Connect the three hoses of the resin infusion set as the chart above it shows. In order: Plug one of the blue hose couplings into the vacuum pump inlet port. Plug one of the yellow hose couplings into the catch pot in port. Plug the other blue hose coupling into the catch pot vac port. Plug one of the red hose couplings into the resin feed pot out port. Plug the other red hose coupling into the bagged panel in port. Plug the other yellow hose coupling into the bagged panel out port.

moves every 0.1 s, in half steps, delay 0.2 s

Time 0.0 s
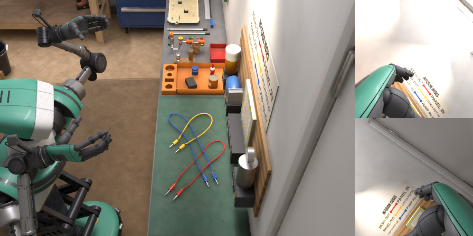C548 R437689416559482579578487438096t515488623i521606624m504606625r487607622l472604602e392765339 L422680526576483437440518422096t515512623i521394624m504394625r487393622l472396602e400760579

hold
R498494500e493492496 L498494500
R496482501e481476492 L496482501e498484500
R494464501500500498500e471458492 L493466503e500470498
R492452500e469448493 L491454502500500498500e498458500
R494444501e474442496 L494446501e489450502
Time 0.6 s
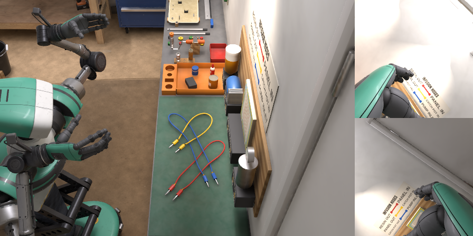C548 R436686417559482579578487438096t515488623i521606624m504606625r487607622l472604602e390763338 L421677526576483437440518422096t515512623i521394624m504394625r487393622l472396602e399759579

R498448500e480446500 L500448500e489452502
R502454500e480452500 L502454500e494456499
R504458499e480456500 L502458498e500458498
R502456498e480454500 L502456498e500456498
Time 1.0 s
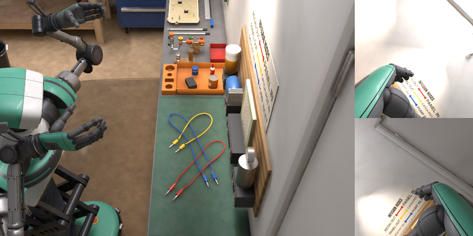C548 R435675417559481579578487439096t515488623i521606624m504606625r487607622l472604602e385751337 L420666526576482437440518422096t515512623i521394624m504394625r487393622l472396602e397749579

R502456500e482454500 L502454498e498456498
R502456500e484454500 L502456498e500456498
R502458498e484456500 L502456498e503458497
R504462499e484458499 L504462499e506462493
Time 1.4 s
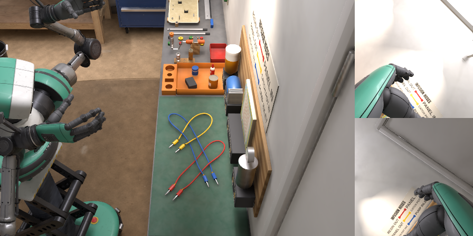C548 R436666417559481579578487439096t515488623i521606624m504606625r487607622l472604602e381742337 L421657526576482437440518422096t515512623i521394624m504394625r487393622l472396602e397740579

R504472499500500502500e482466498 L504472499500500502500e512470492
R504488499e484480497 L506486499e517484489
hold
hold
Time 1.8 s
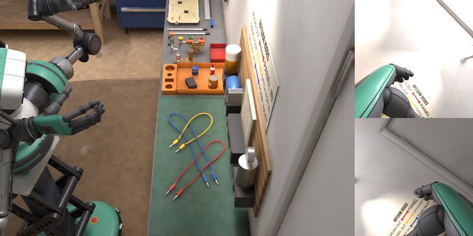C548 R436658417559482579578487439096t515488623i521606624m504606625r487607622l472604602e378733337 L421650526576482437440518422096t515512623i521394624m504394625r487393622l472396602e398733578

hold
R500496500
hold
Lm500503500
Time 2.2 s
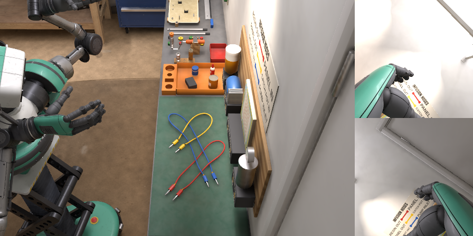C548 R437659416559482579578488439096t515488623i521606624m504606625r487607622l472604602e377733337 L422650526576483437440517422096t515512623i521394624m504394625r487393622l472396602e400732577

Li498500500m500520498r500513502l500503502
Li496500500m500547483r501546492l502524507
Li495500500m502554459r502560468l506556494
Lm503537455r502547450l507559464
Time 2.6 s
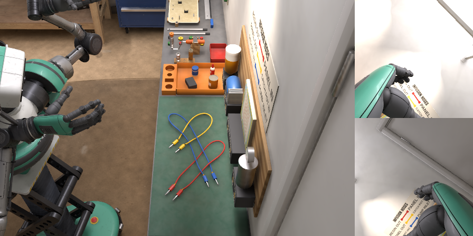C548 R437659416559482579578487439096t515488623i521606624m504606625r487607622l472604602e377732337 L422650526576483437440518422095t515512623i520394624m504409624r488403623l472398604e399732577

Li498500500m502513470r502518457l504535454
Lr501503478l501507469
Lm500500496l500499487
Lt500499500i500501500r500500497
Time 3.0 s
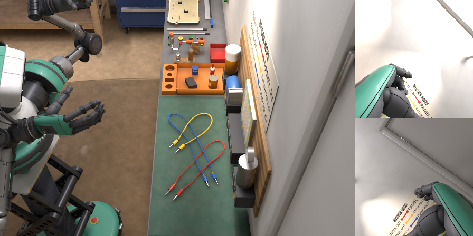C548 R437659416559482579578487439096t515488623i521606624m504606625r487607622l472604602e377732337 L422650526576483437440517422071t515512623i515395624m506456577r490460571l479462568e399732577

R496498483 L500490500t500494502i500507502
R491498457 L500480500t500489501i500512501
R484500425 L498480500t500485501i500515501
R477500401e386522469 Li500511500
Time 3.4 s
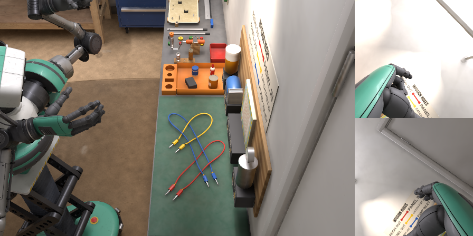C548 R436659414559482579578487439096t515488623i521606624m504606625r487607622l472604602e376733336 L422649526576483437440517422066t515509624i515399625m506456574r490460566l479461560e399731577

R475500392e392532480 Lt500490500i500511500
R476498394e433550496 Lt500489500i500511500
R481498402e479558510 Lt500489500i500511500
R483500408e503562513 Lt500490500i500512500
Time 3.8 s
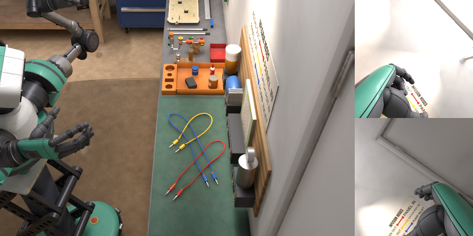C548 R432659394559482579578487439096t515488623i521606624m504606625r487607622l472604602e356738331 L421647526576483437440518422041t515493625i515417626m506456574r490460566l479461560e396729578

R486500425e510546512 Lt500491500i500512500
R487500446e508530510 Lt500491500i500506500
R492498470 Lt500493500i500503500
R497498487 Lt501487497i502516496m500500499r500500498l500499498
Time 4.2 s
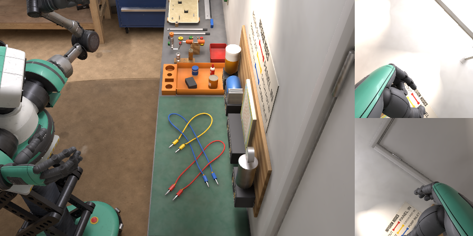C548 R428659377559482579578487438096t515488623i521606624m504606625r487607622l472604602e353749333 L422647526576483437440517422021t515480625i515431626m506456574r490460566l479461560e396730578

Lt500498500i500502500m500501500r500500499l500500499
Lt500494499i500505499
Lt499502501i498493501m500500501r500500501
hold
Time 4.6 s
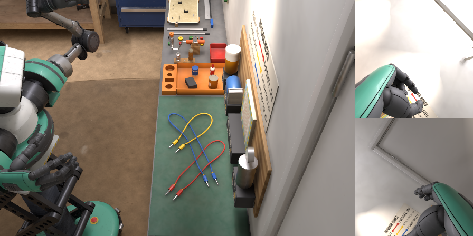C548 R428659374559482578578487438096t515488623i521606624m504606625r487607622l472604602e354751334 L422647526576483437440518422008t516471624i516439625m506457574r490460565l478461559e397729578

L498498500
L498498498
hold
L500498500
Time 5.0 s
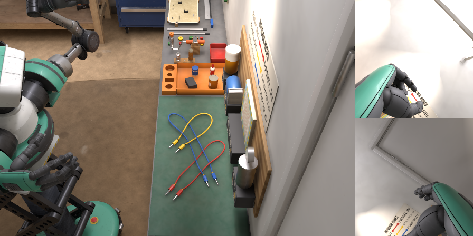C548 R428659374559482578578487438096t515488623i521606624m504606625r487607622l472604602e354751334 L422647526576483437440518422011t515472624i515435625m506456575r490460566l478461559e397729578

hold
R500500500
L500500500
L506502499503500503500
L520508500508502508500
L539516500513504515500
L559528501520508521500
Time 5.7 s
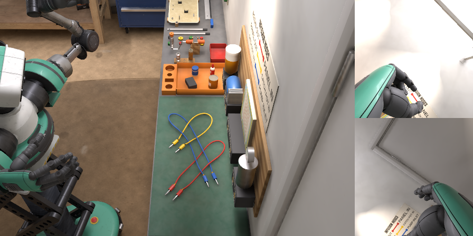C548 R428659374559482578578487438096t515488623i521606624m504606625r487607622l472604602e354751334 L422647526576484437439518422011t515472624i515434625m506456575r490460566l478461559e396729578

L576540500529512527500
L591554498534518532500
L601568496539522535500
L608584495543528536500
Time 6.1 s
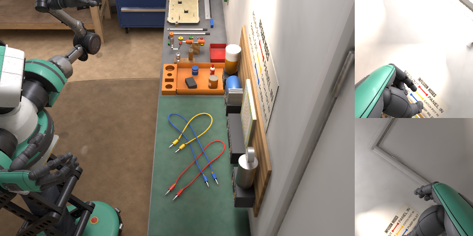C548 R428659374559482578578487438096t515488623i521606624m504606625r487607622l472604602e354751334 L433653526573503432433519429012t515472624i515434625m506456575r490460566l478461559e399732577

L610602494543536536500
L608618491544544534500
L605634488542550532500
L595648486539554527500
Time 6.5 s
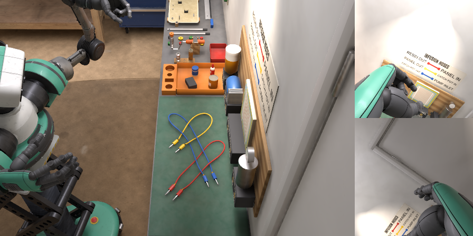C548 R428659374559482578578487438096t515488623i521606624m504606625r487607622l472604602e354751334 L454671524553541426415518450012t515472624i515434625m506456575r490460566l478461559e402737575

L583658486532558523500
L571664485524560520500
L557666484519560515500e507548477
L543664483514558509500e500546482
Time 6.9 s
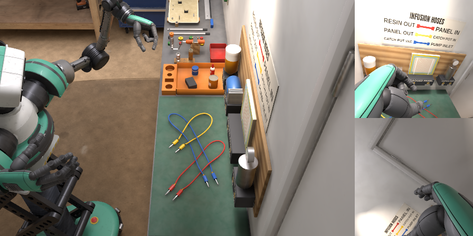C548 R428659374559482578578487438096t515488623i521606624m504606625r487607622l472604602e354751334 L472702521512568428401507490012t515472624i515434625m506456575r490460566l478461559e406747570

L528658484507552506500e498544481
L516648485501548504500e494542480
L507634485498542502500e494536482
L501618486496534499500e493532486
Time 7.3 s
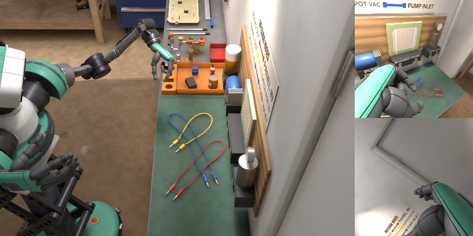C548 R428659374559482578578487438096t515488623i521606624m504606625r487607622l472604602e354751334 L481735518477575437405498532012t515472624i515434625m506456575r490460566l478461559e407757565

L496600489496526499500e492528488
L493576492496520499500e494520490
L493554492496514499500e495514493
L497530497496508499500
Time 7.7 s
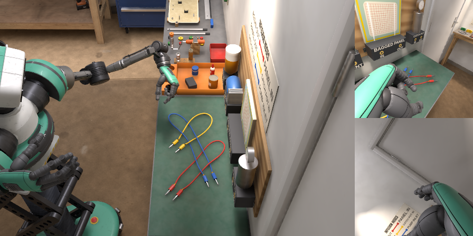C548 R428659374559482578578487438096t515488623i521606624m504606625r487607622l472604602e354751334 L481760516461573443417498555012t515472624i515434625m506456575r490460566l478461559e406764562

L498512500
hold
hold
hold
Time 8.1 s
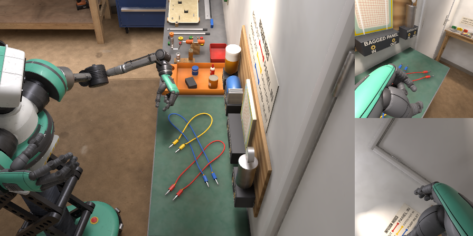C548 R428659374559482578578487438096t515488623i521606624m504606625r487607622l472604602e354751334 L480768515457571444421500561012t515472624i515434625m506456575r490460566l478461559e405766561

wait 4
B502499501
B507495505
B516490511
B524485517
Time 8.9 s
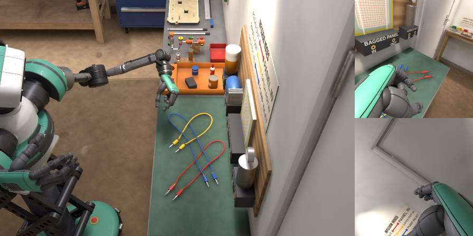C548 R428659374559482579578487438096t515488623i521606624m504606625r487607622l472604602e354751333 L480768515457571444421500561012t515472624i515434625m506456575r490460566l478461559e405766561

L508502494 B532481522
B537478525
B540476528
B541476529
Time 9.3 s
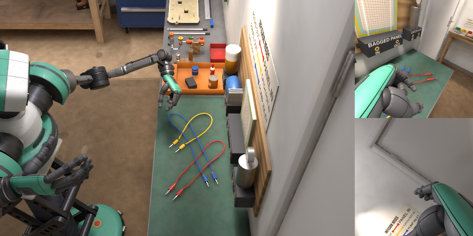C548 R438659371556482581580487442096t515488623i521606624m504606625r487607622l472604602e367751327 L485768514460571442418500557012t515472624i515434625m506456575r490460566l478461559e408766556

B541476529
B538477526
B533480523
B528483520
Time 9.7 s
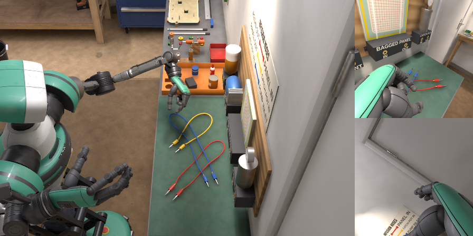C548 R461659365549482585585487449096t515488623i521606624m504606625r487607622l472604602e393751315 L495768511465571440414500551012t515472624i515434625m506456575r490460566l478461559e415766547

B521488515
B512492509
hold
hold
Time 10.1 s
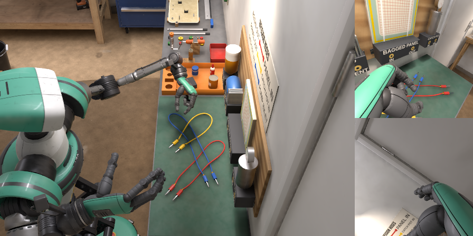C548 R477659362544482588588488454096t515488623i521606624m504606625r487607622l472604602e411751309 L503768510468571438411500545012t515472624i515434625m506456575r490460566l478461559e420766542

hold
hold
hold
hold
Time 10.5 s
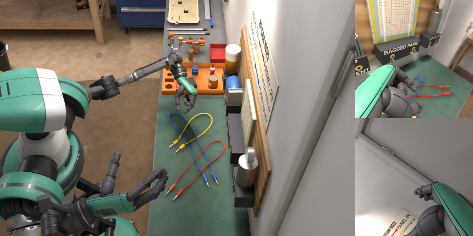C548 R477658362543482588588487454096t515488623i521606624m504606625r487607622l472604602e413751308 L502768510469571437411500545012t515472624i515434625m506456575r490460566l478461559e420766541

hold
hold
hold
hold
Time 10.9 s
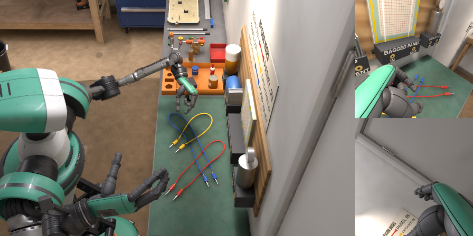C548 R478659362543482588588487454096t515488623i521606624m504606625r487607622l472604602e413751308 L503768510469571437411500545012t515472624i515434625m506456575r490460566l478461559e420766541

L498526506501506498500
L498554510503512499500
L497584512505518498500
L500598511506522496500
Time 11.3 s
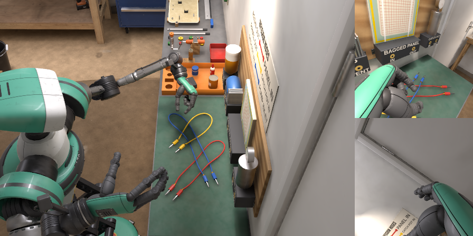C548 R478659362543482588588487454096t515488623i521606624m504606625r487607622l472604602e413751308 L502770511468572438411501546012t515472624i515434625m506456575r490460566l478461559e420766541

L503610503506526496500
L506610496506526496500
L508602491505522498500
L508588491505516498500
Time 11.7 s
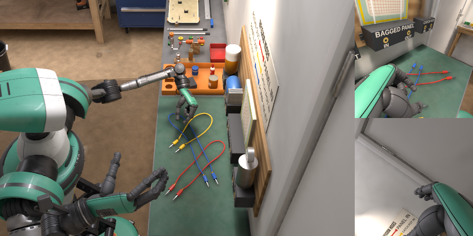C548 R478659362543482588588487454096t515488623i521606624m504606625r487607622l472604602e413751308 L502789513461574446419501559012t515472624i515434625m506456575r490460566l478461559e423769537

L507568494
L504548495503504499500
L502524496
L500506500501500498500
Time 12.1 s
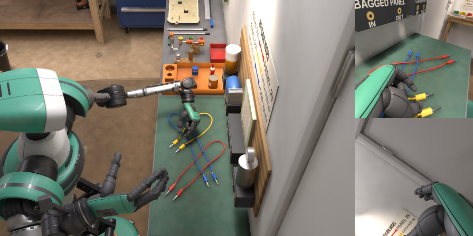C548 R478659362543482588588487454096t515488623i521606624m504606625r487607622l472604602e413751308 L504808512456576453427500568012t515472624i515434625m506456575r490460566l478461559e429771531

hold
hold
L499502487
L499508473
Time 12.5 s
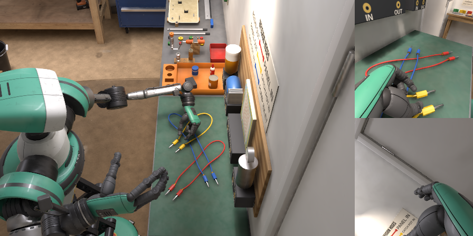C548 R478659362543482588588487454096t515488623i521606624m504606625r487607622l472604602e413751308 L504811511456577453427500569012t515472624i515434625m506456575r490460566l478461559e430772530

L498520469
L499528473500498500500
L498530484
L499524493
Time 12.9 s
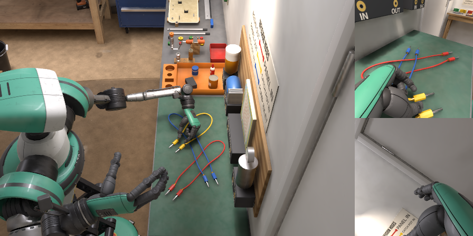C548 R478659362543482588588487454096t515488623i521606624m504606625r487607622l472604602e413751308 L504813507456577453427500569012t515472624i515434625m506456575r490460566l478461559e429773529

hold
L500504500
hold
hold
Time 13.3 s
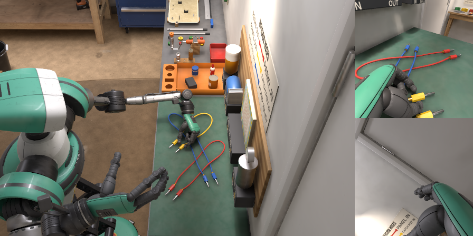C548 R478659362543482588588487454096t515488623i521606624m504606625r487607622l472604602e413751308 L504818505456577453427500568012t515472624i515434625m506456575r490460566l478461559e428775528

hold
L500502500
L500506500500502500500
L498508499
L498508499
L498510499
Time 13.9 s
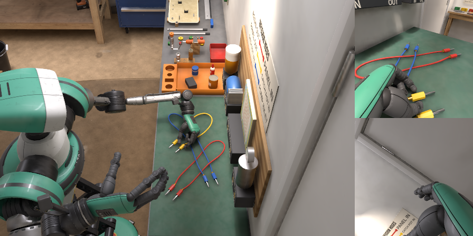C548 R478659362543482588588487454096t515488623i521606624m504606625r487607622l472604602e413751308 L504819505456577453427500568012t515472624i515434625m506456575r490460566l478461559e428775528

L500510500
L500508500
L500506500
L500500500
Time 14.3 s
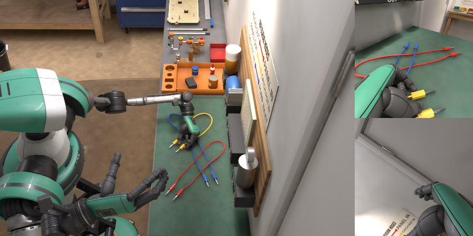C548 R478659362543482588588487454096t515488623i521606624m504606625r487607622l472604602e413751308 L504821505456577453427500568012t515472624i515434625m506456575r490460566l478461559e429775527

Ll501499501
hold
hold
hold
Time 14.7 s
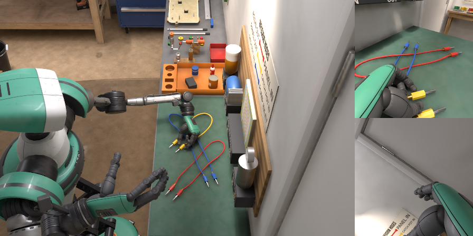C548 R478659362543482588588487454096t515488623i521606624m504606625r487607622l472604602e413751308 L504821505456577453427500569012t515472624i515434625m506456575r490460566l479461560e429775527

hold
Lt500495500i501504501
hold
Lt500495500i501505500
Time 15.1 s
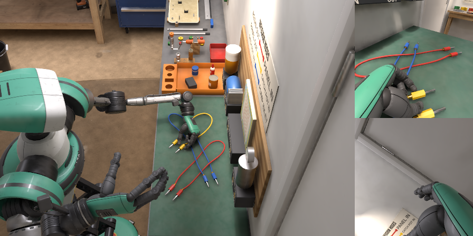C548 R478659362543482588588487454096t515488623i521606624m504606625r487607622l472604602e413751308 L504821505456577453427500568012t515472624i515435625m506456575r490460566l479460560e429775527

Lt499495500i500507500
Lt499495500i500507500
Lt500494498i501507498l500500499
Lt501482494i503519493m500500497r500500498l500500498
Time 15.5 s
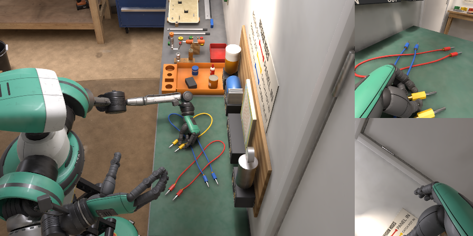C548 R478659362543482588588487454096t515488623i521606624m504606625r487607622l472604602e413751308 L504820505456577453427500568004t515467625i516439627m506456575r490460566l479460560e429775527

Lt503472489i505528488r500500497l500500497
Li505527488m500500497r500500497
Lt503469487i506529486m500500497r500500497l501500497
Lm500500497r500500497
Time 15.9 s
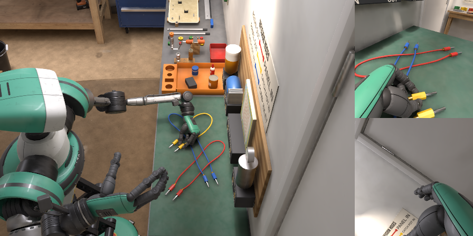C548 R478659362543482588588487454096t515488623i521606624m504606625r487607622l472604602e413751308 L504821505456577453427500568002t515467625i516442626m506456572r490460564l479460558e429775527

L500500500m500500497r500500497l501500498
Lm500500497r500500497l500500498
L500492500500496500500
L502480501500490500500t502477492i504522491m500500497r500499497l500500498
L506472502500480500500t501484495i502515495m500500497l500499498
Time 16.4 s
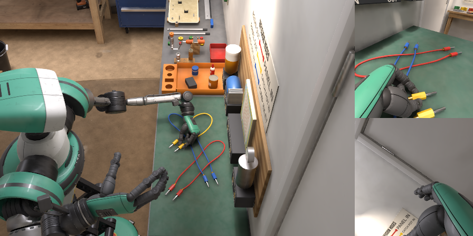C548 R478659362543482588588487454096t515488623i521606624m504606625r487607622l472604602e413751308 L504820505456577453427500568002t515466625i516442626m507456567r490460559l479460554e429775527

L509470504500468500500m500500497
L513474506500462500500m500499498r499499499l500499499
L517478507500460500500m500499498l500499499
L521484507500460500500
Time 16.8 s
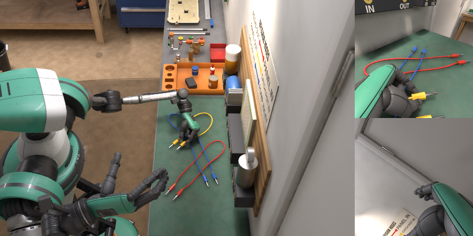C548 R478659362543482588588487454096t515488623i521606624m504606625r487607622l472604602e413751308 L506815505464577447416499555003t514467625i516441626m507456564r490459557l479459552e423777530

L523488508501460498500i503516494r500498499
L523494508501460498500
L524498506500460500500
L524504506500460500500
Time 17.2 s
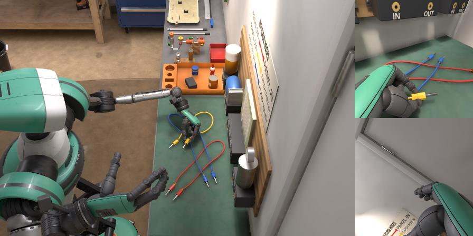C548 R478659362543482588588487454096t515488623i521606624m504606625r487607622l472604602e413751308 L511812506481577439404500529003t514467625i516442626m507455563r490458556l478458551e415779532

L522510505501460498500
L518516503501462498500
L514518504500464500500t504483495i502515495
L510522502500474500500
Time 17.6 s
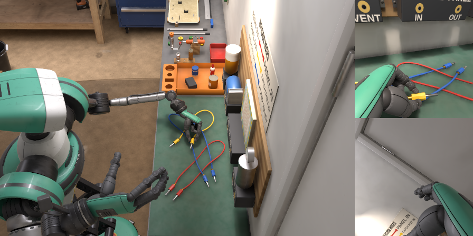C548 R478659362543482588588487454096t515488623i521606624m504606625r487607622l472604602e413751308 L516814507499577436400500501003t513467625i516442626m507455563r490457556l478458551e409782532

L506530501501486498500
L504530500
hold
hold
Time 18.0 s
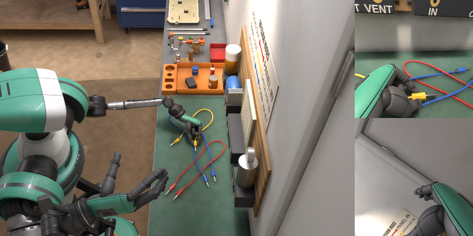C548 R478659362543482588588487454096t515488623i521606624m504606625r487607622l472604602e413751308 L518819508510576436401500485003t514466625i516441627m507455563r490457556l478458551e405784530

Lt502481494i503518493
Lt502478492i503521491
Lt502480493i502519492m500500501r500500501
L500502500t501490496i501508496m500500502r500502503l501502502
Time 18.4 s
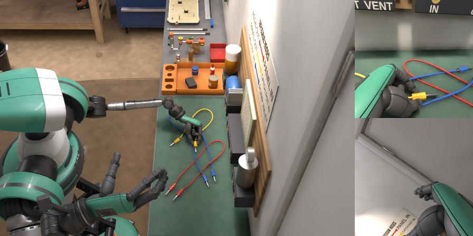C548 R477659362543482588588487454096t515488623i521606624m504606625r487607622l472604602e413751308 L519819508510576436401500485003t515467625i517442626m507455563r490457556l478458551e405785529

L500494500t500498499i500500499m500501506r500501505l500501504
L500486500t500505500i499493500m500501510r500501505l500501505
L501468498500498500500t501503500i500496500r500501504l500501504
L502448496500496500500t501505500i499494500r500500502l500500502
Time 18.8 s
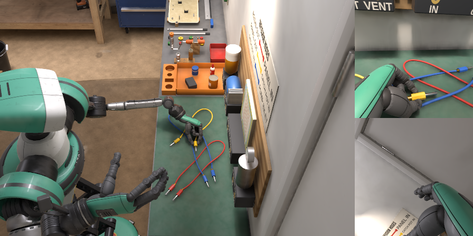C548 R478659362543482588588487454096t515488623i521606624m504606625r487607622l472604602e413751308 L519819508510577436401500485004t514467625i515440626m507456567r490458560l478460554e405785529

L500428485500494500500i500497500m499500502r500500502l500500502
L500410470500494500500t500502500i500499500r500500502
L501408446500494500500r500500502
L504418425500492500500r500500502l501500501
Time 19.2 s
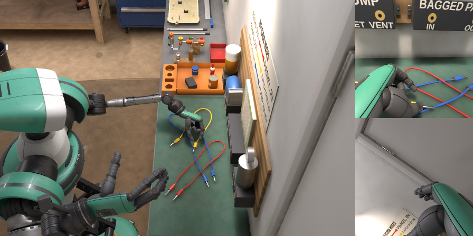C548 R478659362543482588588487454096t515488623i521606624m504606625r487607622l472604602e413751308 L519807506512577437402500482012t515472625i515434626m506456574r490459563l478460558e405783531

L503438408500492500500
L504458395500492500500r500501501
L505480389498492499500l500501501
L508498386498492499500
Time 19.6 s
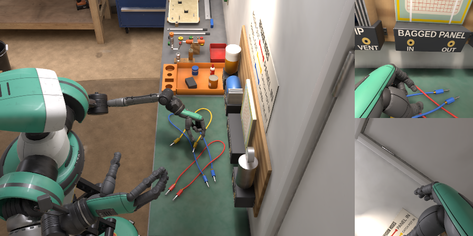C548 R478659362543482588588487454096t515488623i521606624m504606625r487607622l472604602e413751308 L519792490515577438403500476012t515473625i515435626m506456574r490459566l479460559e408782531

L508522395500494500500
L511550409500494500500
L513574436500494500500
L512586468
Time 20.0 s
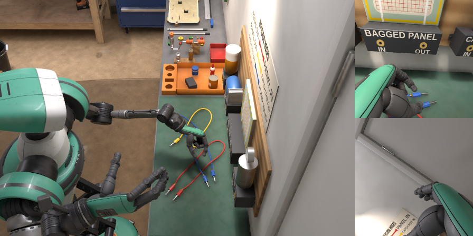C548 R478659362543482588588487454096t515488623i521606624m504606625r487607622l472604602e413751308 L521794468518577439404500471012t515473625i515435626m506456574r490460566l478461560e413787522

L510580491500498500500
L508562501
L506538502
hold
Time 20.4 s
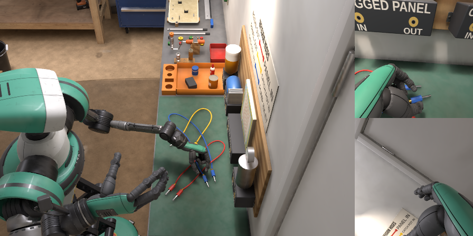C548 R478659362543482588588487454096t515488623i521606624m504606625r487607622l472604602e413751308 L524810461520577439405500469012t515473625i515435626m506456574r490460566l478461560e413792514

L499504502
hold
hold
hold
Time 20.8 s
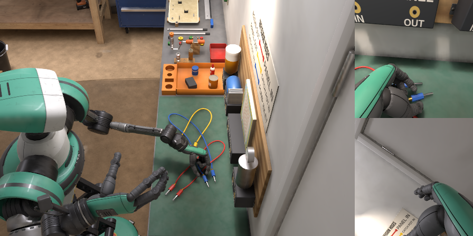C548 R478659362543482588588487454096t515488623i521606624m504606625r487607622l472604602e413751308 L524813462520577439405500469012t515473625i515435626m506456574r490460566l478461560e412792513

L505510498
L512520498
L512528498
L509528500
L504524500
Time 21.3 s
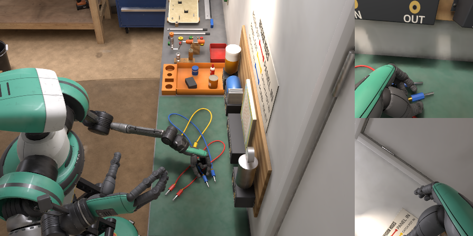C548 R478659362543482588588487454096t515488623i521606624m504606625r487607622l472604602e413751308 L526816461520577439405500469012t515473625i515435626m506456574r490460566l478461560e412793512

L500518500
L498510499
hold
Lt500497500i500504500
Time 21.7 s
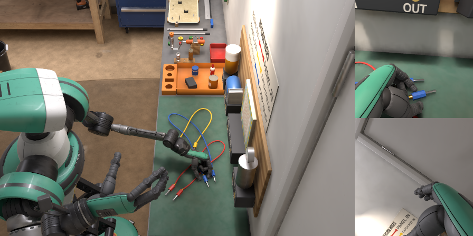C548 R478659362543482588588487454096t515488623i521606624m504606625r487607622l472604602e413751308 L527820461520577439405500469012t515473625i515435626m506456574r490460566l478461560e413793511

Lt499495500i500506500
Lt499494500i500506500
Lt499494500i500507500
Lt500494499i501508499
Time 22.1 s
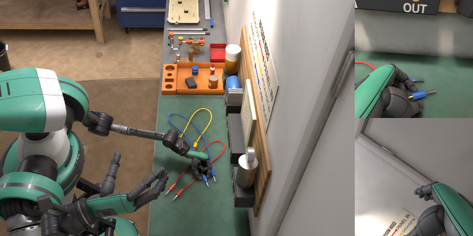C548 R478659362543482588588487454096t515488623i521606624m504606625r487607622l472604602e413751308 L527820461520577439405500468008t516470625i515437626m506456574r490460566l478461560e413793511

Lt500497499i501505499
Lt500489496i502514495m500500499r500500499l501499499
Lt502479492i504523490m500500497r500500497l501500497
Lt502471488i505528486l501500497
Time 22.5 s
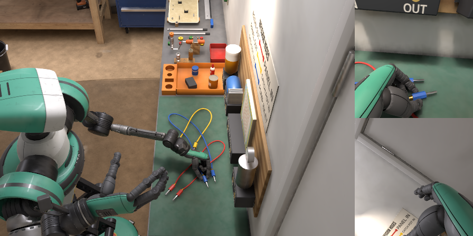C548 R478659362543482588588487454096t515488623i521606624m504606625r487607622l472604602e413751308 L527820461521577439405500468004t516467625i516440627m506456574r490460566l478461560e413793511

Li505527487m500500497r500500497
Lt502472489m500500497r500500497l501500497
Lm500500497r500500497
L500502500500502500500m500500497r500500497l500500498
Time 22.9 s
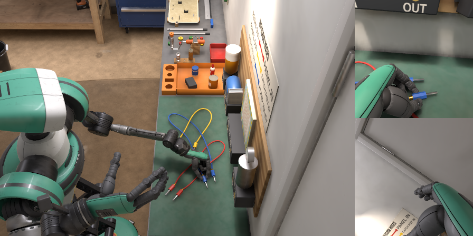C548 R478659362543482588588487454096t515488623i521606624m504606625r487607622l472604602e413751308 L527820461520577439405500468002t516466624i517442626m506456571r490460562l479461557e413793511

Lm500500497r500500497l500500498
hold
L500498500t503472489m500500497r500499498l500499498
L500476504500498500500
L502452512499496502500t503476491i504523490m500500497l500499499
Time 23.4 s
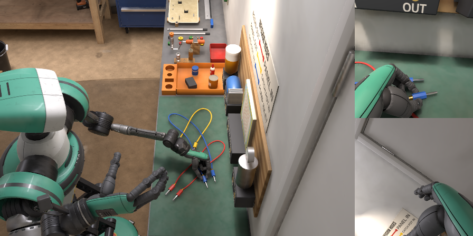C548 R478659362543482588588487454096t515488623i521606624m504606625r487607622l472604602e413751308 L527820461520576439405500469002t516466624i516442626m506456567r491460558l479461553e413793512

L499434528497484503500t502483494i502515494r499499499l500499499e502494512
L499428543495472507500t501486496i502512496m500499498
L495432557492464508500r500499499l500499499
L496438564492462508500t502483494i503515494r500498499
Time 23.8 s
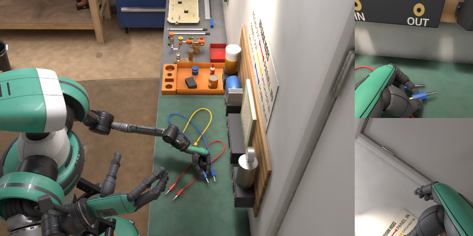C548 R478659362543482588588487454096t515488623i521606624m504606625r487607622l472604602e413751308 L527812464522576439406499465003t516467625i516442626m506456563r490459557l479460552e413792513

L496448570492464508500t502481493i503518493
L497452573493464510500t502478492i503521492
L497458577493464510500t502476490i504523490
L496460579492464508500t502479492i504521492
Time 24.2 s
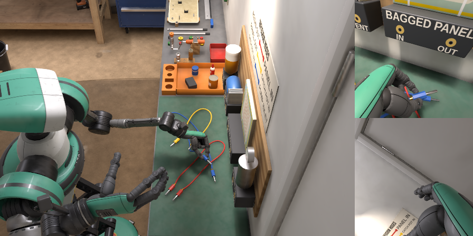C548 R478659362543482588588487454096t515488623i521606624m504606625r487607622l472604602e413751308 L526799477533574442419491442003t516466625i516442626m506455562r490457556l478459551e412792513

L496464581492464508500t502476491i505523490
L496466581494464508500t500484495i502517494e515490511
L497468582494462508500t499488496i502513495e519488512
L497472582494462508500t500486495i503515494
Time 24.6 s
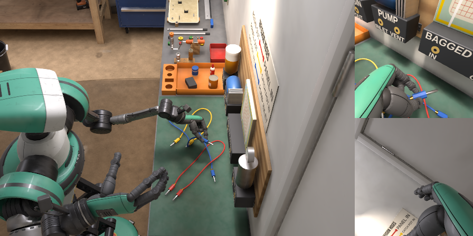C548 R478659362543482588588487454096t515488623i521606624m504606625r487607622l472604602e413751308 L525791493543573447437483424002t517466624i516442626m506455562r490457556l478459551e413792514

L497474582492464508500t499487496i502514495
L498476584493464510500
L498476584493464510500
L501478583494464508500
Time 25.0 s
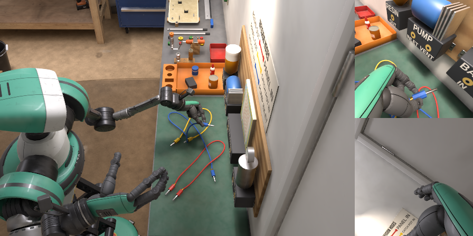C548 R478659362543482588588487454096t515488623i521606624m504606625r487607622l472604602e413751308 L525785511552573456461475412003t517466624i516442626m506455562r490457556l478459551e417790516

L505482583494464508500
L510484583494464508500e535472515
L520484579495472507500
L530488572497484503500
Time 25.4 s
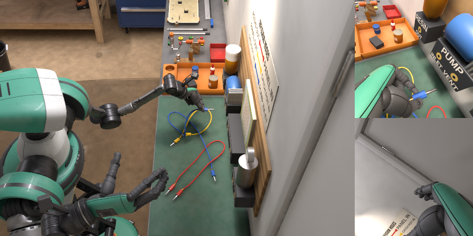C548 R478659362543482588588487454096t515488623i521606624m504606625r487607622l472604602e413751308 L526781528557575466486468406003t517466625i516442626m506455562r490457556l478459551e423786517

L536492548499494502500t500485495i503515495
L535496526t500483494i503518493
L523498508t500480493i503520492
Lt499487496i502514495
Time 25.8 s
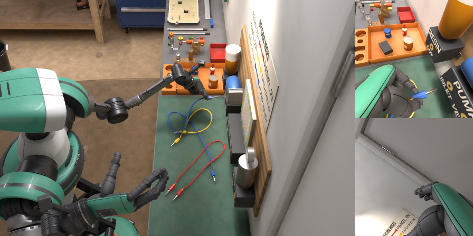C548 R478659362543482588588487454096t515488623i521606624m504606625r487607622l472604602e413751308 L531779543559576472500465406003t516466625i516441626m506455562r490457556l478459551e431779520

hold
hold
hold
L501498498
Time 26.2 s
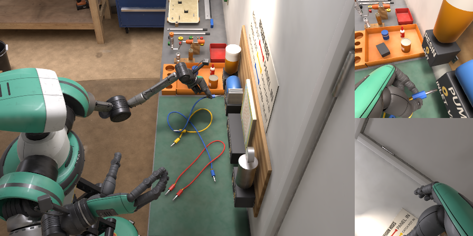C548 R478659362543482588588487454096t515488623i521606624m504606625r487607622l472604602e413751308 L534778544559576472500466406003t516466625i516442626m506455562r490457556l478459551e433778520

L505494498501502503500
L508490497501506507500
L508490497500508509500
L508490497499508508500
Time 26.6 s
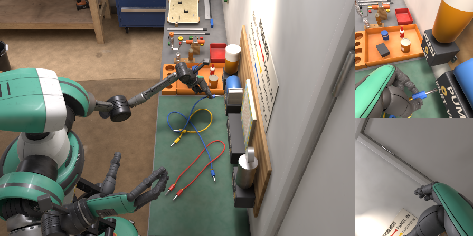C548 R478659362543482588588487454096t515488623i521606624m504606625r487607622l472604602e413751308 L535778544558577472500466406003t516466625i516442626m506455562r490457556l478459551e433777520

L507490499499506506500
L507490499499504506500
L507494499
L507498499
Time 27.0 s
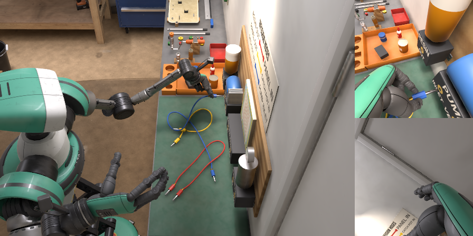C548 R478659362543482588588487454096t515488623i521606624m504606625r487607622l472604602e413751308 L536776543552580469497466406003t516466625i516442626m506455562r490457556l478459551e437774520

L507500499
L509500500
L509500500
L509498500
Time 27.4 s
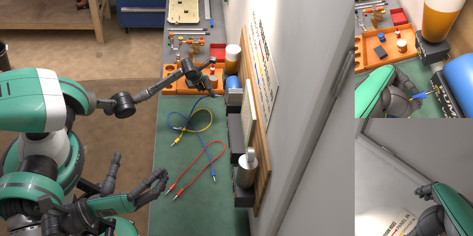C548 R478659362543482588588487454096t515488623i521606624m504606625r487607622l472604602e413751308 L538776543551580469497465406003t516466625i516442626m506455562r490457556l478459551e439772520

L511496500
L512496498
L512498498
L512498498
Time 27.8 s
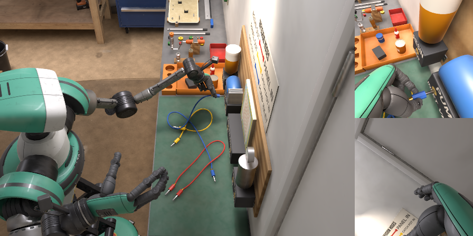C548 R478659362543482588588487454096t515488623i521606624m504606625r487607622l472604602e413751308 L540776543551580469497465406003t516466625i516441626m506455562r490457556l478459551e440771520

L513498499t501485495i503516494
L498500499t502482494i503519493
Lt504481493i504520492
hold
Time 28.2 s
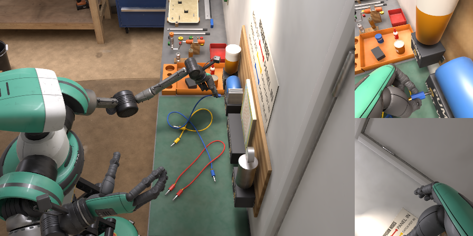C548 R477659362543482588588487454096t515488623i521606624m504606625r487607622l472604602e413751308 L541775543551580469497465406002t514466624i516442626m506455562r490457556l478459551e442769519

hold
Lt502481493
hold
L504498495501500498500t502476491i500525489
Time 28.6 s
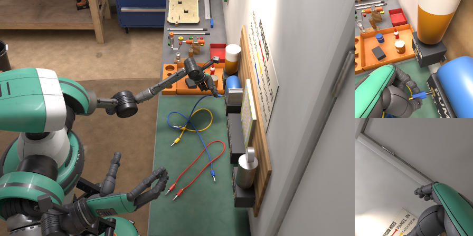C548 R478659362543482588588487454096t515488623i521606624m504606625r487607622l472604602e413751308 L541776543551580469497465406002t516465624i520442626m506455562r490457556l478459551e441770519

L505500493501498487500t503472488i501529486
L507504490500496480500t504469486i503532483
L510504491500496485500
L516502494t506469485
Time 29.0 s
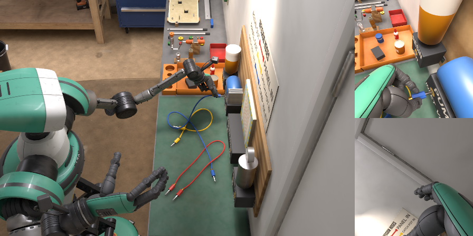C548 R477659362543482588588487454096t515488623i521606624m504606625r487607622l472604602e413751308 L541776543555578470497466406001t515465624i517442626m506455562r490457556l478459551e441771519

L520500494
L521502492
L518502493
L519500491499502497500
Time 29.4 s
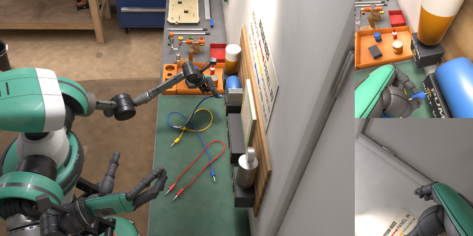C548 R477659362543482588588487454096t515488623i521606624m504606625r487607622l472604602e413751308 L543776542559576471497466406001t515464624i516442626m506455562r490457556l478459551e440773518

hold
hold
L517502492
Lt505471486
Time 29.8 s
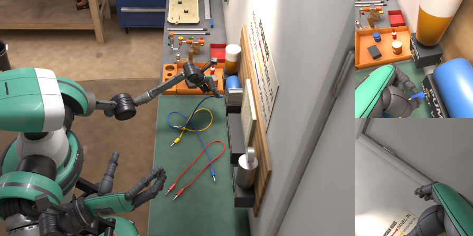C548 R477658362543482588588487454096t515488623i521606624m504606625r487607622l472604602e413751308 L543776542559575471497466406001t514464624i516441626m506455562r490457556l478459551e440772518

Lt503479491i504524489
L511500496t501494498i501507498
L506500501t501501500i499500500
L502502501t502502500i498498500
L496504498499500497500t501503501i499498500
L488506497498496488500t500503500i499498499
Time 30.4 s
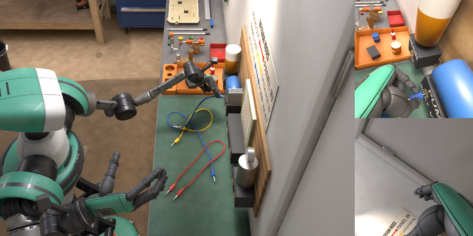C548 R477659362543482588588487454096t515488623i521606624m504606625r487607622l472604602e413751308 L544775542559575471497466406001t513463623i516441626m506455562r490457556l478459551e441772518

L479510498500492480500t500506500i499494499m500500502r500501502l500501501
L473510497500490476500t501505500m500500504r500502504l500501503
L473508497500490476500i500497500m500501508r500501503l501502506
L475508498500492476500t501501501i500501500m500501504r500501506
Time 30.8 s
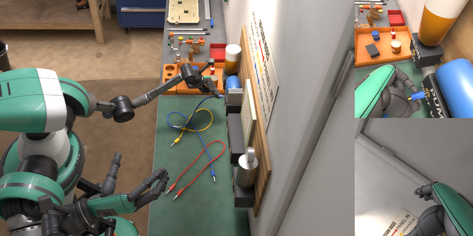C548 R478659362543482588588487454096t515488623i521606624m504606625r487607622l472604602e413751308 L543776542565570472497466406007t514468624i515437625m506455563r490457556l478459551e436777517

L479508498498492480500m500502505
L487504499498494488500m500501504r500501505l500500502
L496502500500498496500m500500505r500500502l500500502
Lm500500502r500500502
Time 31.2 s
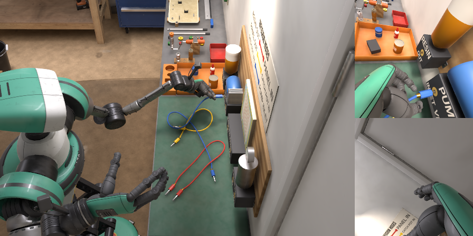C548 R478659362543482588588487454096t515488623i521606624m504606625r487607622l472604602e413751308 L538778542578558476497466406011t515471624i515434625m506457569r490459563l479461557e426785515

L500500500t500496500i500503500m500499502l500500502
Lt500494500i500504500
Li500505500
Lt500495500i500505500
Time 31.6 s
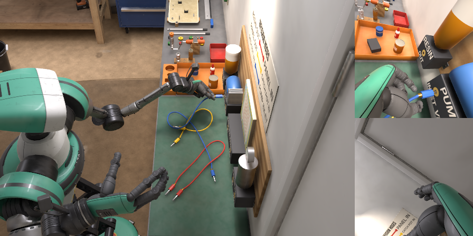C548 R478659362543482588588487454096t515488623i521606624m504606625r487607622l472604602e413751308 L537778542579557477497466406009t515470625i515436625m506457573r490460566l478461559e425786515

Lt500495500i500505500
Lt500495500i500505500
Lt500494500
Lt501493499i500500499
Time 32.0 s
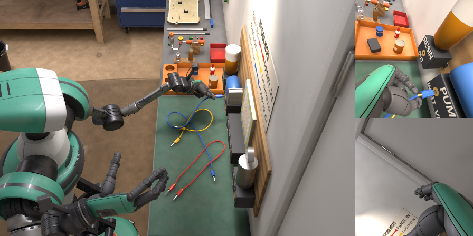C548 R478659362543482588588487454096t515488623i521606624m504606625r487607622l472604602e413751308 L537778542579557477497466406000t515464625i516442626m506456574r490460566l478461560e425786515

Lt501491499
L510502498t502489497i502511497m500500499l501500499
L518502495t503481492i504522493m500500497r500500497l501500497
L523504492t504471485i506531486
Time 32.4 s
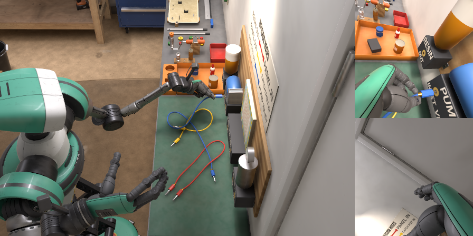C548 R477659362543482588588487454096t515488623i521606624m504606625r487607622l472604602e413751308 L537778542579557477497466406000t514460625i516440626m506456575r490460566l478461560e425786515

L528504490t505468484i506534483m500500497r500500497l501500497
L533502490t505468484m500500497r500500497l501500498
L535504489m500500497r500500497l500500498
L539504491m500500497r500500497l500500498
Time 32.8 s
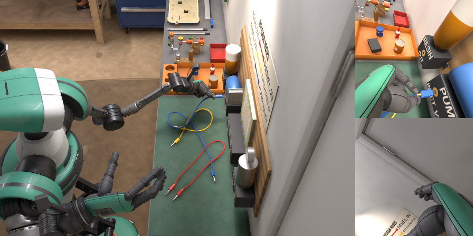C548 R476658362543482588588487454096t515488623i521606624m504606625r487607622l472604602e413751308 L538778542579557478498466406000t513459625i516443626m506456571r490460563l479461557e427785514

L538506493m500500497r500500497l500500498
L530506491m500500497l500499498
Lm500500497r500499498l500499498
L526506490m500500497
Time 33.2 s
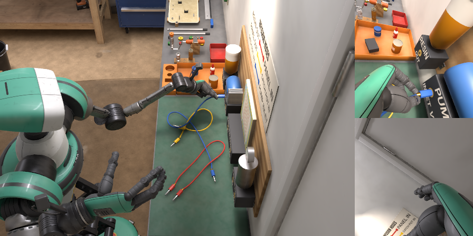C548 R476658362543482588588487454096t515488623i521606624m504606625r487607622l472604602e413751308 L541777542579557478498466406000t513459625i516442626m506456567r490460559l479461554e429784514

Lm500500497r499499498l500499499
L524506491m500499498r499499499l500499499
L512502497
L503498503r500498499l500499499e491500511
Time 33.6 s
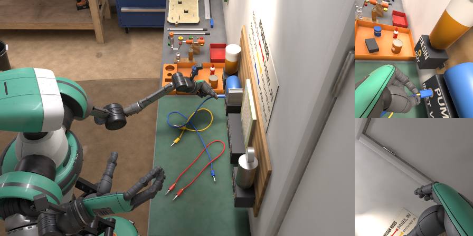C548 R476658362543482588588487454096t515488623i521606624m504606625r487607622l472604602e413751308 L541777541579557478499466406000t513459625i516442626m507456564r490459557l479459552e429784514

L499498502
L498498499
L498498499
Lt505469485i506532484
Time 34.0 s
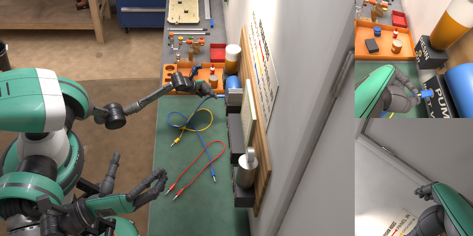C548 R477659362544482588588487454096t515488623i521606624m504606625r487607622l472604602e413751308 L540777542579557477498466406000t513460625i516443626m507455563r490457556l478458551e428784515

Lt504479491i504522490m500501503r500501502l501501502
L503498499t502493496i501510496m500501504r500502506l501501503
L502496501t501508499i499496499m500501509r500501506l501502507
L495490502t501513499i498491499m500501508r500501504l500501504
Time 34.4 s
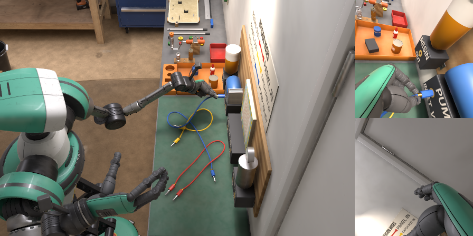C548 R478659362543482588588487454096t515488623i521606624m504606625r487607622l472604602e413751308 L540777542579557477497466406000t514460625i517443626m507455563r490457556l478458551e428785515

L477474508t501513500i499490500r500500502
L458462510500502500500t500507500i499493500r500500502l500500502
L447460507503512499500t500501500i500498500m500500501r500500502
L442466497503522497500i500501500r500500502
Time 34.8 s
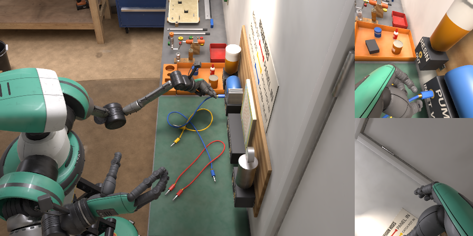C548 R478659362543482588588487454096t515488623i521606624m504606625r487607622l472604602e413751308 L538775542579557477497466406011t515472624i515435625m507457573r490459563l478460557e427785516

L446478488506532496500l500500501
L455490478506536496500r500501501
L461500470506538496500r500501501l500501501
L465504465506538496500
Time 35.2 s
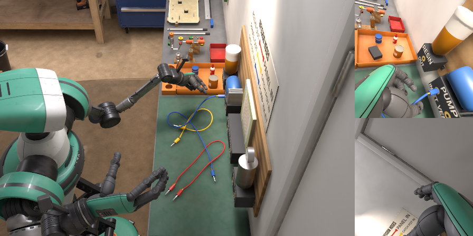C548 R478659362543482588588487454096t515488623i521606624m504606625r487607622l472604602e413751308 L527768542576556468484469406013t515473624i515434625m507457574r490459565l478460559e419787519

L468506462507540494500
L474508460507540494500e458504510
L476510459506538496500l501500500
L479510458506538496500
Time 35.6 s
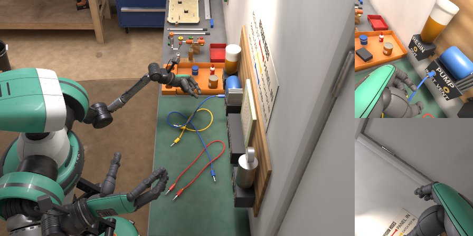C548 R478659362543482588588487454096t515488623i521606624m504606625r487607622l472604602e413751308 L519769534567556451458475413012t515473624i515434625m507457574r490460566l478461560e410789521

L480510456507538494500
L480512455507538494500
L483512453506538496500
L485512454506540496500
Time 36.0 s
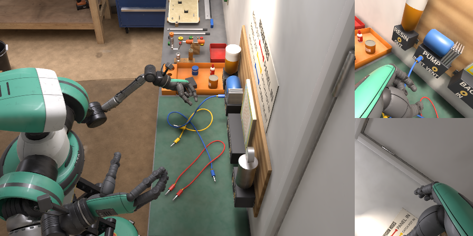C548 R478659362543482588588487454096t515488623i521606624m504606625r487607622l472604602e413751308 L514771525554557438435481426012t515473624i515434625m507457574r490460566l479461560e403790522

L485512454506540496500
L486512452506538496500
L486512452508538497500
L488514453509538495500
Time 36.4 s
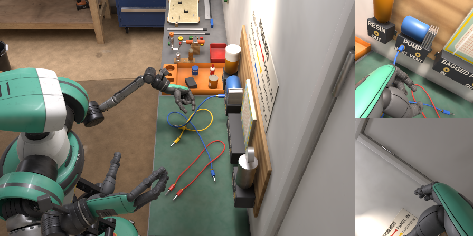C548 R478659362543482588588487454096t515488623i521606624m504606625r487607622l472604602e413751308 L510774515537559428416487447012t515473624i515434625m507457574r490460566l479461560e400789523

L488514451507538494500
L488514451506538496500
L488514451506538496500
L488514451507538494500
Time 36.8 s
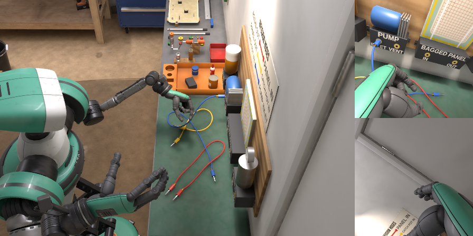C548 R478659362543482588588487454096t515488623i521606624m504606625r487607622l472604602e413751308 L506777504518562424405492471012t515473624i515434625m507457574r490460566l479461560e401789525

L489516450507538494500
L491516450506538496500
L491518450506538496500
L491516450506538496500
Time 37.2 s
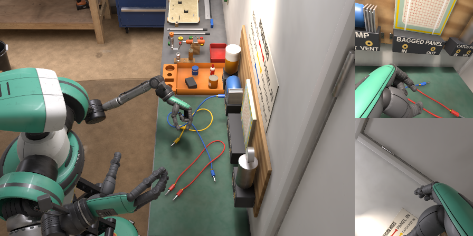C548 R478659362543482588588487454096t515488623i521606624m504606625r487607622l472604602e413751308 L503780494500566425400497497012t515473624i515434625m507457574r490460566l479461560e404788525

L489518450509538495500
L489520450509538495500
L490522452506538496500
L490522452506538496500
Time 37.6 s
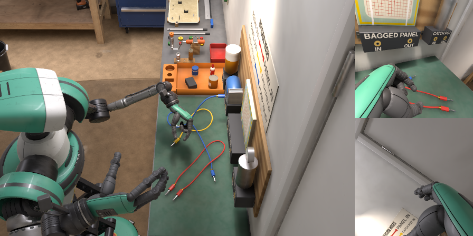C548 R478659362543482588588487454096t515488623i521606624m504606625r487607622l472604602e413751308 L500784484482570431403499524012t515473624i515434625m507457574r490460566l479461560e409786525

L490524452507538494500
L491532450507536494500
L488548447505526498500
L488564442503516499500
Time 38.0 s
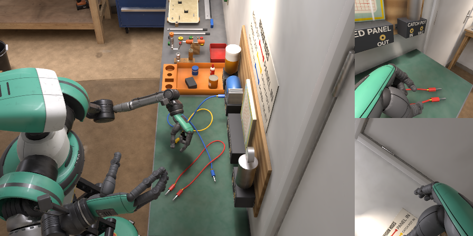C548 R478659362543482588588487454096t515488623i521606624m504606625r487607622l472604602e413751308 L498789475467575442413500550012t515473624i515434625m507457574r490460566l479461560e416785524

L494582443503508499500
L501584448
L501554468
hold
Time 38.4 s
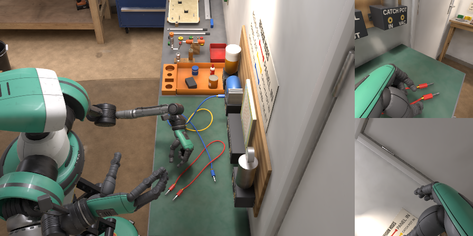C548 R478659362543482588588487454096t515488623i521606624m504606625r487607622l472604602e413751308 L496802463460577450421500562012t515473624i515434625m507457574r490460566l479461560e417788519

L500500500
hold
L502504494
L508518466
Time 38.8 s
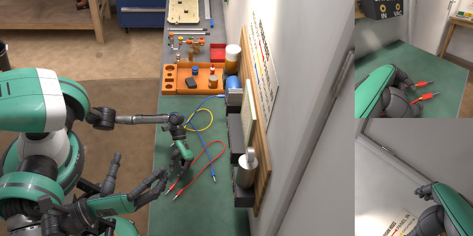C548 R478659362543482588588487454096t515488623i521606624m504606625r487607622l472604602e413751308 L496809459460577450421500562012t515473624i515434625m507457574r490460566l479461560e417789516

L513530440
L514528438
L510518456
L505508478
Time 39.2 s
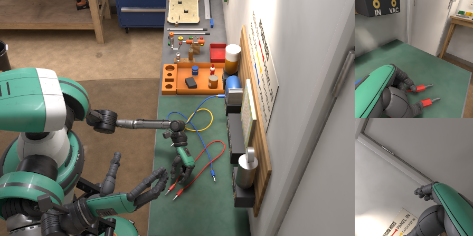C548 R478659362543482588588487454096t515488623i521606624m504606625r487607622l472604602e413751308 L498813451460577450421500562012t515473624i515434625m507457574r490460566l479461560e418790513

hold
hold
hold
L505506493
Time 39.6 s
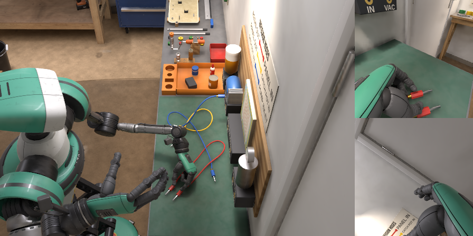C548 R478659362543482588588487454096t515488623i521606624m504606625r487607622l472604602e413751308 L499815447460577450421500562012t515473624i515434625m507457574r490460566l479461560e420791509

L508514486
L509522484
L507526490
L505522493
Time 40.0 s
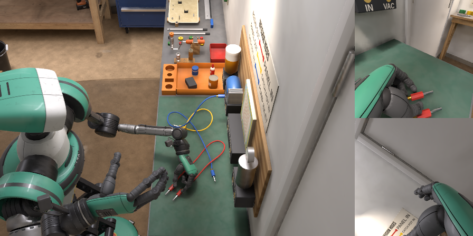C548 R478659362543482588588487454096t515488623i521606624m504606625r487607622l472604602e413751308 L500817445460577450421500562012t515473624i515434625m507457574r490460566l479461560e421791508

L501516498
L500508500
hold
Lt500496499i500505499
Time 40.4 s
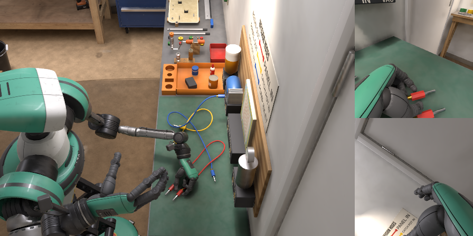C548 R478659362543482588588487454096t515488623i521606624m504606625r487607622l472604602e413751308 L501821444460577449421500562012t515473624i515434625m507457574r490460566l479461560e421792506

Lt501489498i502512497m500500497r500500498l500500498
Lt502480494i503520493r500500497l500500497
Lt502478492i504521491m500500497r500500497l501500497
Lt501482494i502516494m500500497r500500497l501499497
Lt500490497i500509497m500500497r500500497
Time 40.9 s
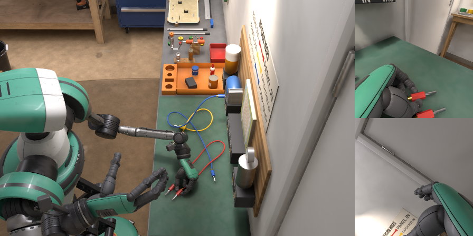C548 R478659362543482588588487454096t515488623i521606624m504606625r487607622l472604602e413751308 L501821444460577450421500562003t516467623i516441624m507457571r490460564l479461558e421792506

Lt500494498i499506498m500500497r500500497l500500498
Lt501491497i502509497m500500497r500500497l500500498
Lt501488496i502511496m500500497l500500498
Lt501493498i501506498m500500497r500499498l500499498
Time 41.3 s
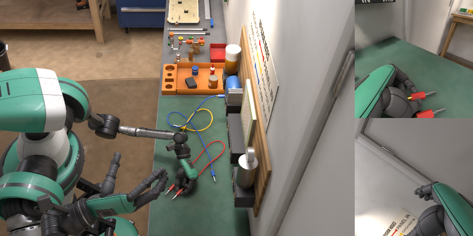C548 R478659362543482588588487454096t515488623i521606624m504606625r487607622l472604602e413751308 L501821444460577450421500562003t516467623i516441624m507456568r490460560l479460555e421792506

L499498502r500499498
L490478509m500499498l500499499
L479454517498498499500t501492498i501508498r499499499l500499499
L474440535499488502500e465504526
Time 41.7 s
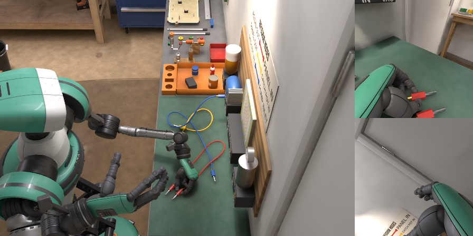C548 R478659362543482588588487454096t515488623i521606624m504606625r487607622l472604602e413751308 L501821444460577450421500562003t516467623i516441624m507456564r490459558l479460552e421792506

L476438551498476506500t501490497i501509497r500499499l500499499
L481444564497468507500t501488496i502512496r500498499
L490452570499464508500t501485495i502514495
L495460572499462508500t502483494i503516494
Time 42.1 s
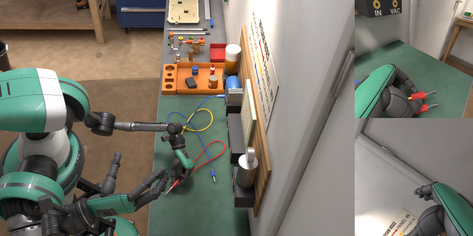C548 R478659362543482588588487454096t515488623i521606624m504606625r487607622l472604602e413751308 L497810451464576446416499555004t516467623i516441624m507455563r490459557l478458551e414792512

L497464573499462508500t502480493i503518492
L499468574499462508500t503478492i504521491
L501470574499462508500
L502472577497462507500t503479492i504520492
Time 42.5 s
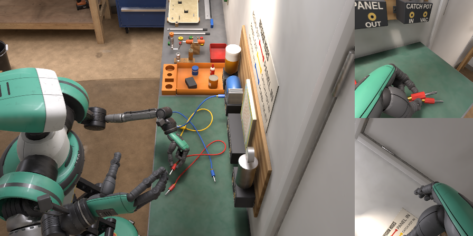C548 R478659362543482588588487454096t515488623i521606624m504606625r487607622l472604602e413751308 L495801465476574437405495530003t515466623i516442624m507455563r490457556l478458551e405791519

L503474578497462507500t502481493i503518493
L506476577499462508500t502489497i500510497m500499499
L506478577499462508500t503487496i499512495e482498505
L508478577499462508500t503491498i501509497e486500503
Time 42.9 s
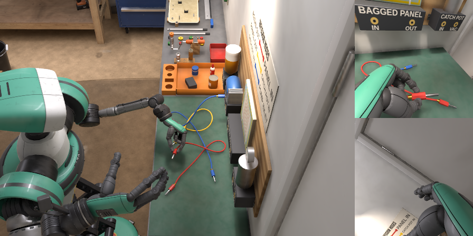C548 R478659362543482588588487454096t515488623i521606624m504606625r487607622l472604602e413751308 L496795481491571431401490503002t515466623i520442625m507455563r490457556l478458551e397790522

L509480576499462508500t502490497i501511496
L509480576499460508500t502486495i501513495
L509482576499460508500t502490497i501509497
L511482576499462508500t502489497i501510497
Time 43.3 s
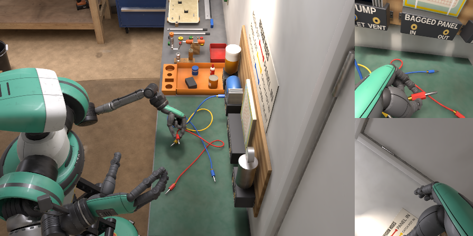C548 R478659362543482588588487454096t515488623i521606624m504606625r487607622l472604602e413751308 L498791496506570429404484476004t516467624i516441625m507454562r490457556l478458551e394790524

L513482575500462509500
L513484575500462509500t501491497i501509496
L514486574499462508500
L516486574499462506500m500500501
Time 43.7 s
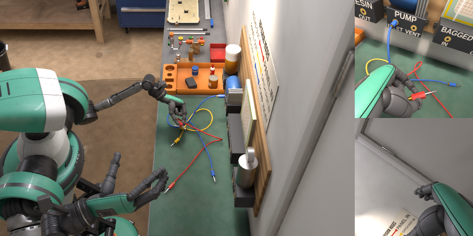C548 R478659362543482588588487454096t515488623i521606624m504606625r487607622l472604602e413751308 L501787512521570432416478451003t516466624i516441625m507455562r490457556l478458551e394789525

L516486574499462506500
L518486573499460508500
L520486574499460508500
L523488573500462509500t501490497i502511497
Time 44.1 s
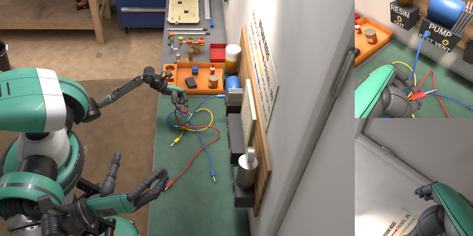C548 R478659362543482588588487454096t515488623i521606624m504606625r487607622l472604602e413751308 L505784528536571439433473430003t516466623i516441624m507455563r490457556l478458551e397787528

L524488571500462509500t500491497i501509497
L526488570499460508500
L529490569499460506500
L533490569501462507500
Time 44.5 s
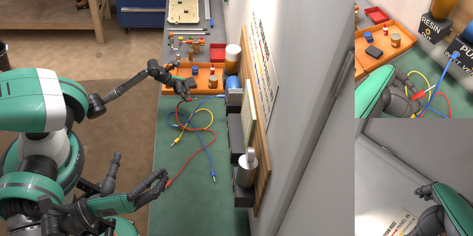C548 R478659362543482588588487454096t515488623i521606624m504606625r487607622l472604602e413751308 L510782544547573450457469415003t517466623i516441624m507455563r490457556l478458551e404784531

L538492564500462509500t500489496i502512496
L542490564499462508500t500486496i503515495
L550492561499466506500t500484495i503517494
L563494556501480503500t500481493i503519492
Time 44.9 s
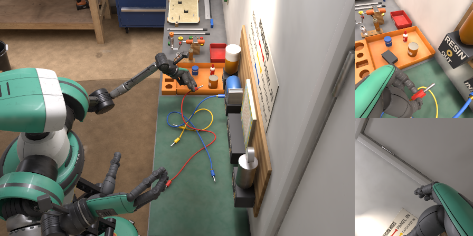C548 R478659362543482588588487454096t515488623i521606624m504606625r487607622l472604602e413751308 L517780559555575463484466407003t517466623i516441624m507455563r490457556l478458551e414778533

L572496546502492501500t500479491i503521490
L563496530t500478491i504522490
L549496513t501477491i502524489
L528498501t504478491
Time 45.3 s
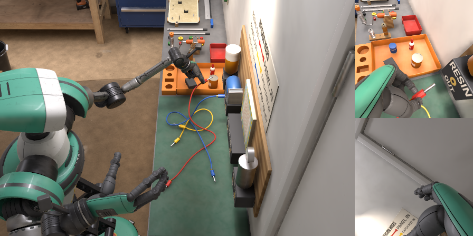C548 R478659362543482588588487454096t515488623i521606624m504606625r487607622l472604602e413751308 L529779571558576471500465406002t517465623i519442625m507455563r490457556l478458551e428769534

Lt506480493i501520492
Lt505485495i503514495
Lt503491497i501509497m500501501r500500501l500501501
L500500500t501496499i500505498
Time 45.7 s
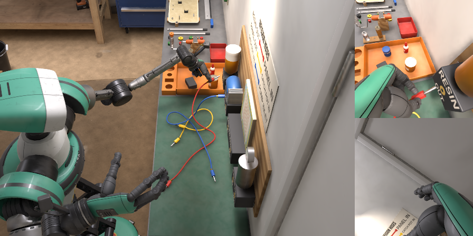C548 R478659362543482588588487454096t515488623i521606624m504606625r487607622l472604602e413751308 L536778572558577472500465406001t515464623i516443625m507455563r490457556l478458551e434765532

Lm499501502r500501502l501501502
Lm499500503r500501502l501501502
Lt499496499i501503499r500501502
L500500500501502503500t499497499i500503499
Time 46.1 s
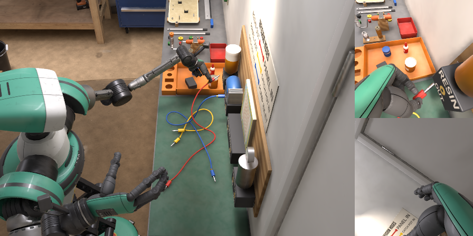C548 R478659362543482588588487454096t515488623i521606624m504606625r487607622l472604602e413751308 L536778572558576472500465406000t517463623i516445624m507456564r490457557l478459552e434765532

L502498501501506507500t498503502i499496502m500501508r500502507l500501506
L502496501499506508500t499501502i499497503
Lt499499502i499499502
L500498500499502502500t500496500i501504500
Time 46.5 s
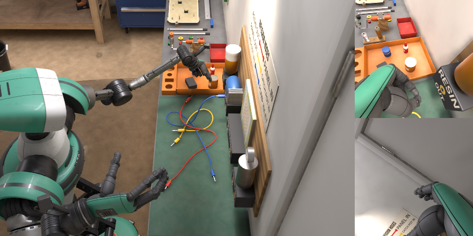C548 R478659362543482588588487454096t515488623i521606624m504606625r487607622l472604602e413751308 L536778572556578471499466406000t516461623i517446624m506456569r490459561l479460555e434764532

Lt500496499i501506499
Lt501486495i502515495m500500498r500499499l501500499
Lt502477490i504523489m500500497r500500497l501500497
Lt502484494i503515493m500500497r500500497
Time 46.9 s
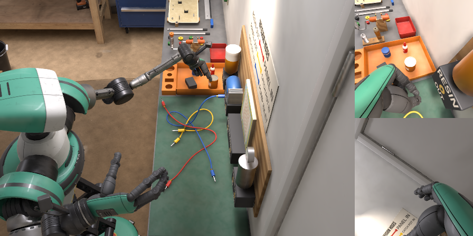C548 R478659362543482588588487454096t515488623i521606624m504606625r487607622l472604602e413751308 L536778572554579470498465406000t515460624i517447626m506457574r490460566l478461559e436763533

L497496501t502491496i502509496m500500497r500500498
L482480505t501497497i500503498m500500499
L465464511500502500500t500508499i499492500m500500502r500500502l500500502
L454460511499514497500t500515501i498485501m500500504l500500503
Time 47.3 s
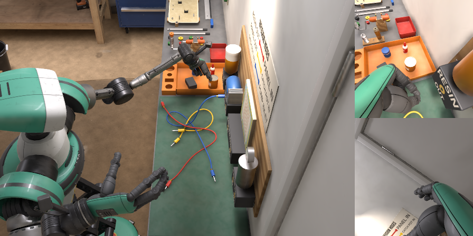C548 R478659362543482588588487454096t515488623i521606624m504606625r487607622l472604602e413751308 L536778572554579470498465406000t515458624i518449625m506457570r490460563l479461556e435763533

L449466506501526494500i498486501m500500504r500500502l500500502
L451478496500534491500r500500502l500500502
L456486490500538491500i499497500
L460494483499540493500
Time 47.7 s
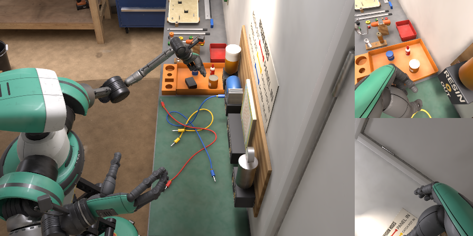C548 R478659362543482588588487454096t515488623i521606624m504606625r487607622l472604602e413751308 L528771574552578465489466407009t515471624i516436626m506457574r490460565l479461559e429764537

L462498477501540494500
L464504472501538492500t500499500
L468508469500538491500
L470512468499538493500
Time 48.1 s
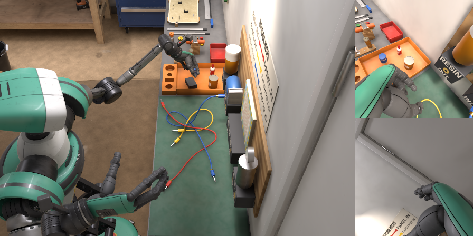C548 R478659362543482588588487454096t515488623i521606624m504606625r487607622l472604602e413751308 L519769570545575452462468413014t515473624i515433626m506457575r490460566l479461560e420768539

L474512465499538493500
L477512462500538491500
L477514462500538491500
L478516460501538494500
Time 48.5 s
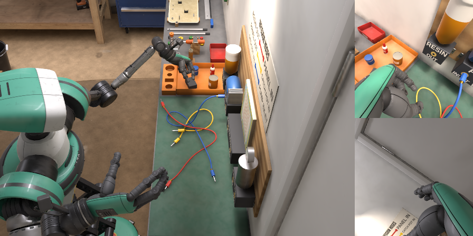C548 R478659362543482588588487454096t515488623i521606624m504606625r487607622l472604602e413751308 L512771563535573442438471427013t515472624i515433626m506457575r490460566l479461560e415773538

L481514459501540494500
L483514460500540491500
L483516460500538491500
L483518458499538493500
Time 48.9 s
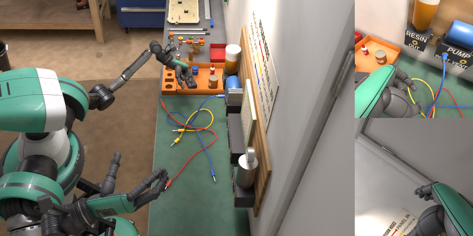C548 R478659362543482588588487454096t515488623i521606624m504606625r487607622l472604602e413751308 L507774554522572434419476447013t515472624i515433626m506457575r490460566l479461560e412776536

L485518459501538494500
L485518459501538492500
L485518459500538491500
L488520458499538493500
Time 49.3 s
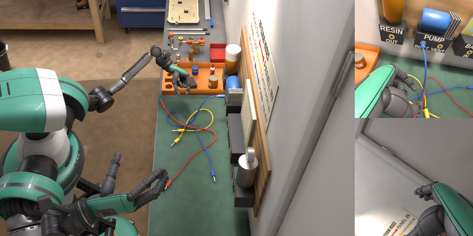C548 R478659362543482588588487454096t515488623i521606624m504606625r487607622l472604602e413751308 L503778545507572431406481471013t515472624i515433626m506457575r490460566l479461560e411778535

L488520458499538493500
L488522458501538492500
L488524458501538492500
L490524458499538493500
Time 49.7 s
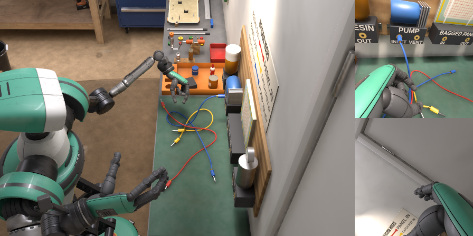C548 R478659362543482588588487454096t515488623i521606624m504606625r487607622l472604602e413751308 L500782537492572431401487497013t515472624i515433626m506457575r490460566l479461560e412779533

L491524459499538493500
L493528462501538492500e506492507
L493532462501538492500e504490511
L493536466501538492500e512492503
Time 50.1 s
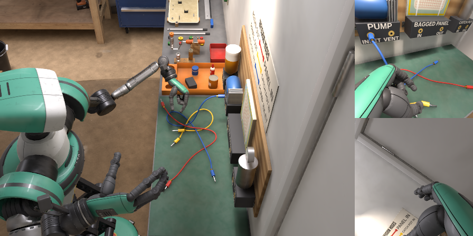C548 R478659362543482588588487454096t515488623i521606624m504606625r487607622l472604602e413751308 L497787528478573435403492525013t515472624i515433626m506457575r490460566l479461560e414780532

L496536468500538491500e517492501
L499542471499536493500e518488503
L500554474501530494500e519492497
L502568479500518496500e514502487
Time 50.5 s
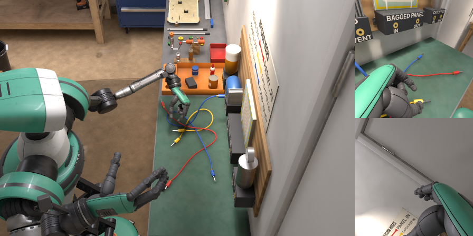C548 R478659362543482588588487454096t515488623i521606624m504606625r487607622l472604602e413751308 L495794521465575444414498550013t515472624i515433626m506457575r490460566l479461560e416778533

L505578483501508498500e508512482
L506570487
L505550493
L503526497
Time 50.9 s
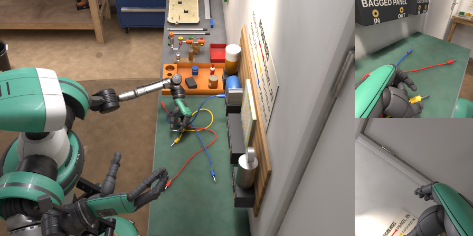C548 R478659362543482588588487454096t515488623i521606624m504606625r487607622l472604602e413751308 L496808517459576450422500563013t515472624i515433626m506457575r490460566l479461560e420778531

hold
hold
L499498502
L502500501
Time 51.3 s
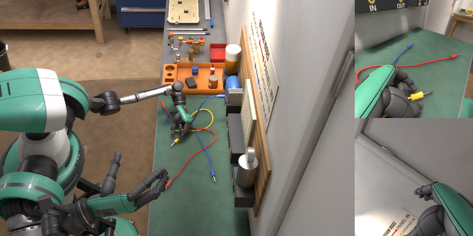C548 R478659362543482588588487454096t515488623i521606624m504606625r487607622l472604602e413751308 L497815516460576450422500563013t515472624i515433626m506457575r490460566l479461560e420779529

L504506495
L507514490500498500500
L506522492
L504524495
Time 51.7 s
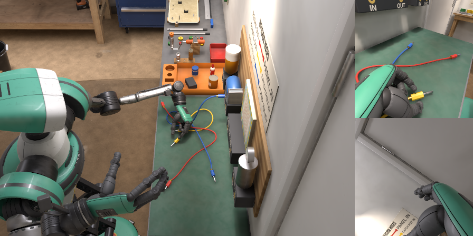C548 R478659362543482588588487454096t515488623i521606624m504606625r487607622l472604602e413751308 L497815516460577450422500563013t515472624i515433626m506457575r490460566l479461560e421779529

L503520497
L503514499
L500508500
hold
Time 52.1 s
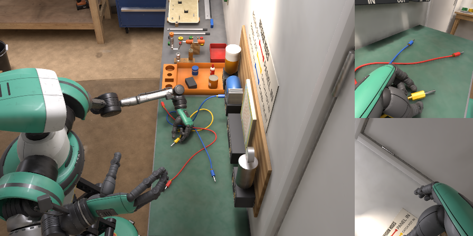C548 R478659362543482588588487454096t515488623i521606624m504606625r487607622l472604602e413751308 L498820514460576449422500562013t515472624i515433626m506457575r490460566l479461560e422780528

hold
Lt500497500i500503500
Lt500495500i500505500
Li500506500
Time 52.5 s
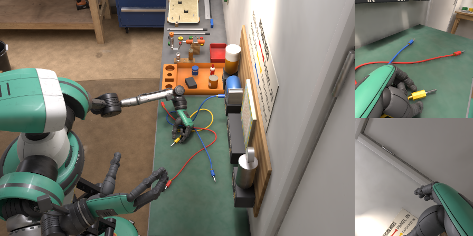C548 R478659362543482588588487454096t515488623i521606624m504606625r487607622l472604602e413751308 L498821514460577450422500562013t515472624i515433626m506457575r490460566l479461560e422780528

Lt500496500i500507500
Lt500496500i501507500
Lt500496500i501509499
Lt500496499i501509498
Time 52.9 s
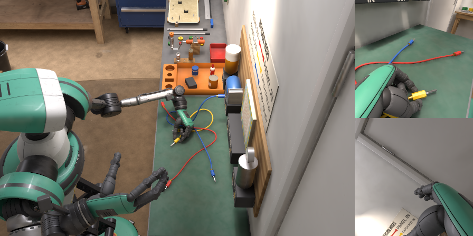C548 R478659362543482588588487454096t515488623i521606624m504606625r487607622l472604602e413751308 L498820514460577450422500562005t515467624i515437626m506457574r490460566l479461560e422780528

Lt502486495i503517493m500500497r500499498l500500498
Lt503476490i505526488r500500497
Lt503473488i505527487m500500497r500500497l501500497
Lm500500497r500500497
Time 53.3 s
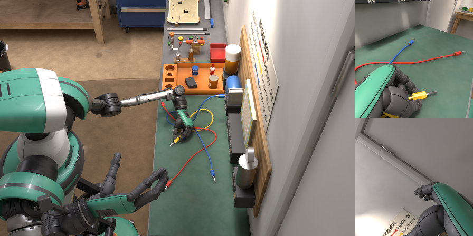C548 R478659362543482588588487454096t515488623i521606624m504606625r487607622l472604602e413751308 L498821514460577450422500562003t515467625i516441626m506456574r490460566l479461559e422780528

Lm500500497r500500497l501500498
Lm500500497r500500497l500500498
hold
Lt503474490m500500497r500500497l500500498
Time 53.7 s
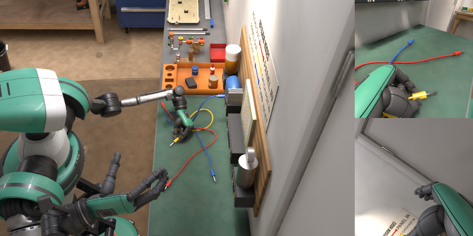C548 R478659362543482588588487454096t515488623i521606624m504606625r487607622l472604602e413751308 L498821514460577450422500562002t515466624i516442626m506456570r491460562l480461556e422780528

hold
L500490496t503474489m500500497r499499498l500499498
L501464487
L502440470t503479492i504520492m500500497r500499498l500499498
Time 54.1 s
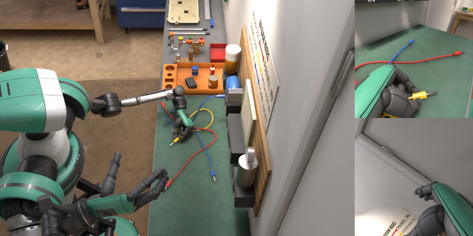C548 R478659362543482588588487454096t515488623i521606624m504606625r487607622l472604602e413751308 L498821514460577449421500562002t515466624i516442626m506456566r491460558l479460553e422780528

L499428441t502487496i502512496m500499498
L496430418499498502500t502486496i500514495m500499498r500499499l500499499
L495436406498494504500t503483494i499517493r499498500
L494442408497486507500t503480493i502519493r499498500
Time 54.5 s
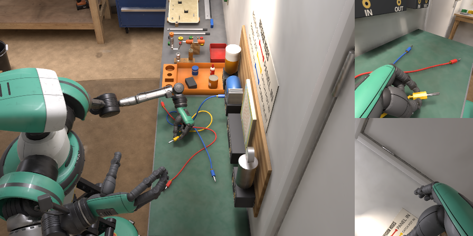C548 R478659362543482588588487454096t515488623i521606624m504606625r487607622l472604602e413751308 L498811508460577450421500562002t515466624i520442626m506456563r490459556l479459551e419781528

L494446413495474511500t504477491i504521491
L492446418494468515500t504475490i504523490
L490444422493464517500t505473488i505526488
L489442424492464518500
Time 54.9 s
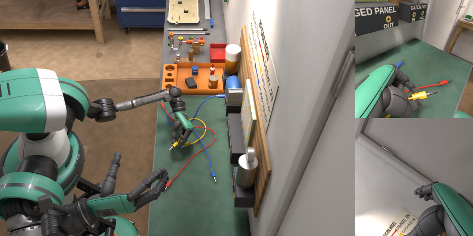C548 R478659362543482588588487454096t515488623i521606624m504606625r487607622l472604602e413751308 L497798489462574445416497554003t515466624i516442626m506455562r490457556l478458551e415785524

L489440425492464518500
L489438425492464518500
L488434427492466518500
L487432429493466517500
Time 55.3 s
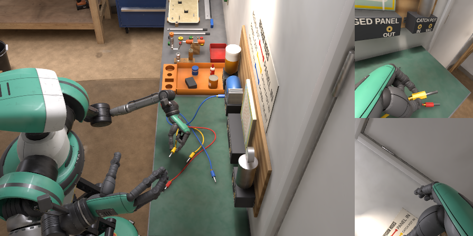C548 R478659362543482588588487454096t515488623i521606624m504606625r487607622l472604602e413751308 L495786473469567433406488531002t515466624i516442626m506455562r490457556l478458551e411789521

L488430432493466517500
L486432431492464518500
L486430431492464518500
L486428431492466518500e554494460
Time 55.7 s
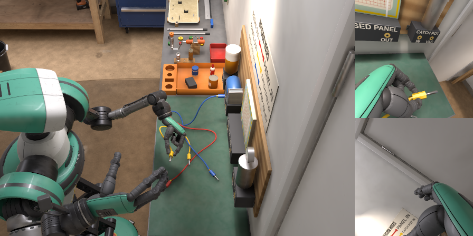C548 R478659362543482588588487454096t515488623i521606624m504606625r487607622l472604602e413751308 L492773457479561423403477508002t515466624i516442626m506455562r490457556l478458551e413790517

L487428434495466517500e566488454
L488428432495466517500e575478452
L488426432494466519500e584458471
L488426432492464518500e594436489
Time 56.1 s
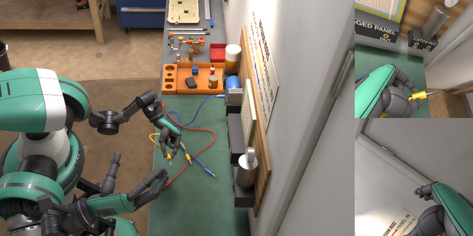C548 R478659362543482588588487454096t515488623i521606624m504606625r487607622l472604602e413751308 L490758443492555417408465486002t515466624i516442626m506455562r490457556l478458551e424789509

L492428433495464517500e598416495
L495430430494466519500e599404484
L499428428492466518500e591392470
L508444427492464518500e577398463
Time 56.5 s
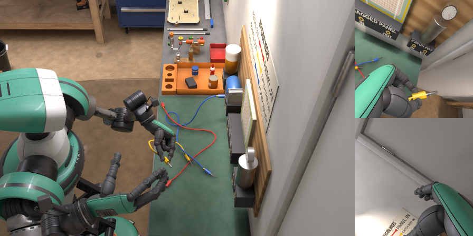C548 R478659362543482588588487454096t515488623i521606624m504606625r487607622l472604602e413751308 L488743429507551414419453465002t515466624i516442626m506455562r490457556l478458551e442778505

L524466430493464517500t505476490i504523490e556410461
L541502446495466517500t505479492i504519492r500499499e533442469
L552540477493466517500t505477491i504522491e507486483
L556568502492464518500t505475489i501525488e491522496
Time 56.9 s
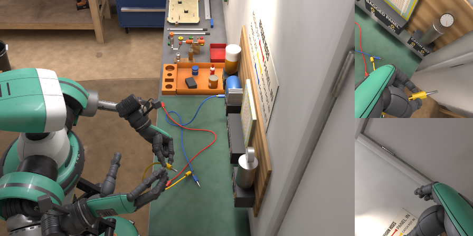C548 R478659362543482588588487454096t515488623i521606624m504606625r487607622l472604602e413751308 L490732414522549416437442449002t515466624i516442626m506455562r490457556l478458551e459757498

L555578519492464518500t506473489i505526488
L550580526495466517500
L547580531495466517500t505476490i504523489
L545578532495464517500t504478492i504521492e478540499
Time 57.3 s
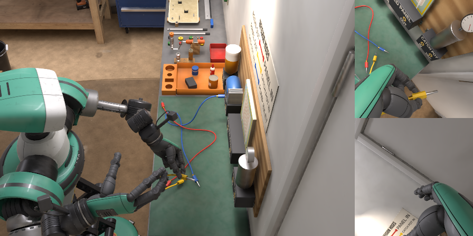C548 R478659362543482588588487454096t515488623i521606624m504606625r487607622l472604602e413751308 L502743412536549421459432439002t516466624i517442626m506455562r490456556l478458551e458758496

L545576537495464517500t503481493i503518493
L547574542495466515500t503480493i501520492
L551570548494468515500t504487496i497515494
L556564548495476511500t505488496i502512496
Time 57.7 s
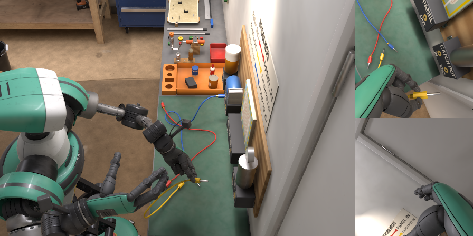C548 R478659362543482588588487454096t515488623i521606624m504606625r487607622l472604602e413751308 L512760419549551429484426435002t516465624i521441626m506455562r490456556l478458551e454766497

L561554546499488506500t503487496
L561540540t502484495i502515495
L552524525t502482493i503518493e505490509
L536510511t502480492i504520492
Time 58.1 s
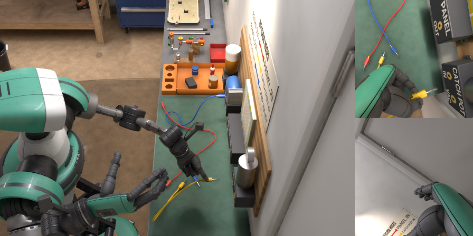C548 R478659362543482588588487454096t515488623i521606624m504606625r487607622l472604602e413751308 L524773429556554437501423436003t518466624i516441626m506455562r490456556l478458551e451769499

L516502503t502477491i504523490
Lt501484495i502517494
Lt501489496i498513495
Lt503488496
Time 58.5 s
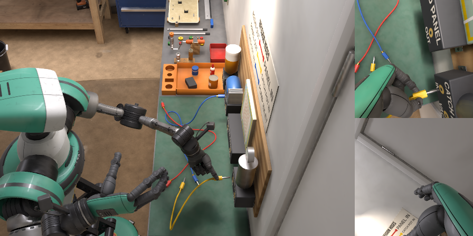C548 R478659362543482588588487454096t515488623i521606624m504606625r487607622l472604602e413751308 L533777432556554437501423436002t517465624i519441626m506455562r490456556l478458551e452768499

hold
Li502512496
hold
hold
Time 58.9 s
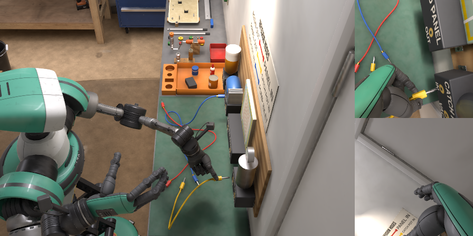C548 R478659362543482588588487454096t515488623i521606624m504606625r487607622l472604602e413751308 L533777432556554437501424436003t517466624i516441626m506455562r490456556l478458551e452768499

L504500502500506500500
L508502501499512502500
L512502503499514502500
L510502502499514502500
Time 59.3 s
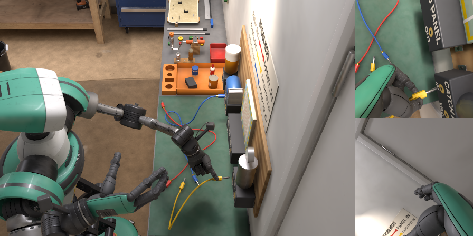C548 R478659362543482588588487454096t515488623i521606624m504606625r487607622l472604602e413751308 L533777432555554436500424435003t517466624i516441626m506455562r490456556l478458551e452768500

L508502501
L507500499500504500500
L507498499
L508498501
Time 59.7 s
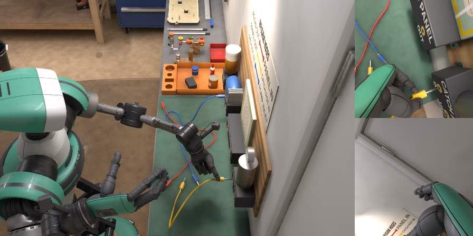C548 R478659362543482588588487454096t515488623i521606624m504606625r487607622l472604602e413751308 L535778432548554431495423436003t517466624i516441626m506455562r490456556l478458551e453767500

L508498501t501487496
L509498500
L512498498
L512498498
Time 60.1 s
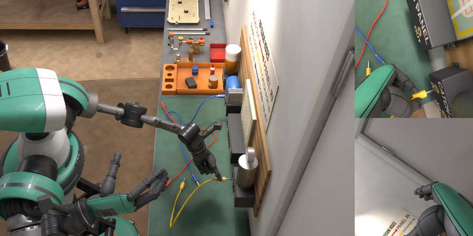C548 R478659362543482588588487454096t515488623i521606624m504606625r487607622l472604602e413751308 L536777432548554431495423436003t517466624i516441626m506455562r490456556l478458551e453766499

L511498500
L513498501
L513498501t501486495i502514495
L500500500500500500500t502483494i503518493
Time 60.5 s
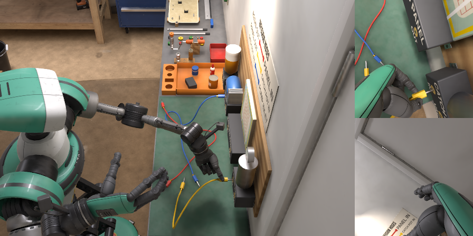C548 R478659362543482588588487454096t515488623i521606624m504606625r487607622l472604602e413751308 L538777432548554431495423436003t516466624i516441626m506455562r490456556l478458551e454765498

Lt503481493i504520492
L500500500
Li503519493
hold
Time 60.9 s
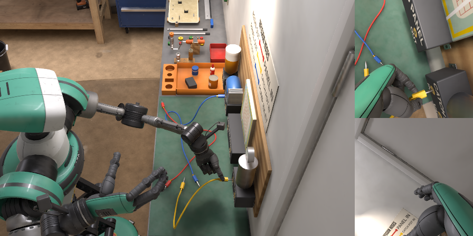C548 R478659362543482588588487454096t515488623i521606624m504606625r487607622l472604602e413751308 L539777432548555431495423436003t516466624i516441626m506455562r490456556l478458551e454765498

hold
Lt502480493i503521492
L501498498500496496500t503474489i505528487
L503498497498488488500t503470486i505532484
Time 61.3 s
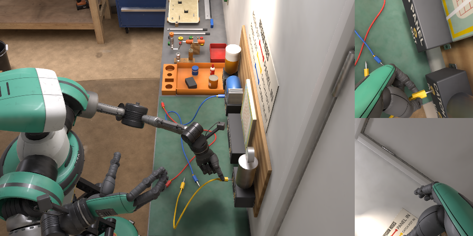C548 R477659362543482588588487454096t515488623i521606624m504606625r487607622l472604602e413751308 L539777432548555431495423436002t516465624i516441626m506455562r490456556l478458551e454765498

L507498494500484485500
L511498496500488489500
L514498497
L518498499
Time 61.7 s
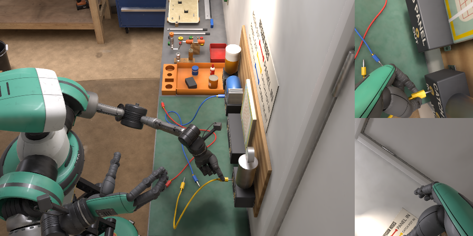C548 R477659362543482588588487454096t515488623i521606624m504606625r487607622l472604602e413751308 L539777432555552435495424436001t515464623i516440626m506455562r490456556l478458551e453767498

L515498500
hold
hold
hold
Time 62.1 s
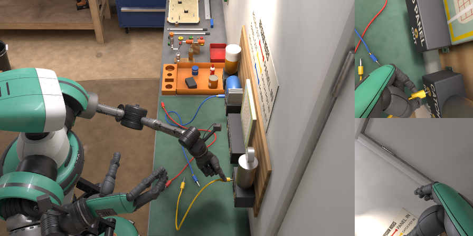C548 R477659362543482588588487454096t515488623i521606624m504606625r487607622l472604602e413751308 L541777432557551436495424435001t515464623i515440626m506455562r490456556l478458551e454766497

hold
Lt503479491i504524490
L506500501t501494498i501507498
L504500500t500501500i499500500
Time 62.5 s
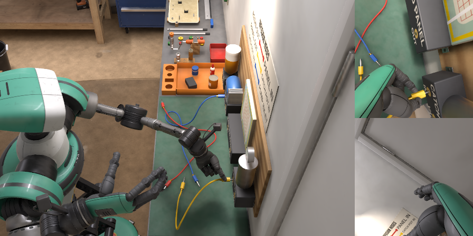C548 R477659362543482588588487454096t515488623i521606624m504606625r487607622l472604602e413751308 L541777432557551436495424435001t515464623i515440626m506455562r490456556l478458551e454766497

L501500498499498497500t500501500i498499500
L491502496499492493500t501502500i499499500
L480504496499484487500t500502500i499499499e484526497
L474504495500478485500t500505500i499496499m500500502r500501502l500501501e475538487
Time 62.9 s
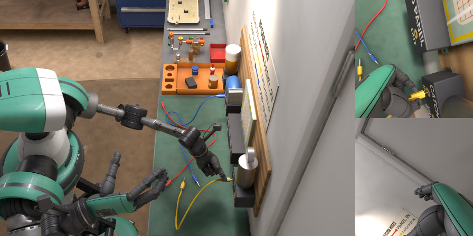C548 R478659362543482588588487454096t515488623i521606624m504606625r487607622l472604602e413751308 L541777432558550436495424436004t515466624i516438627m506455562r490456556l478458551e453767497

L474504495500478485500i499496499m500500504r500502503l500502504e473542477
L478504495500478485500i500498500m500501508r500502507l501503504e472540475
L482504497499480487500t500501501m500501504r500501504l501501505e477530482
L487502499i500501500m500502505
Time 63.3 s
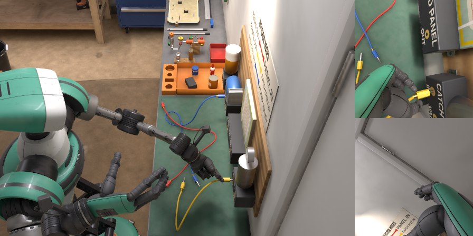C548 R478659362543482588588487454096t515488623i521606624m504606625r487607622l472604602e413751308 L537777431571544444496424435010t515470624i515435626m506455564r490458558l478459553e449773495

L494500499499496497500m500501504r500500502l500499503
Ll500500502
L500500500t500497500i500504500m500499503r500501504l500500502
Lt500494500i501506500
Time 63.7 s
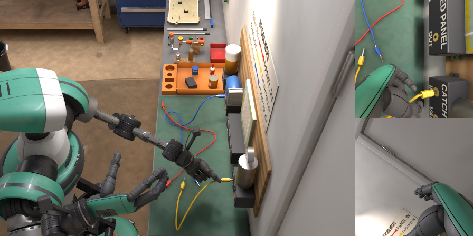C548 R478659362543482588588487454096t515488623i521606624m504606625r487607622l472604602e413751308 L535778431578539451498424436010t515471625i515434626m507458571r490459562l478461558e446777493

Li501506500
Lt500495500i501506500
Lt500495500i500506500
Lt500495500i500506500
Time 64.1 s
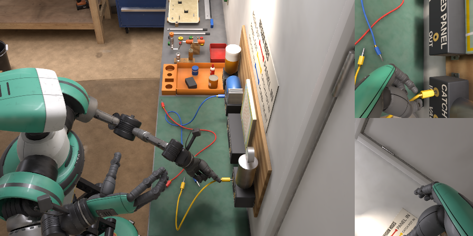C548 R478659362543482588588487454096t515488623i521606624m504606625r487607622l472604602e413751308 L535778431578539451498423436003t515467625i516440626m507457574r490460566l478461559e446777493

Lt500494499i500502499
Lt500493499
Lt500492499
Lt501494498i501507498
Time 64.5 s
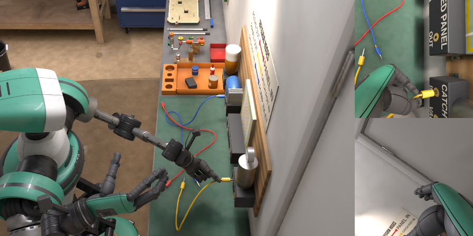C548 R478659362543482588588487454096t515488623i521606624m504606625r487607622l472604602e413751308 L535778431578539451498423436000t515464625i516443627m507457574r490460566l478461559e446777493

L502500501t502491497i502511497m500500498r500500498l501500499
L508500501m500500497r500500497l501500498
L517498501t501491497
L522498501m500500498r500499498l500500498
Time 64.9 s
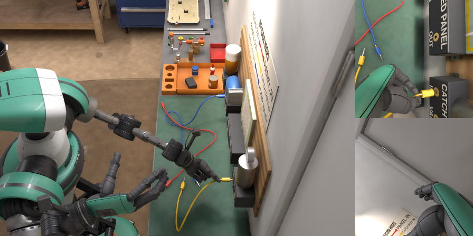C548 R478659362543482588588487454096t515488623i521606624m504606625r487607622l472604602e413751308 L535778431578539451498423436000t514461625i516443626m507457574r490460566l478461559e446777493

L526498500t502490497i502511497
L530498500t503489497i502513496m500500498r500499498
L533500499t504488496i502514495l500500499
L533500499
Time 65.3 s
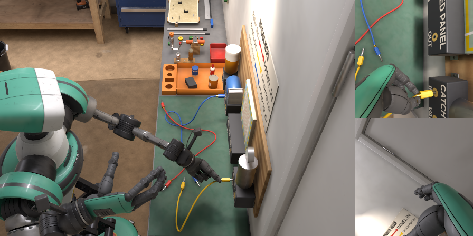C548 R476658362543482588588487454096t515488623i521606624m504606625r487607622l472604602e413751308 L536778431578539451498423436000t512461624i516442626m507456571r490459563l479460557e447777492

L538498499t504491498i502511497
L538498499
Lm500500501r500500501
hold
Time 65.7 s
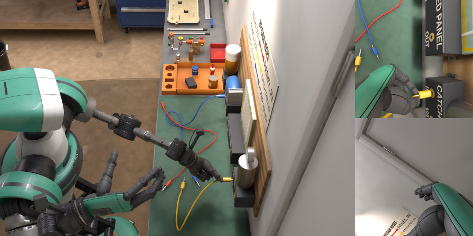C548 R476658362543482588588487454096t515488623i521606624m504606625r487607622l472604602e413751308 L539777431578539451498424436000t512461624i516442626m507456569r490459561l478460556e448775491

hold
hold
hold
hold
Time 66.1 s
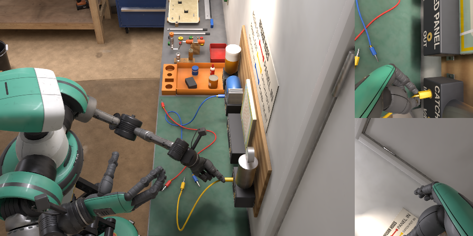C548 R476658362543482588588487454096t515488623i521606624m504606625r487607622l472604602e413751308 L539777431578540451498424436000t512462625i516442627m507456570r490459562l478460556e448775491

hold
L509500500
L500498500
L496500500
L492498499t503489496i502513496
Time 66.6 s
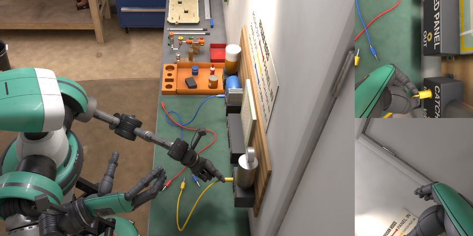C548 R477658362543482588588487454096t515488623i521606624m504606625r487607622l472604602e413751308 L539777431578539451498424436000t512462625i516442627m507456570r490459562l478460556e448775491

L492498499t503487496i502514496
Lm500500499r500500499
Lt502492497i501508497m499500500r500501500l501500501
L496496498t502495498i501505498m500500503r500500502l500500502
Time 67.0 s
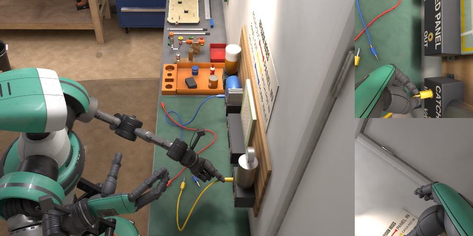C548 R478659362543482588588487454096t515488623i521606624m504606625r487607622l472604602e413751308 L539778431578539451498423436000t513462625i516443627m507456570r490459562l478460556e447776491

L496496500t501504499i499496499m500500504r500500502
L491492505t501510499i499490499r500500502l500500502
L478482516t501511499i499490498m500500502r500500502
L462470527503502499500t500507500i499493500
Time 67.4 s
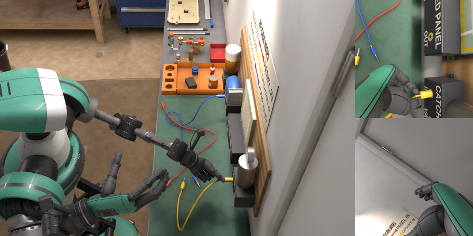C548 R478659362543482588588487454096t515488623i521606624m504606625r487607622l472604602e413751308 L539778431578539451498423436000t515464625i516442626m506457573r490459564l478460557e447776491

L452468530511512496500t500502500i500498500r500501501l500500501e483514530
L448472523518522495500t500499500e473522523
L447480521523528492500i500501500e469526521
L449486522526530491500
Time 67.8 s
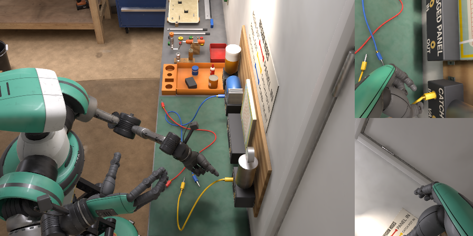C548 R478659362543482588588487454096t515488623i521606624m504606625r487607622l472604602e413751308 L531773436577539450495425434014t515474624i515433625m507456574r490459565l478461559e445778496

L458500532526530491500
L468510543523530492500
L481520553523530492500
L491524555524532491500
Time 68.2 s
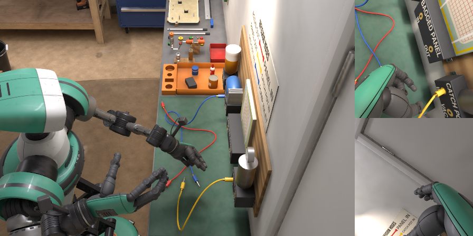C548 R478659362543482588588487454096t515488623i521606624m504606625r487607622l472604602e413751308 L521770440568545442476439425012t515472624i515434625m507457574r490460566l478461559e439782504

L500524556524532491500
L502524555523530492500
L505526554525530493500e464470569
L505528554526530491500e464466567
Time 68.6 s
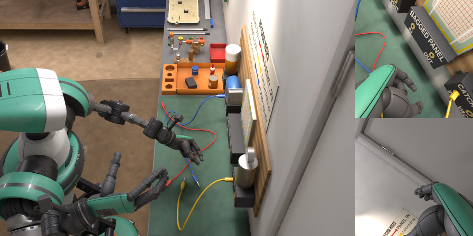C548 R478659362543482588588487454096t515488623i521606624m504606625r487607622l472604602e413751308 L518775451557551436455454423012t515472624i515434625m507457574r490460566l478461559e431780519

L507528555524530491500e465466561
L507532553524530491500e466468553
L509532550524530491500e469466547
L508536547524530491500e472466540
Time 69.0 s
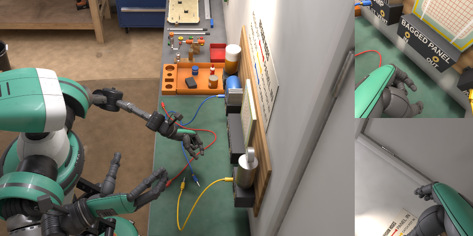C548 R478659362543482588588487454096t515488623i521606624m504606625r487607622l472604602e413751308 L519781462547560435437470428012t515472624i515434625m507457574r490460566l478461559e423774533

L506540542523530492500e477468534
L506544537523528492500
L505548528526530491500
L501556518524528491500
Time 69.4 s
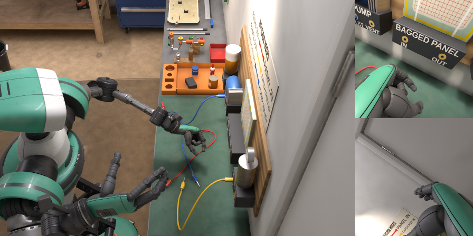C548 R478659362543482588588487454096t515488623i521606624m504606625r487607622l472604602e413751308 L520789472537568436421486440012t515472624i515434625m507457574r490460566l478461559e417767541

L494570499516520494500
L484582476508510497500
L476574450504504500500
L469554435
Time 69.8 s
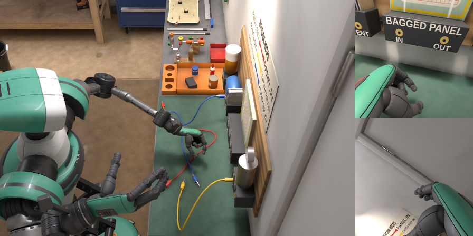C548 R478659362543482588588487454096t515488623i521606624m504606625r487607622l472604602e413751308 L520801476529576441411499455012t515472624i515434625m507457574r490460566l478461559e415765544

L472532440e499534471
L479518454
L491508476
hold
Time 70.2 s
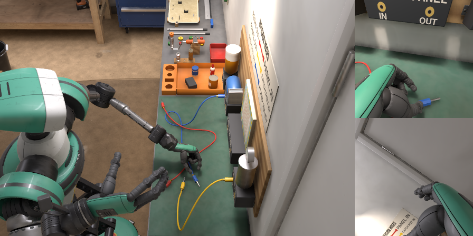C548 R478659362543482588588487454096t515488623i521606624m504606625r487607622l472604602e413751308 L515814465528577442410500456012t515472624i515434625m507457574r490460566l478461559e414774537

hold
L499498502
L500500500
L504514500500502500500
L511528500
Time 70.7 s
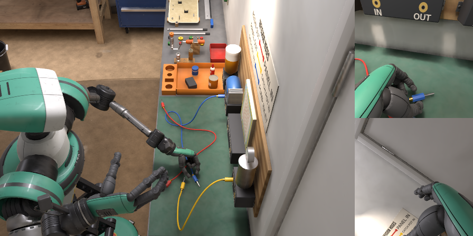C548 R478659362543482588588487454096t515488623i521606624m504606625r487607622l472604602e413751308 L514815462529577442410500456012t515472624i515434625m507457574r490460566l478461559e414776536

L511530500500504500500
L504526500
L500516500
hold
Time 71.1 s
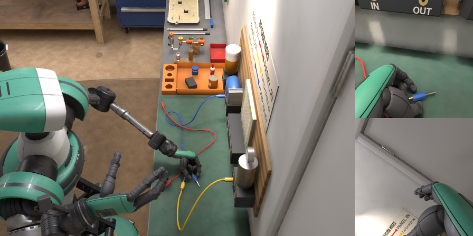C548 R478659362543482588588487454096t515488623i521606624m504606625r487607622l472604602e413751308 L515819462528577442409500458012t515472624i515434625m507457574r490460566l478461559e414777534

Li500501500
Lt500493498i501508498m500500498r500499499l501500499
Lt501484496i503517495m500500497r500500497l501500497
Lt502476492i504523491m500500497
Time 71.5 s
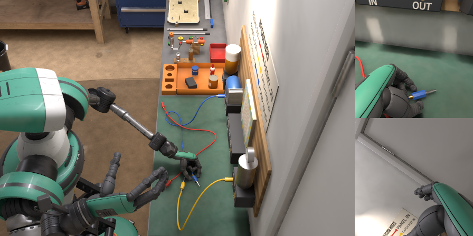C548 R477659362543482588588487454096t515488623i521606624m504606625r487607622l472604602e413751308 L516821461527577442409500458012t516472624i515434625m507457574r490460566l478461559e414778534

Lt501482494i502517494m500500497r500500497l500500497
Lt500490497i500509497m500500497r500500497
Lt500493498i500507498m500500497r500500497l501499498
Lt500492498m500500497r500500497l501499498
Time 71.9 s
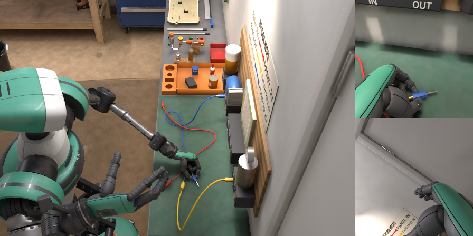C548 R478659362543482588588487454096t515488623i521606624m504606625r487607622l472604602e413751308 L515821462527577442409500458002t516466623i517441624m507456571r490460563l479460556e414778534

Li501508498m500500497l500499498
Lt500491498m500500497r500499497l500500498
L500496500
L501474498497498501500t501488496i502512496m500500497l500499498
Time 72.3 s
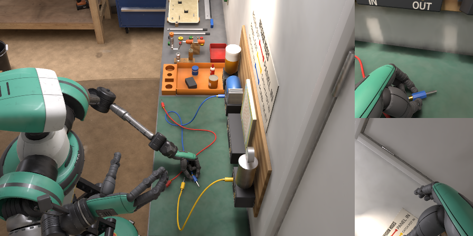C548 R478659362543482588588487454096t515488623i521606624m504606625r487607622l472604602e413751308 L516821462527577442409500458003t516466623i516441624m507456566r491460559l479459553e414777534

L503448499495494502500t501490497i502510497m500499498r499499499
L502428496490486509500m500499498
L498422495483476514500r499498499e514492502
L494420489480472515500t501489497i501511496e519498495
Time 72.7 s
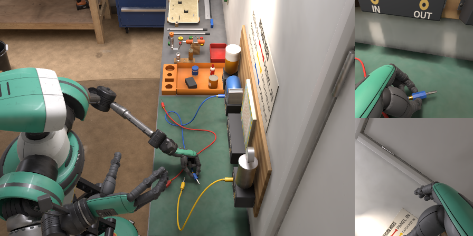C548 R478659362543482588588487454096t515488623i521606624m504606625r487607622l472604602e413751308 L516814461528576441411498455003t516466623i516440625m507456563r490459557l478458551e414777535

L493422486480470515500t501487496i502514495e521502487
L491422481479470517500t502484495i503516494
L488422477478470516500t502482493i503519492
L487424475478472516500t503479492i503521491
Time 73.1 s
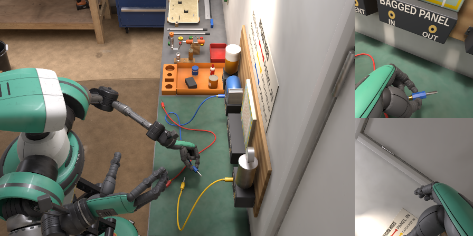C548 R478659362543482588588487454096t515488623i521606624m504606625r487607622l472604602e413751308 L514798459532570437422481440002t515465623i516440625m507455563r490457556l478458551e418776534

L486424472479472517500t504477491i504524490
L487426470479472517500e550506454
L486428466479470517500t504477490i504524489e555504448
L490430458479470517500e557502438
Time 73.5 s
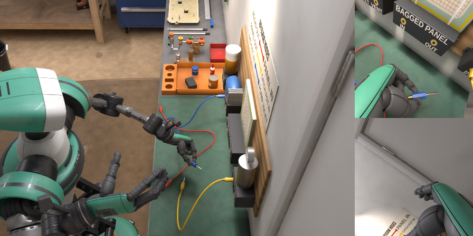C548 R478659362543482588588487454096t515488623i521606624m504606625r487607622l472604602e413751308 L511782454537565433439463430002t514465623i516441625m507455563r490457556l478458551e424778527

L493432451478470516500e560498426
L499442443478472516500
L504454434479472517500t507478491i502524489
L513466429479470517500
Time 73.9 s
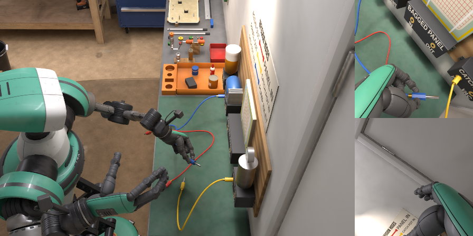C548 R478659362543482588588487454096t515488623i521606624m504606625r487607622l472604602e413750308 L509768446544559432460445426000t512464623i519441625m507455563r490457556l478458551e436779515

L519480425479470517500t509477491e545478421
L525498426480472515500t508484494i503517493e540470443
L531514428480472515500t507487496i502513495e533468458
L538536433484478513500t506484494i503516494e519482460
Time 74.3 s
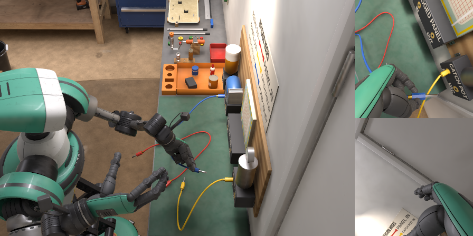C548 R478659362543482588588487454096t515488623i521606624m504606625r487607622l472604602e413751308 L513762431551555434483431430001t513465623i516441625m507455563r490457556l478458551e446776497

L545552441488484508500t505481493i504519493
L555562458t504478492i504521491
L559560473t504477491i503524489
L555542489i500525488
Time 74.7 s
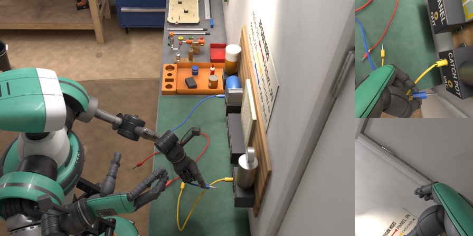C548 R478659362543482588588487454096t515488623i521606624m504606625r487607622l472604602e413751308 L521770418556553436499423436001t516464623i519441625m507455563r490457556l478458551e451772488

L543524497t507478491
L525508502t504476490
Lt503483494i502519493
L502500501t502490497i500512496
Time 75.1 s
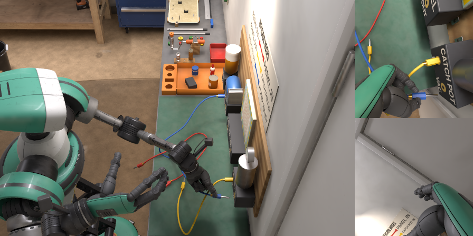C548 R478659362543482588588487454096t515488623i521606624m504606625r487607622l472604602e413751308 L532778415556552436499423436001t514464623i517441625m507455563r490457556l478458551e452771483

hold
hold
Lt504486496i503515495
Lt504483494i503518493
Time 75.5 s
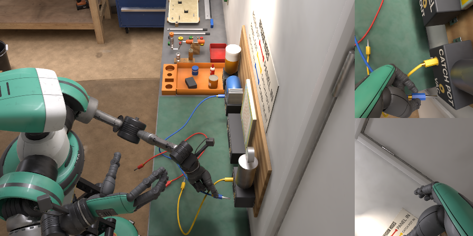C548 R478659362543482588588487454096t515488623i521606624m504606625r487607622l472604602e413751308 L532778415557552436498423436002t512465624i516441625m507455563r490457556l478458551e452770483

hold
Lt503488497i501512496
Lt504487496i502513495
hold
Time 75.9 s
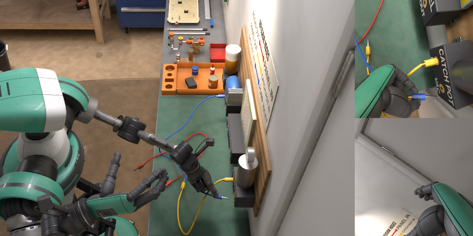C548 R478659362543482588588487454096t515488623i521606624m504606625r487607622l472604602e413751308 L532778415557552436498423436001t512465624i516441625m507455563r490457556l478458551e452771483

Lt504488496i502513496
hold
L500498500499496502500
L500498500500490504500
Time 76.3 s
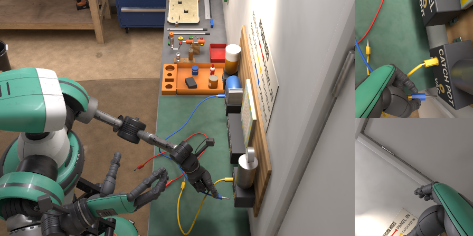C548 R478659362543482588588487454096t515488623i521606624m504606625r487607622l472604602e413751308 L532778415557552436498423436002t512465624i516441625m507455563r490457556l478458551e452771483

L501496498500484504500
L503496499499478506500t504486496i502514495
L503494499499476506500t504484495i503517494
L503496499501478507500t504486496i502515495e509484480
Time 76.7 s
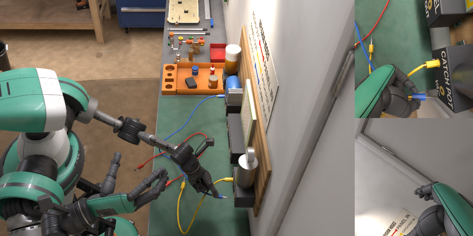C548 R478659362543482588588487454096t515488623i521606624m504606625r487607622l472604602e413751308 L533777415560554441505423436002t512465624i516441626m507455563r490457556l478458551e452770481

L501496498501482507500t504488496i502513495
L500496500500486504500
L500498500499490502500
hold
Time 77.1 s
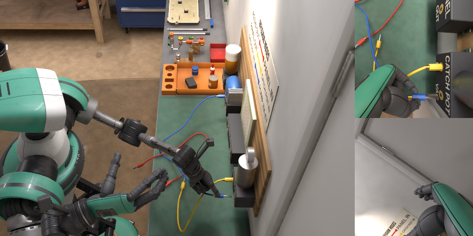C548 R478659362543482588588487454096t515488623i521606624m504606625r487607622l472604602e413751308 L533777416565557450519424438002t512465624i516441626m507455563r490457556l478458551e454767477

hold
hold
hold
L502500501500498504500
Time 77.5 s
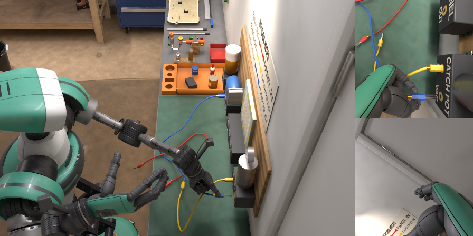C548 R478659362543482588588487454096t515488623i521606624m504606625r487607622l472604602e413751308 L533777416567557452521424438002t512465624i516441625m507455563r490457556l478458551e454767476

L506500501500496511500
L509498500500498511500
L509498500
L506500501501500503500
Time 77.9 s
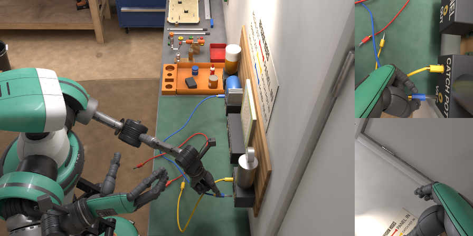C548 R478659362543482588588487454096t515488623i521606624m504606625r487607622l472604602e413751308 L534777416565560453525425439002t512465624i516441625m507455563r490457556l478458551e455765475

L508500501
L509498500
L511498500e507488503
L511498500t505486496i503515495e508488506
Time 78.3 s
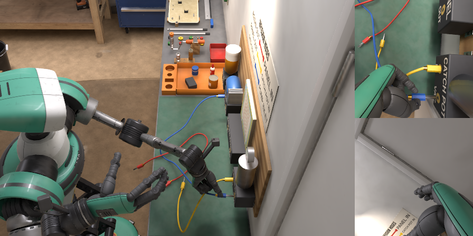C548 R478659362543482588588487454096t515488623i521606624m504606625r487607622l472604602e413751308 L536777416563561453526426438002t512465624i516441625m507455563r490457556l478458551e456763473

L499502502t505483494i503519493e496506498
hold
hold
hold
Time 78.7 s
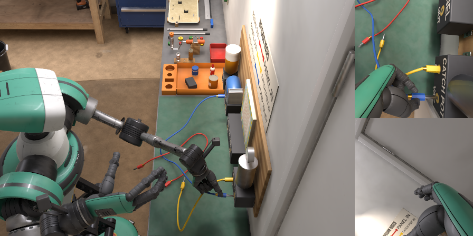C548 R477659362543482588588487454096t515488623i521606624m504606625r487607622l472604602e413751308 L536777416563561453526426438001t511464623i516440626m507455563r490457556l478458551e456762473

L500498500
hold
Lt505488497i503514496
hold
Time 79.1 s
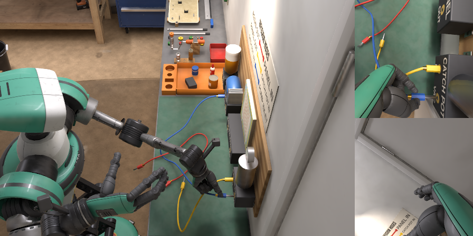C548 R478659362543482588588487454096t515488623i521606624m504606625r487607622l472604602e413751308 L536777416564561453526426438001t511464623i516440626m507455563r490457556l478458551e456763473

L500500500i503515495
L496500500t505484495i502519493
L491500500t505481493i502522491
L488500502t504486496i501516495
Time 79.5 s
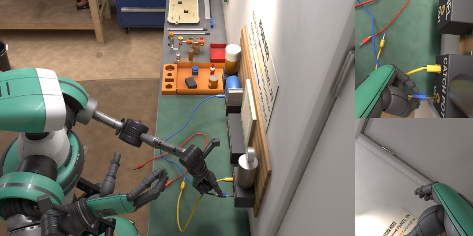C548 R477659362543482588588487454096t515488623i521606624m504606625r487607622l472604602e413751308 L536777416564561453526426438001t512464624i517440626m507455563r490457556l478458551e456763473

L491500500t504487496i502514495
L494500499
Li503515495
hold
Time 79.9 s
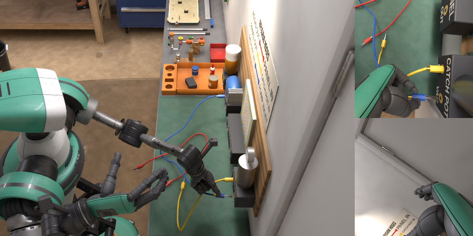C548 R478659362543482588588487454096t515488623i521606624m504606625r487607622l472604602e413751308 L534777416564561453526426438001t512465624i516441626m507455563r490457556l478458551e455764474

hold
hold
hold
L500498500501496498500e495504491
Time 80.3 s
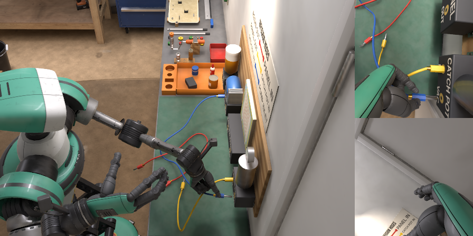C548 R478659362543482588588487454096t515488623i521606624m504606625r487607622l472604602e413751308 L534777416564561453526426438001t512464624i517441626m507455563r490457556l478458551e455765474

L501496498499492497500e490508483
L501496498499490497500e488510477
L501498498501490498500e491508476
L503500499501494498500
L504498500
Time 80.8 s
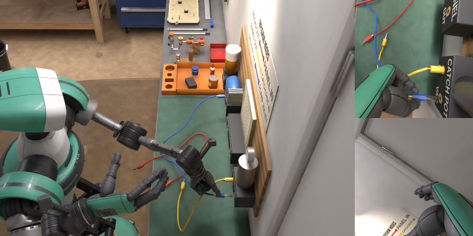C548 R478659362543482588588487454096t515488623i521606624m504606625r487607622l472604602e413751308 L534776416566560455528425440001t512464624i517441626m507455563r490457556l478458551e453766471

L508498501
L508498501
L509498500
L509498500
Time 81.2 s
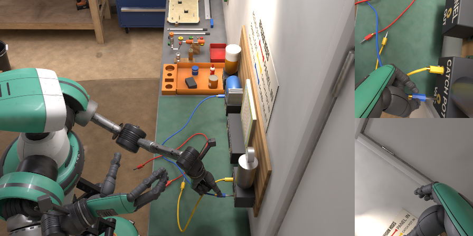C548 R478659362543482588588487454096t515488623i521606624m504606625r487607622l472604602e413751308 L535777416568560457529425441001t512464624i517441626m507455563r490457556l478458551e453766469

L511500500
L512498498
L512498498e508486501
L512496498e509486504
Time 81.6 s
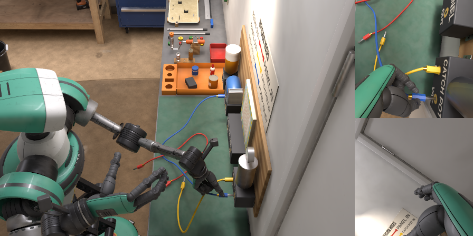C548 R478659362543482588588487454096t515488623i521606624m504606625r487607622l472604602e413751308 L537776416568560457529425441001t512464624i517441626m507455563r490457556l478458551e454765468

L513498501t505485496i502516494e507486503
L498500499t505482494i502521492e496504498
Lt506482494e494508498
hold
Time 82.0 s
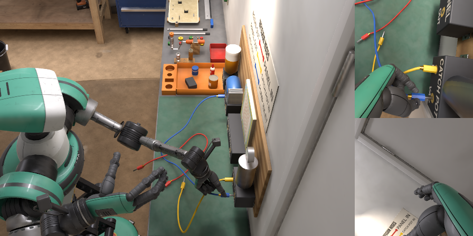C548 R477659362543482588588487454096t515488623i521606624m504606625r487607622l472604602e413751308 L539776416568560457529425440001t511463624i517441626m507455563r490457556l478458551e455762469

hold
hold
hold
L505498504t505485495i503517493
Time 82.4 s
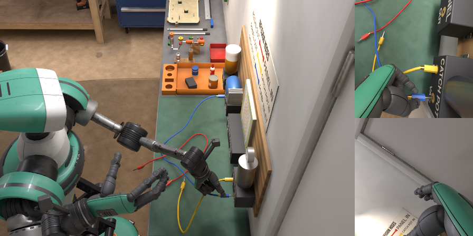C548 R478659362543482588588487454096t515488623i521606624m504606625r487607622l472604602e413751308 L538776415568560457529425440001t511464624i515441626m507455563r490457556l478458551e454763468

L508498508i503518493
L508500506t505483494i503519492e506492507
L512500503t506480493i504523491e507490505
L514500502t507477491i505525489e507488503
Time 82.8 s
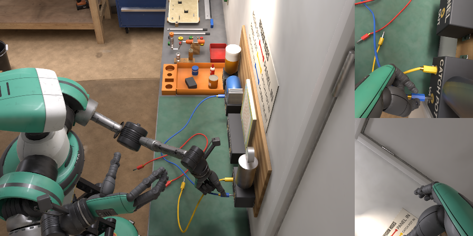C548 R477659362543482588588487454096t515488623i521606624m504606625r487607622l472604602e413751308 L539776416568560457529425441001t510464624i516441626m507455563r490457556l478458551e455763469

L515500500t508474490i504528487
L512502498t506484493i501515492
L510502498t507490496i501509496m500500501
Lt506508503i498496503m499501512r500502510l501503509
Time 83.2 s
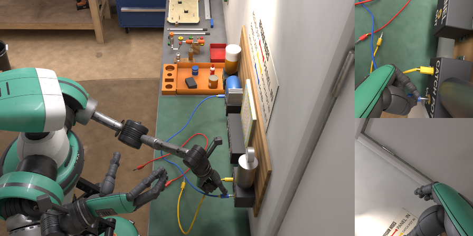C548 R477659362543482588588487454096t515488623i521606624m504606625r487607622l472604602e413751308 L541776417568560457529425441000t510456622i518452623m507455563r490457556l478458551e456761470

hold
Lt506504502i499498502
L503506499t506487496i501506497m500500501r500500501l500499500
Lt506473490i503517490m500500497r500500497l500500497
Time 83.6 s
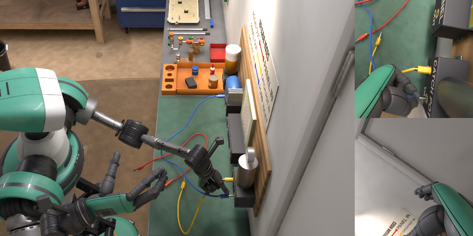C548 R477659362543482588588487454096t515488623i521606624m504606625r487607622l472604602e413751308 L542775417568559457529425441000t511462624i518453624m506457572r490459564l479461558e456760469

Lt506474490i503517490r500500498l501500498
L500500500t506488495i501506496m500500499l501500500
L497496503501500498500t506500500i499494501m500500502r500500502l500500502
L491494507501502494500t505512501i497483502m500500503
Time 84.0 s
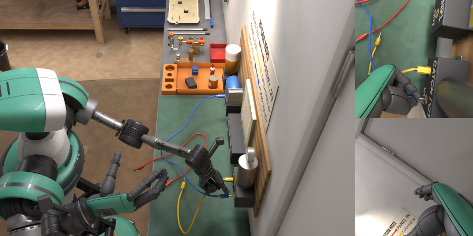C548 R478659362543482588588487454096t515488623i521606624m504606625r487607622l472604602e413751308 L542775417568560457529425441000t510458623i518454623m506456572r490459563l479461557e456760469

L483494508501504487500t504513501i498484502r500500502
L478496506501508478500t502511501i498488501
L479498504501510472500
L480500502502510470500i499499500
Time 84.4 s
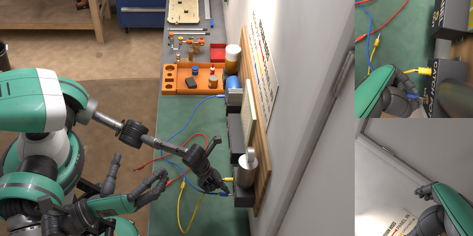C548 R478659362543482588588487454096t515488623i521606624m504606625r487607622l472604602e413751308 L540774417570557457524424440004t514467624i516439625m506456574r490459565l478461559e455763472

L482500501500508474500t500500501
L485500500500508480500t500499500
L489500500500506485500t500499500
hold
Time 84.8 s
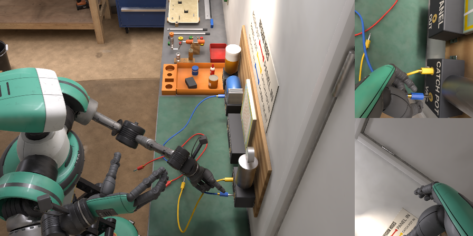C548 R478659362543482588588487454096t515488623i521606624m504606625r487607622l472604602e413751308 L536774418577543452505421438011t515472624i515435625m506456574r490459566l478461559e450772479

L497500501
hold
hold
L493508501
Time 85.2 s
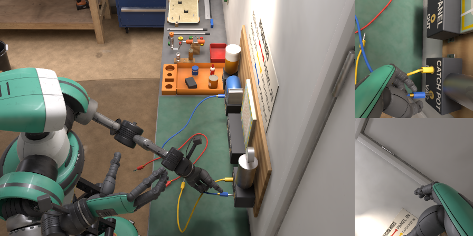C548 R478659362543482588588487454096t515488623i521606624m504606625r487607622l472604602e413751308 L535774418578537450498421438010t515471624i515435625m506456574r490459566l478461559e449775481

L488518502
L487524499e485518495
L489522495e482518490
L491518490e488512488
L496512489e493506491
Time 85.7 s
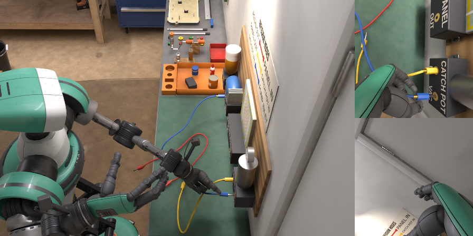C548 R478659362543482588588487454096t515488623i521606624m504606625r487607622l472604602e413751308 L533777418578538450498421438010t515471624i515436625m506456574r490459566l478461559e447777482

L498508495
hold
Lr500501501
Lt500497500i500502500
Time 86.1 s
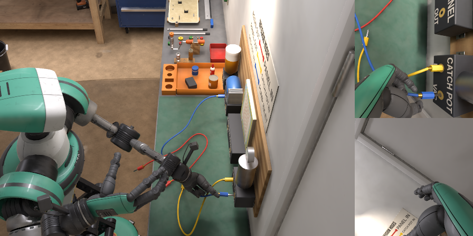C548 R478659362543482588588487454096t515488623i521606624m504606625r487607622l472604602e413751308 L532779416578538450498421438010t515471624i515436625m506456574r490460566l478461559e445779480

Lt500495500i500504500
Lt500495500i500504500r500499500
Lt500495500i500504500
Lt500495500i501504500
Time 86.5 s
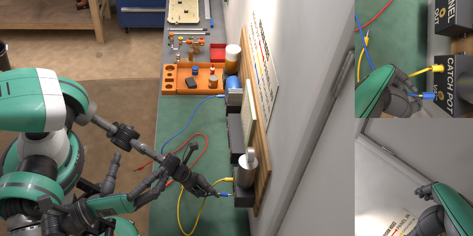C548 R478659362543482588588487454096t515488623i521606624m504606625r487607622l472604602e413751308 L532779416578538450499421438004t515467625i516439625m506456574r490461567l478461559e445779480

Lt500495500i501504500
Lt500501500i501504500
L500498500500500500500i500505500
Lt500493498i500506498r500500499
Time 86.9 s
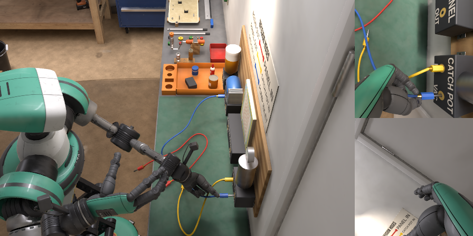C548 R478659362543482588588487454096t515488623i521606624m504606625r487607622l472604602e413751308 L532780416578538450499421438000t515463625i516443626m506457574r490460566l478461559e445779480

Lt501489497i501507497m500500498r500500498l501500499
L501498498m500500497r500500497l501500498
L501496494
L503494488
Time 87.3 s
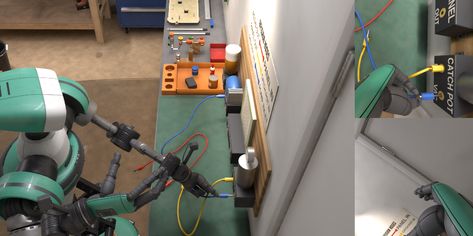C548 R478659362543482588588487454096t515488623i521606624m504606625r487607622l472604602e413751308 L532779416578538450499421438000t515461624i516444626m506457573r490460565l479461559e445779480

L507496490m500500499l500499499
L509498495
L512498498r500499499
L513500499
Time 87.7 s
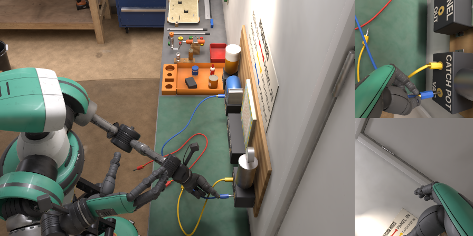C548 R477659362543482588588487454096t515488623i521606624m504606625r487607622l472604602e413751308 L533779415578538450499422438000t515461624i516444626m506456571r490460563l479460557e445778478

L516500498
L520500500
L522500499
L527502499
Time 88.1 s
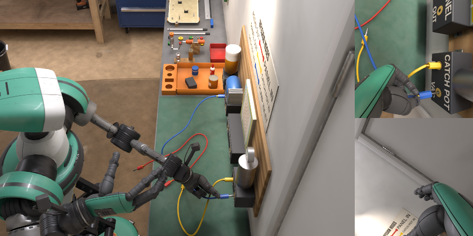C548 R477659362543482588588487454096t515488623i521606624m504606625r487607622l472604602e413751308 L534778415578538450499421438000t513460624i516444626m506456571r490459563l479460557e446777478

L532502496
L537502496
L541502496e515482496
L545502496e520478500
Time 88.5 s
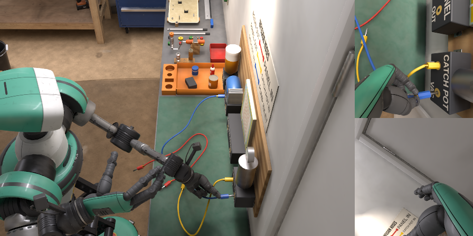C548 R476658362543482588588487454096t515488623i521606624m504606625r487607622l472604602e413751308 L534778415578539450500422438000t512459623i516443625m506456571r490459563l479460557e446776477

L552504496
L555504498
L514508497499500502500
L513512495
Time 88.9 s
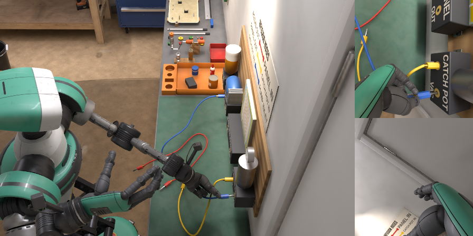C548 R474658363543482588588486454096t515488623i521606624m504606625r487607622l472604602e413751308 L535778415577539450500422438000t512459623i516442625m506456571r490459563l479460557e448775478

L509516493
hold
hold
L512510492502500501500
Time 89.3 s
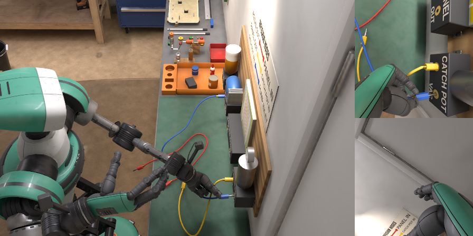C548 R477659363543482588588487454096t515488623i521606624m504606625r487607622l472604602e413751308 L535778415577540450501421438000t509461623i516443626m506457571r490459563l479460557e448776478

L511508494
L509508495
hold
L506506496
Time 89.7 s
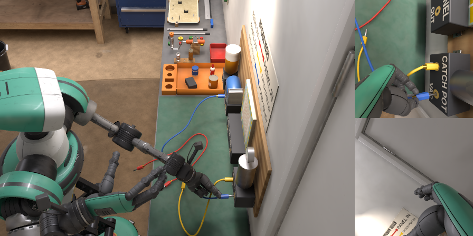C548 R477659362543482588588487454096t515488623i521606624m504606625r487607622l472604602e413751308 L535778415577540450501422438000t509461623i516443626m506457571r490459563l479460557e448775478

hold
L503504497
L503504499
L503502499
hold
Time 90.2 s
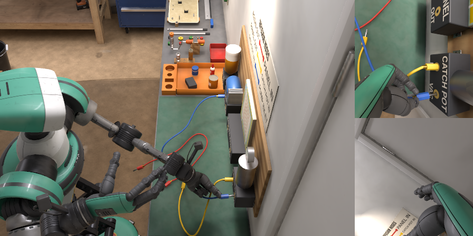C548 R477659362543482588588487454096t515488623i521606624m504606625r487607622l472604602e413751308 L535778415577540451501422438000t510461623i516443626m506457571r490459563l479460557e448776478

L500502500t506495499i501506498
L499500502t505498500i500504499m500500502r500500502l500500501
L495490507501500498500t505507501i499496500r500501503l500500502
L490478513500500496500t504510501i498492500m500500502r500501503
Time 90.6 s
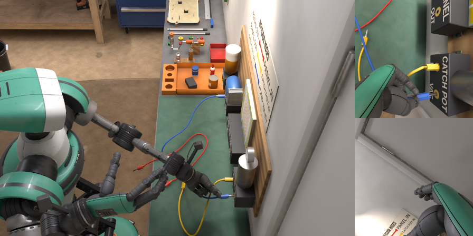C548 R477659362543482588588487454096t515488623i521606624m504606625r487607622l472604602e413751308 L535778416577540451501422438000t511461624i517443626m506457571r490459563l479460557e447776478

L491478511t503510500i499491499m500500503
Lt500505500i499495500l500501501
hold
L500500500
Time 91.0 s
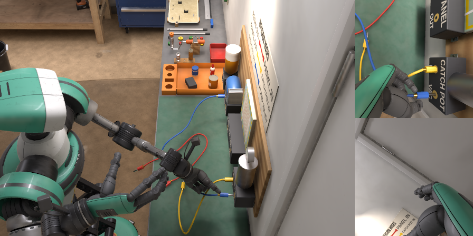C548 R478659362543482588588487454096t515488623i521606624m504606625r487607622l472604602e413751308 L533774418578539451499422438009t515471624i515436625m506457574r490460566l478460559e447776480

hold
hold
Li500501500m500500499
L497504501
L496516498501500498500
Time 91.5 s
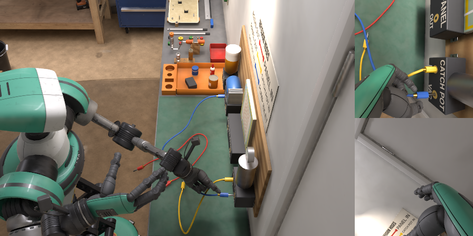C548 R478659362543482588588487454096t515488623i521606624m504606625r487607622l472604602e413751308 L533774418578539451499422438011t515471624i515435626m506457575r490460566l478461559e447776480

L495526496
L498526490i500499500
L498518488
hold
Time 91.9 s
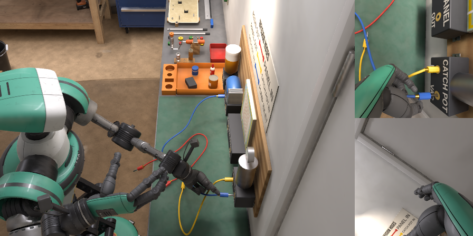C548 R478659362543482588588487454096t515488623i521606624m504606625r487607622l472604602e413751308 L533777417578538451499422438010t515471624i515436626m506457574r490460566l478461559e446778480

L499504497498500499500
Lt500499500i499501500
Lt500495500i500505500
Lt500495500i500505500
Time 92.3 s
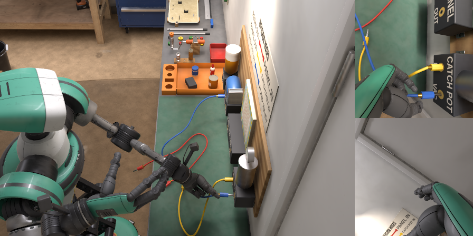C548 R478659362543482588588487454096t515488623i521606624m504606625r487607622l472604602e413751308 L533779416578538451498422438010t515471624i516436626m506457574r490460566l478461559e445778479

Lt500495500i501505500
Lt500495500i500505500
Lt500495500i500505500
Lt500495500i501505500
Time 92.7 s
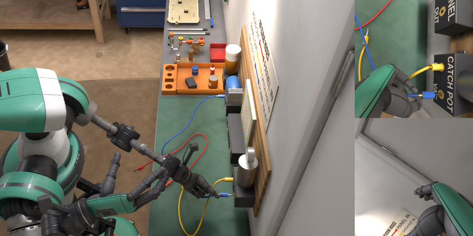C548 R478659362543482588588487454096t515488623i521606624m504606625r487607622l472604602e413751308 L532780416578538450498422438002t515466624i516442626m506457574r490460566l478461559e445779480

Lt500499500i501507499
L500498500t501491497i502511496r500500499
Lt502483494i503518493m500500497r500500497l501500497
Lt502478492i504521491
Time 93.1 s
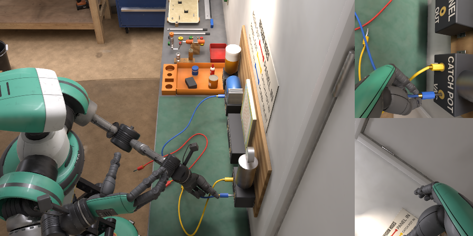C548 R478659362543482588588487454096t515488623i521606624m504606625r487607622l472604602e413751308 L532780416578538450498422438000t515464625i516444627m506457574r490460566l478461559e445779480

L501496498m500500497r500500497
L501492494t501483494i503517493m500500497r500500497l501499498
L505492493m500500497l501499498
L509496495m500500497r500500497l500499498
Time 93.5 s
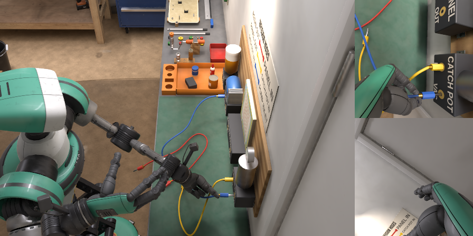C548 R478659362543482588588487454096t515488623i521606624m504606625r487607622l472604602e413751308 L532779416578538450498422438000t515463625i516445626m506457571r490460563l479461557e445778479

L512498498i503518493m500500497l500500498
L513498499t502480492i504522491m500500497r500499497l500500498
L515500500t503477491i505525490m500500497l500499498
L517500501t503474489i505528487r500499498l500499498
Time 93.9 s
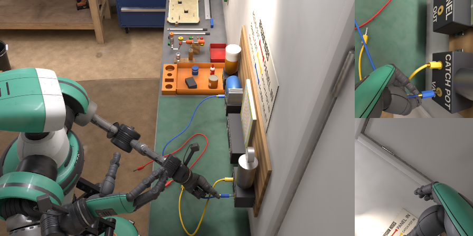C548 R477659362543482588588487454096t515488623i521606624m504606625r487607622l472604602e413751308 L533778414578538450498422438000t515462625i516445626m506456567r490460560l479460554e446778478

L521500502501500498500t503471487i506530485m500499498r500499498
L522500501t504467485i507533483l500499499
L523498501t504467484i507533482m500499499r499499499
L527498503r499499499
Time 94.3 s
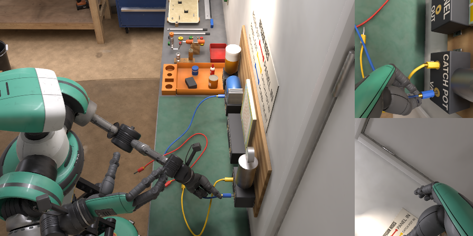C548 R477659362543482588588487454096t515488623i521606624m504606625r487607622l472604602e413751308 L535778414578538450498422438000t515463625i516446626m506456564r490459557l478459552e446777478

L532500503r500498499
L536500502
L539500501
L540500502e517478501
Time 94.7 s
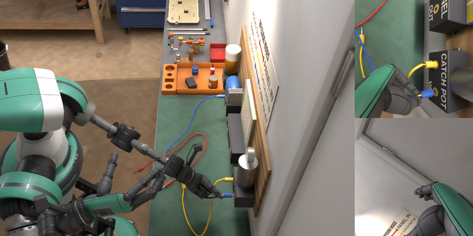C548 R476658362543482588588487454096t515488623i521606624m504606625r487607622l472604602e413751308 L536778414578538450498422438000t515462625i516446626m506455563r490457556l478458551e447776477

L530500502e515482505
hold
hold
L525500502
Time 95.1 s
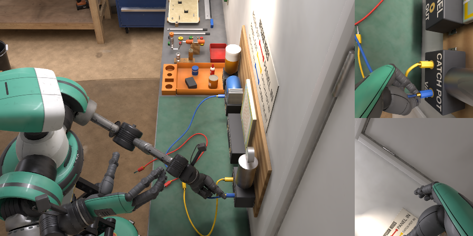C548 R476658362543482588588487454096t515488623i521606624m504606625r487607622l472604602e413751308 L539778414578538450498422438000t514460624i516445627m506455563r490457556l478458551e449774477

hold
L516500503
L504502502
L498502499
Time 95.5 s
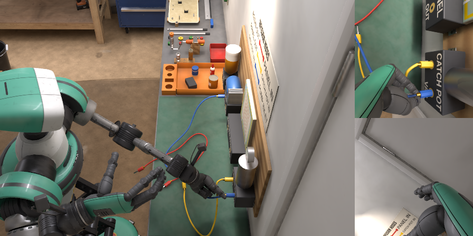C548 R476658362543482588588487454096t515488623i521606624m504606625r487607622l472604602e413751308 L539778414578538450498422438000t514460624i516445627m506455563r490457556l478458551e449774477

L496502500
L496500500
L496500500
Lt504475489i506529486m500500501r500501501l500501501
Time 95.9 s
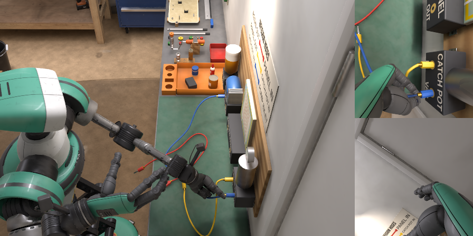C548 R478659362543482588588487454096t515488623i521606624m504606625r487607622l472604602e413751308 L538778414578537450498422438000t514460624i516445626m506455563r490457556l478458551e448775478

L498500499t503485495i503517493m500501505r500503503l500500503
Lt501502500i500499498m500499507r500502508l501502507
L497498501t501512501i499490499m500501509r500501505l501502507
L484490513t501514500i499489498m500502506r500501504
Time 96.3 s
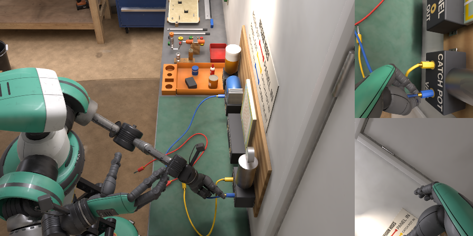C548 R478659362543482588588487454096t515488623i521606624m504606625r487607622l472604602e413751308 L538778414578537450498422438000t514460624i516444627m506456566r490459558l478459553e448775478

L467474527500502500500i499489499m500501506r500500504
L461472531504512495500t500503500i499492499m500500502
L466480524507524490500m500499500
L471486516508534486500t500498500i500497500
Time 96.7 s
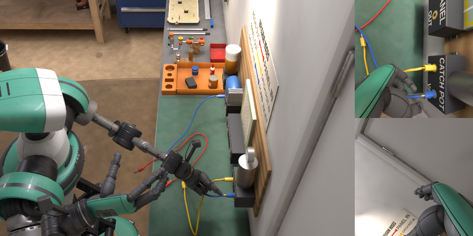C548 R478659362543482588588487454096t515488623i521606624m504606625r487607622l472604602e413751308 L533775417578537449497422438014t515474624i515433624m507457576r490460565l479461559e447776480

L474488510511536485500t500499500i500499501e487510560
L473488508512536483500i500501501e484508556
L472492505511536485500i500504501e474518541
L472494505509536484500e469520537
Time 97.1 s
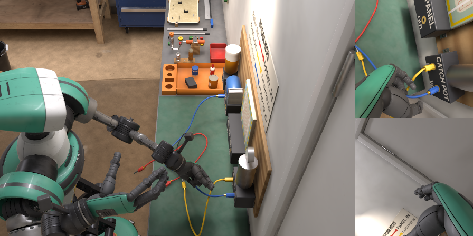C548 R478659362543482588588487454096t515488623i521606624m504606625r487607622l472604602e413751308 L527772420568534435475428435015t515472624i515429625m507456575r490459566l479461559e444779491

L472496505509536484500i500503500e473514543
L471500507511536485500e477504553
L472502510511536485500
L475506513509536484500
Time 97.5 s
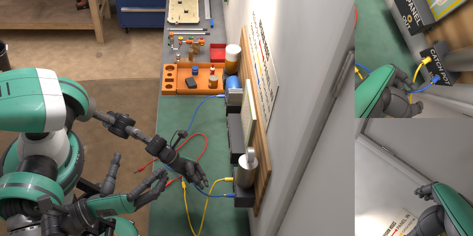C548 R478659362543482588588487454096t515488623i521606624m504606625r487607622l472604602e413751308 L520771420553532422450437440013t515472624i515433625m507456575r490459566l479461559e439783500

L476508516509536484500
L479512519511536485500
L480512520511536485500
L484514521509536484500
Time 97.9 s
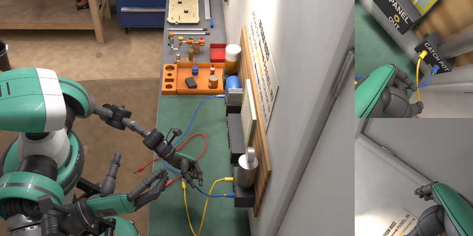C548 R478659362543482588588487454096t515488623i521606624m504606625r487607622l472604602e413751308 L514772423536534413430448451013t515472624i515434625m507456575r490459566l479461559e434782512

L486514522509536484500
L487516525511536485500
L487516525511536485500e489464552
L490516524509536484500
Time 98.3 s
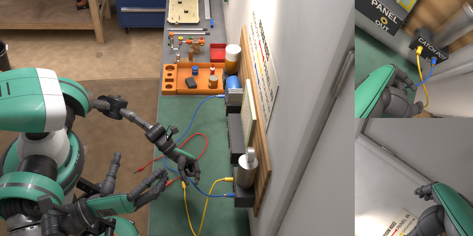C548 R478659362543482588588487454096t515488623i521606624m504606625r487607622l472604602e413751308 L510776427516538409414460468013t515472624i515434625m507456575r490459566l479461559e429778523

L492518525509536484500
L492518525511536485500
L490518522512536483500
L490518522512536483500
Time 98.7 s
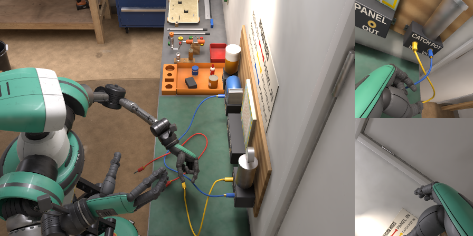C548 R478659362543482588588487454096t515488623i521606624m504606625r487607622l472604602e413751308 L507780432497544410405471489013t515472624i515434625m507456575r490459566l479461559e427771532

L492520523511536485500
L491518520511536485500
L491518520511536485500
L489520519511536485500
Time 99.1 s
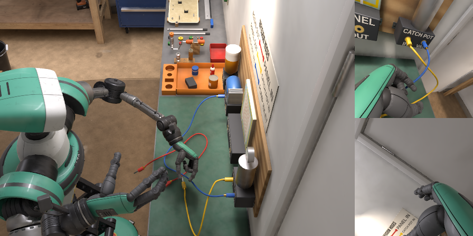C548 R478659362543482588588487454096t515488623i521606624m504606625r487607622l472604602e413751308 L505784436481552417402482512013t515472624i515434625m507456575r490459566l479461559e427766537

L490520518512536483500
L488520517512536483500
L488520517511538485500
L488522517511538485500
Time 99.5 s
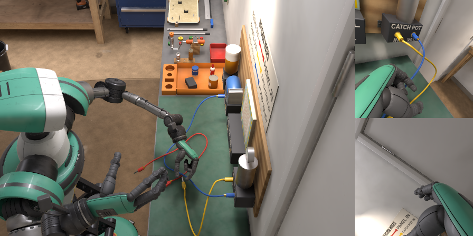C548 R478659362543482588588487454096t515488623i521606624m504606625r487607622l472604602e413751308 L502788441467561428407491535013t515472624i515434625m507456575r490459566l479461559e428766536

L489522515511536485500
L489524515511536485500
L488524512511536485500
L480536520508530486500
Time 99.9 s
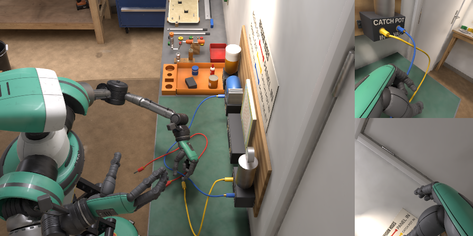C548 R478659362543482588588487454096t515488623i521606624m504606625r487607622l472604602e413751308 L500793445457570443418497558013t515472624i515434625m507456575r490459566l479461559e430766534

L471552531507520490500
L473546527504510495500
L486520513
L497502503500502500500
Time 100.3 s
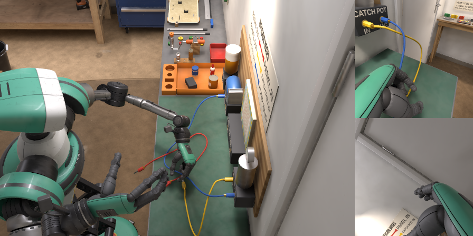C548 R478659362543482588588487454096t515488623i521606624m504606625r487607622l472604602e413751308 L495802450454577455431500572013t515472624i515434625m507456575r490459566l479461559e430768533

hold
hold
L483528519
L464554537
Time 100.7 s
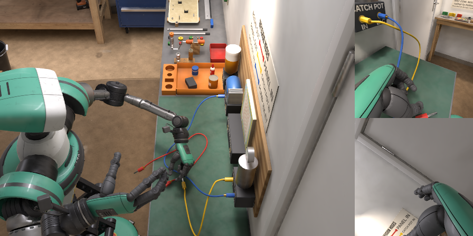C548 R478659362543482588588487454096t515488623i521606624m504606625r487607622l472604602e413751308 L494803451454577456431500573013t515472624i515434625m507456575r490459566l479461559e429768534

L462558538
L475540526
L489522515
hold
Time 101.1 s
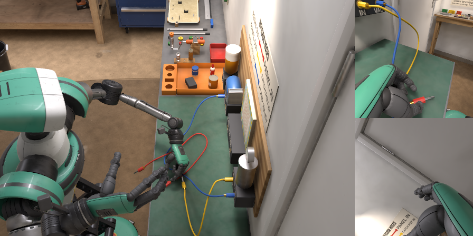C548 R477659362543482588588487454096t515488623i521606624m504606625r487607622l472604602e413751308 L489813457454577456431501573013t515472624i515434625m507456575r490459566l479461559e423769537

hold
hold
E500502
E500518
E500543
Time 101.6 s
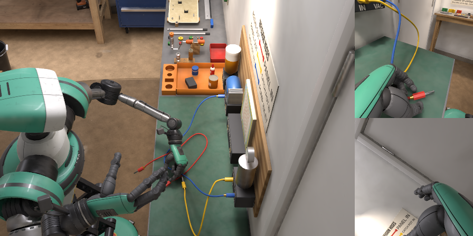C548 R478659362543482588588487454096t515488623i521606624m504606625r487607622l472604602e413751308 L488814458454577456431500573013t515472624i515434625m507456575r490459566l479461559e421769538

E500565
E500570
E500552
hold
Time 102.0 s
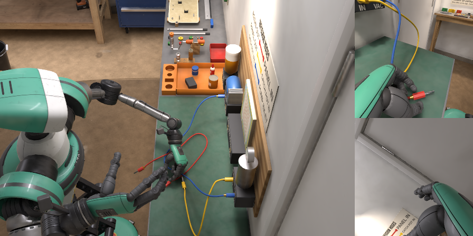C548 R478659362543482588588487454096t515488623i521606624m504606625r487607622l472604602e413751308 L488814458454577456431500573013t515472624i515434625m507456575r490459566l479461559e422769538

hold
hold
hold
hold
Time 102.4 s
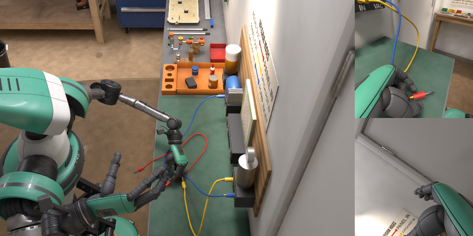C548 R478659362543482588588487454096t515488623i521606624m504606625r487607622l472604602e413751308 L488814458454577456431500573013t515472624i515434625m507456575r490459566l479461559e422769538

hold
L481484503
L463470506502502496500
L450464511505510489500e469462541
L445470516511518481500
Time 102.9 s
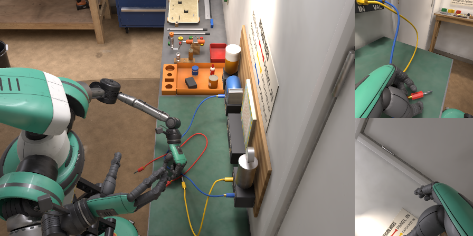C548 R478659362543482588588487454096t515488623i521606624m504606625r487607622l472604602e413751308 L485813458454577456431500573013t515472624i515434625m507456575r490459566l479461559e421769539

L445476517513522475500
L444484519513524475500
L443490521511524474500
L443492526511524474500
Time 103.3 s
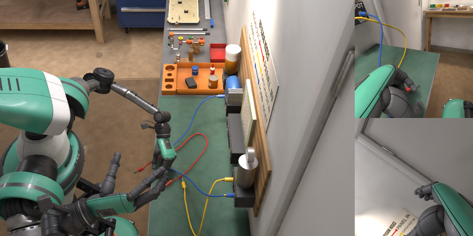C548 R478659362543482588588487454096t515488623i521606624m504606625r487607622l472604602e413751308 L474807462461586467441504581013t515472624i515434625m507456575r490459566l479461559e414760547

L442496527513524475500
L444500528513524475500
L446508529513524475500
L448512530513524475500
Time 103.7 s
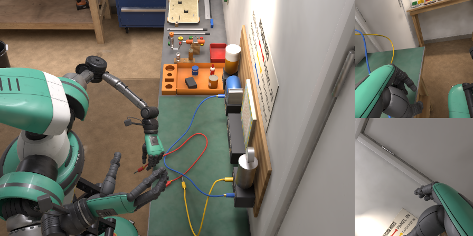C548 R478659362543482588588487454096t515488623i521606624m504606625r487607622l472604602e413751308 L463807468474595481457506590013t515472624i515434625m507456575r490459566l479461559e407749553

L452518531513524475500
L455524533511524474500
L463534534511524474500
L472542534512522477500
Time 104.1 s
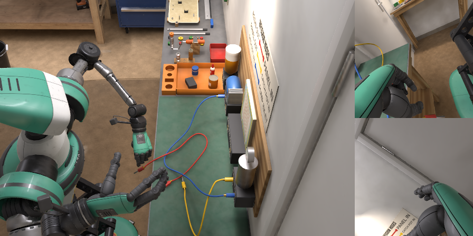C548 R478659362543482588588487454096t515488623i521606624m504606625r487607622l472604602e413751308 L453810474490599493473504596013t515472624i515434625m507456575r490459566l479461559e401735557

L487552529510516482500
L502556525507510490500
L514550517502506494500
L518536510
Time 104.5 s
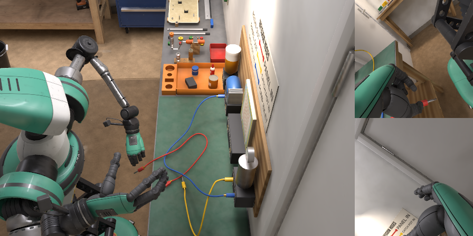C548 R478659362543482588588487454096t515488623i521606624m504606625r487607622l472604602e413751308 L449820481505600501487500599013t515472624i515434625m507456575r490459566l479461559e399727558

L512520503500500500500
hold
hold
hold
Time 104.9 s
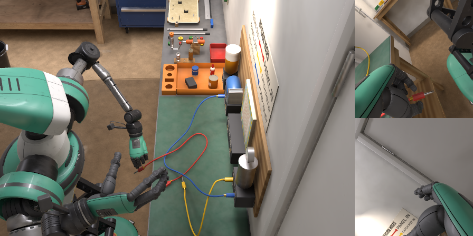C548 R478659362543482588588487454096t515488623i521606624m504606625r487607622l472604602e413751308 L452826483506600501489500599013t515472624i515434625m507456575r490459566l479461559e400734557

L502502501494506499500
L504506502487510499500
L505512504478516499500
L505514504474520500500
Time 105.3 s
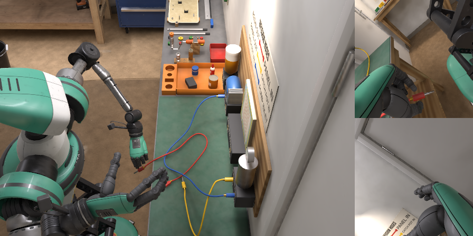C548 R478659362543482588588487454096t515488623i521606624m504606625r487607622l472604602e413751308 L453827483506600498491503600013t515472624i515434625m507456575r490459566l479461559e400735557

L507514503472522499500
L509514500472522499500
L510516498475520498500
L509516495481514498500
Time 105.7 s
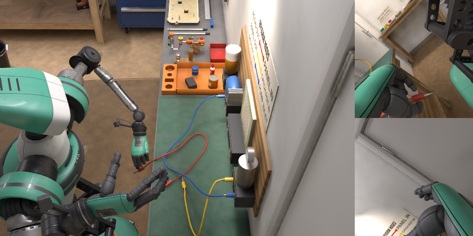C548 R478659362543482588588487454096t515488623i521606624m504606625r487607622l472604602e413751308 L454829482505598479505521598013t515472624i515434625m507456575r490459566l479461559e400740557

L511516496490508498500
L511514494
L508510497500500500500
hold
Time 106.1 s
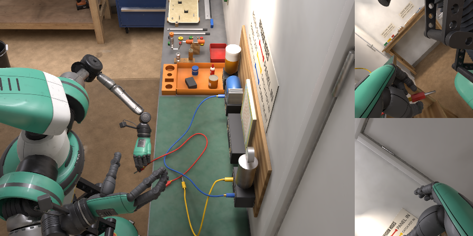C548 R478659362543482588588487454096t515488623i521606624m504606625r487607622l472604602e413751308 L456832481504594467514532594013t515472624i515434625m507456575r490459566l479461559e400749554

L500500500
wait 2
L500500500
Lt500497500i500502500
L501500498t500495500i500504500
Lt500495500i500504500
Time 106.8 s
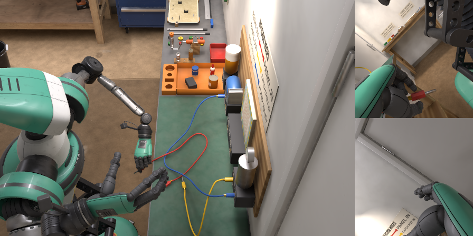C548 R478659362543482588588487454096t515488623i521606624m504606625r487607622l472604602e413751308 L457833481504594467514532594013t515472624i515434625m507456575r490459566l479461559e401751554

Lt500495500i500505500
Lt500495500i501505500
Lt500499500i500501500
Lt501490497i502509497m500500498r500500499
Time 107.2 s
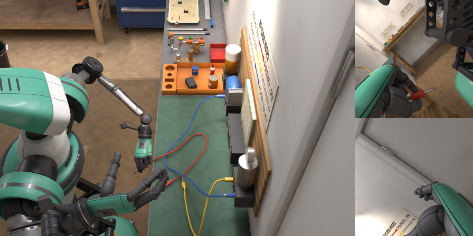C548 R478659362543482588588487454096t515488623i521606624m504606625r487607622l472604602e413751308 L457833480504594467514532594005t515467625i515438625m507456575r490459566l479461559e401751554

Lt502481492i503519492m500500497r500500497l500500497
Lt503474489i505525489m500500497
Lm500500497r500500497l501500497
Li505524489m500500497r500500497l501499498
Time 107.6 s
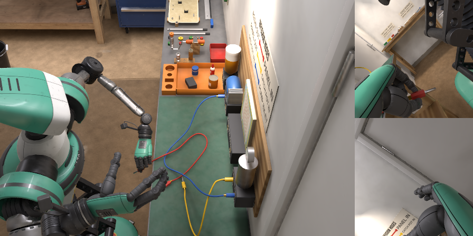C548 R478659362543482588588487454096t515488623i521606624m504606625r487607622l472604602e413751308 L457833480504594467514532594002t515465624i516440625m507456573r490459565l479461558e401751554

Lm500500497l501499498
Lm500500497r500500497l500500498
L500496500
L504472502m500500497r499500497l500500498
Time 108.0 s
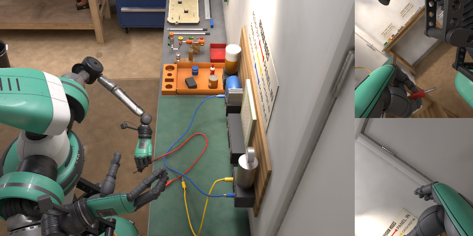C548 R478659362543482588588487454096t515488623i521606624m504606625r487607622l472604602e413751308 L457833480504594467514532594002t515465624i516440625m507456569r491459561l479460555e401751554

L509442500
L524416500m500500497r500499498l500499498
L539402501
L555402504m500499497r500499499l500499499
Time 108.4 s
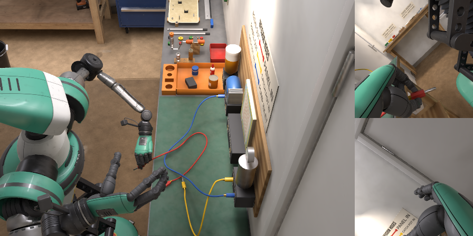C548 R478659362543482588588487454096t515488623i521606624m504606625r487607622l472604602e413751308 L458825481504595468514532594002t515465624i516440625m507455566r490460558l479460552e401748555

L563414505502496501500
L554438506507486505500
L539462506512474507500r500498499
L527476503516466509500
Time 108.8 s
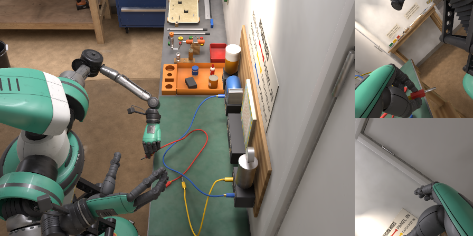C548 R478659362543482588588487454096t515488623i521606624m504606625r487607622l472604602e413751308 L469807481504595469512530595002t515465624i516440625m507455562r490459557l478459551e403743556

L523478503516464509500
L523480503515466511500
L522482505513468510500
L516488503508480506500
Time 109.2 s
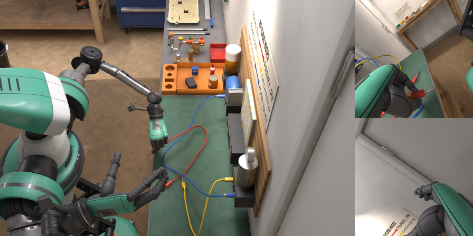C548 R478659362543482588588487454096t515488623i521606624m504606625r487607622l472604602e413751308 L474802483503598480488520597002t515465624i516440625m507454562r490457556l478459551e403739556

L506494502504492502500
hold
hold
hold
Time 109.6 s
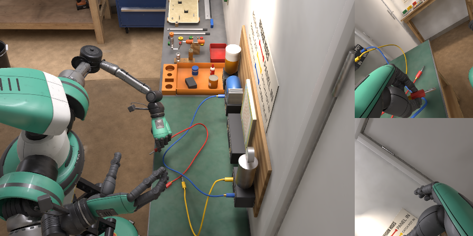C548 R478659362543482588588487454096t515488623i521606624m504606625r487607622l472604602e413751308 L477800484501599486475514596002t515465624i516440625m507454562r490457556l478459551e404738556

hold
hold
L498502499
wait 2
L500498500
hold
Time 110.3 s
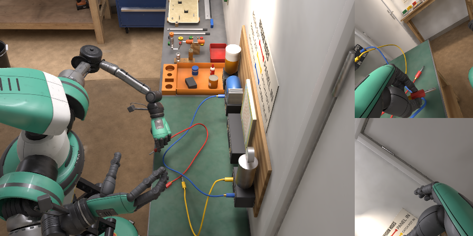C548 R478659362543482588588487454096t515488623i521606624m504606625r487607622l472604602e413751308 L477800484501599486475514596002t515465624i516440625m507454562r490457556l478459551e404738557

L507494503503492503500
L517486505509478510500
L525480507513468514500
L527478507513466514500
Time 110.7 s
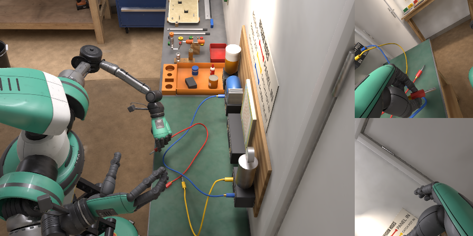C548 R478659362543482588588487454096t515488623i521606624m504606625r487607622l472604602e413751308 L478799484500599487471512595002t515465624i516440625m507454562r490457556l478459551e404738557

L526478511511466516500
L525480513511466516500
L526480516511466516500
L526480516511466516500e523510492
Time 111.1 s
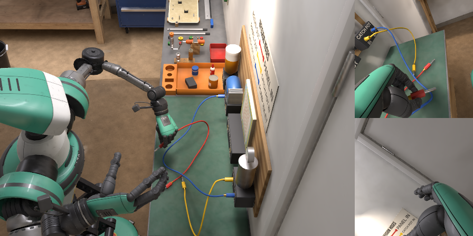C548 R478659362543482588588487454096t515488623i521606624m504606625r487607622l472604602e413751308 L483795486491599495449499586002t515465624i516440625m507454562r490457556l478459551e406740556

L524480519508464517500e520506494
L524480519508464517500e520506494
L523480523505466518500
L525480524504466517500
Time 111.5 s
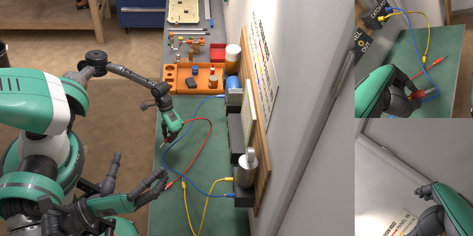C548 R478659362543482588588487454096t515488623i521606624m504606625r487607622l472604602e413751308 L487791490480598498430487570002t515465624i516440625m507454562r490457556l478459551e410742554

L523480527504464517500
L523480527502464516500
L521480531502464516500
L522480534500464515500
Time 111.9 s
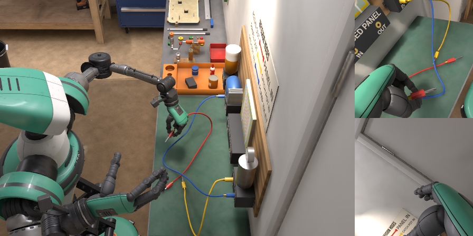C548 R478659362543482588588487454096t515488623i521606624m504606625r487607622l472604602e413751308 L492787495469595494417475550002t515465624i516440625m507454562r490457556l478459551e414744553

L522482536497464512500
L521480537496464509500
L520482539495462507500
L519482541494462504500
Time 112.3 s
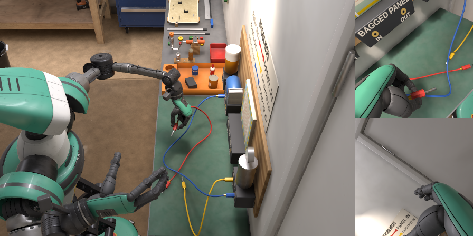C548 R478659362543482588588487454096t515488623i521606624m504606625r487607622l472604602e413751308 L496783502462591484410467527002t515465624i516440625m507454562r490457556l478459551e417744552

L518482543493462501500
L516482544492462499500
L515484546492462499500
L515486546494462499500
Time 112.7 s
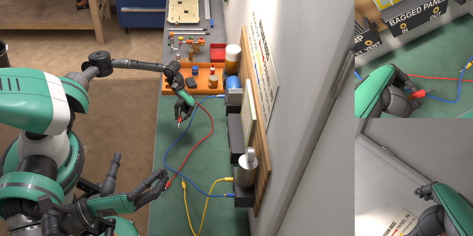C548 R478659362543482588588487454096t515488623i521606624m504606625r487607622l472604602e413751308 L501779510466589469406466504002t515465624i516440625m507454562r490457556l478459551e415742553

L516486544494460499500
L515488546494460499500
L515490546494462498500
L514492548494462498500
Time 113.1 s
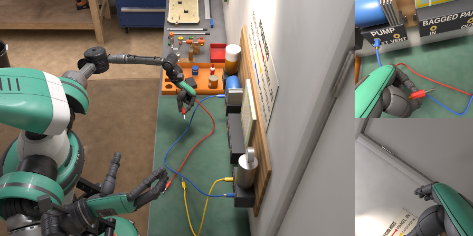C548 R478659362543482588588487454096t515488623i521606624m504606625r487607622l472604602e413751308 L504776518477587457409465479002t515465624i516440625m507454562r490457556l478459551e411738555

L513492545494462498500
L513492545497460497500
L513494545497460497500
L513496545497462497500
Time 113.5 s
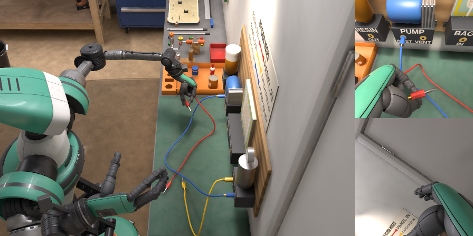C548 R478659362543482588588487454096t515488623i521606624m504606625r487607622l472604602e413751308 L508774527491585448417465457002t515465624i516440625m507454562r490457556l478459551e408735556

L515498546497462497500
L515498546499460497500
L515498546499460497500
L514498543499460497500
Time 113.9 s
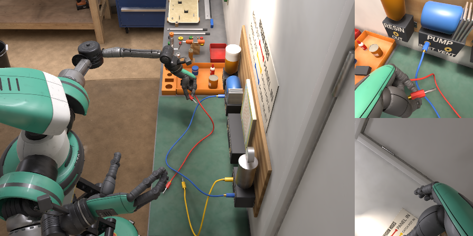C548 R478659362543482588588487454096t515488623i521606624m504606625r487607622l472604602e413751308 L512774537508584446431466436002t515465624i516440625m507454562r490457556l478459551e405732557

L514500543501462498500
L517502542502462501500
L517502542500460500500
L517504540500460500500
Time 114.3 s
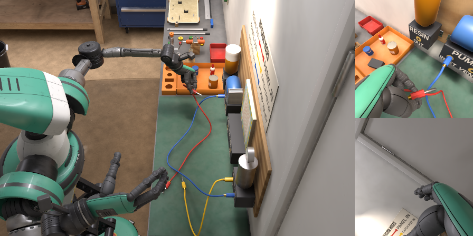C548 R478659362543482588588487454096t515488623i521606624m504606625r487607622l472604602e413751308 L515774546524583450452466419002t515465624i516440625m507454562r490457556l478459551e406733557

L517504542502460501500
L519504541502462501500
L521506542500462500500
L526508542500462500500
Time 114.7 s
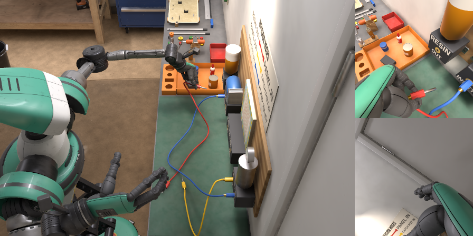C548 R478659362543482588588487454096t515488623i521606624m504606625r487607622l472604602e413751308 L520774555537584459477466409002t515465624i516440625m507454562r490457556l478459551e410737555

L534510547502472501500
L550512556502486501500e558516473
L557514551e564514467
L551510533e557510468
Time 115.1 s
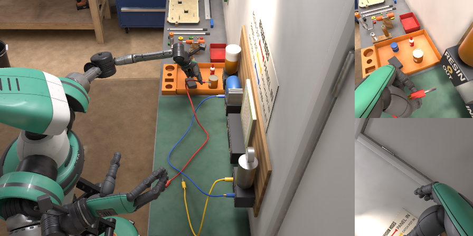C548 R478659362543482588588487454096t515488623i521606624m504606625r487607622l472604602e413751308 L526776565545584468498466406002t515465624i516440625m507454562r490457556l478459551e418742552

L534506512
L515500505
hold
hold
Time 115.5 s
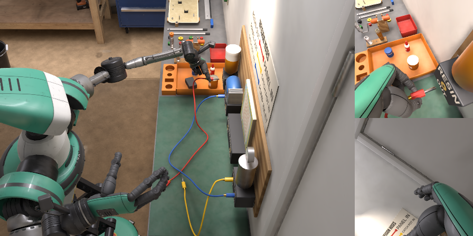C548 R478659362543482588588487454096t515488623i521606624m504606625r487607622l472604602e413751308 L536778571545584468498465406002t516465624i516440625m507454562r490457556l478459551e430744546

hold
hold
L503500499501500494500
L506500496500502491500
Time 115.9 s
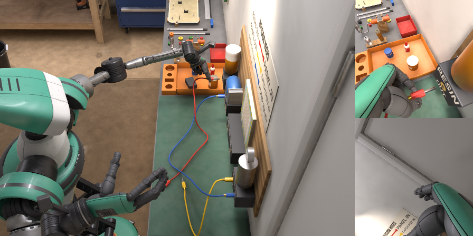C548 R478659362543482588588487454096t515488623i521606624m504606625r487607622l472604602e413751308 L535778571545584469498466406002t516465624i516440625m507454562r490457556l478459551e430744545

L506502496500502491500
L505500498501502492500
hold
L500500500
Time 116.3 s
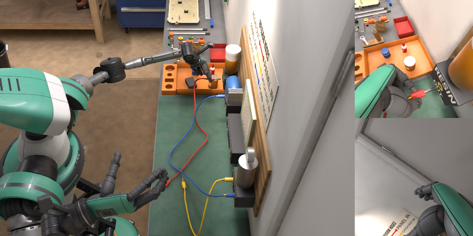C548 R478659362543482588588487454096t515488623i521606624m504606625r487607622l472604602e413751308 L537778571549581468496466406002t516465624i516440625m507454562r490457556l478459551e429745546

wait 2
L500500500
L503500499498500499500
L507500499499500497500
L509500500
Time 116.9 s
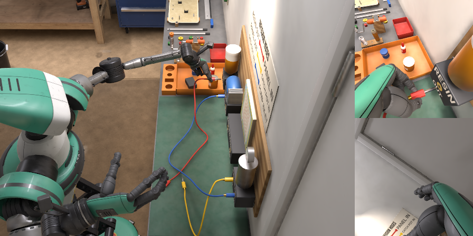C548 R478659362543482588588487454096t515488623i521606624m504606625r487607622l472604602e413751308 L537778571550581469495466406002t516465624i516440625m507454562r490457556l478459551e428745547

L506500501
L506500501
L509500500
L510498498
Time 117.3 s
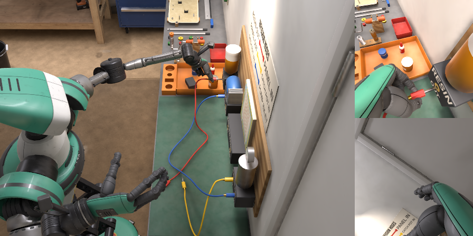C548 R478659362543482588588487454096t515488623i521606624m504606625r487607622l472604602e413751308 L539778571551580468495466406002t516465624i516440625m507454562r490457556l478459551e429745546

L509498500
L512498498t502475489i505525489
L512498498
L512498498
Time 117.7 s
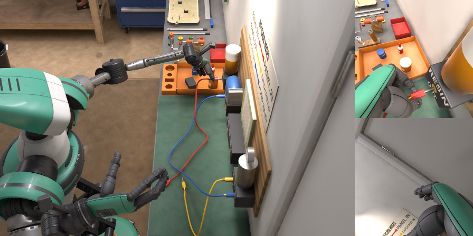C548 R478659362543482588588487454096t515488623i521606624m504606625r487607622l472604602e413751308 L541778570551580468495466406002t516465624i516440625m507454562r490457556l478459551e431745545

L512498498
L513498499
L498500499
L496500498
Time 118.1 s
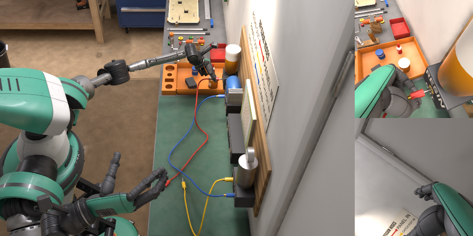C548 R477659362543482588588487454096t515488623i521606624m504606625r487607622l472604602e413751308 L542778570551580468495466406002t515464624i516440625m507454562r490457556l478459551e434745543

hold
hold
hold
hold
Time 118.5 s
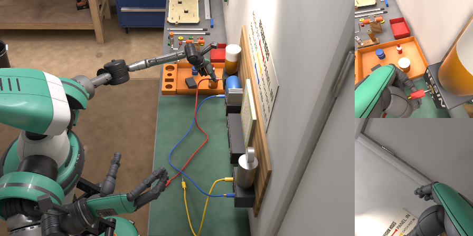C548 R478659362543482588588487454096t515488623i521606624m504606625r487607622l472604602e413751308 L542778570551580468495466406002t515464624i516440625m507454562r490457556l478459551e433745543

L503500497500496491500t503473488i506528486
L504500495501494483500t503471487i506530485
L507500494500496485500
L511500494
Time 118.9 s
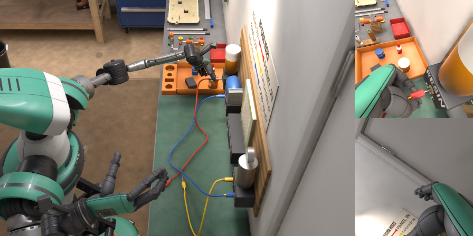C548 R478659362543482588588487454096t515488623i521606624m504606625r487607622l472604602e413751308 L542778570555578469495466406002t515464624i516440625m507454562r490457556l478459551e432746544

L516498494
L518498493
L517498492
L515498491
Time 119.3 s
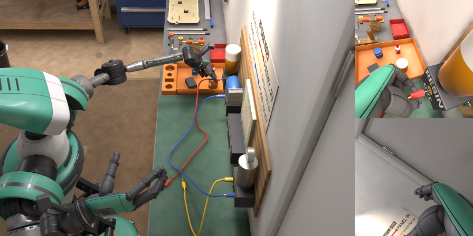C548 R477659362543482588588487454096t515488623i521606624m504606625r487607622l472604602e413751308 L543778570558575470495466406002t515464624i516440625m507454562r490457556l478459551e430747545

hold
hold
hold
L509498495t503478491i504524490
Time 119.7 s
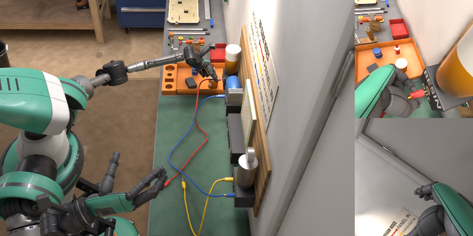C548 R477658362543482588588487454096t515488623i521606624m504606625r487607622l472604602e413751308 L544778570558576470496466406001t514464624i516440625m507454562r490457556l478459551e432747544

L507500499t501492498i501508498
L504498500t500501500i499500500
L503498499i498499500
L492502499500496489500t500502500i499499500
L480504500500490480500t501502500i500499499
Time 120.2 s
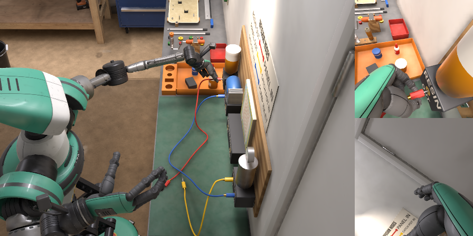C548 R477659362543482588588487454096t515488623i521606624m504606625r487607622l472604602e413751308 L544778570559575470495466406003t514465624i516438626m507454562r490457556l478459551e432747544

L472504503500488476500t500503500i499499499
L471502503500488476500
L473502502500490476500t500502500i500501500m500500501r500501501l500500501
L478502499498492480500t500502500i500501500m500500502
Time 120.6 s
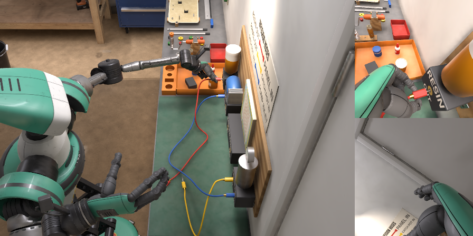C548 R478659362543482588588487454096t515488623i521606624m504606625r487607622l472604602e413751308 L542778570568568473497467406007t514467624i515436625m507454562r490457556l478459551e424748548

L489502500499496487500i500500501m500503504r500501502l501502503
L496502500500498496500i500499500m500501504r500502506l501503503
Lt501501500m499501507r500500505l501502504
L500498500t501498501i500504500m499500508r500501507l500500506
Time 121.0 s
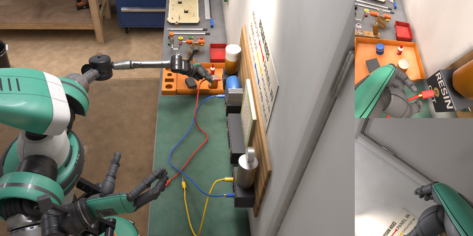C548 R478659362543482588588487454096t515488623i521606624m504606625r487607622l472604602e413751308 L538779570578558478498467406009t514470624i515436625m507456564r490458557l478459552e414746552

Lt500496500
Lt500496500i500505500
Lt500495500i501506500
Li501506500
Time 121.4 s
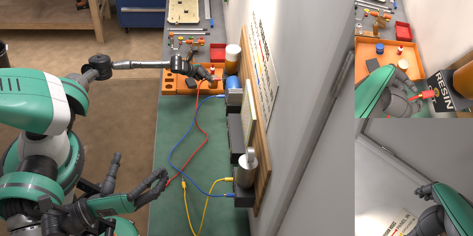C548 R478659362543482588588487454096t515488623i521606624m504606625r487607622l472604602e413751308 L538779570579558478498467406006t515469624i515438626m506457573r491460565l479461559e414746552

Lt500496500i501506500
Lt500495500i500506500
Lt500494500i500501500
L503500499t500493500i500501499
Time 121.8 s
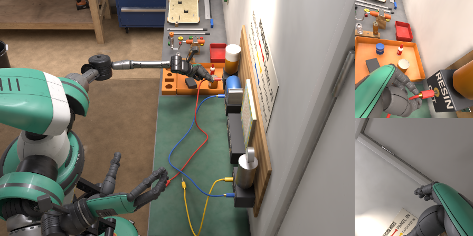C548 R478659362543482588588487454096t515488623i521606624m504606625r487607622l472604602e413751308 L538779570579558478498467406000t515465625i516444626m506457574r490460566l479461560e414746552

L511500496t501495499i501505499
L518502493t502484494i503519493m500500499r500500499l500500499
L522502490t504473488i506530486m500500497r500500497l501500497
L525502487t506466484i508537481
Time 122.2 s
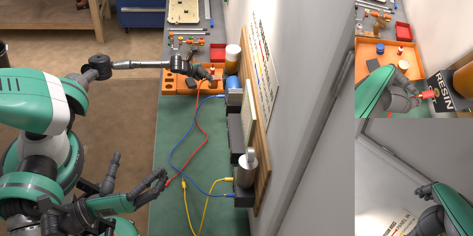C548 R477659362543482588588487454096t515488623i521606624m504606625r487607622l472604602e413751308 L538778571579558478498467406000t514463626i516444627m506457574r490460566l479461560e414746552

L530502487m500500497r500500497l501500497
L534502487m500500497r500500497
L539502486t506467484m500500497l500500498
L543502486m500500497r499500497l500500498
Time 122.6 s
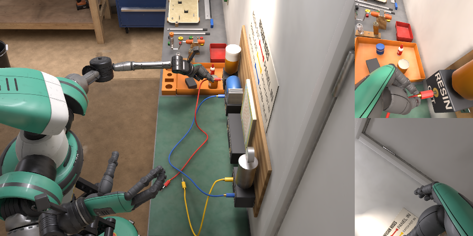C548 R476658363543482588588487454096t515488623i521606624m504606625r487607622l472604602e413751308 L538778570578558479499467406000t513462625i516445626m506457571r491460563l479461557e417748551

Lm500500497l500499498
L532506486m500500497r500499497l500499498
hold
Lm500499498r500499498l500499498
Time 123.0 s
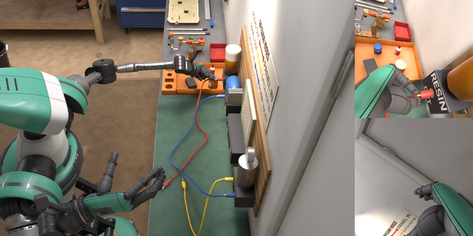C548 R476658363543482588588487454096t515488623i521606624m504606625r487607622l472604602e413751308 L541778570578559479500467406000t513461624i516445627m506456567r490460559l479460554e420749549

L523504486
L514500493
L502498501m500499499r500499499l500499499
L497498501
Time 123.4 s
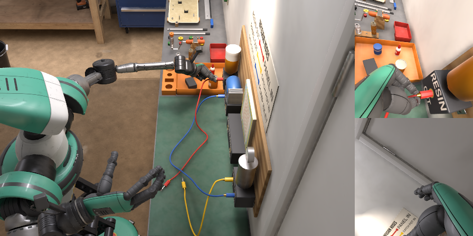C548 R476658362543482588588487454096t515488623i521606624m504606625r487607622l472604602e413751308 L541778570578559479500467406000t513461624i516445627m506456564r490459557l478459552e420749549

L496498500
L496498498r499499499
Lt506469485i507536481r499499500
Lt505478490i505526488m500501502r500500502l500501501
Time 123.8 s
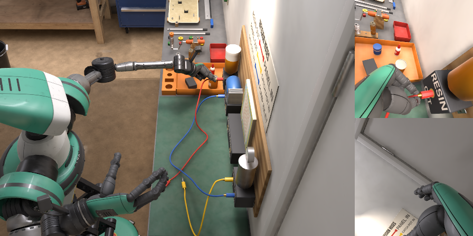C548 R478659362544482588588487454096t515488623i521606624m504606625r487607622l472604602e413751308 L541778570578558478498467406000t513461624i516445626m506455563r490458556l478458551e417748551

Lt503489496i502513495m500502507r500501504l501502505
L498496499t502505500i499496499m500500508r500502508l501503506
L495492502t502512500i499489499m500501504r500501505l501502506
L479476508t501513500i499488498m500500502
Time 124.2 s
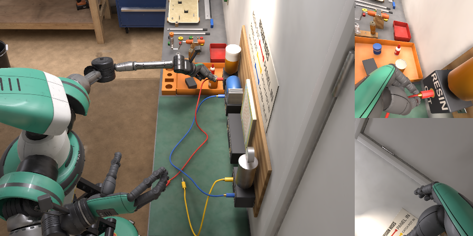C548 R478659362543482588588487454096t515488623i521606624m504606625r487607622l472604602e413751308 L541778570578558478498466406000t513461624i516444627m506456566r490458558l478459553e417748551

L458460510t500508500i499491499m500500502r500500502
L438452502501506498500t500502500i500498500r500500502l500500502
L428454484503516499500t500499500m500500502r500500502
L434464465505526498500m500500502
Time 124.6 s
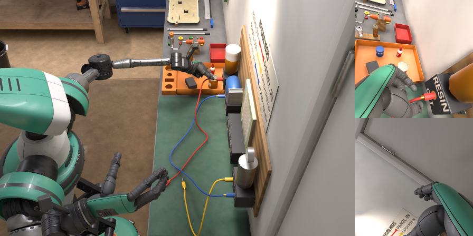C548 R478659362543482588588487454096t515488623i521606624m504606625r487607622l472604602e413751308 L536774572579558478498467406014t515473624i515433625m506456571r490459564l479461558e413744553

L446478453508534497500e440390507
L456490446510540498500m500500501e451408496
L460492446510540498500
L464496443510540498500
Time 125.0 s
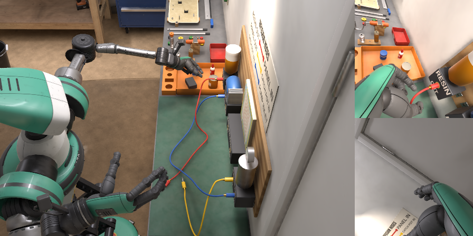C548 R477659362543482588588487454096t515488623i521606624m504606625r487607622l472604602e413751308 L523767565575558468483471406013t515473624i515433625m506456574r490459565l478461560e398723558

L467494440508540497500
L471494437508540497500
L473494436510540498500
L476496435510540498500
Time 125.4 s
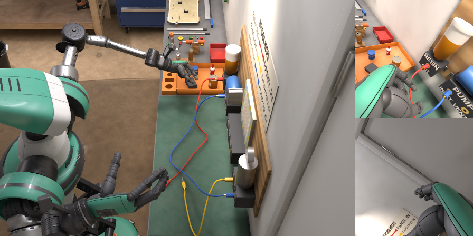C548 R478659362543482588588487454096t515488623i521606624m504606625r487607622l472604602e413751308 L515766553566559453457478413013t515473624i515433625m506456574r490459565l478461560e391709556

L478496436510538498500
L478498436511538496500
L478498436511538496500
L479498432508540497500
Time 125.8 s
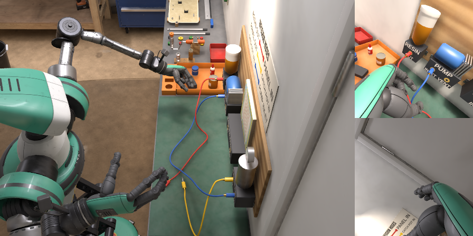C548 R478659362543482588588487454096t515488623i521606624m504606625r487607622l472604602e413751308 L509765539552561440434484426013t515473624i515434625m506456574r490459565l478461560e390701553

L482498431508540497500
L483500429510540498500
L482500431512540498500
L483500429510540498500
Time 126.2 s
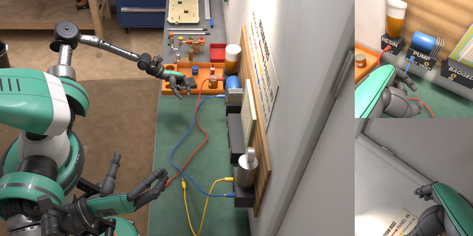C548 R477659362543482588588487454096t515488623i521606624m504606625r487607622l472604602e413751308 L504765525536564432416491446013t515473624i515434625m506456574r490459565l478461560e386709555

L482502431511538496500
L482502431509538495500
L482502431510538498500
L484504430510538498500
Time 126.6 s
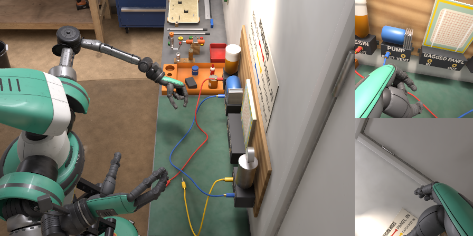C548 R478659362543482588588487454096t515488623i521606624m504606625r487607622l472604602e413751308 L500765511518569430404496471013t515473624i515434625m506456574r490459565l478461560e386715557

L484504430510538498500
L484506430508538497500
L484506430508538497500
L483510429508538497500
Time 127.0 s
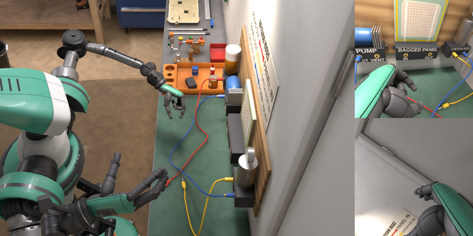C548 R478659362543482588588487454096t515488623i521606624m504606625r487607622l472604602e413751308 L495766497501574432400499498013t515473624i515434625m506456574r490459565l478461560e391720558

L483512429510538498500
L484514430510538498500
L484518430510538498500
L484522430509538495500
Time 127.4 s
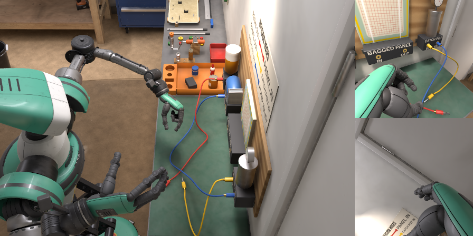C548 R478659362543482588588487454096t515488623i521606624m504606625r487607622l472604602e413751308 L491768482485578439403501525013t515473624i515434625m506456574r490459565l478461560e400727558

L484528432508538497500
L484540432507530499500
L482556431505522498500
L482576436
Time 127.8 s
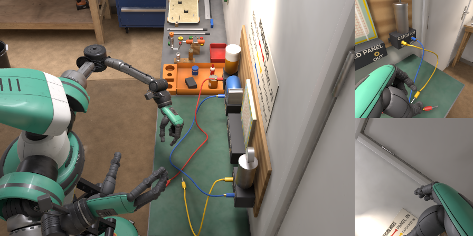C548 R478659362543482588588487454096t515488623i521606624m504606625r487607622l472604602e413751308 L487773469472582451414501551013t515473624i515434625m506456574r490459565l478461560e412738555

L484584447501504498500
L488560468
L494524489
hold
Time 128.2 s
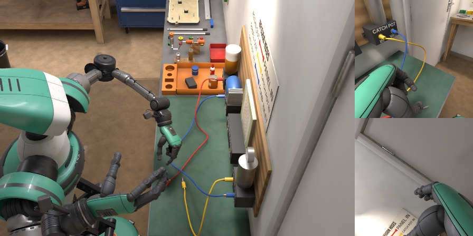C548 R478659362543482588588487454096t515488623i521606624m504606625r487607622l472604602e413751308 L484787456468584456420500559013t515473624i515433625m506456574r490459565l478461560e419747551

hold
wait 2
L502498501
hold
L502498501
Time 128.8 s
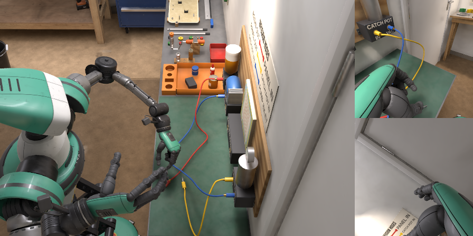C548 R478659362543482588588487454096t515488623i521606624m504606625r487607622l472604602e413751308 L483790455468584456419500559013t515473624i515433625m506456574r490459565l478461560e419748550

hold
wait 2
L500546496e505510493
L499592493e505524489
L502608501
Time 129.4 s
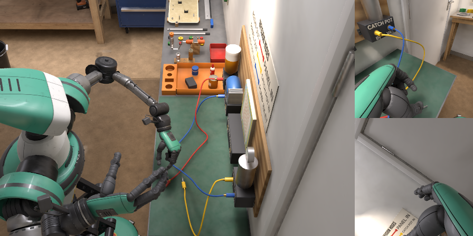C548 R478659362543482588588487454096t515488623i521606624m504606625r487607622l472604602e413751308 L483790455468584456419500559013t515473624i515433625m506456574r490459565l478461560e419748550

L506594511
L513564521
L516536524
L512514518
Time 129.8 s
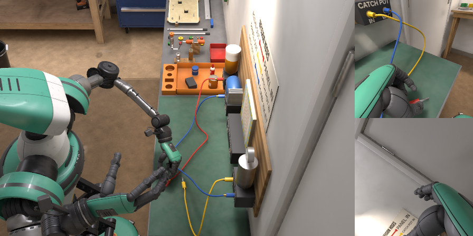C548 R478659362543482588588487454096t515488623i521606624m504606625r487607622l472604602e413751308 L484809455468584456420500559013t515473624i515434625m506456574r490459565l478461560e420754548

L504504506502500501500
hold
hold
L501510494
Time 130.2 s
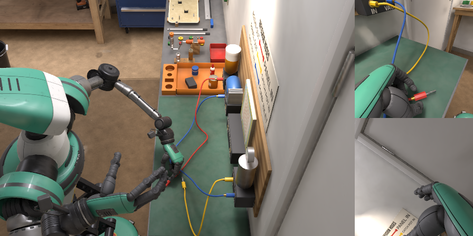C548 R478659362543482588588487454096t515488623i521606624m504606625r487607622l472604602e413751308 L486814458468584456420500559013t515473624i515434625m506456574r490459565l478461560e420755547

L501520487
L502528486
L502530490
L501526494501500498500
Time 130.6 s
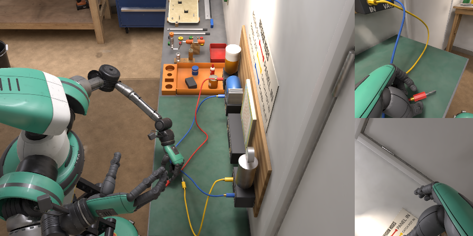C548 R478659362543482588588487454096t515488623i521606624m504606625r487607622l472604602e413751308 L487816457467584456419500559013t515473624i515434625m506456574r490459565l478461560e421757546

L501518498
L500508500
hold
Lt499498500i500502500
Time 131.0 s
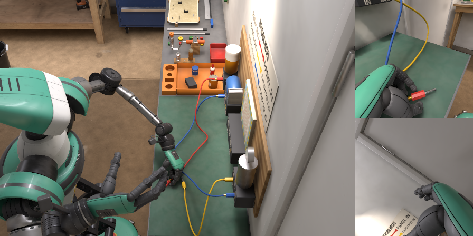C548 R478659362543482588588487454096t515488623i521606624m504606625r487607622l472604602e413751308 L487821455468584456420500559013t515473624i515434625m506456574r490459565l478461560e422759544

Lt499496500i500504500
Lt499495500
Lt499495500i500505500
Lt499494500i500505500
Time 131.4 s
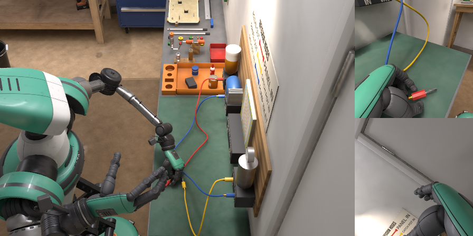C548 R478659362543482588588487454096t515488623i521606624m504606625r487607622l472604602e413751308 L487821455468584456419500559011t516472625i515436625m506456574r490459565l478461560e422759544

Lt499493499i500505500
Lt499492499i500499500
Lt499492499
Lt499493498i501506499
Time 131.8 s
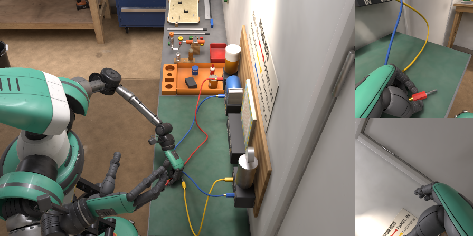C548 R477659362543482588588487454096t515488623i521606624m504606625r487607622l472604602e413751308 L487821455468584456420500559006t516469625i516440626m506456574r490459565l478461560e422759544

Lt500484494i503517495m500500498r500500498l501499498
L501504498t501475490i504526490m500500497r500500497l501500497
Lt502472488i505528487m500500497r500500497l501500497
Lm500500497r500500497l501500497
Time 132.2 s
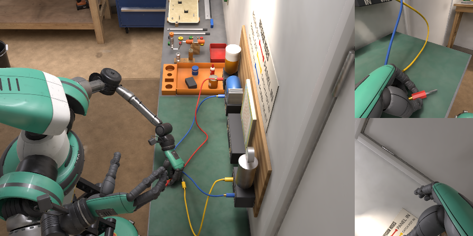C548 R478659362543482588588487454096t515488623i521606624m504606625r487607622l472604602e413751308 L487821455468584456419500559003t517466624i517441626m506456573r490459564l479461559e422759544

Lm500500497r500500497
Lm500500497r500500497l500500498
Lm500500497r500500497l500500498
hold
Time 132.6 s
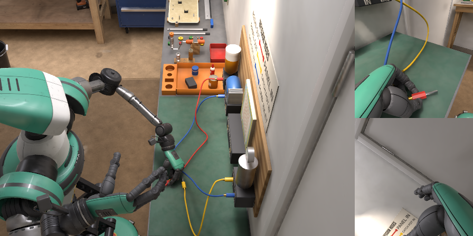C548 R477659362543482588588487454096t515488623i521606624m504606625r487607622l472604602e413751308 L487821455468584456420500559002t516466624i516442626m506456569r490459560l479461555e422759544

L500498500m500500497r500499498l500499498
L503476503
L506450507500496500500m500500497r500499498l500499498
L508438512499484502500t502480493i504520492
L509446515498472506500t501487496i502513496m500499498r499499499l500499499
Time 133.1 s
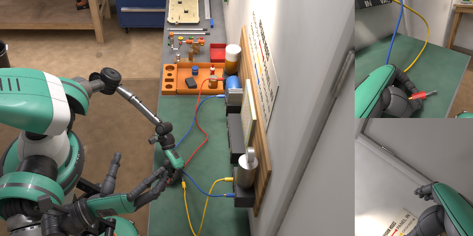C548 R478659362543482588588487454096t515488623i521606624m504606625r487607622l472604602e413751308 L488818455468584456419500559002t516466624i516442626m506456565r490459557l479460552e422759544

L510456517497464507500
L511460520497462507500i499514495r499499499
L513464521499460508500t503487496l500499500
L515466522499460508500
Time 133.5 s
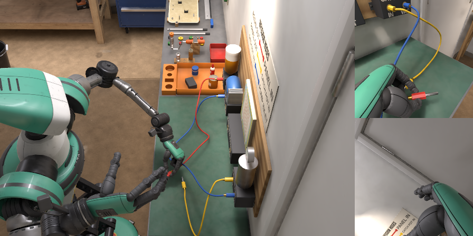C548 R478659362543482588588487454096t515488623i521606624m504606625r487607622l472604602e413751308 L490808458475582449409497542003t514466624i516441626m506455563r490458556l478459551e419753549

L515466522497460507500
L515468522497462507500
L514470523498462510500
L516470524498460510500
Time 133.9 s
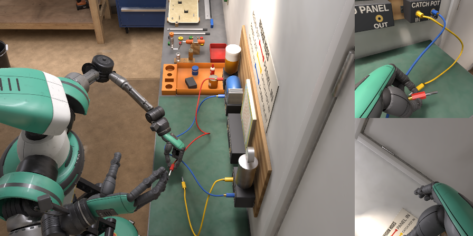C548 R478659362543482588588487454096t515488623i521606624m504606625r487607622l472604602e413751308 L493801463486581443401493514003t515466624i516441626m506455563r489457556l478458551e415747552

L518472525499460508500t501486496
L518472523499460508500
L518474525499460508500
L518474525499460508500
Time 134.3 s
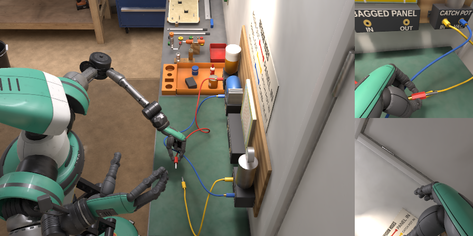C548 R478659362543482588588487454096t515488623i521606624m504606625r487607622l472604602e413751308 L497795468497579439402487487003t514466624i516441626m506455563r489457556l478458551e413745553

L519474526499460508500e506492502
L520474524497460507500
L519476526499460508500
L520476524499462508500
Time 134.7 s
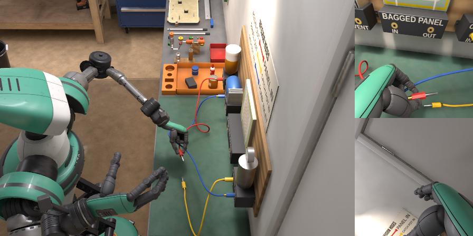C548 R478659362543482588588487454096t515488623i521606624m504606625r487607622l472604602e413751308 L501789473510579439410481460003t514466625i516441626m506455563r489457556l478458551e413743553

L520476524499462508500
L520478524499460508500
L522478525499460508500
L523478523499460508500
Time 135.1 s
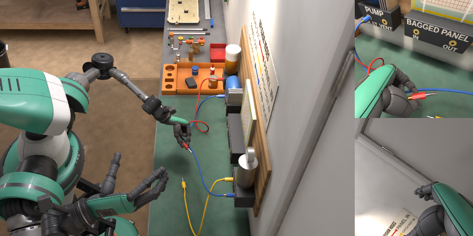C548 R478659362543482588588487454096t515488623i521606624m504606625r487607622l472604602e413751308 L506784478523579443426475437003t514466625i516441626m506455563r489457556l478458551e416744552

L523482523499460508500
L525482524499462508500
L526484525499462508500
L526484525499460508500
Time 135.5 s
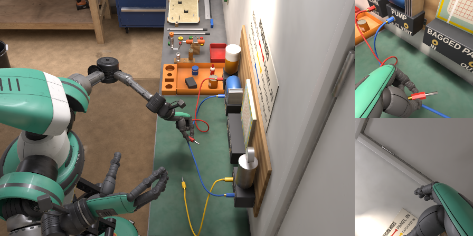C548 R478659362543482588588487454096t515488623i521606624m504606625r487607622l472604602e413751308 L511780483534580450449471419003t514466625i516441626m506455563r489457556l478458551e422747549

L526486525499460508500
L528490525499460508500e540502474
L530492522499460508500
L534496521499462506500
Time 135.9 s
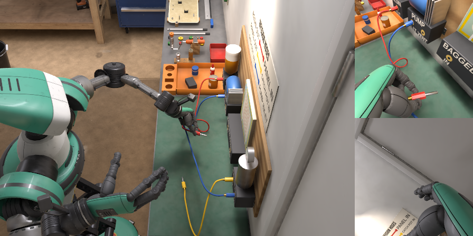C548 R478659362543482588588487454096t515488623i521606624m504606625r487607622l472604602e413751308 L517777489542581459475467409003t514466625i516441626m506455563r489457556l478458551e430750544

L545500522499472506500
L556504522500482504500
L555504515501490503500
L544504508t502483495i503517494
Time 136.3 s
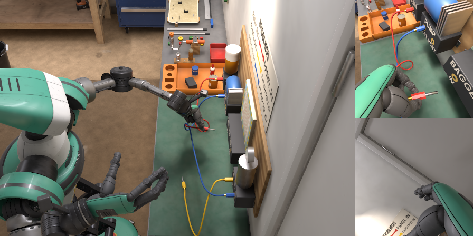C548 R478659362543482588588487454096t515488623i521606624m504606625r487607622l472604602e413751308 L525777494546583469498466406003t514466625i516441626m506455563r489457556l478458551e438750538

L525502502t502485495i503515494
Lt502486496i503515495
hold
L499498502
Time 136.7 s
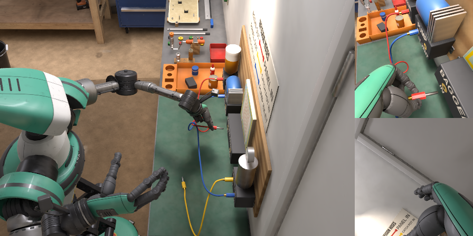C548 R478659362543482588588487454096t515488623i521606624m504606625r487607622l472604602e413751308 L533778495546584471501466406003t514466625i516441626m506455563r489457556l478458551e444750532

hold
L502498501501498498500
L503500499501494498500
L505500498500490500500
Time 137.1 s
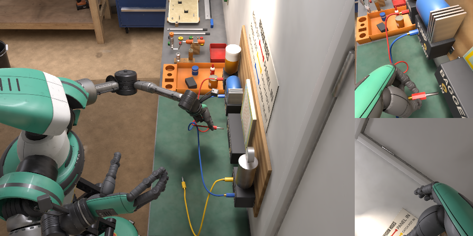C548 R478659362543482588588487454096t515488623i521606624m504606625r487607622l472604602e413751308 L533777496547583471501466406003t514467625i517442626m506455563r489457556l478458551e443751532

L507498499500488500500
L507498499500486500500
L507498499500486500500
L507500499500488500500
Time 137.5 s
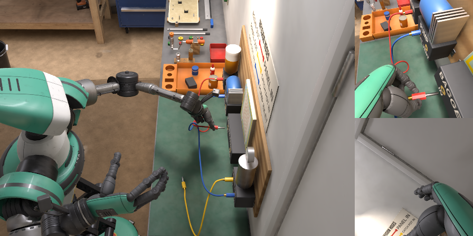C548 R478659362543482588588487454096t515488623i521606624m504606625r487607622l472604602e413751308 L534777495549583474508466406003t514467625i517442626m506455563r489457556l478458551e445751531

L509500500t503485495i501514495
L509500500
L509498500
L509498500
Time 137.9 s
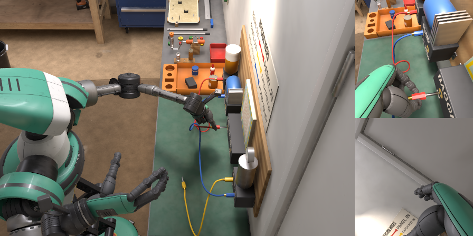C548 R478659362543482588588487454096t515488623i521606624m504606625r487607622l472604602e413751308 L536777496551583478514466407003t514466625i516442626m506455563r489457556l478458551e447751528

L511498500
L511498500
L511500500
L512500498
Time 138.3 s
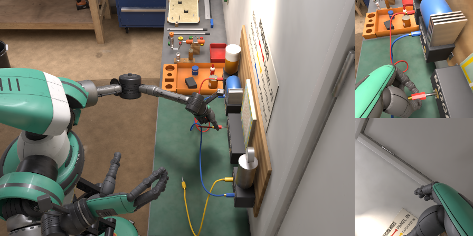C548 R478659362543482588588487454096t515488623i521606624m504606625r487607622l472604602e413751308 L538777495551583477514466407003t514467625i516442626m506455563r489457556l478458551e448751526

L512498498
L513498499
L513498499t505483494i503516494
L498500499t505480493i503519492
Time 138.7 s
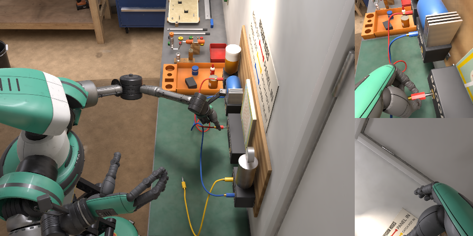C548 R477659362543482588588487454096t515488623i521606624m504606625r487607622l472604602e413751308 L540777495550583477514466407003t513466624i516441626m506455563r489457556l478458551e450750525

Li503520492
hold
hold
hold
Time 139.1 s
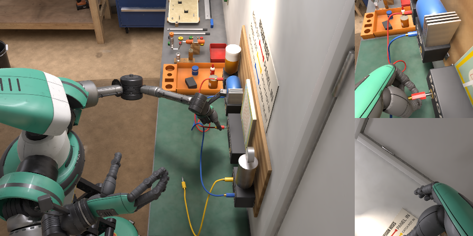C548 R478659362543482588588487454096t515488623i521606624m504606625r487607622l472604602e413751308 L541777495551583477514466407003t514466624i516442626m506455563r489457556l478458551e450750525

hold
L501502503500496491500t504478492i504521492
L504502502499494482500t504472488i505527487
L508500501500494485500t505473489i504527488
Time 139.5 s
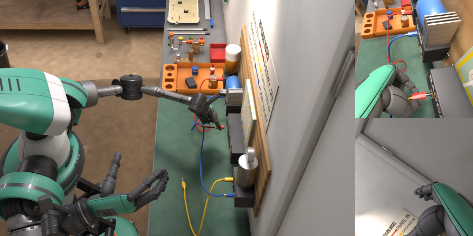C548 R478659362543482588588487454096t515488623i521606624m504606625r487607622l472604602e413751308 L541777495551583477514466407003t515466624i516442626m506455563r489457556l478458551e450750525

L513500501t506472488i503529486
L513500499499500497500t507469486i505531484
L514500497t508467485i506532483
Li507532483
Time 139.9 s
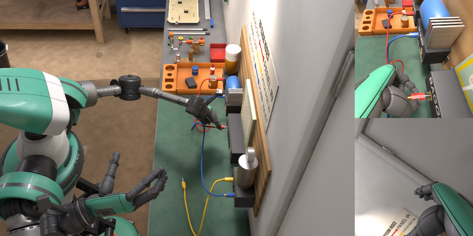C548 R477659362543482588588487454096t515488623i521606624m504606625r487607622l472604602e413751308 L542777495558579479514465408002t512465624i516442626m506455563r489457556l478458551e448752526

L509500500t509468485
hold
hold
Lt505483494i503517493
L507500499t500501500i500501500
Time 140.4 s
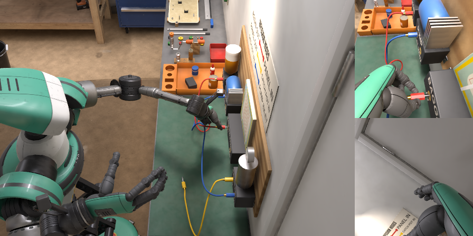C548 R477659362543482588588487454096t515488623i521606624m504606625r487607622l472604602e413751308 L542777495559578479514464408001t512465624i516442626m506455563r489457556l478458551e449752525

L505500498i500499500
L501502498501500498500t501502500i500499500
L492504499501502487500t501502500i500499499
L480508500501504477500t501503500i500498500
L474508500501506472500t501505500i499495499m500502503r500501504l501502502
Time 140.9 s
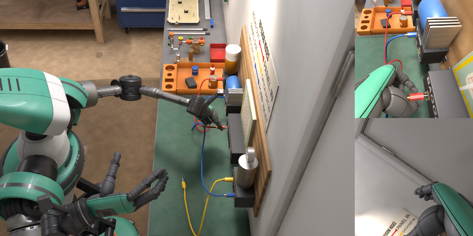C548 R478659362543482588588487454096t515488623i521606624m504606625r487607622l472604602e413751308 L543777495559578479514464408005t511467624i515439626m506455563r489457556l478458551e449752525

L471508501502506470500t502503500m500501503r500501503l500501503
L476508500502504470500i499498499m500501507r501502506l501502505
L478508499500504474500t502500500m500499505r500501504
L487504499500504485500i500501500m500500503
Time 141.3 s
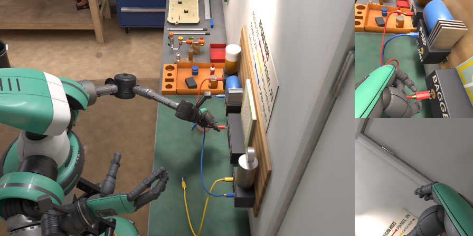C548 R478659362543482588588487454096t515488623i521606624m504606625r487607622l472604602e413751308 L539778495572566478504464407011t513471624i515435625m507456565r490458558l478459553e441755533

Lm500500502r500500503l500500502
Lm500500502r500500503
Lt500498500i500502500m500500504r500500504l501500503
Lt500496500i500504500r500500502
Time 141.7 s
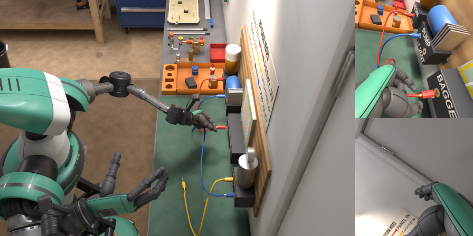C548 R478659362543482588588487454096t515488623i521606624m504606625r487607622l472604602e413751308 L536779495579557476498464407011t515472624i515434625m507456570r490459563l478460557e435757537

Lt500496500
Lt500496500i500504500
Lt500496500i500504500
Li500504500
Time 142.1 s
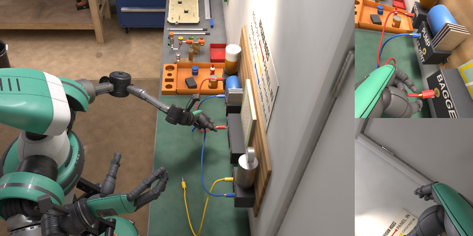C548 R478659362543482588588487454096t515488623i521606624m504606625r487607622l472604602e413751308 L536779495578557476498464407006t515468624i515438625m507456574r490460566l479461560e435757537

Lt500496500i500504500
Lt500496500i500504500
Lt500496500i501505500
Lt500501500i501505500
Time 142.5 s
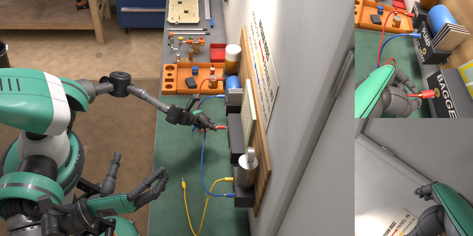C548 R478659362543482588588487454096t515488623i521606624m504606625r487607622l472604602e413751308 L536779495578557476498464407000t515464624i516442625m507456574r490460566l479461560e435757537

Li501507499
Li501507498
Lt501491498i501508497
Lt502483495i503514494m500500497r500500497l500500497
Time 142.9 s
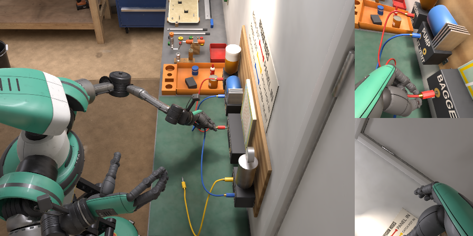C548 R478659362543482588588487454096t515488623i521606624m504606625r487607622l472604602e413751308 L536779495578557476498464407000t515465625i516445626m507456574r490460566l479461560e435757537

Lt502482494i503515494
L509500500t502482494i503517493m500500497r500500497
L518498499t501479492i502520491m500500497r500500497l501499498e511494494
L523498497t501477490i499523489m500500497l501499498
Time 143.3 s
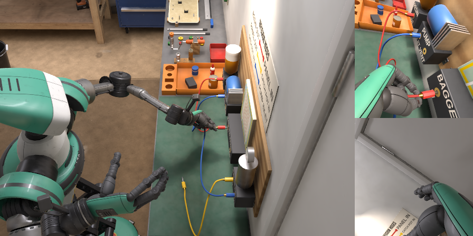C548 R478659362543482588588487454096t515488623i521606624m504606625r487607622l472604602e413751308 L536779495578557476498464407000t516464625i518446626m507456571r490460564l479460557e435757537

L526498496t503474489i499524488m500500497r500500497l500500498
L528502497t506472487i504528485m500500497l500500498
L532500496t507469486i506530484m500500497r500499497l500500498
L537500496m500500497l500499498
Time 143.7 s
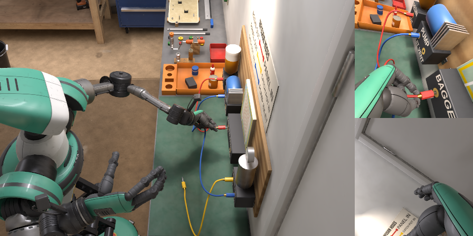C548 R476658362543482588588487454096t515488623i521606624m504606625r487607622l472604602e413751308 L537779495578558476498464407000t511462624i517447626m507456568r490460561l479460555e437756536

L535500495i506529484r500499497l500499498
L524498495m500499498l500499498
Lr500499498
hold
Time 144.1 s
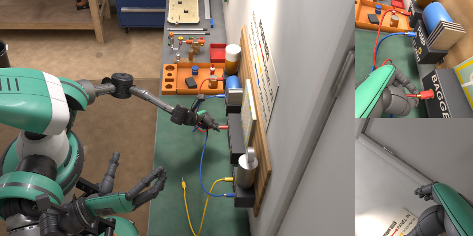C548 R477659362543482588588487454096t515488623i521606624m504606625r487607622l472604602e413751308 L540779495578558477499464407000t510460623i517448625m507456564r490459558l478459552e438757534

Lr499499499
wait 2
Rm500499500
Ri498500500m500485500r500492501l500499501
Ri496500500m500453485r500462496l502480507
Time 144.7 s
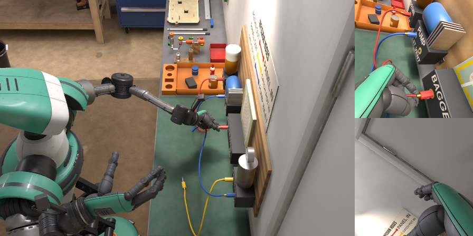C548 R476658362543482588588487454096t515488623i521606624m504606625r487607622l472604602e413751308 L540779495578558477499464407000t510460623i517448625m507455563r489457556l478458551e439757534

Ri495500500m501446465r502438471l505448498
Rm502461454r502449450l507439471
Ri498500500m502484466r503477453l505462452
Rl502489465
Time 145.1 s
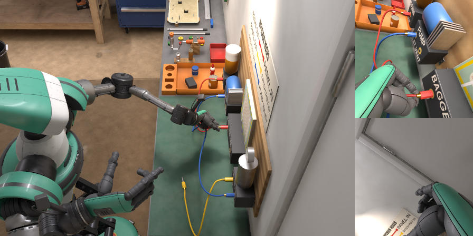C548 R476658362543482588588487454076t515488623i517605624m505552599r488551604l475563606e413751308 L540779495578558477499464407000t510460623i517448625m507455563r489457556l478458551e439757534

Rl500501484
Rr500500498
R510496498t500505501i500495501r500500499l500500497 L515498496
R510486498t500511502i500489502 L505498498
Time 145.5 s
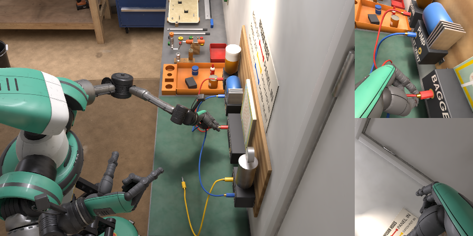C548 R476658362543482588588487454072t515488623i515606624m506543575r490540567l479539562e413751308 L540779495578558477499464407000t510460623i517448625m507455563r489457556l478458551e439757534

R510482498t500512501i500488501 L498498499
Rt500512500i500487500 L494496498
Rt500510500i500489500 L494496498
Rt500511500i500488500 L494496498
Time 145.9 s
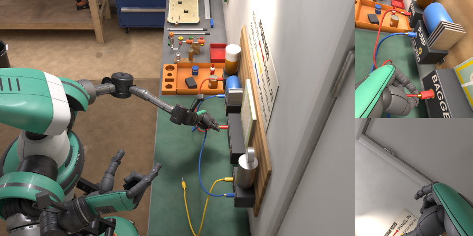C548 R478656362543482588588487454053t515500625i515593626m506543575r490540567l478539560e412747307 L540779495578558476498464407000t510460623i517448625m507455563r489457556l478458551e438757535

Rt500512500i500488500 Lt508476489i505526486r500500501
Rt500510500i500488500 Lt506489496i502512494m500501505r500500502l501502502
Rt500509500i500488500 L496496498t505501500i500498499m500501509r501502505l500501504
Rt500509500i500495500 Lt505512501i499488500m499501508r501502508l500501505
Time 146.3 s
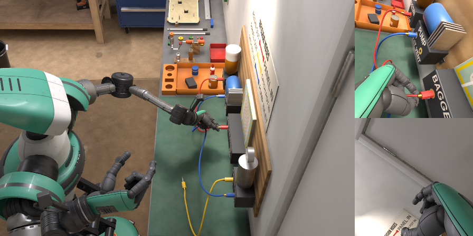C548 R478656362543482588588487454031t515514625i515577625m506543575r490540567l478539560e412747307 L540779495578557476498464407000t510460623i517448625m507455563r489458557l478458551e437757535

R496498500t500509500i500494500 L489486504t505515502i499486500m499500505r500501508l500501504
Rt500504499i500493499m500500499r500500499 L478470510t503513501r500500506l500500502
Rt501518495i503477493m500500497r500500497l501501498 L460456513502504501500t500504500i499496500m500500502l500500502
Rt500501500i500499500m500501500r499500500l501500500 L442444514504510500500t499499500i499500500r500500501
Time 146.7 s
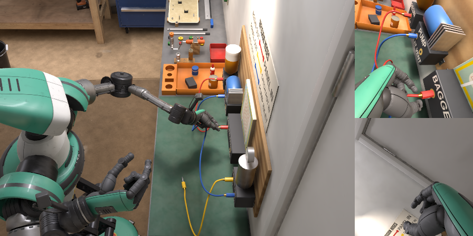C548 R478656362543482588588487454016t515525625i515567626m506543575r490540566l478539560e412747307 L538777495578557476498464407011t515471624i516435625m506456573r490460565l478460557e437756536

Rt501512497i501492497m500500499r500500499l500500499 L427438518506518501500r500500499e445454557
Rt499494502i498511503m500500502r500500501l500500501 L420440520510524502500i500501500l501501502e432442562
L415446524513528501500
Rt499493502 L416452529513530501500
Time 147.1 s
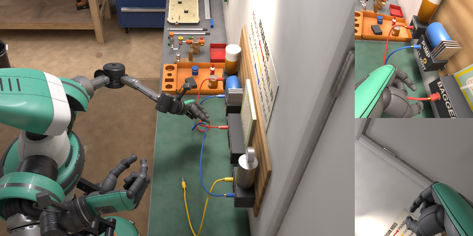C548 R478656362543482588588487454000t516535622i517555623m507544573r490540565l479539559e412747307 L525766498576558472490468406013t515473624i515433625m506457574r490460567l478460558e429750544

L415456535511530500500
L413460541510528502500
Ri500501500 L419464541512528503500
L428470541510526502500
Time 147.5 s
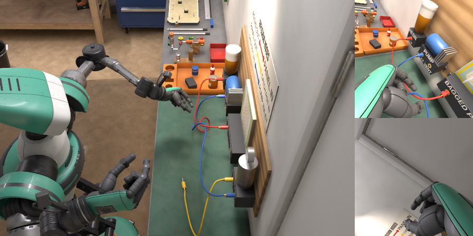C548 R478656362543482588588487454011t515528624i515565625m507544575r490540566l479539559e412747307 L508757504569561462471476407012t515472625i515434625m506457574r490460566l479461560e410735556

L443478536508520501500e386416481
L459486530506514501500e416446477
L477490518504510502500
L492496509
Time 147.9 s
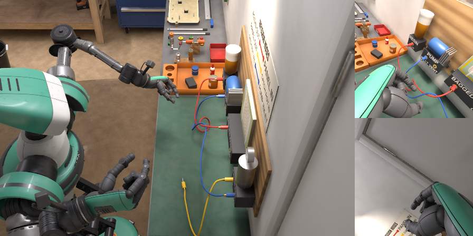C548 R477656362543482588588487454012t515528625i515565625m507544575r490540566l479539559e412747307 L493752512562565456457482412012t515472625i515434625m506457574r490460566l479461560e383712556

hold
hold
L500500500
hold
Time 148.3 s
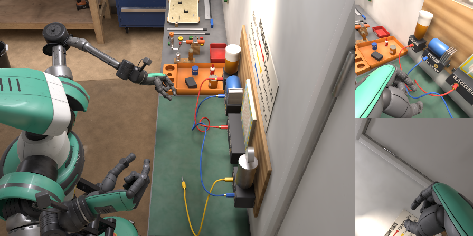C548 R478656362543482588588487454012t515528625i515565625m507544575r490540566l479539559e412747307 L491751513560566455454482413012t515472625i515434625m506457574r490460566l479461560e377708553

hold
R499500502502498501500
R498498506506494502500
R493494512512488503500
R488490519518480503500e499502502
R482488523524472506500e497504501
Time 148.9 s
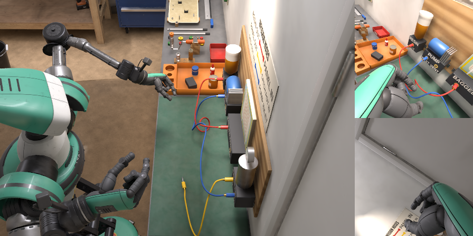C548 R477655363541480589589489456012t515528625i515565625m507544575r490540566l479539559e413747307 L491752513560566455454482413012t515472625i515434625m506457574r490460566l479461560e377708553

R476484525531466509500e501506503
R474482526538460512500e505510504
R469476526543452516500e506508502
R465472520550446520500e505510504
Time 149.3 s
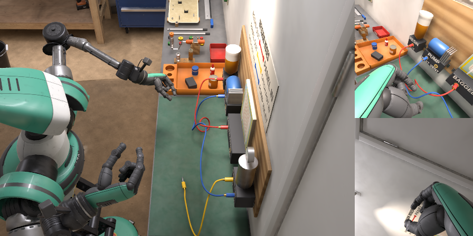C548 R472652368524464590597501475012t515528625i515565625m507544575r490540566l479539559e413748307 L491752513560566455454482413012t515472625i515434625m506457574r490460566l479461560e377708554

R462468512555440524500e507512505
R462464503562436529500e506512507
R465462491566430535500e508514508
R472460479568424538500e508514508
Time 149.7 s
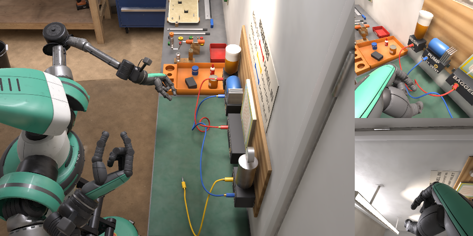C548 R464645371498435576597518518012t515528625i515565625m507544575r490540566l479539559e414749308 L491752513560566455454482413012t515472625i515434625m506457574r490460566l479461560e377708554

R483462464572420544500e510514511
R496466453574416550500e509516510
R509472443576412555500e509516510
R527482438579410558500e509516510
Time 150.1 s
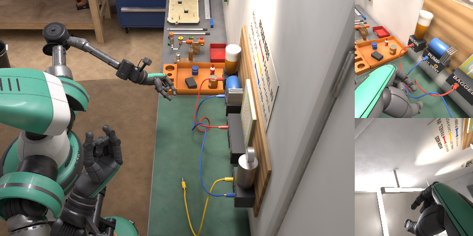C548 R459636363493405530564518574012t515528625i515565625m507544575r490540566l479539559e415752309 L491751513560566455454482413012t515472625i515434625m506457574r490460566l479461560e377708554

R542494438580408561500e509516510
R559510440580404563500e509518510
R572526449581404565500
R583540460580404567500
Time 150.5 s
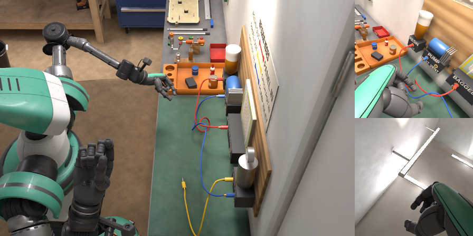C548 R467633349532407481503481598012t515528625i515565625m507544575r490540566l479539559e416755311 L491752513560566455454482413012t515472625i515434625m506457574r490460566l479461560e377708554

R586554476581406570500
R587568494581408570500
R580578511578410571500e508518512
R573584527575414569500e508516512
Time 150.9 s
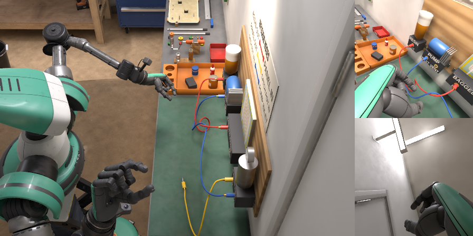C548 R486644342585450481469425558012t515528625i515565625m507544575r490540566l479539559e417758313 L491752513560566455454482413012t515472625i515434625m506457574r490460566l479461560e377708554

R561588541571418572500e504514511
R549590554569422573500
R536594563564428573500
R542630575553438584500
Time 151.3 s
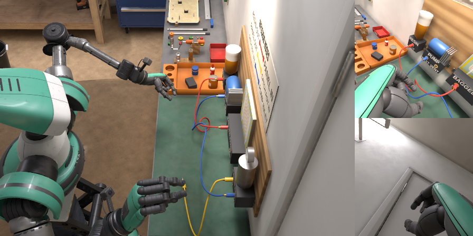C548 R501663350596498526499400496012t515528625i515565625m507544575r490540566l479539559e419761315 L491751513560566455454482413012t515472625i515434625m506457574r490460566l479461560e377708554

R553700584537454601500e469516495
R548750582519470606500e453514488
R525752563506482596500e451512487
R500724546496490581500e457506488
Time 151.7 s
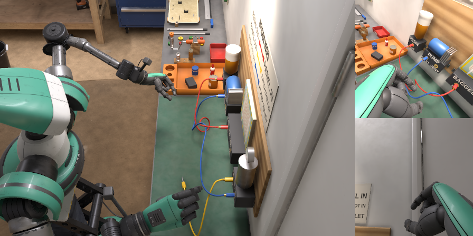C548 R510698367566536566564427476012t515528625i515566625m507544575r490540566l479539559e417765317 L491752514560566455454482413012t515472625i515434625m506457574r490460566l479461560e377708554

R482696531492494569500e463502490
R470666524492496560500
R464638517492498549500
R466608514493498541500
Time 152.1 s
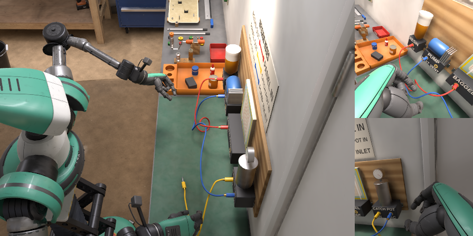C548 R509745377533565569594472482012t515528625i515566625m507544575r490540566l479539559e407768315 L491751513560566455454482413012t515472625i515434625m506457574r490460566l479461560e377708554

R470580509495498531500
R478552506496498520500
R488528503498500510500
R497508501498500504500
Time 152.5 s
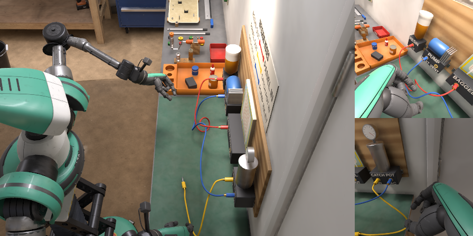C548 R501766379513573567599497484012t515528625i515566625m507544575r490540566l479539559e403768314 L491752513560566455454482413012t515472625i515434625m506457574r490460566l479461560e377708554

R500500500
hold
hold
B500501500
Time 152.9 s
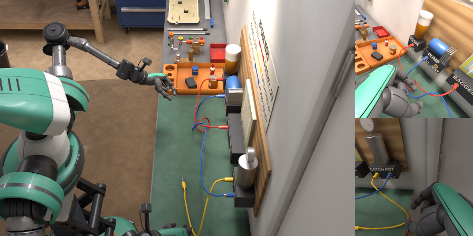C548 R500768379511574566599500484012t515528625i515566625m507544575r490540566l479539559e402768314 L491752513560566455454482413012t515472625i515434625m506457574r490460566l479461560e377708554

B500507500
B500516500
B499526500
B499535500
B499543500
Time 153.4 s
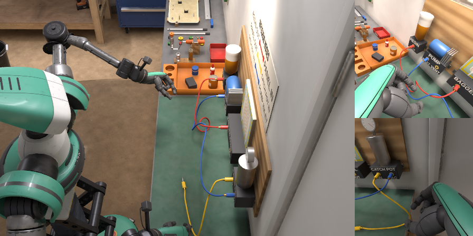C548 R500768382511574566599500484012t515528625i515566625m507544575r490540566l479539559e402768317 L491751516560566455454483413012t515472625i515434625m506457574r490460566l479461560e377708556

B499548500
B498552500
B498554500
B498555500
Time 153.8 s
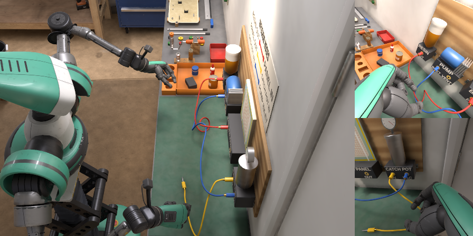C548 R500768402511574566599500484012t515528625i515566625m507544575r490540566l479539559e402768333 L491752536560566455454482413012t515472625i515434625m506457574r490460566l479461560e377708573

B499553500
B499550500
B499545500
B499539500
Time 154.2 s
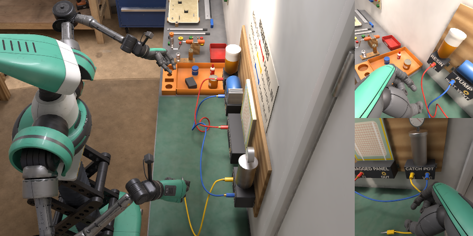C548 R500768424511574566599500484012t515528625i515566625m507544575r490540566l479539559e401768356 L491752558560566455454482413012t515472625i515434625m506457574r490460566l479461560e376708595

B499531500
B499522500
B500512500
hold
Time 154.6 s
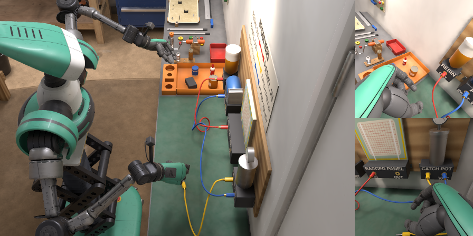C548 R500768440511574566599500484012t515528625i515566625m507544575r490540566l479539559e401768372 L491752574560566455454482413012t515472625i515434625m506457574r490460566l479461560e376708612

hold
hold
hold
hold
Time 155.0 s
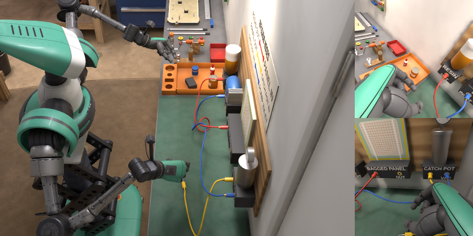C548 R500768441511574566599500484012t515528625i515566625m507544575r490540566l479539559e401768375 L491751575560566455454482413012t515472625i515434625m506457574r490460566l479461560e376708615

hold
hold
hold
hold
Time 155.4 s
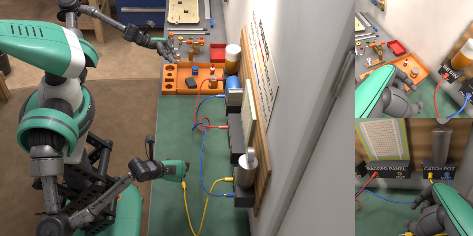C548 R500768441511574566599500484012t515528625i515566625m507544575r490540566l479539559e401768375 L491752575560566455454482413012t515472625i515434625m506457574r490460566l479461560e376708615

hold
E498500
E481498
E452494
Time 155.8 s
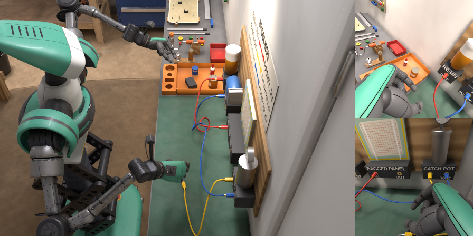C548 R500768441511574566599500484012t515528625i515566625m507544575r490540566l479539559e401768375 L491751575560566455454482413012t515472625i515434625m506457574r490460566l479461560e376708615

E421491
E404489
E409490
E435493
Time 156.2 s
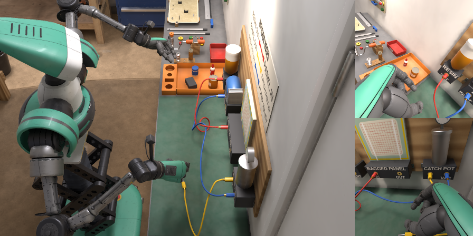C548 R500768441511574566599500484012t515528625i515566625m507544575r490540566l479539559e401768375 L491752575560566455454482413012t515472625i515434625m506457574r490460566l479461560e376708615

hold
hold
hold
hold
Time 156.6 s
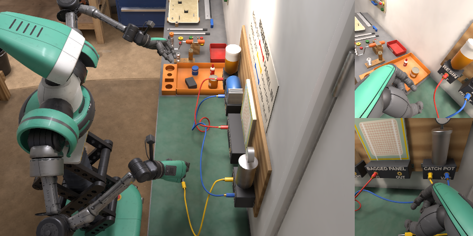C548 R500768441511574566599500484012t515528625i515566625m507544575r490540566l479539559e401768375 L491752575560566455454482413012t515472625i515434625m506457574r490460566l479461560e376708615

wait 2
R496526500500492500500
R494554502498484500500
R496584504498476500500
R500600504498470500500
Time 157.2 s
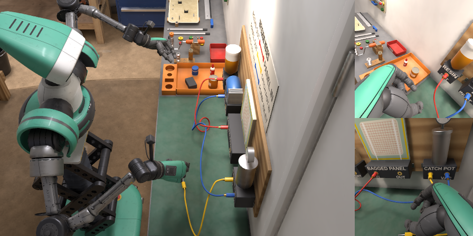C548 R500770441510574566599500486012t515528625i515566625m507544575r490540566l479539559e401768375 L491752575560566455454482413012t515472625i515434625m506457574r490460566l479461560e376708615

R504612504496468500500
R510610503496468500500
R512602505498472500500
R512590505498478498500
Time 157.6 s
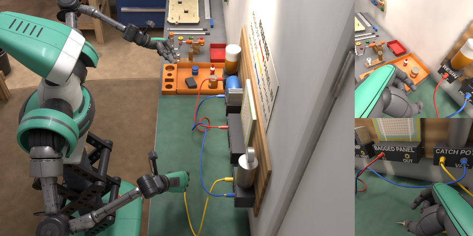C548 R499790442496576565600500505012t515528625i515566625m507544575r490540566l479539559e399772378 L491751575560566455454482413012t515472625i515434625m506457574r490460566l479461560e376708615

R510570503
R508548501
R504522500498500500500
hold
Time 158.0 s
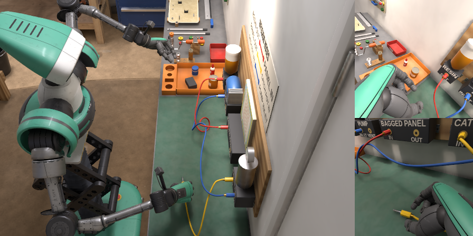C548 R501808443486576563598500521012t515528625i515566625m507544575r490540566l479539559e403778384 L491752575560566455454482413012t515472625i515434625m506457574r490460566l479461560e376708615

hold
R500500500
R500500502
R505502514500504500500
R512506527500506500500
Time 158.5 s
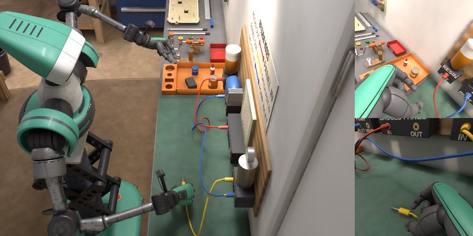C548 R502811443486577563598500521012t515528625i515566625m507544575r490540566l479539559e403779385 L491752575560566455454482413012t515472625i515434625m506457574r490460566l479461560e376708615

R512518533502508500500
R510530529500508500500
R507532518500508498500
R503526508
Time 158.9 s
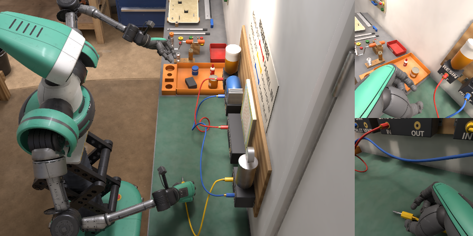C548 R504813447488577563598500518012t515528625i515566625m507544575r490540566l479539559e405781387 L491752575560566455454482413012t515472625i515434625m506457574r490460566l479461560e376708615

R500516500500502500500
hold
hold
hold
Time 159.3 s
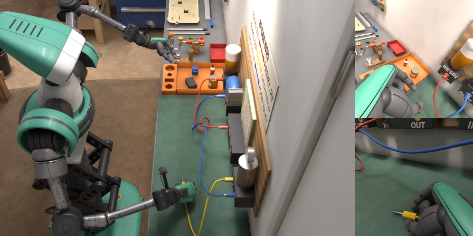C548 R505819450491577564599500514012t515528625i515566625m507544575r490540566l479539559e404783389 L491752575560566455454482413012t515472625i515434625m506457574r490460566l479461560e376708615

hold
R498502500
R498506500
R500510500
R500510500
R500508500
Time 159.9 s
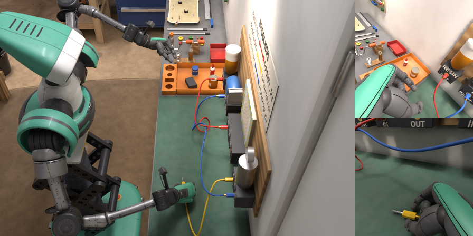C548 R505819449491577564599500514012t515528625i515566625m507544575r490540566l479539559e404783389 L491752575560566455454482413012t515472625i515434625m506457574r490460566l479461560e376708615

R500508500
R500508500
R500506500
R498498502
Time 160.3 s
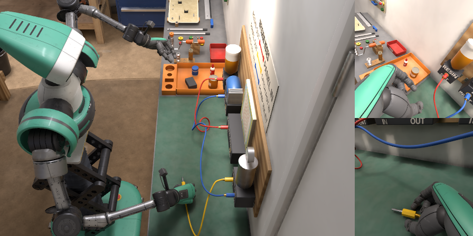C548 R505821450491577564599500514012t515528625i515566625m507544575r490540566l479539559e404783390 L491752575560566455454482413012t515472625i515434625m506457574r490460566l479461560e376708615

R498498502
hold
hold
hold
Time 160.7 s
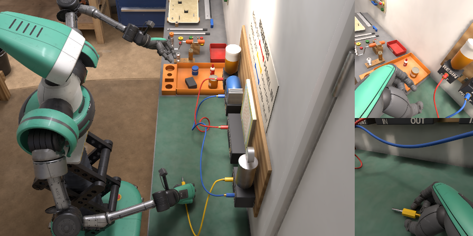C548 R505821450491577564599500514012t515528624i515566625m507544575r490540566l479539559e404783390 L491752575560566455454482413012t515472625i515434625m506457574r490460566l479461560e376708615

hold
Rt500506500i500496500
hold
Rt500506500i500495500
Rt500505500i501495500
Rt500501500i500499500
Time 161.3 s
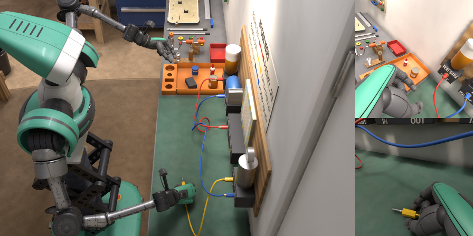C548 R505821450491577564599500514007t515532625i515563625m507544575r490540566l479539559e404783390 L491752575560566455454482413012t515472625i515434625m506457574r490460566l479461560e376708615

Rt501510496i502490496m500500498r500500499l500500499
Rt502520492i503481492m500500497r500500497l500500497
Rt503527489i505475489m500500497
Rt502526489m500500497r500500497l501501497
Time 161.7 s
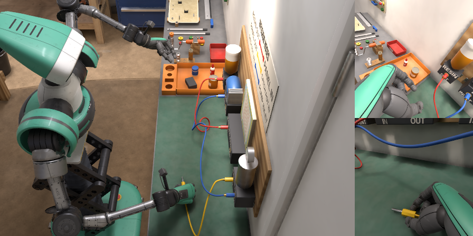C548 R505821450491577564599500514003t515534625i516561625m507544574r490540566l479539559e404783390 L491752575560566455454482413012t515472625i515434625m506457574r490460566l479461560e376708615

Rm500500497r500500497
Rt503525489m500500497r500500497l501501498
Ri505476489m500500497r500500497l500500498
hold
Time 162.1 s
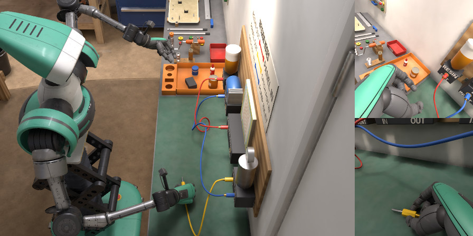C548 R505821450491577564599500514001t515535624i516560625m507544570r490540562l479540555e404783390 L491752575560566455454482413012t515472625i515434625m506457574r490460566l479461560e376708615

R500486500t503524490m500500497r500501497l500500498
R498458502500502500500
R498442502502510500500m500500497l500501498
R494446504504524504500m500500497r499501499
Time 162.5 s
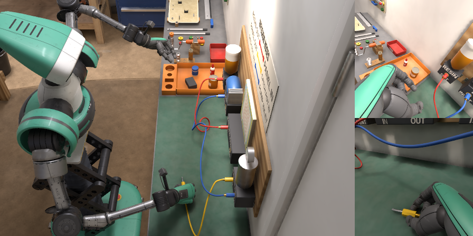C548 R505820450491577564599500514001t515536624i516560625m507544567r490540558l479540553e404783390 L491752575560566455454482413012t515472625i515434625m506457574r490460566l479461560e376708615

R492456507505534508500
R492456507507538508500
R493458509506538506500m500501499r500502499
R491460511505538508500
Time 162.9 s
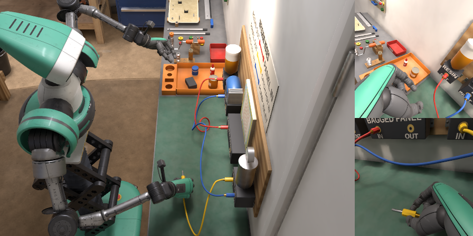C548 R504810450499575566600503499001t515536624i516560625m507544563r490542557l478541551e401782387 L491752575560566455454482413012t515472625i515434625m506457574r490460566l479461560e376708615

R493460513505538508500
R493460515507538508500
R495462514506540506500
R497460514506540506500
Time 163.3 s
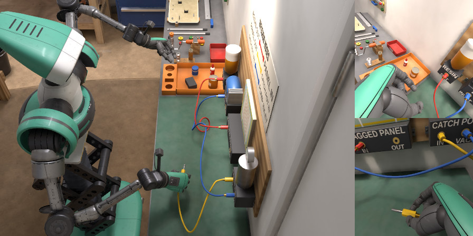C548 R503801452513573567596508473002t515536624i516560625m507545562r490543556l478541551e397785391 L491752575560566455454482413012t515472625i515434625m506457574r490460566l479461560e376708615

R499458516505538508500
R501460518505538508500
R505462518505538508500
R507462518507538508500
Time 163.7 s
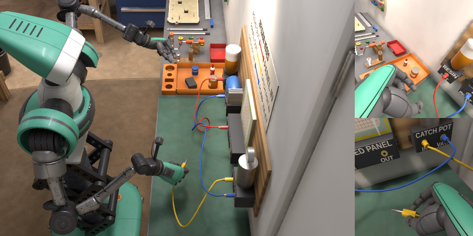C548 R502793455528571565584514448002t515536624i516560625m507545562r490543556l478541551e399791400 L491751575560566455454482413012t515472625i515434625m506457574r490460566l479461560e376708615

R511462517504538506500
R515464517504538506500
R519466517505538508500
R521468517505538508500
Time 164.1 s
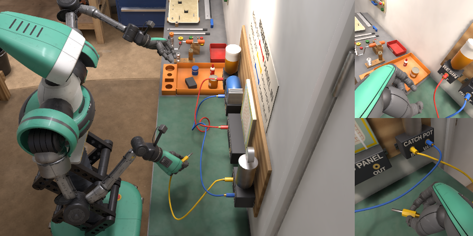C548 R504785458542570558566520427002t515536624i516560625m507545562r490543556l478541551e407795411 L491752575560566455454482413012t515472625i515434625m506457574r490460566l479461560e376708615

R525472518505538508500e565484545
R527476516505538508500e572472525
R531478514505538508500e575462513
R535484512504538506500e566466523
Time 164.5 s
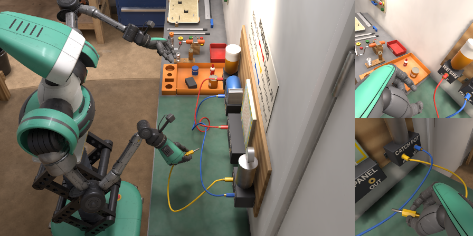C548 R509779461553571547542526413002t515536624i516560625m507545562r490543556l478541551e419794423 L491752575560566455454482413012t515472625i515434625m506457574r490460566l479461560e376708615

R539490509506538506500e553472540
R541498509507538508500e542476555
R547502507504534506500e536476554
R558510504502522504500
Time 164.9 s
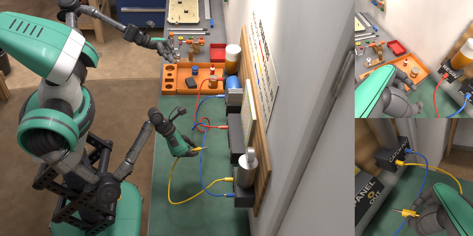C548 R517776463561572534516531406002t515536624i516560625m507545562r490543556l478541551e433787428 L491752575560566455454482413012t515472625i515434625m506457574r490460566l479461560e376708615

R560512500502512502500
R552508498
R536506497
hold
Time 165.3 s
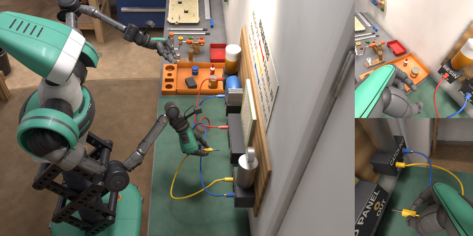C548 R528777464563573525498534406002t515536624i516560625m507545562r490543556l478541551e440782437 L491752575560566455454482413012t515472625i515434625m506457574r490460566l479461560e376708615

hold
hold
hold
R504500504500502498500
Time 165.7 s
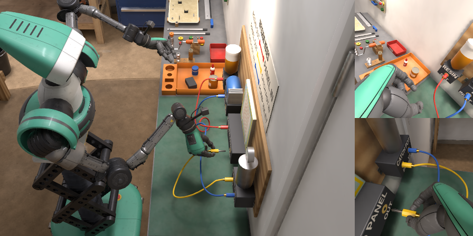C548 R533778464564573525498535406002t515536624i516560625m507545562r490543556l478541551e442780438 L491752575560566455454482413012t515472625i515434625m506457574r490460566l479461560e376708615

R508500505500504496500
R511500507500506494500
R508500505
R504498504500502498500
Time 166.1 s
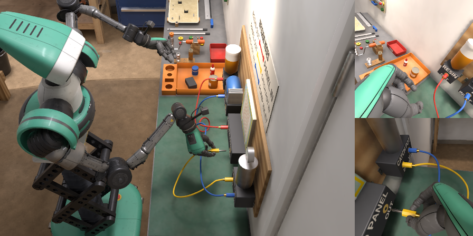C548 R533778464565572524497534406002t515536624i516560625m507545562r490543556l478541551e442780438 L491752575560566455454482413012t515472625i515434625m506457574r490460566l479461560e376708615

R500498500
hold
hold
hold
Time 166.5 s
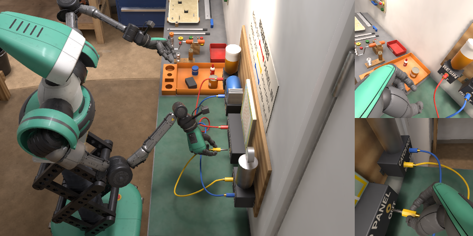C548 R535778465567571523496534406002t515536624i516560625m507545562r490543556l478541551e442780439 L491752575560566455454482413012t515472625i515434625m506457574r490460566l479461560e376708615

R502500500
R504500498
R506500498500502498500
R508500497
R508500499
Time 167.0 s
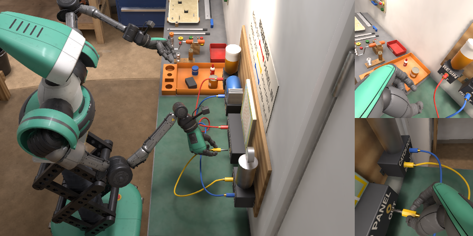C548 R535778465567571523496534406002t515536624i516560625m507545562r490543556l478541551e442779439 L491752575560566455454482413012t515472625i515434625m506457574r490460566l479461560e376708615

R508500501
R508500501
R510500499
R510498499
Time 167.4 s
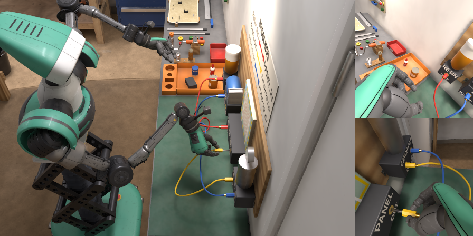C548 R537779465568570522495534406002t515536624i516560625m507545562r490543556l478541551e443779440 L491752575560566455454482413012t515472625i515434625m506457574r490460566l479461560e376708615

R510498499
R512498499
R512498501
R512498501
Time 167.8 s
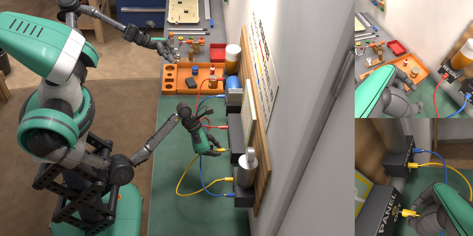C548 R539778465567570522495534406002t515536624i516560625m507545562r490543556l478541551e444778440 L491752575560566455454482413012t515472625i515434625m506457574r490460566l479461560e376708615

R500500500
R498500500t506524490i505475489
hold
hold
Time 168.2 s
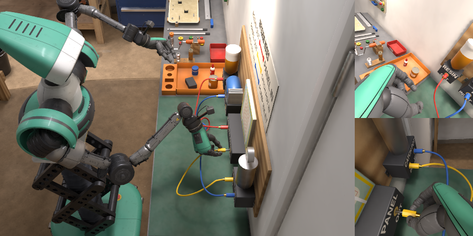C548 R539778465568570522495534406002t514536624i516560625m507545562r490543556l478541551e444777441 L491751575560566455454482413012t515472625i515434625m506457574r490460566l479461560e376708615

hold
hold
R506498502
R510498503t505528487i505472486e510490493
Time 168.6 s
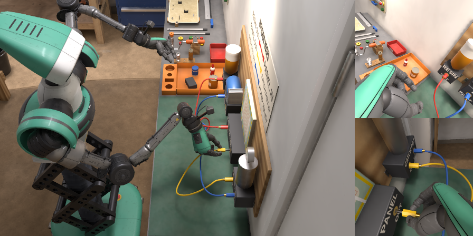C548 R539778465568570522495534406002t515536624i516560625m507545562r490543556l478541551e444777441 L491751575560566455454482413012t515472625i515434625m506457574r490460566l479461560e376708615

R514500503t506529487i506471486e513486487
R518500501e513486487
R518500501
R516500501
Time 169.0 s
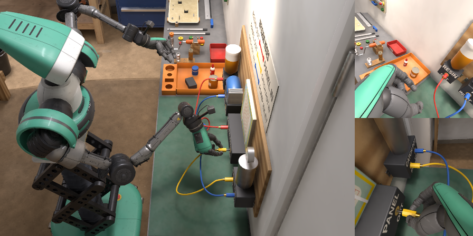C548 R541778465568570522495534406002t515536624i516560625m507545562r490543556l478541551e446776439 L491751575560566455454482413012t515472625i515434625m506457574r490460566l479461560e376708615

hold
R512500501
hold
hold
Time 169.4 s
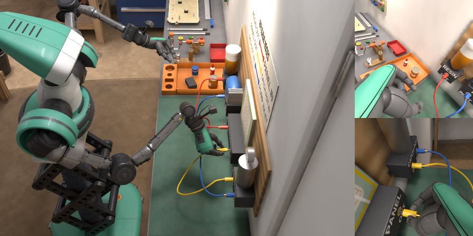C548 R542778465567571522495534406001t514536624i516560625m507545562r490543556l478541551e447774439 L490751575560566455454482413012t515472625i515434625m506457574r490460566l479461560e376708615

R508500501t504515495i503484494
R506500502t501500500i500499500
R504500500t500499500i500501500
R500500500500500498500t500498500i500501500
R486504499499500490500t500498500i500501500
R472506500499502480500t501498500i500502500
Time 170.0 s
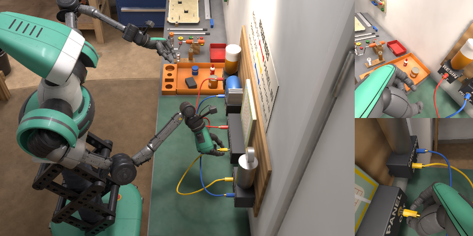C548 R542778465567570522495534406004t514535624i515562625m507545562r490543556l478541551e447775439 L491751575560566455454482413012t515472625i515434625m506457574r490460566l479461560e376708615

R464508501500504476500t500498500
R468506500500504478500
R480504499501502486500t500497500i500499500m500499504r500498503l500500502
Ri500499500m500498507r500499503l500499503
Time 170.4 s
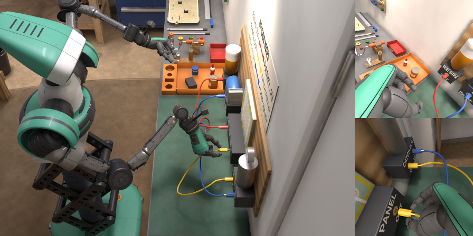C548 R538779465575562521498534406007t514532624i515564625m507545562r490543556l478541551e441780436 L491752575560566455454482413012t515472625i515434625m506457574r490460566l479461560e376708615

Rt501498501i499500500m500499505r500498506l501498506
R502500500t501502501i500497500m499500508r500498508l501498507
Rt501505500i501495500
Rt501506500i501494500
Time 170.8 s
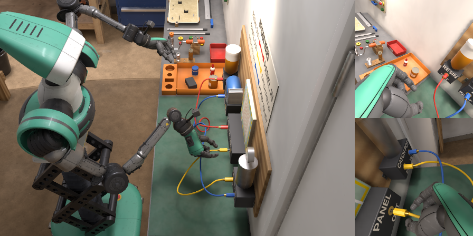C548 R536779465579558520499535406009t514529624i515564625m507543568r490542560l478540555e438783434 L491752575560566455454482413012t515472625i515434625m506457574r490460566l479461560e376708615

Rt500506500i500495500
Ri500495500
Rt500505500i501494500
Rt500505500
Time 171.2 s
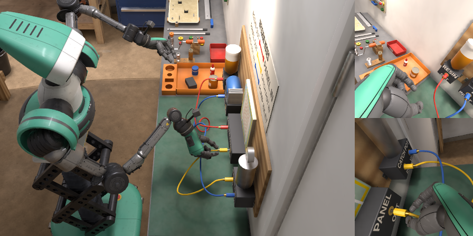C548 R536779465579558520499535406001t515535625i516558626m506544574r490540566l479539560e438783434 L491752575560566455454482413012t515472625i515434625m506457574r490460566l479461560e376708615

Rt501506498i501493498
Rt502518494i503481493m500500498r500501498l500500498
Rt503529487i505470486m500500497r500500497l501500497
Rt504534484i507466482m500500497r500500497
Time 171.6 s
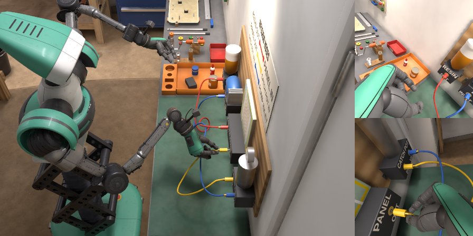C548 R535779465579558520499535406000t515537625i516556627m506544574r490540566l479539560e438783434 L491751575560566455454482413012t515472625i515434625m506457574r490460566l479461560e376708615

R508500501m500500497r500500497l501501497
R518500501t504533485i506468484m500500497r500500497
R522500502t504531486i506469485m500500497r500500497l500500498
R528502502t504532485i507468484m500500497r500500497l500500498
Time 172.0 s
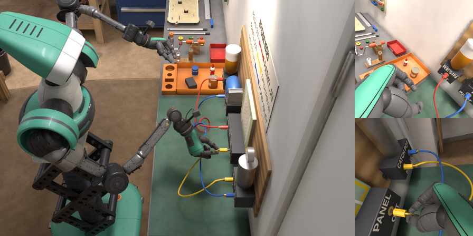C548 R536779465579558520498535406000t515538625i516555626m506544571r490540563l479539556e438783435 L491751575560566455454482413012t515472625i515434625m506457574r490460566l479461560e376708615

R532504502t504533484i507467483m500500497l500500498
R536504499t504534483i507466482m500500497r500501498l500501498
R536506501m500500497r500501498l500501498
R532504502m500501498
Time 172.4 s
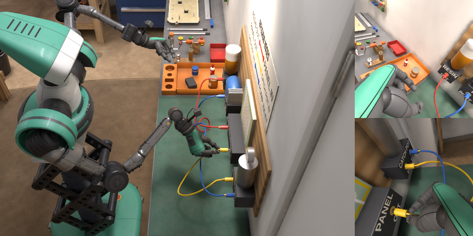C548 R537779465579558520499535406000t515538625i516555626m506544567r490540559l479540554e440782436 L490751575560566455454483413012t515472625i515434625m506457574r490460566l479461560e376708615

R528504500t505534484m500501498r500501499l500501499
R528504500500500498500l500501499
hold
Rr499501499
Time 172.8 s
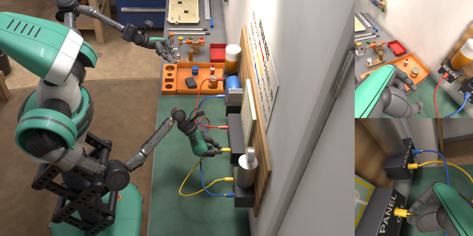C548 R539779465579558520498535406000t514538625i516555627m506545563r490541557l478541552e441781436 L489751575561566455454483413012t515472625i515434625m506457574r490460566l479461560e376708615

hold
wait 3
R530506502
R532506502
hold
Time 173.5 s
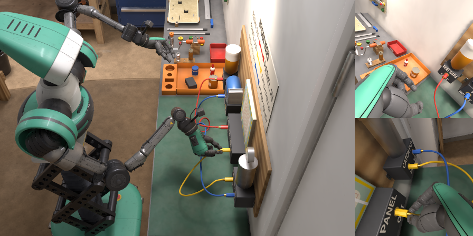C548 R539779465579558520498535406000t513539625i516555627m506545563r490542556l478542551e441781436 L490751575561566455454483413012t515472625i515434625m506457574r490460566l479461560e376708615

R528506500
R514504501
R498502500e495504488
R494502500
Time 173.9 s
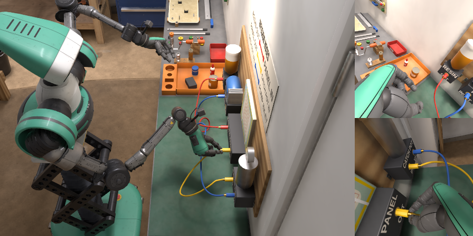C548 R540778465579558520498535406000t510540624i516556627m506545563r490542556l478542551e441781437 L489751575561566455454483413012t515472625i515434625m506457574r490460566l479461560e376708615

R492502501t508532485r500501499
R492500503
R494500502t508531485r500501500
Rt506522490i504475488m500500502r500499502l500499501
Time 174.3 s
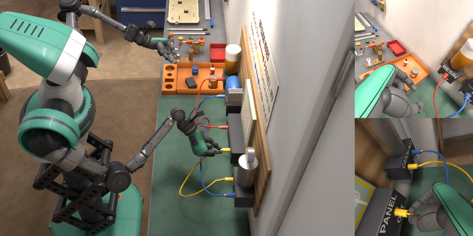C548 R539778465579557520498535406000t511540624i516556627m506545563r490543556l478542551e440782435 L491752575560566455454482413012t515472625i515434625m506457574r490460566l479461560e376708615

Rt505510497i502487495m500500506r500498506l501499503
Rt504495500i499503498m500497509r500499506l501498507
R492494499t504487500i498510498m500499508r500499504l500499504
R477476494t503486500i498511498m500500505r500500502
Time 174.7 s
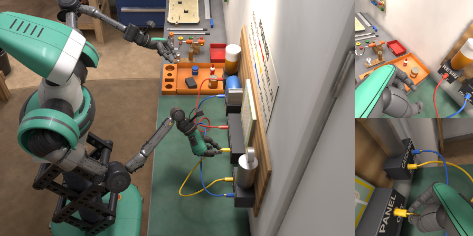C548 R539779465579557520499535406000t511540624i517556627m506545565r490542558l478541552e440782435 L491752575560566455454482413012t515472625i515434625m506457574r490460566l479461560e376708615

R461456487t501491500r500500502l500500502
R440442480t500498500i500502500m500500501r500500502
R424436471t500497500i500503501r500500502
R415440456t500492500i500508501l501500501
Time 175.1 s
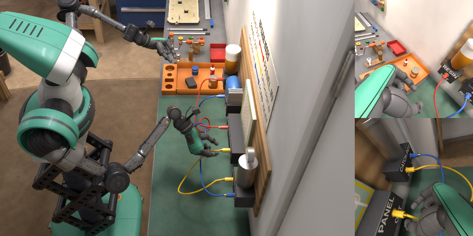C548 R534774464579557520499535406013t516527624i515567624m506544574r490541563l478540557e439782434 L491752575560566455454482413012t515472625i515434625m506457574r490460566l479461560e376708615

R414446444t500487500i500513500r500499501e459532513
R419456430r500499501l501500501e441544548
R424464419i500505500e440540556
R434472417e452528536
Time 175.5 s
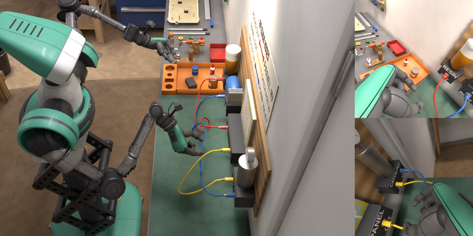C548 R518762456579557521500535406025t515519624i515575625m506543574r490541565l479539559e434786431 L491751575560566455454482413012t515472625i515434625m506457574r490460566l479461560e376708615

R446478420e465518521
R461486433e479512512
R472492452e488506505
R486496475e494504502
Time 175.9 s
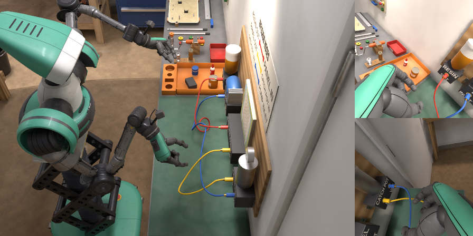C548 R504756439579557521500535406033t515514624i515580625m506543574r490540566l479539559e424793439 L491752575560566455454482413012t515472625i515434625m506457574r490460566l479461560e376708615

hold
hold
hold
hold
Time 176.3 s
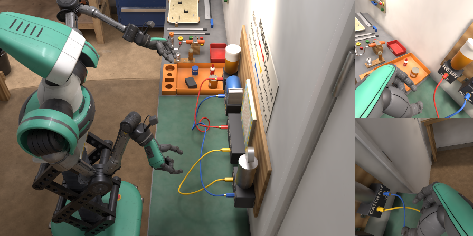C548 R500754433579557520499535406033t515513624i515580625m506543574r490540566l479539559e423794440 L491751575560566455454482413012t515472625i515434625m506457574r490460566l479461560e376708615

hold
hold
hold
hold
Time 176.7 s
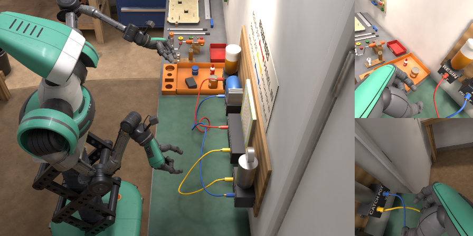C548 R500755433579557520499534406033t515513624i515580625m506543574r490540566l479539559e422794440 L491752575560566455454482413012t515472625i515434625m506457574r490460566l479461560e376708615

hold
hold
hold
hold
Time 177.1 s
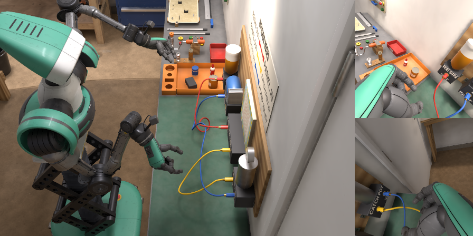C548 R500755433579557520499534406033t515513624i515580625m506543574r490540566l479539559e423794440 L491752575560566455454482413012t515472625i515434625m506457574r490460566l479461560e376708615

done
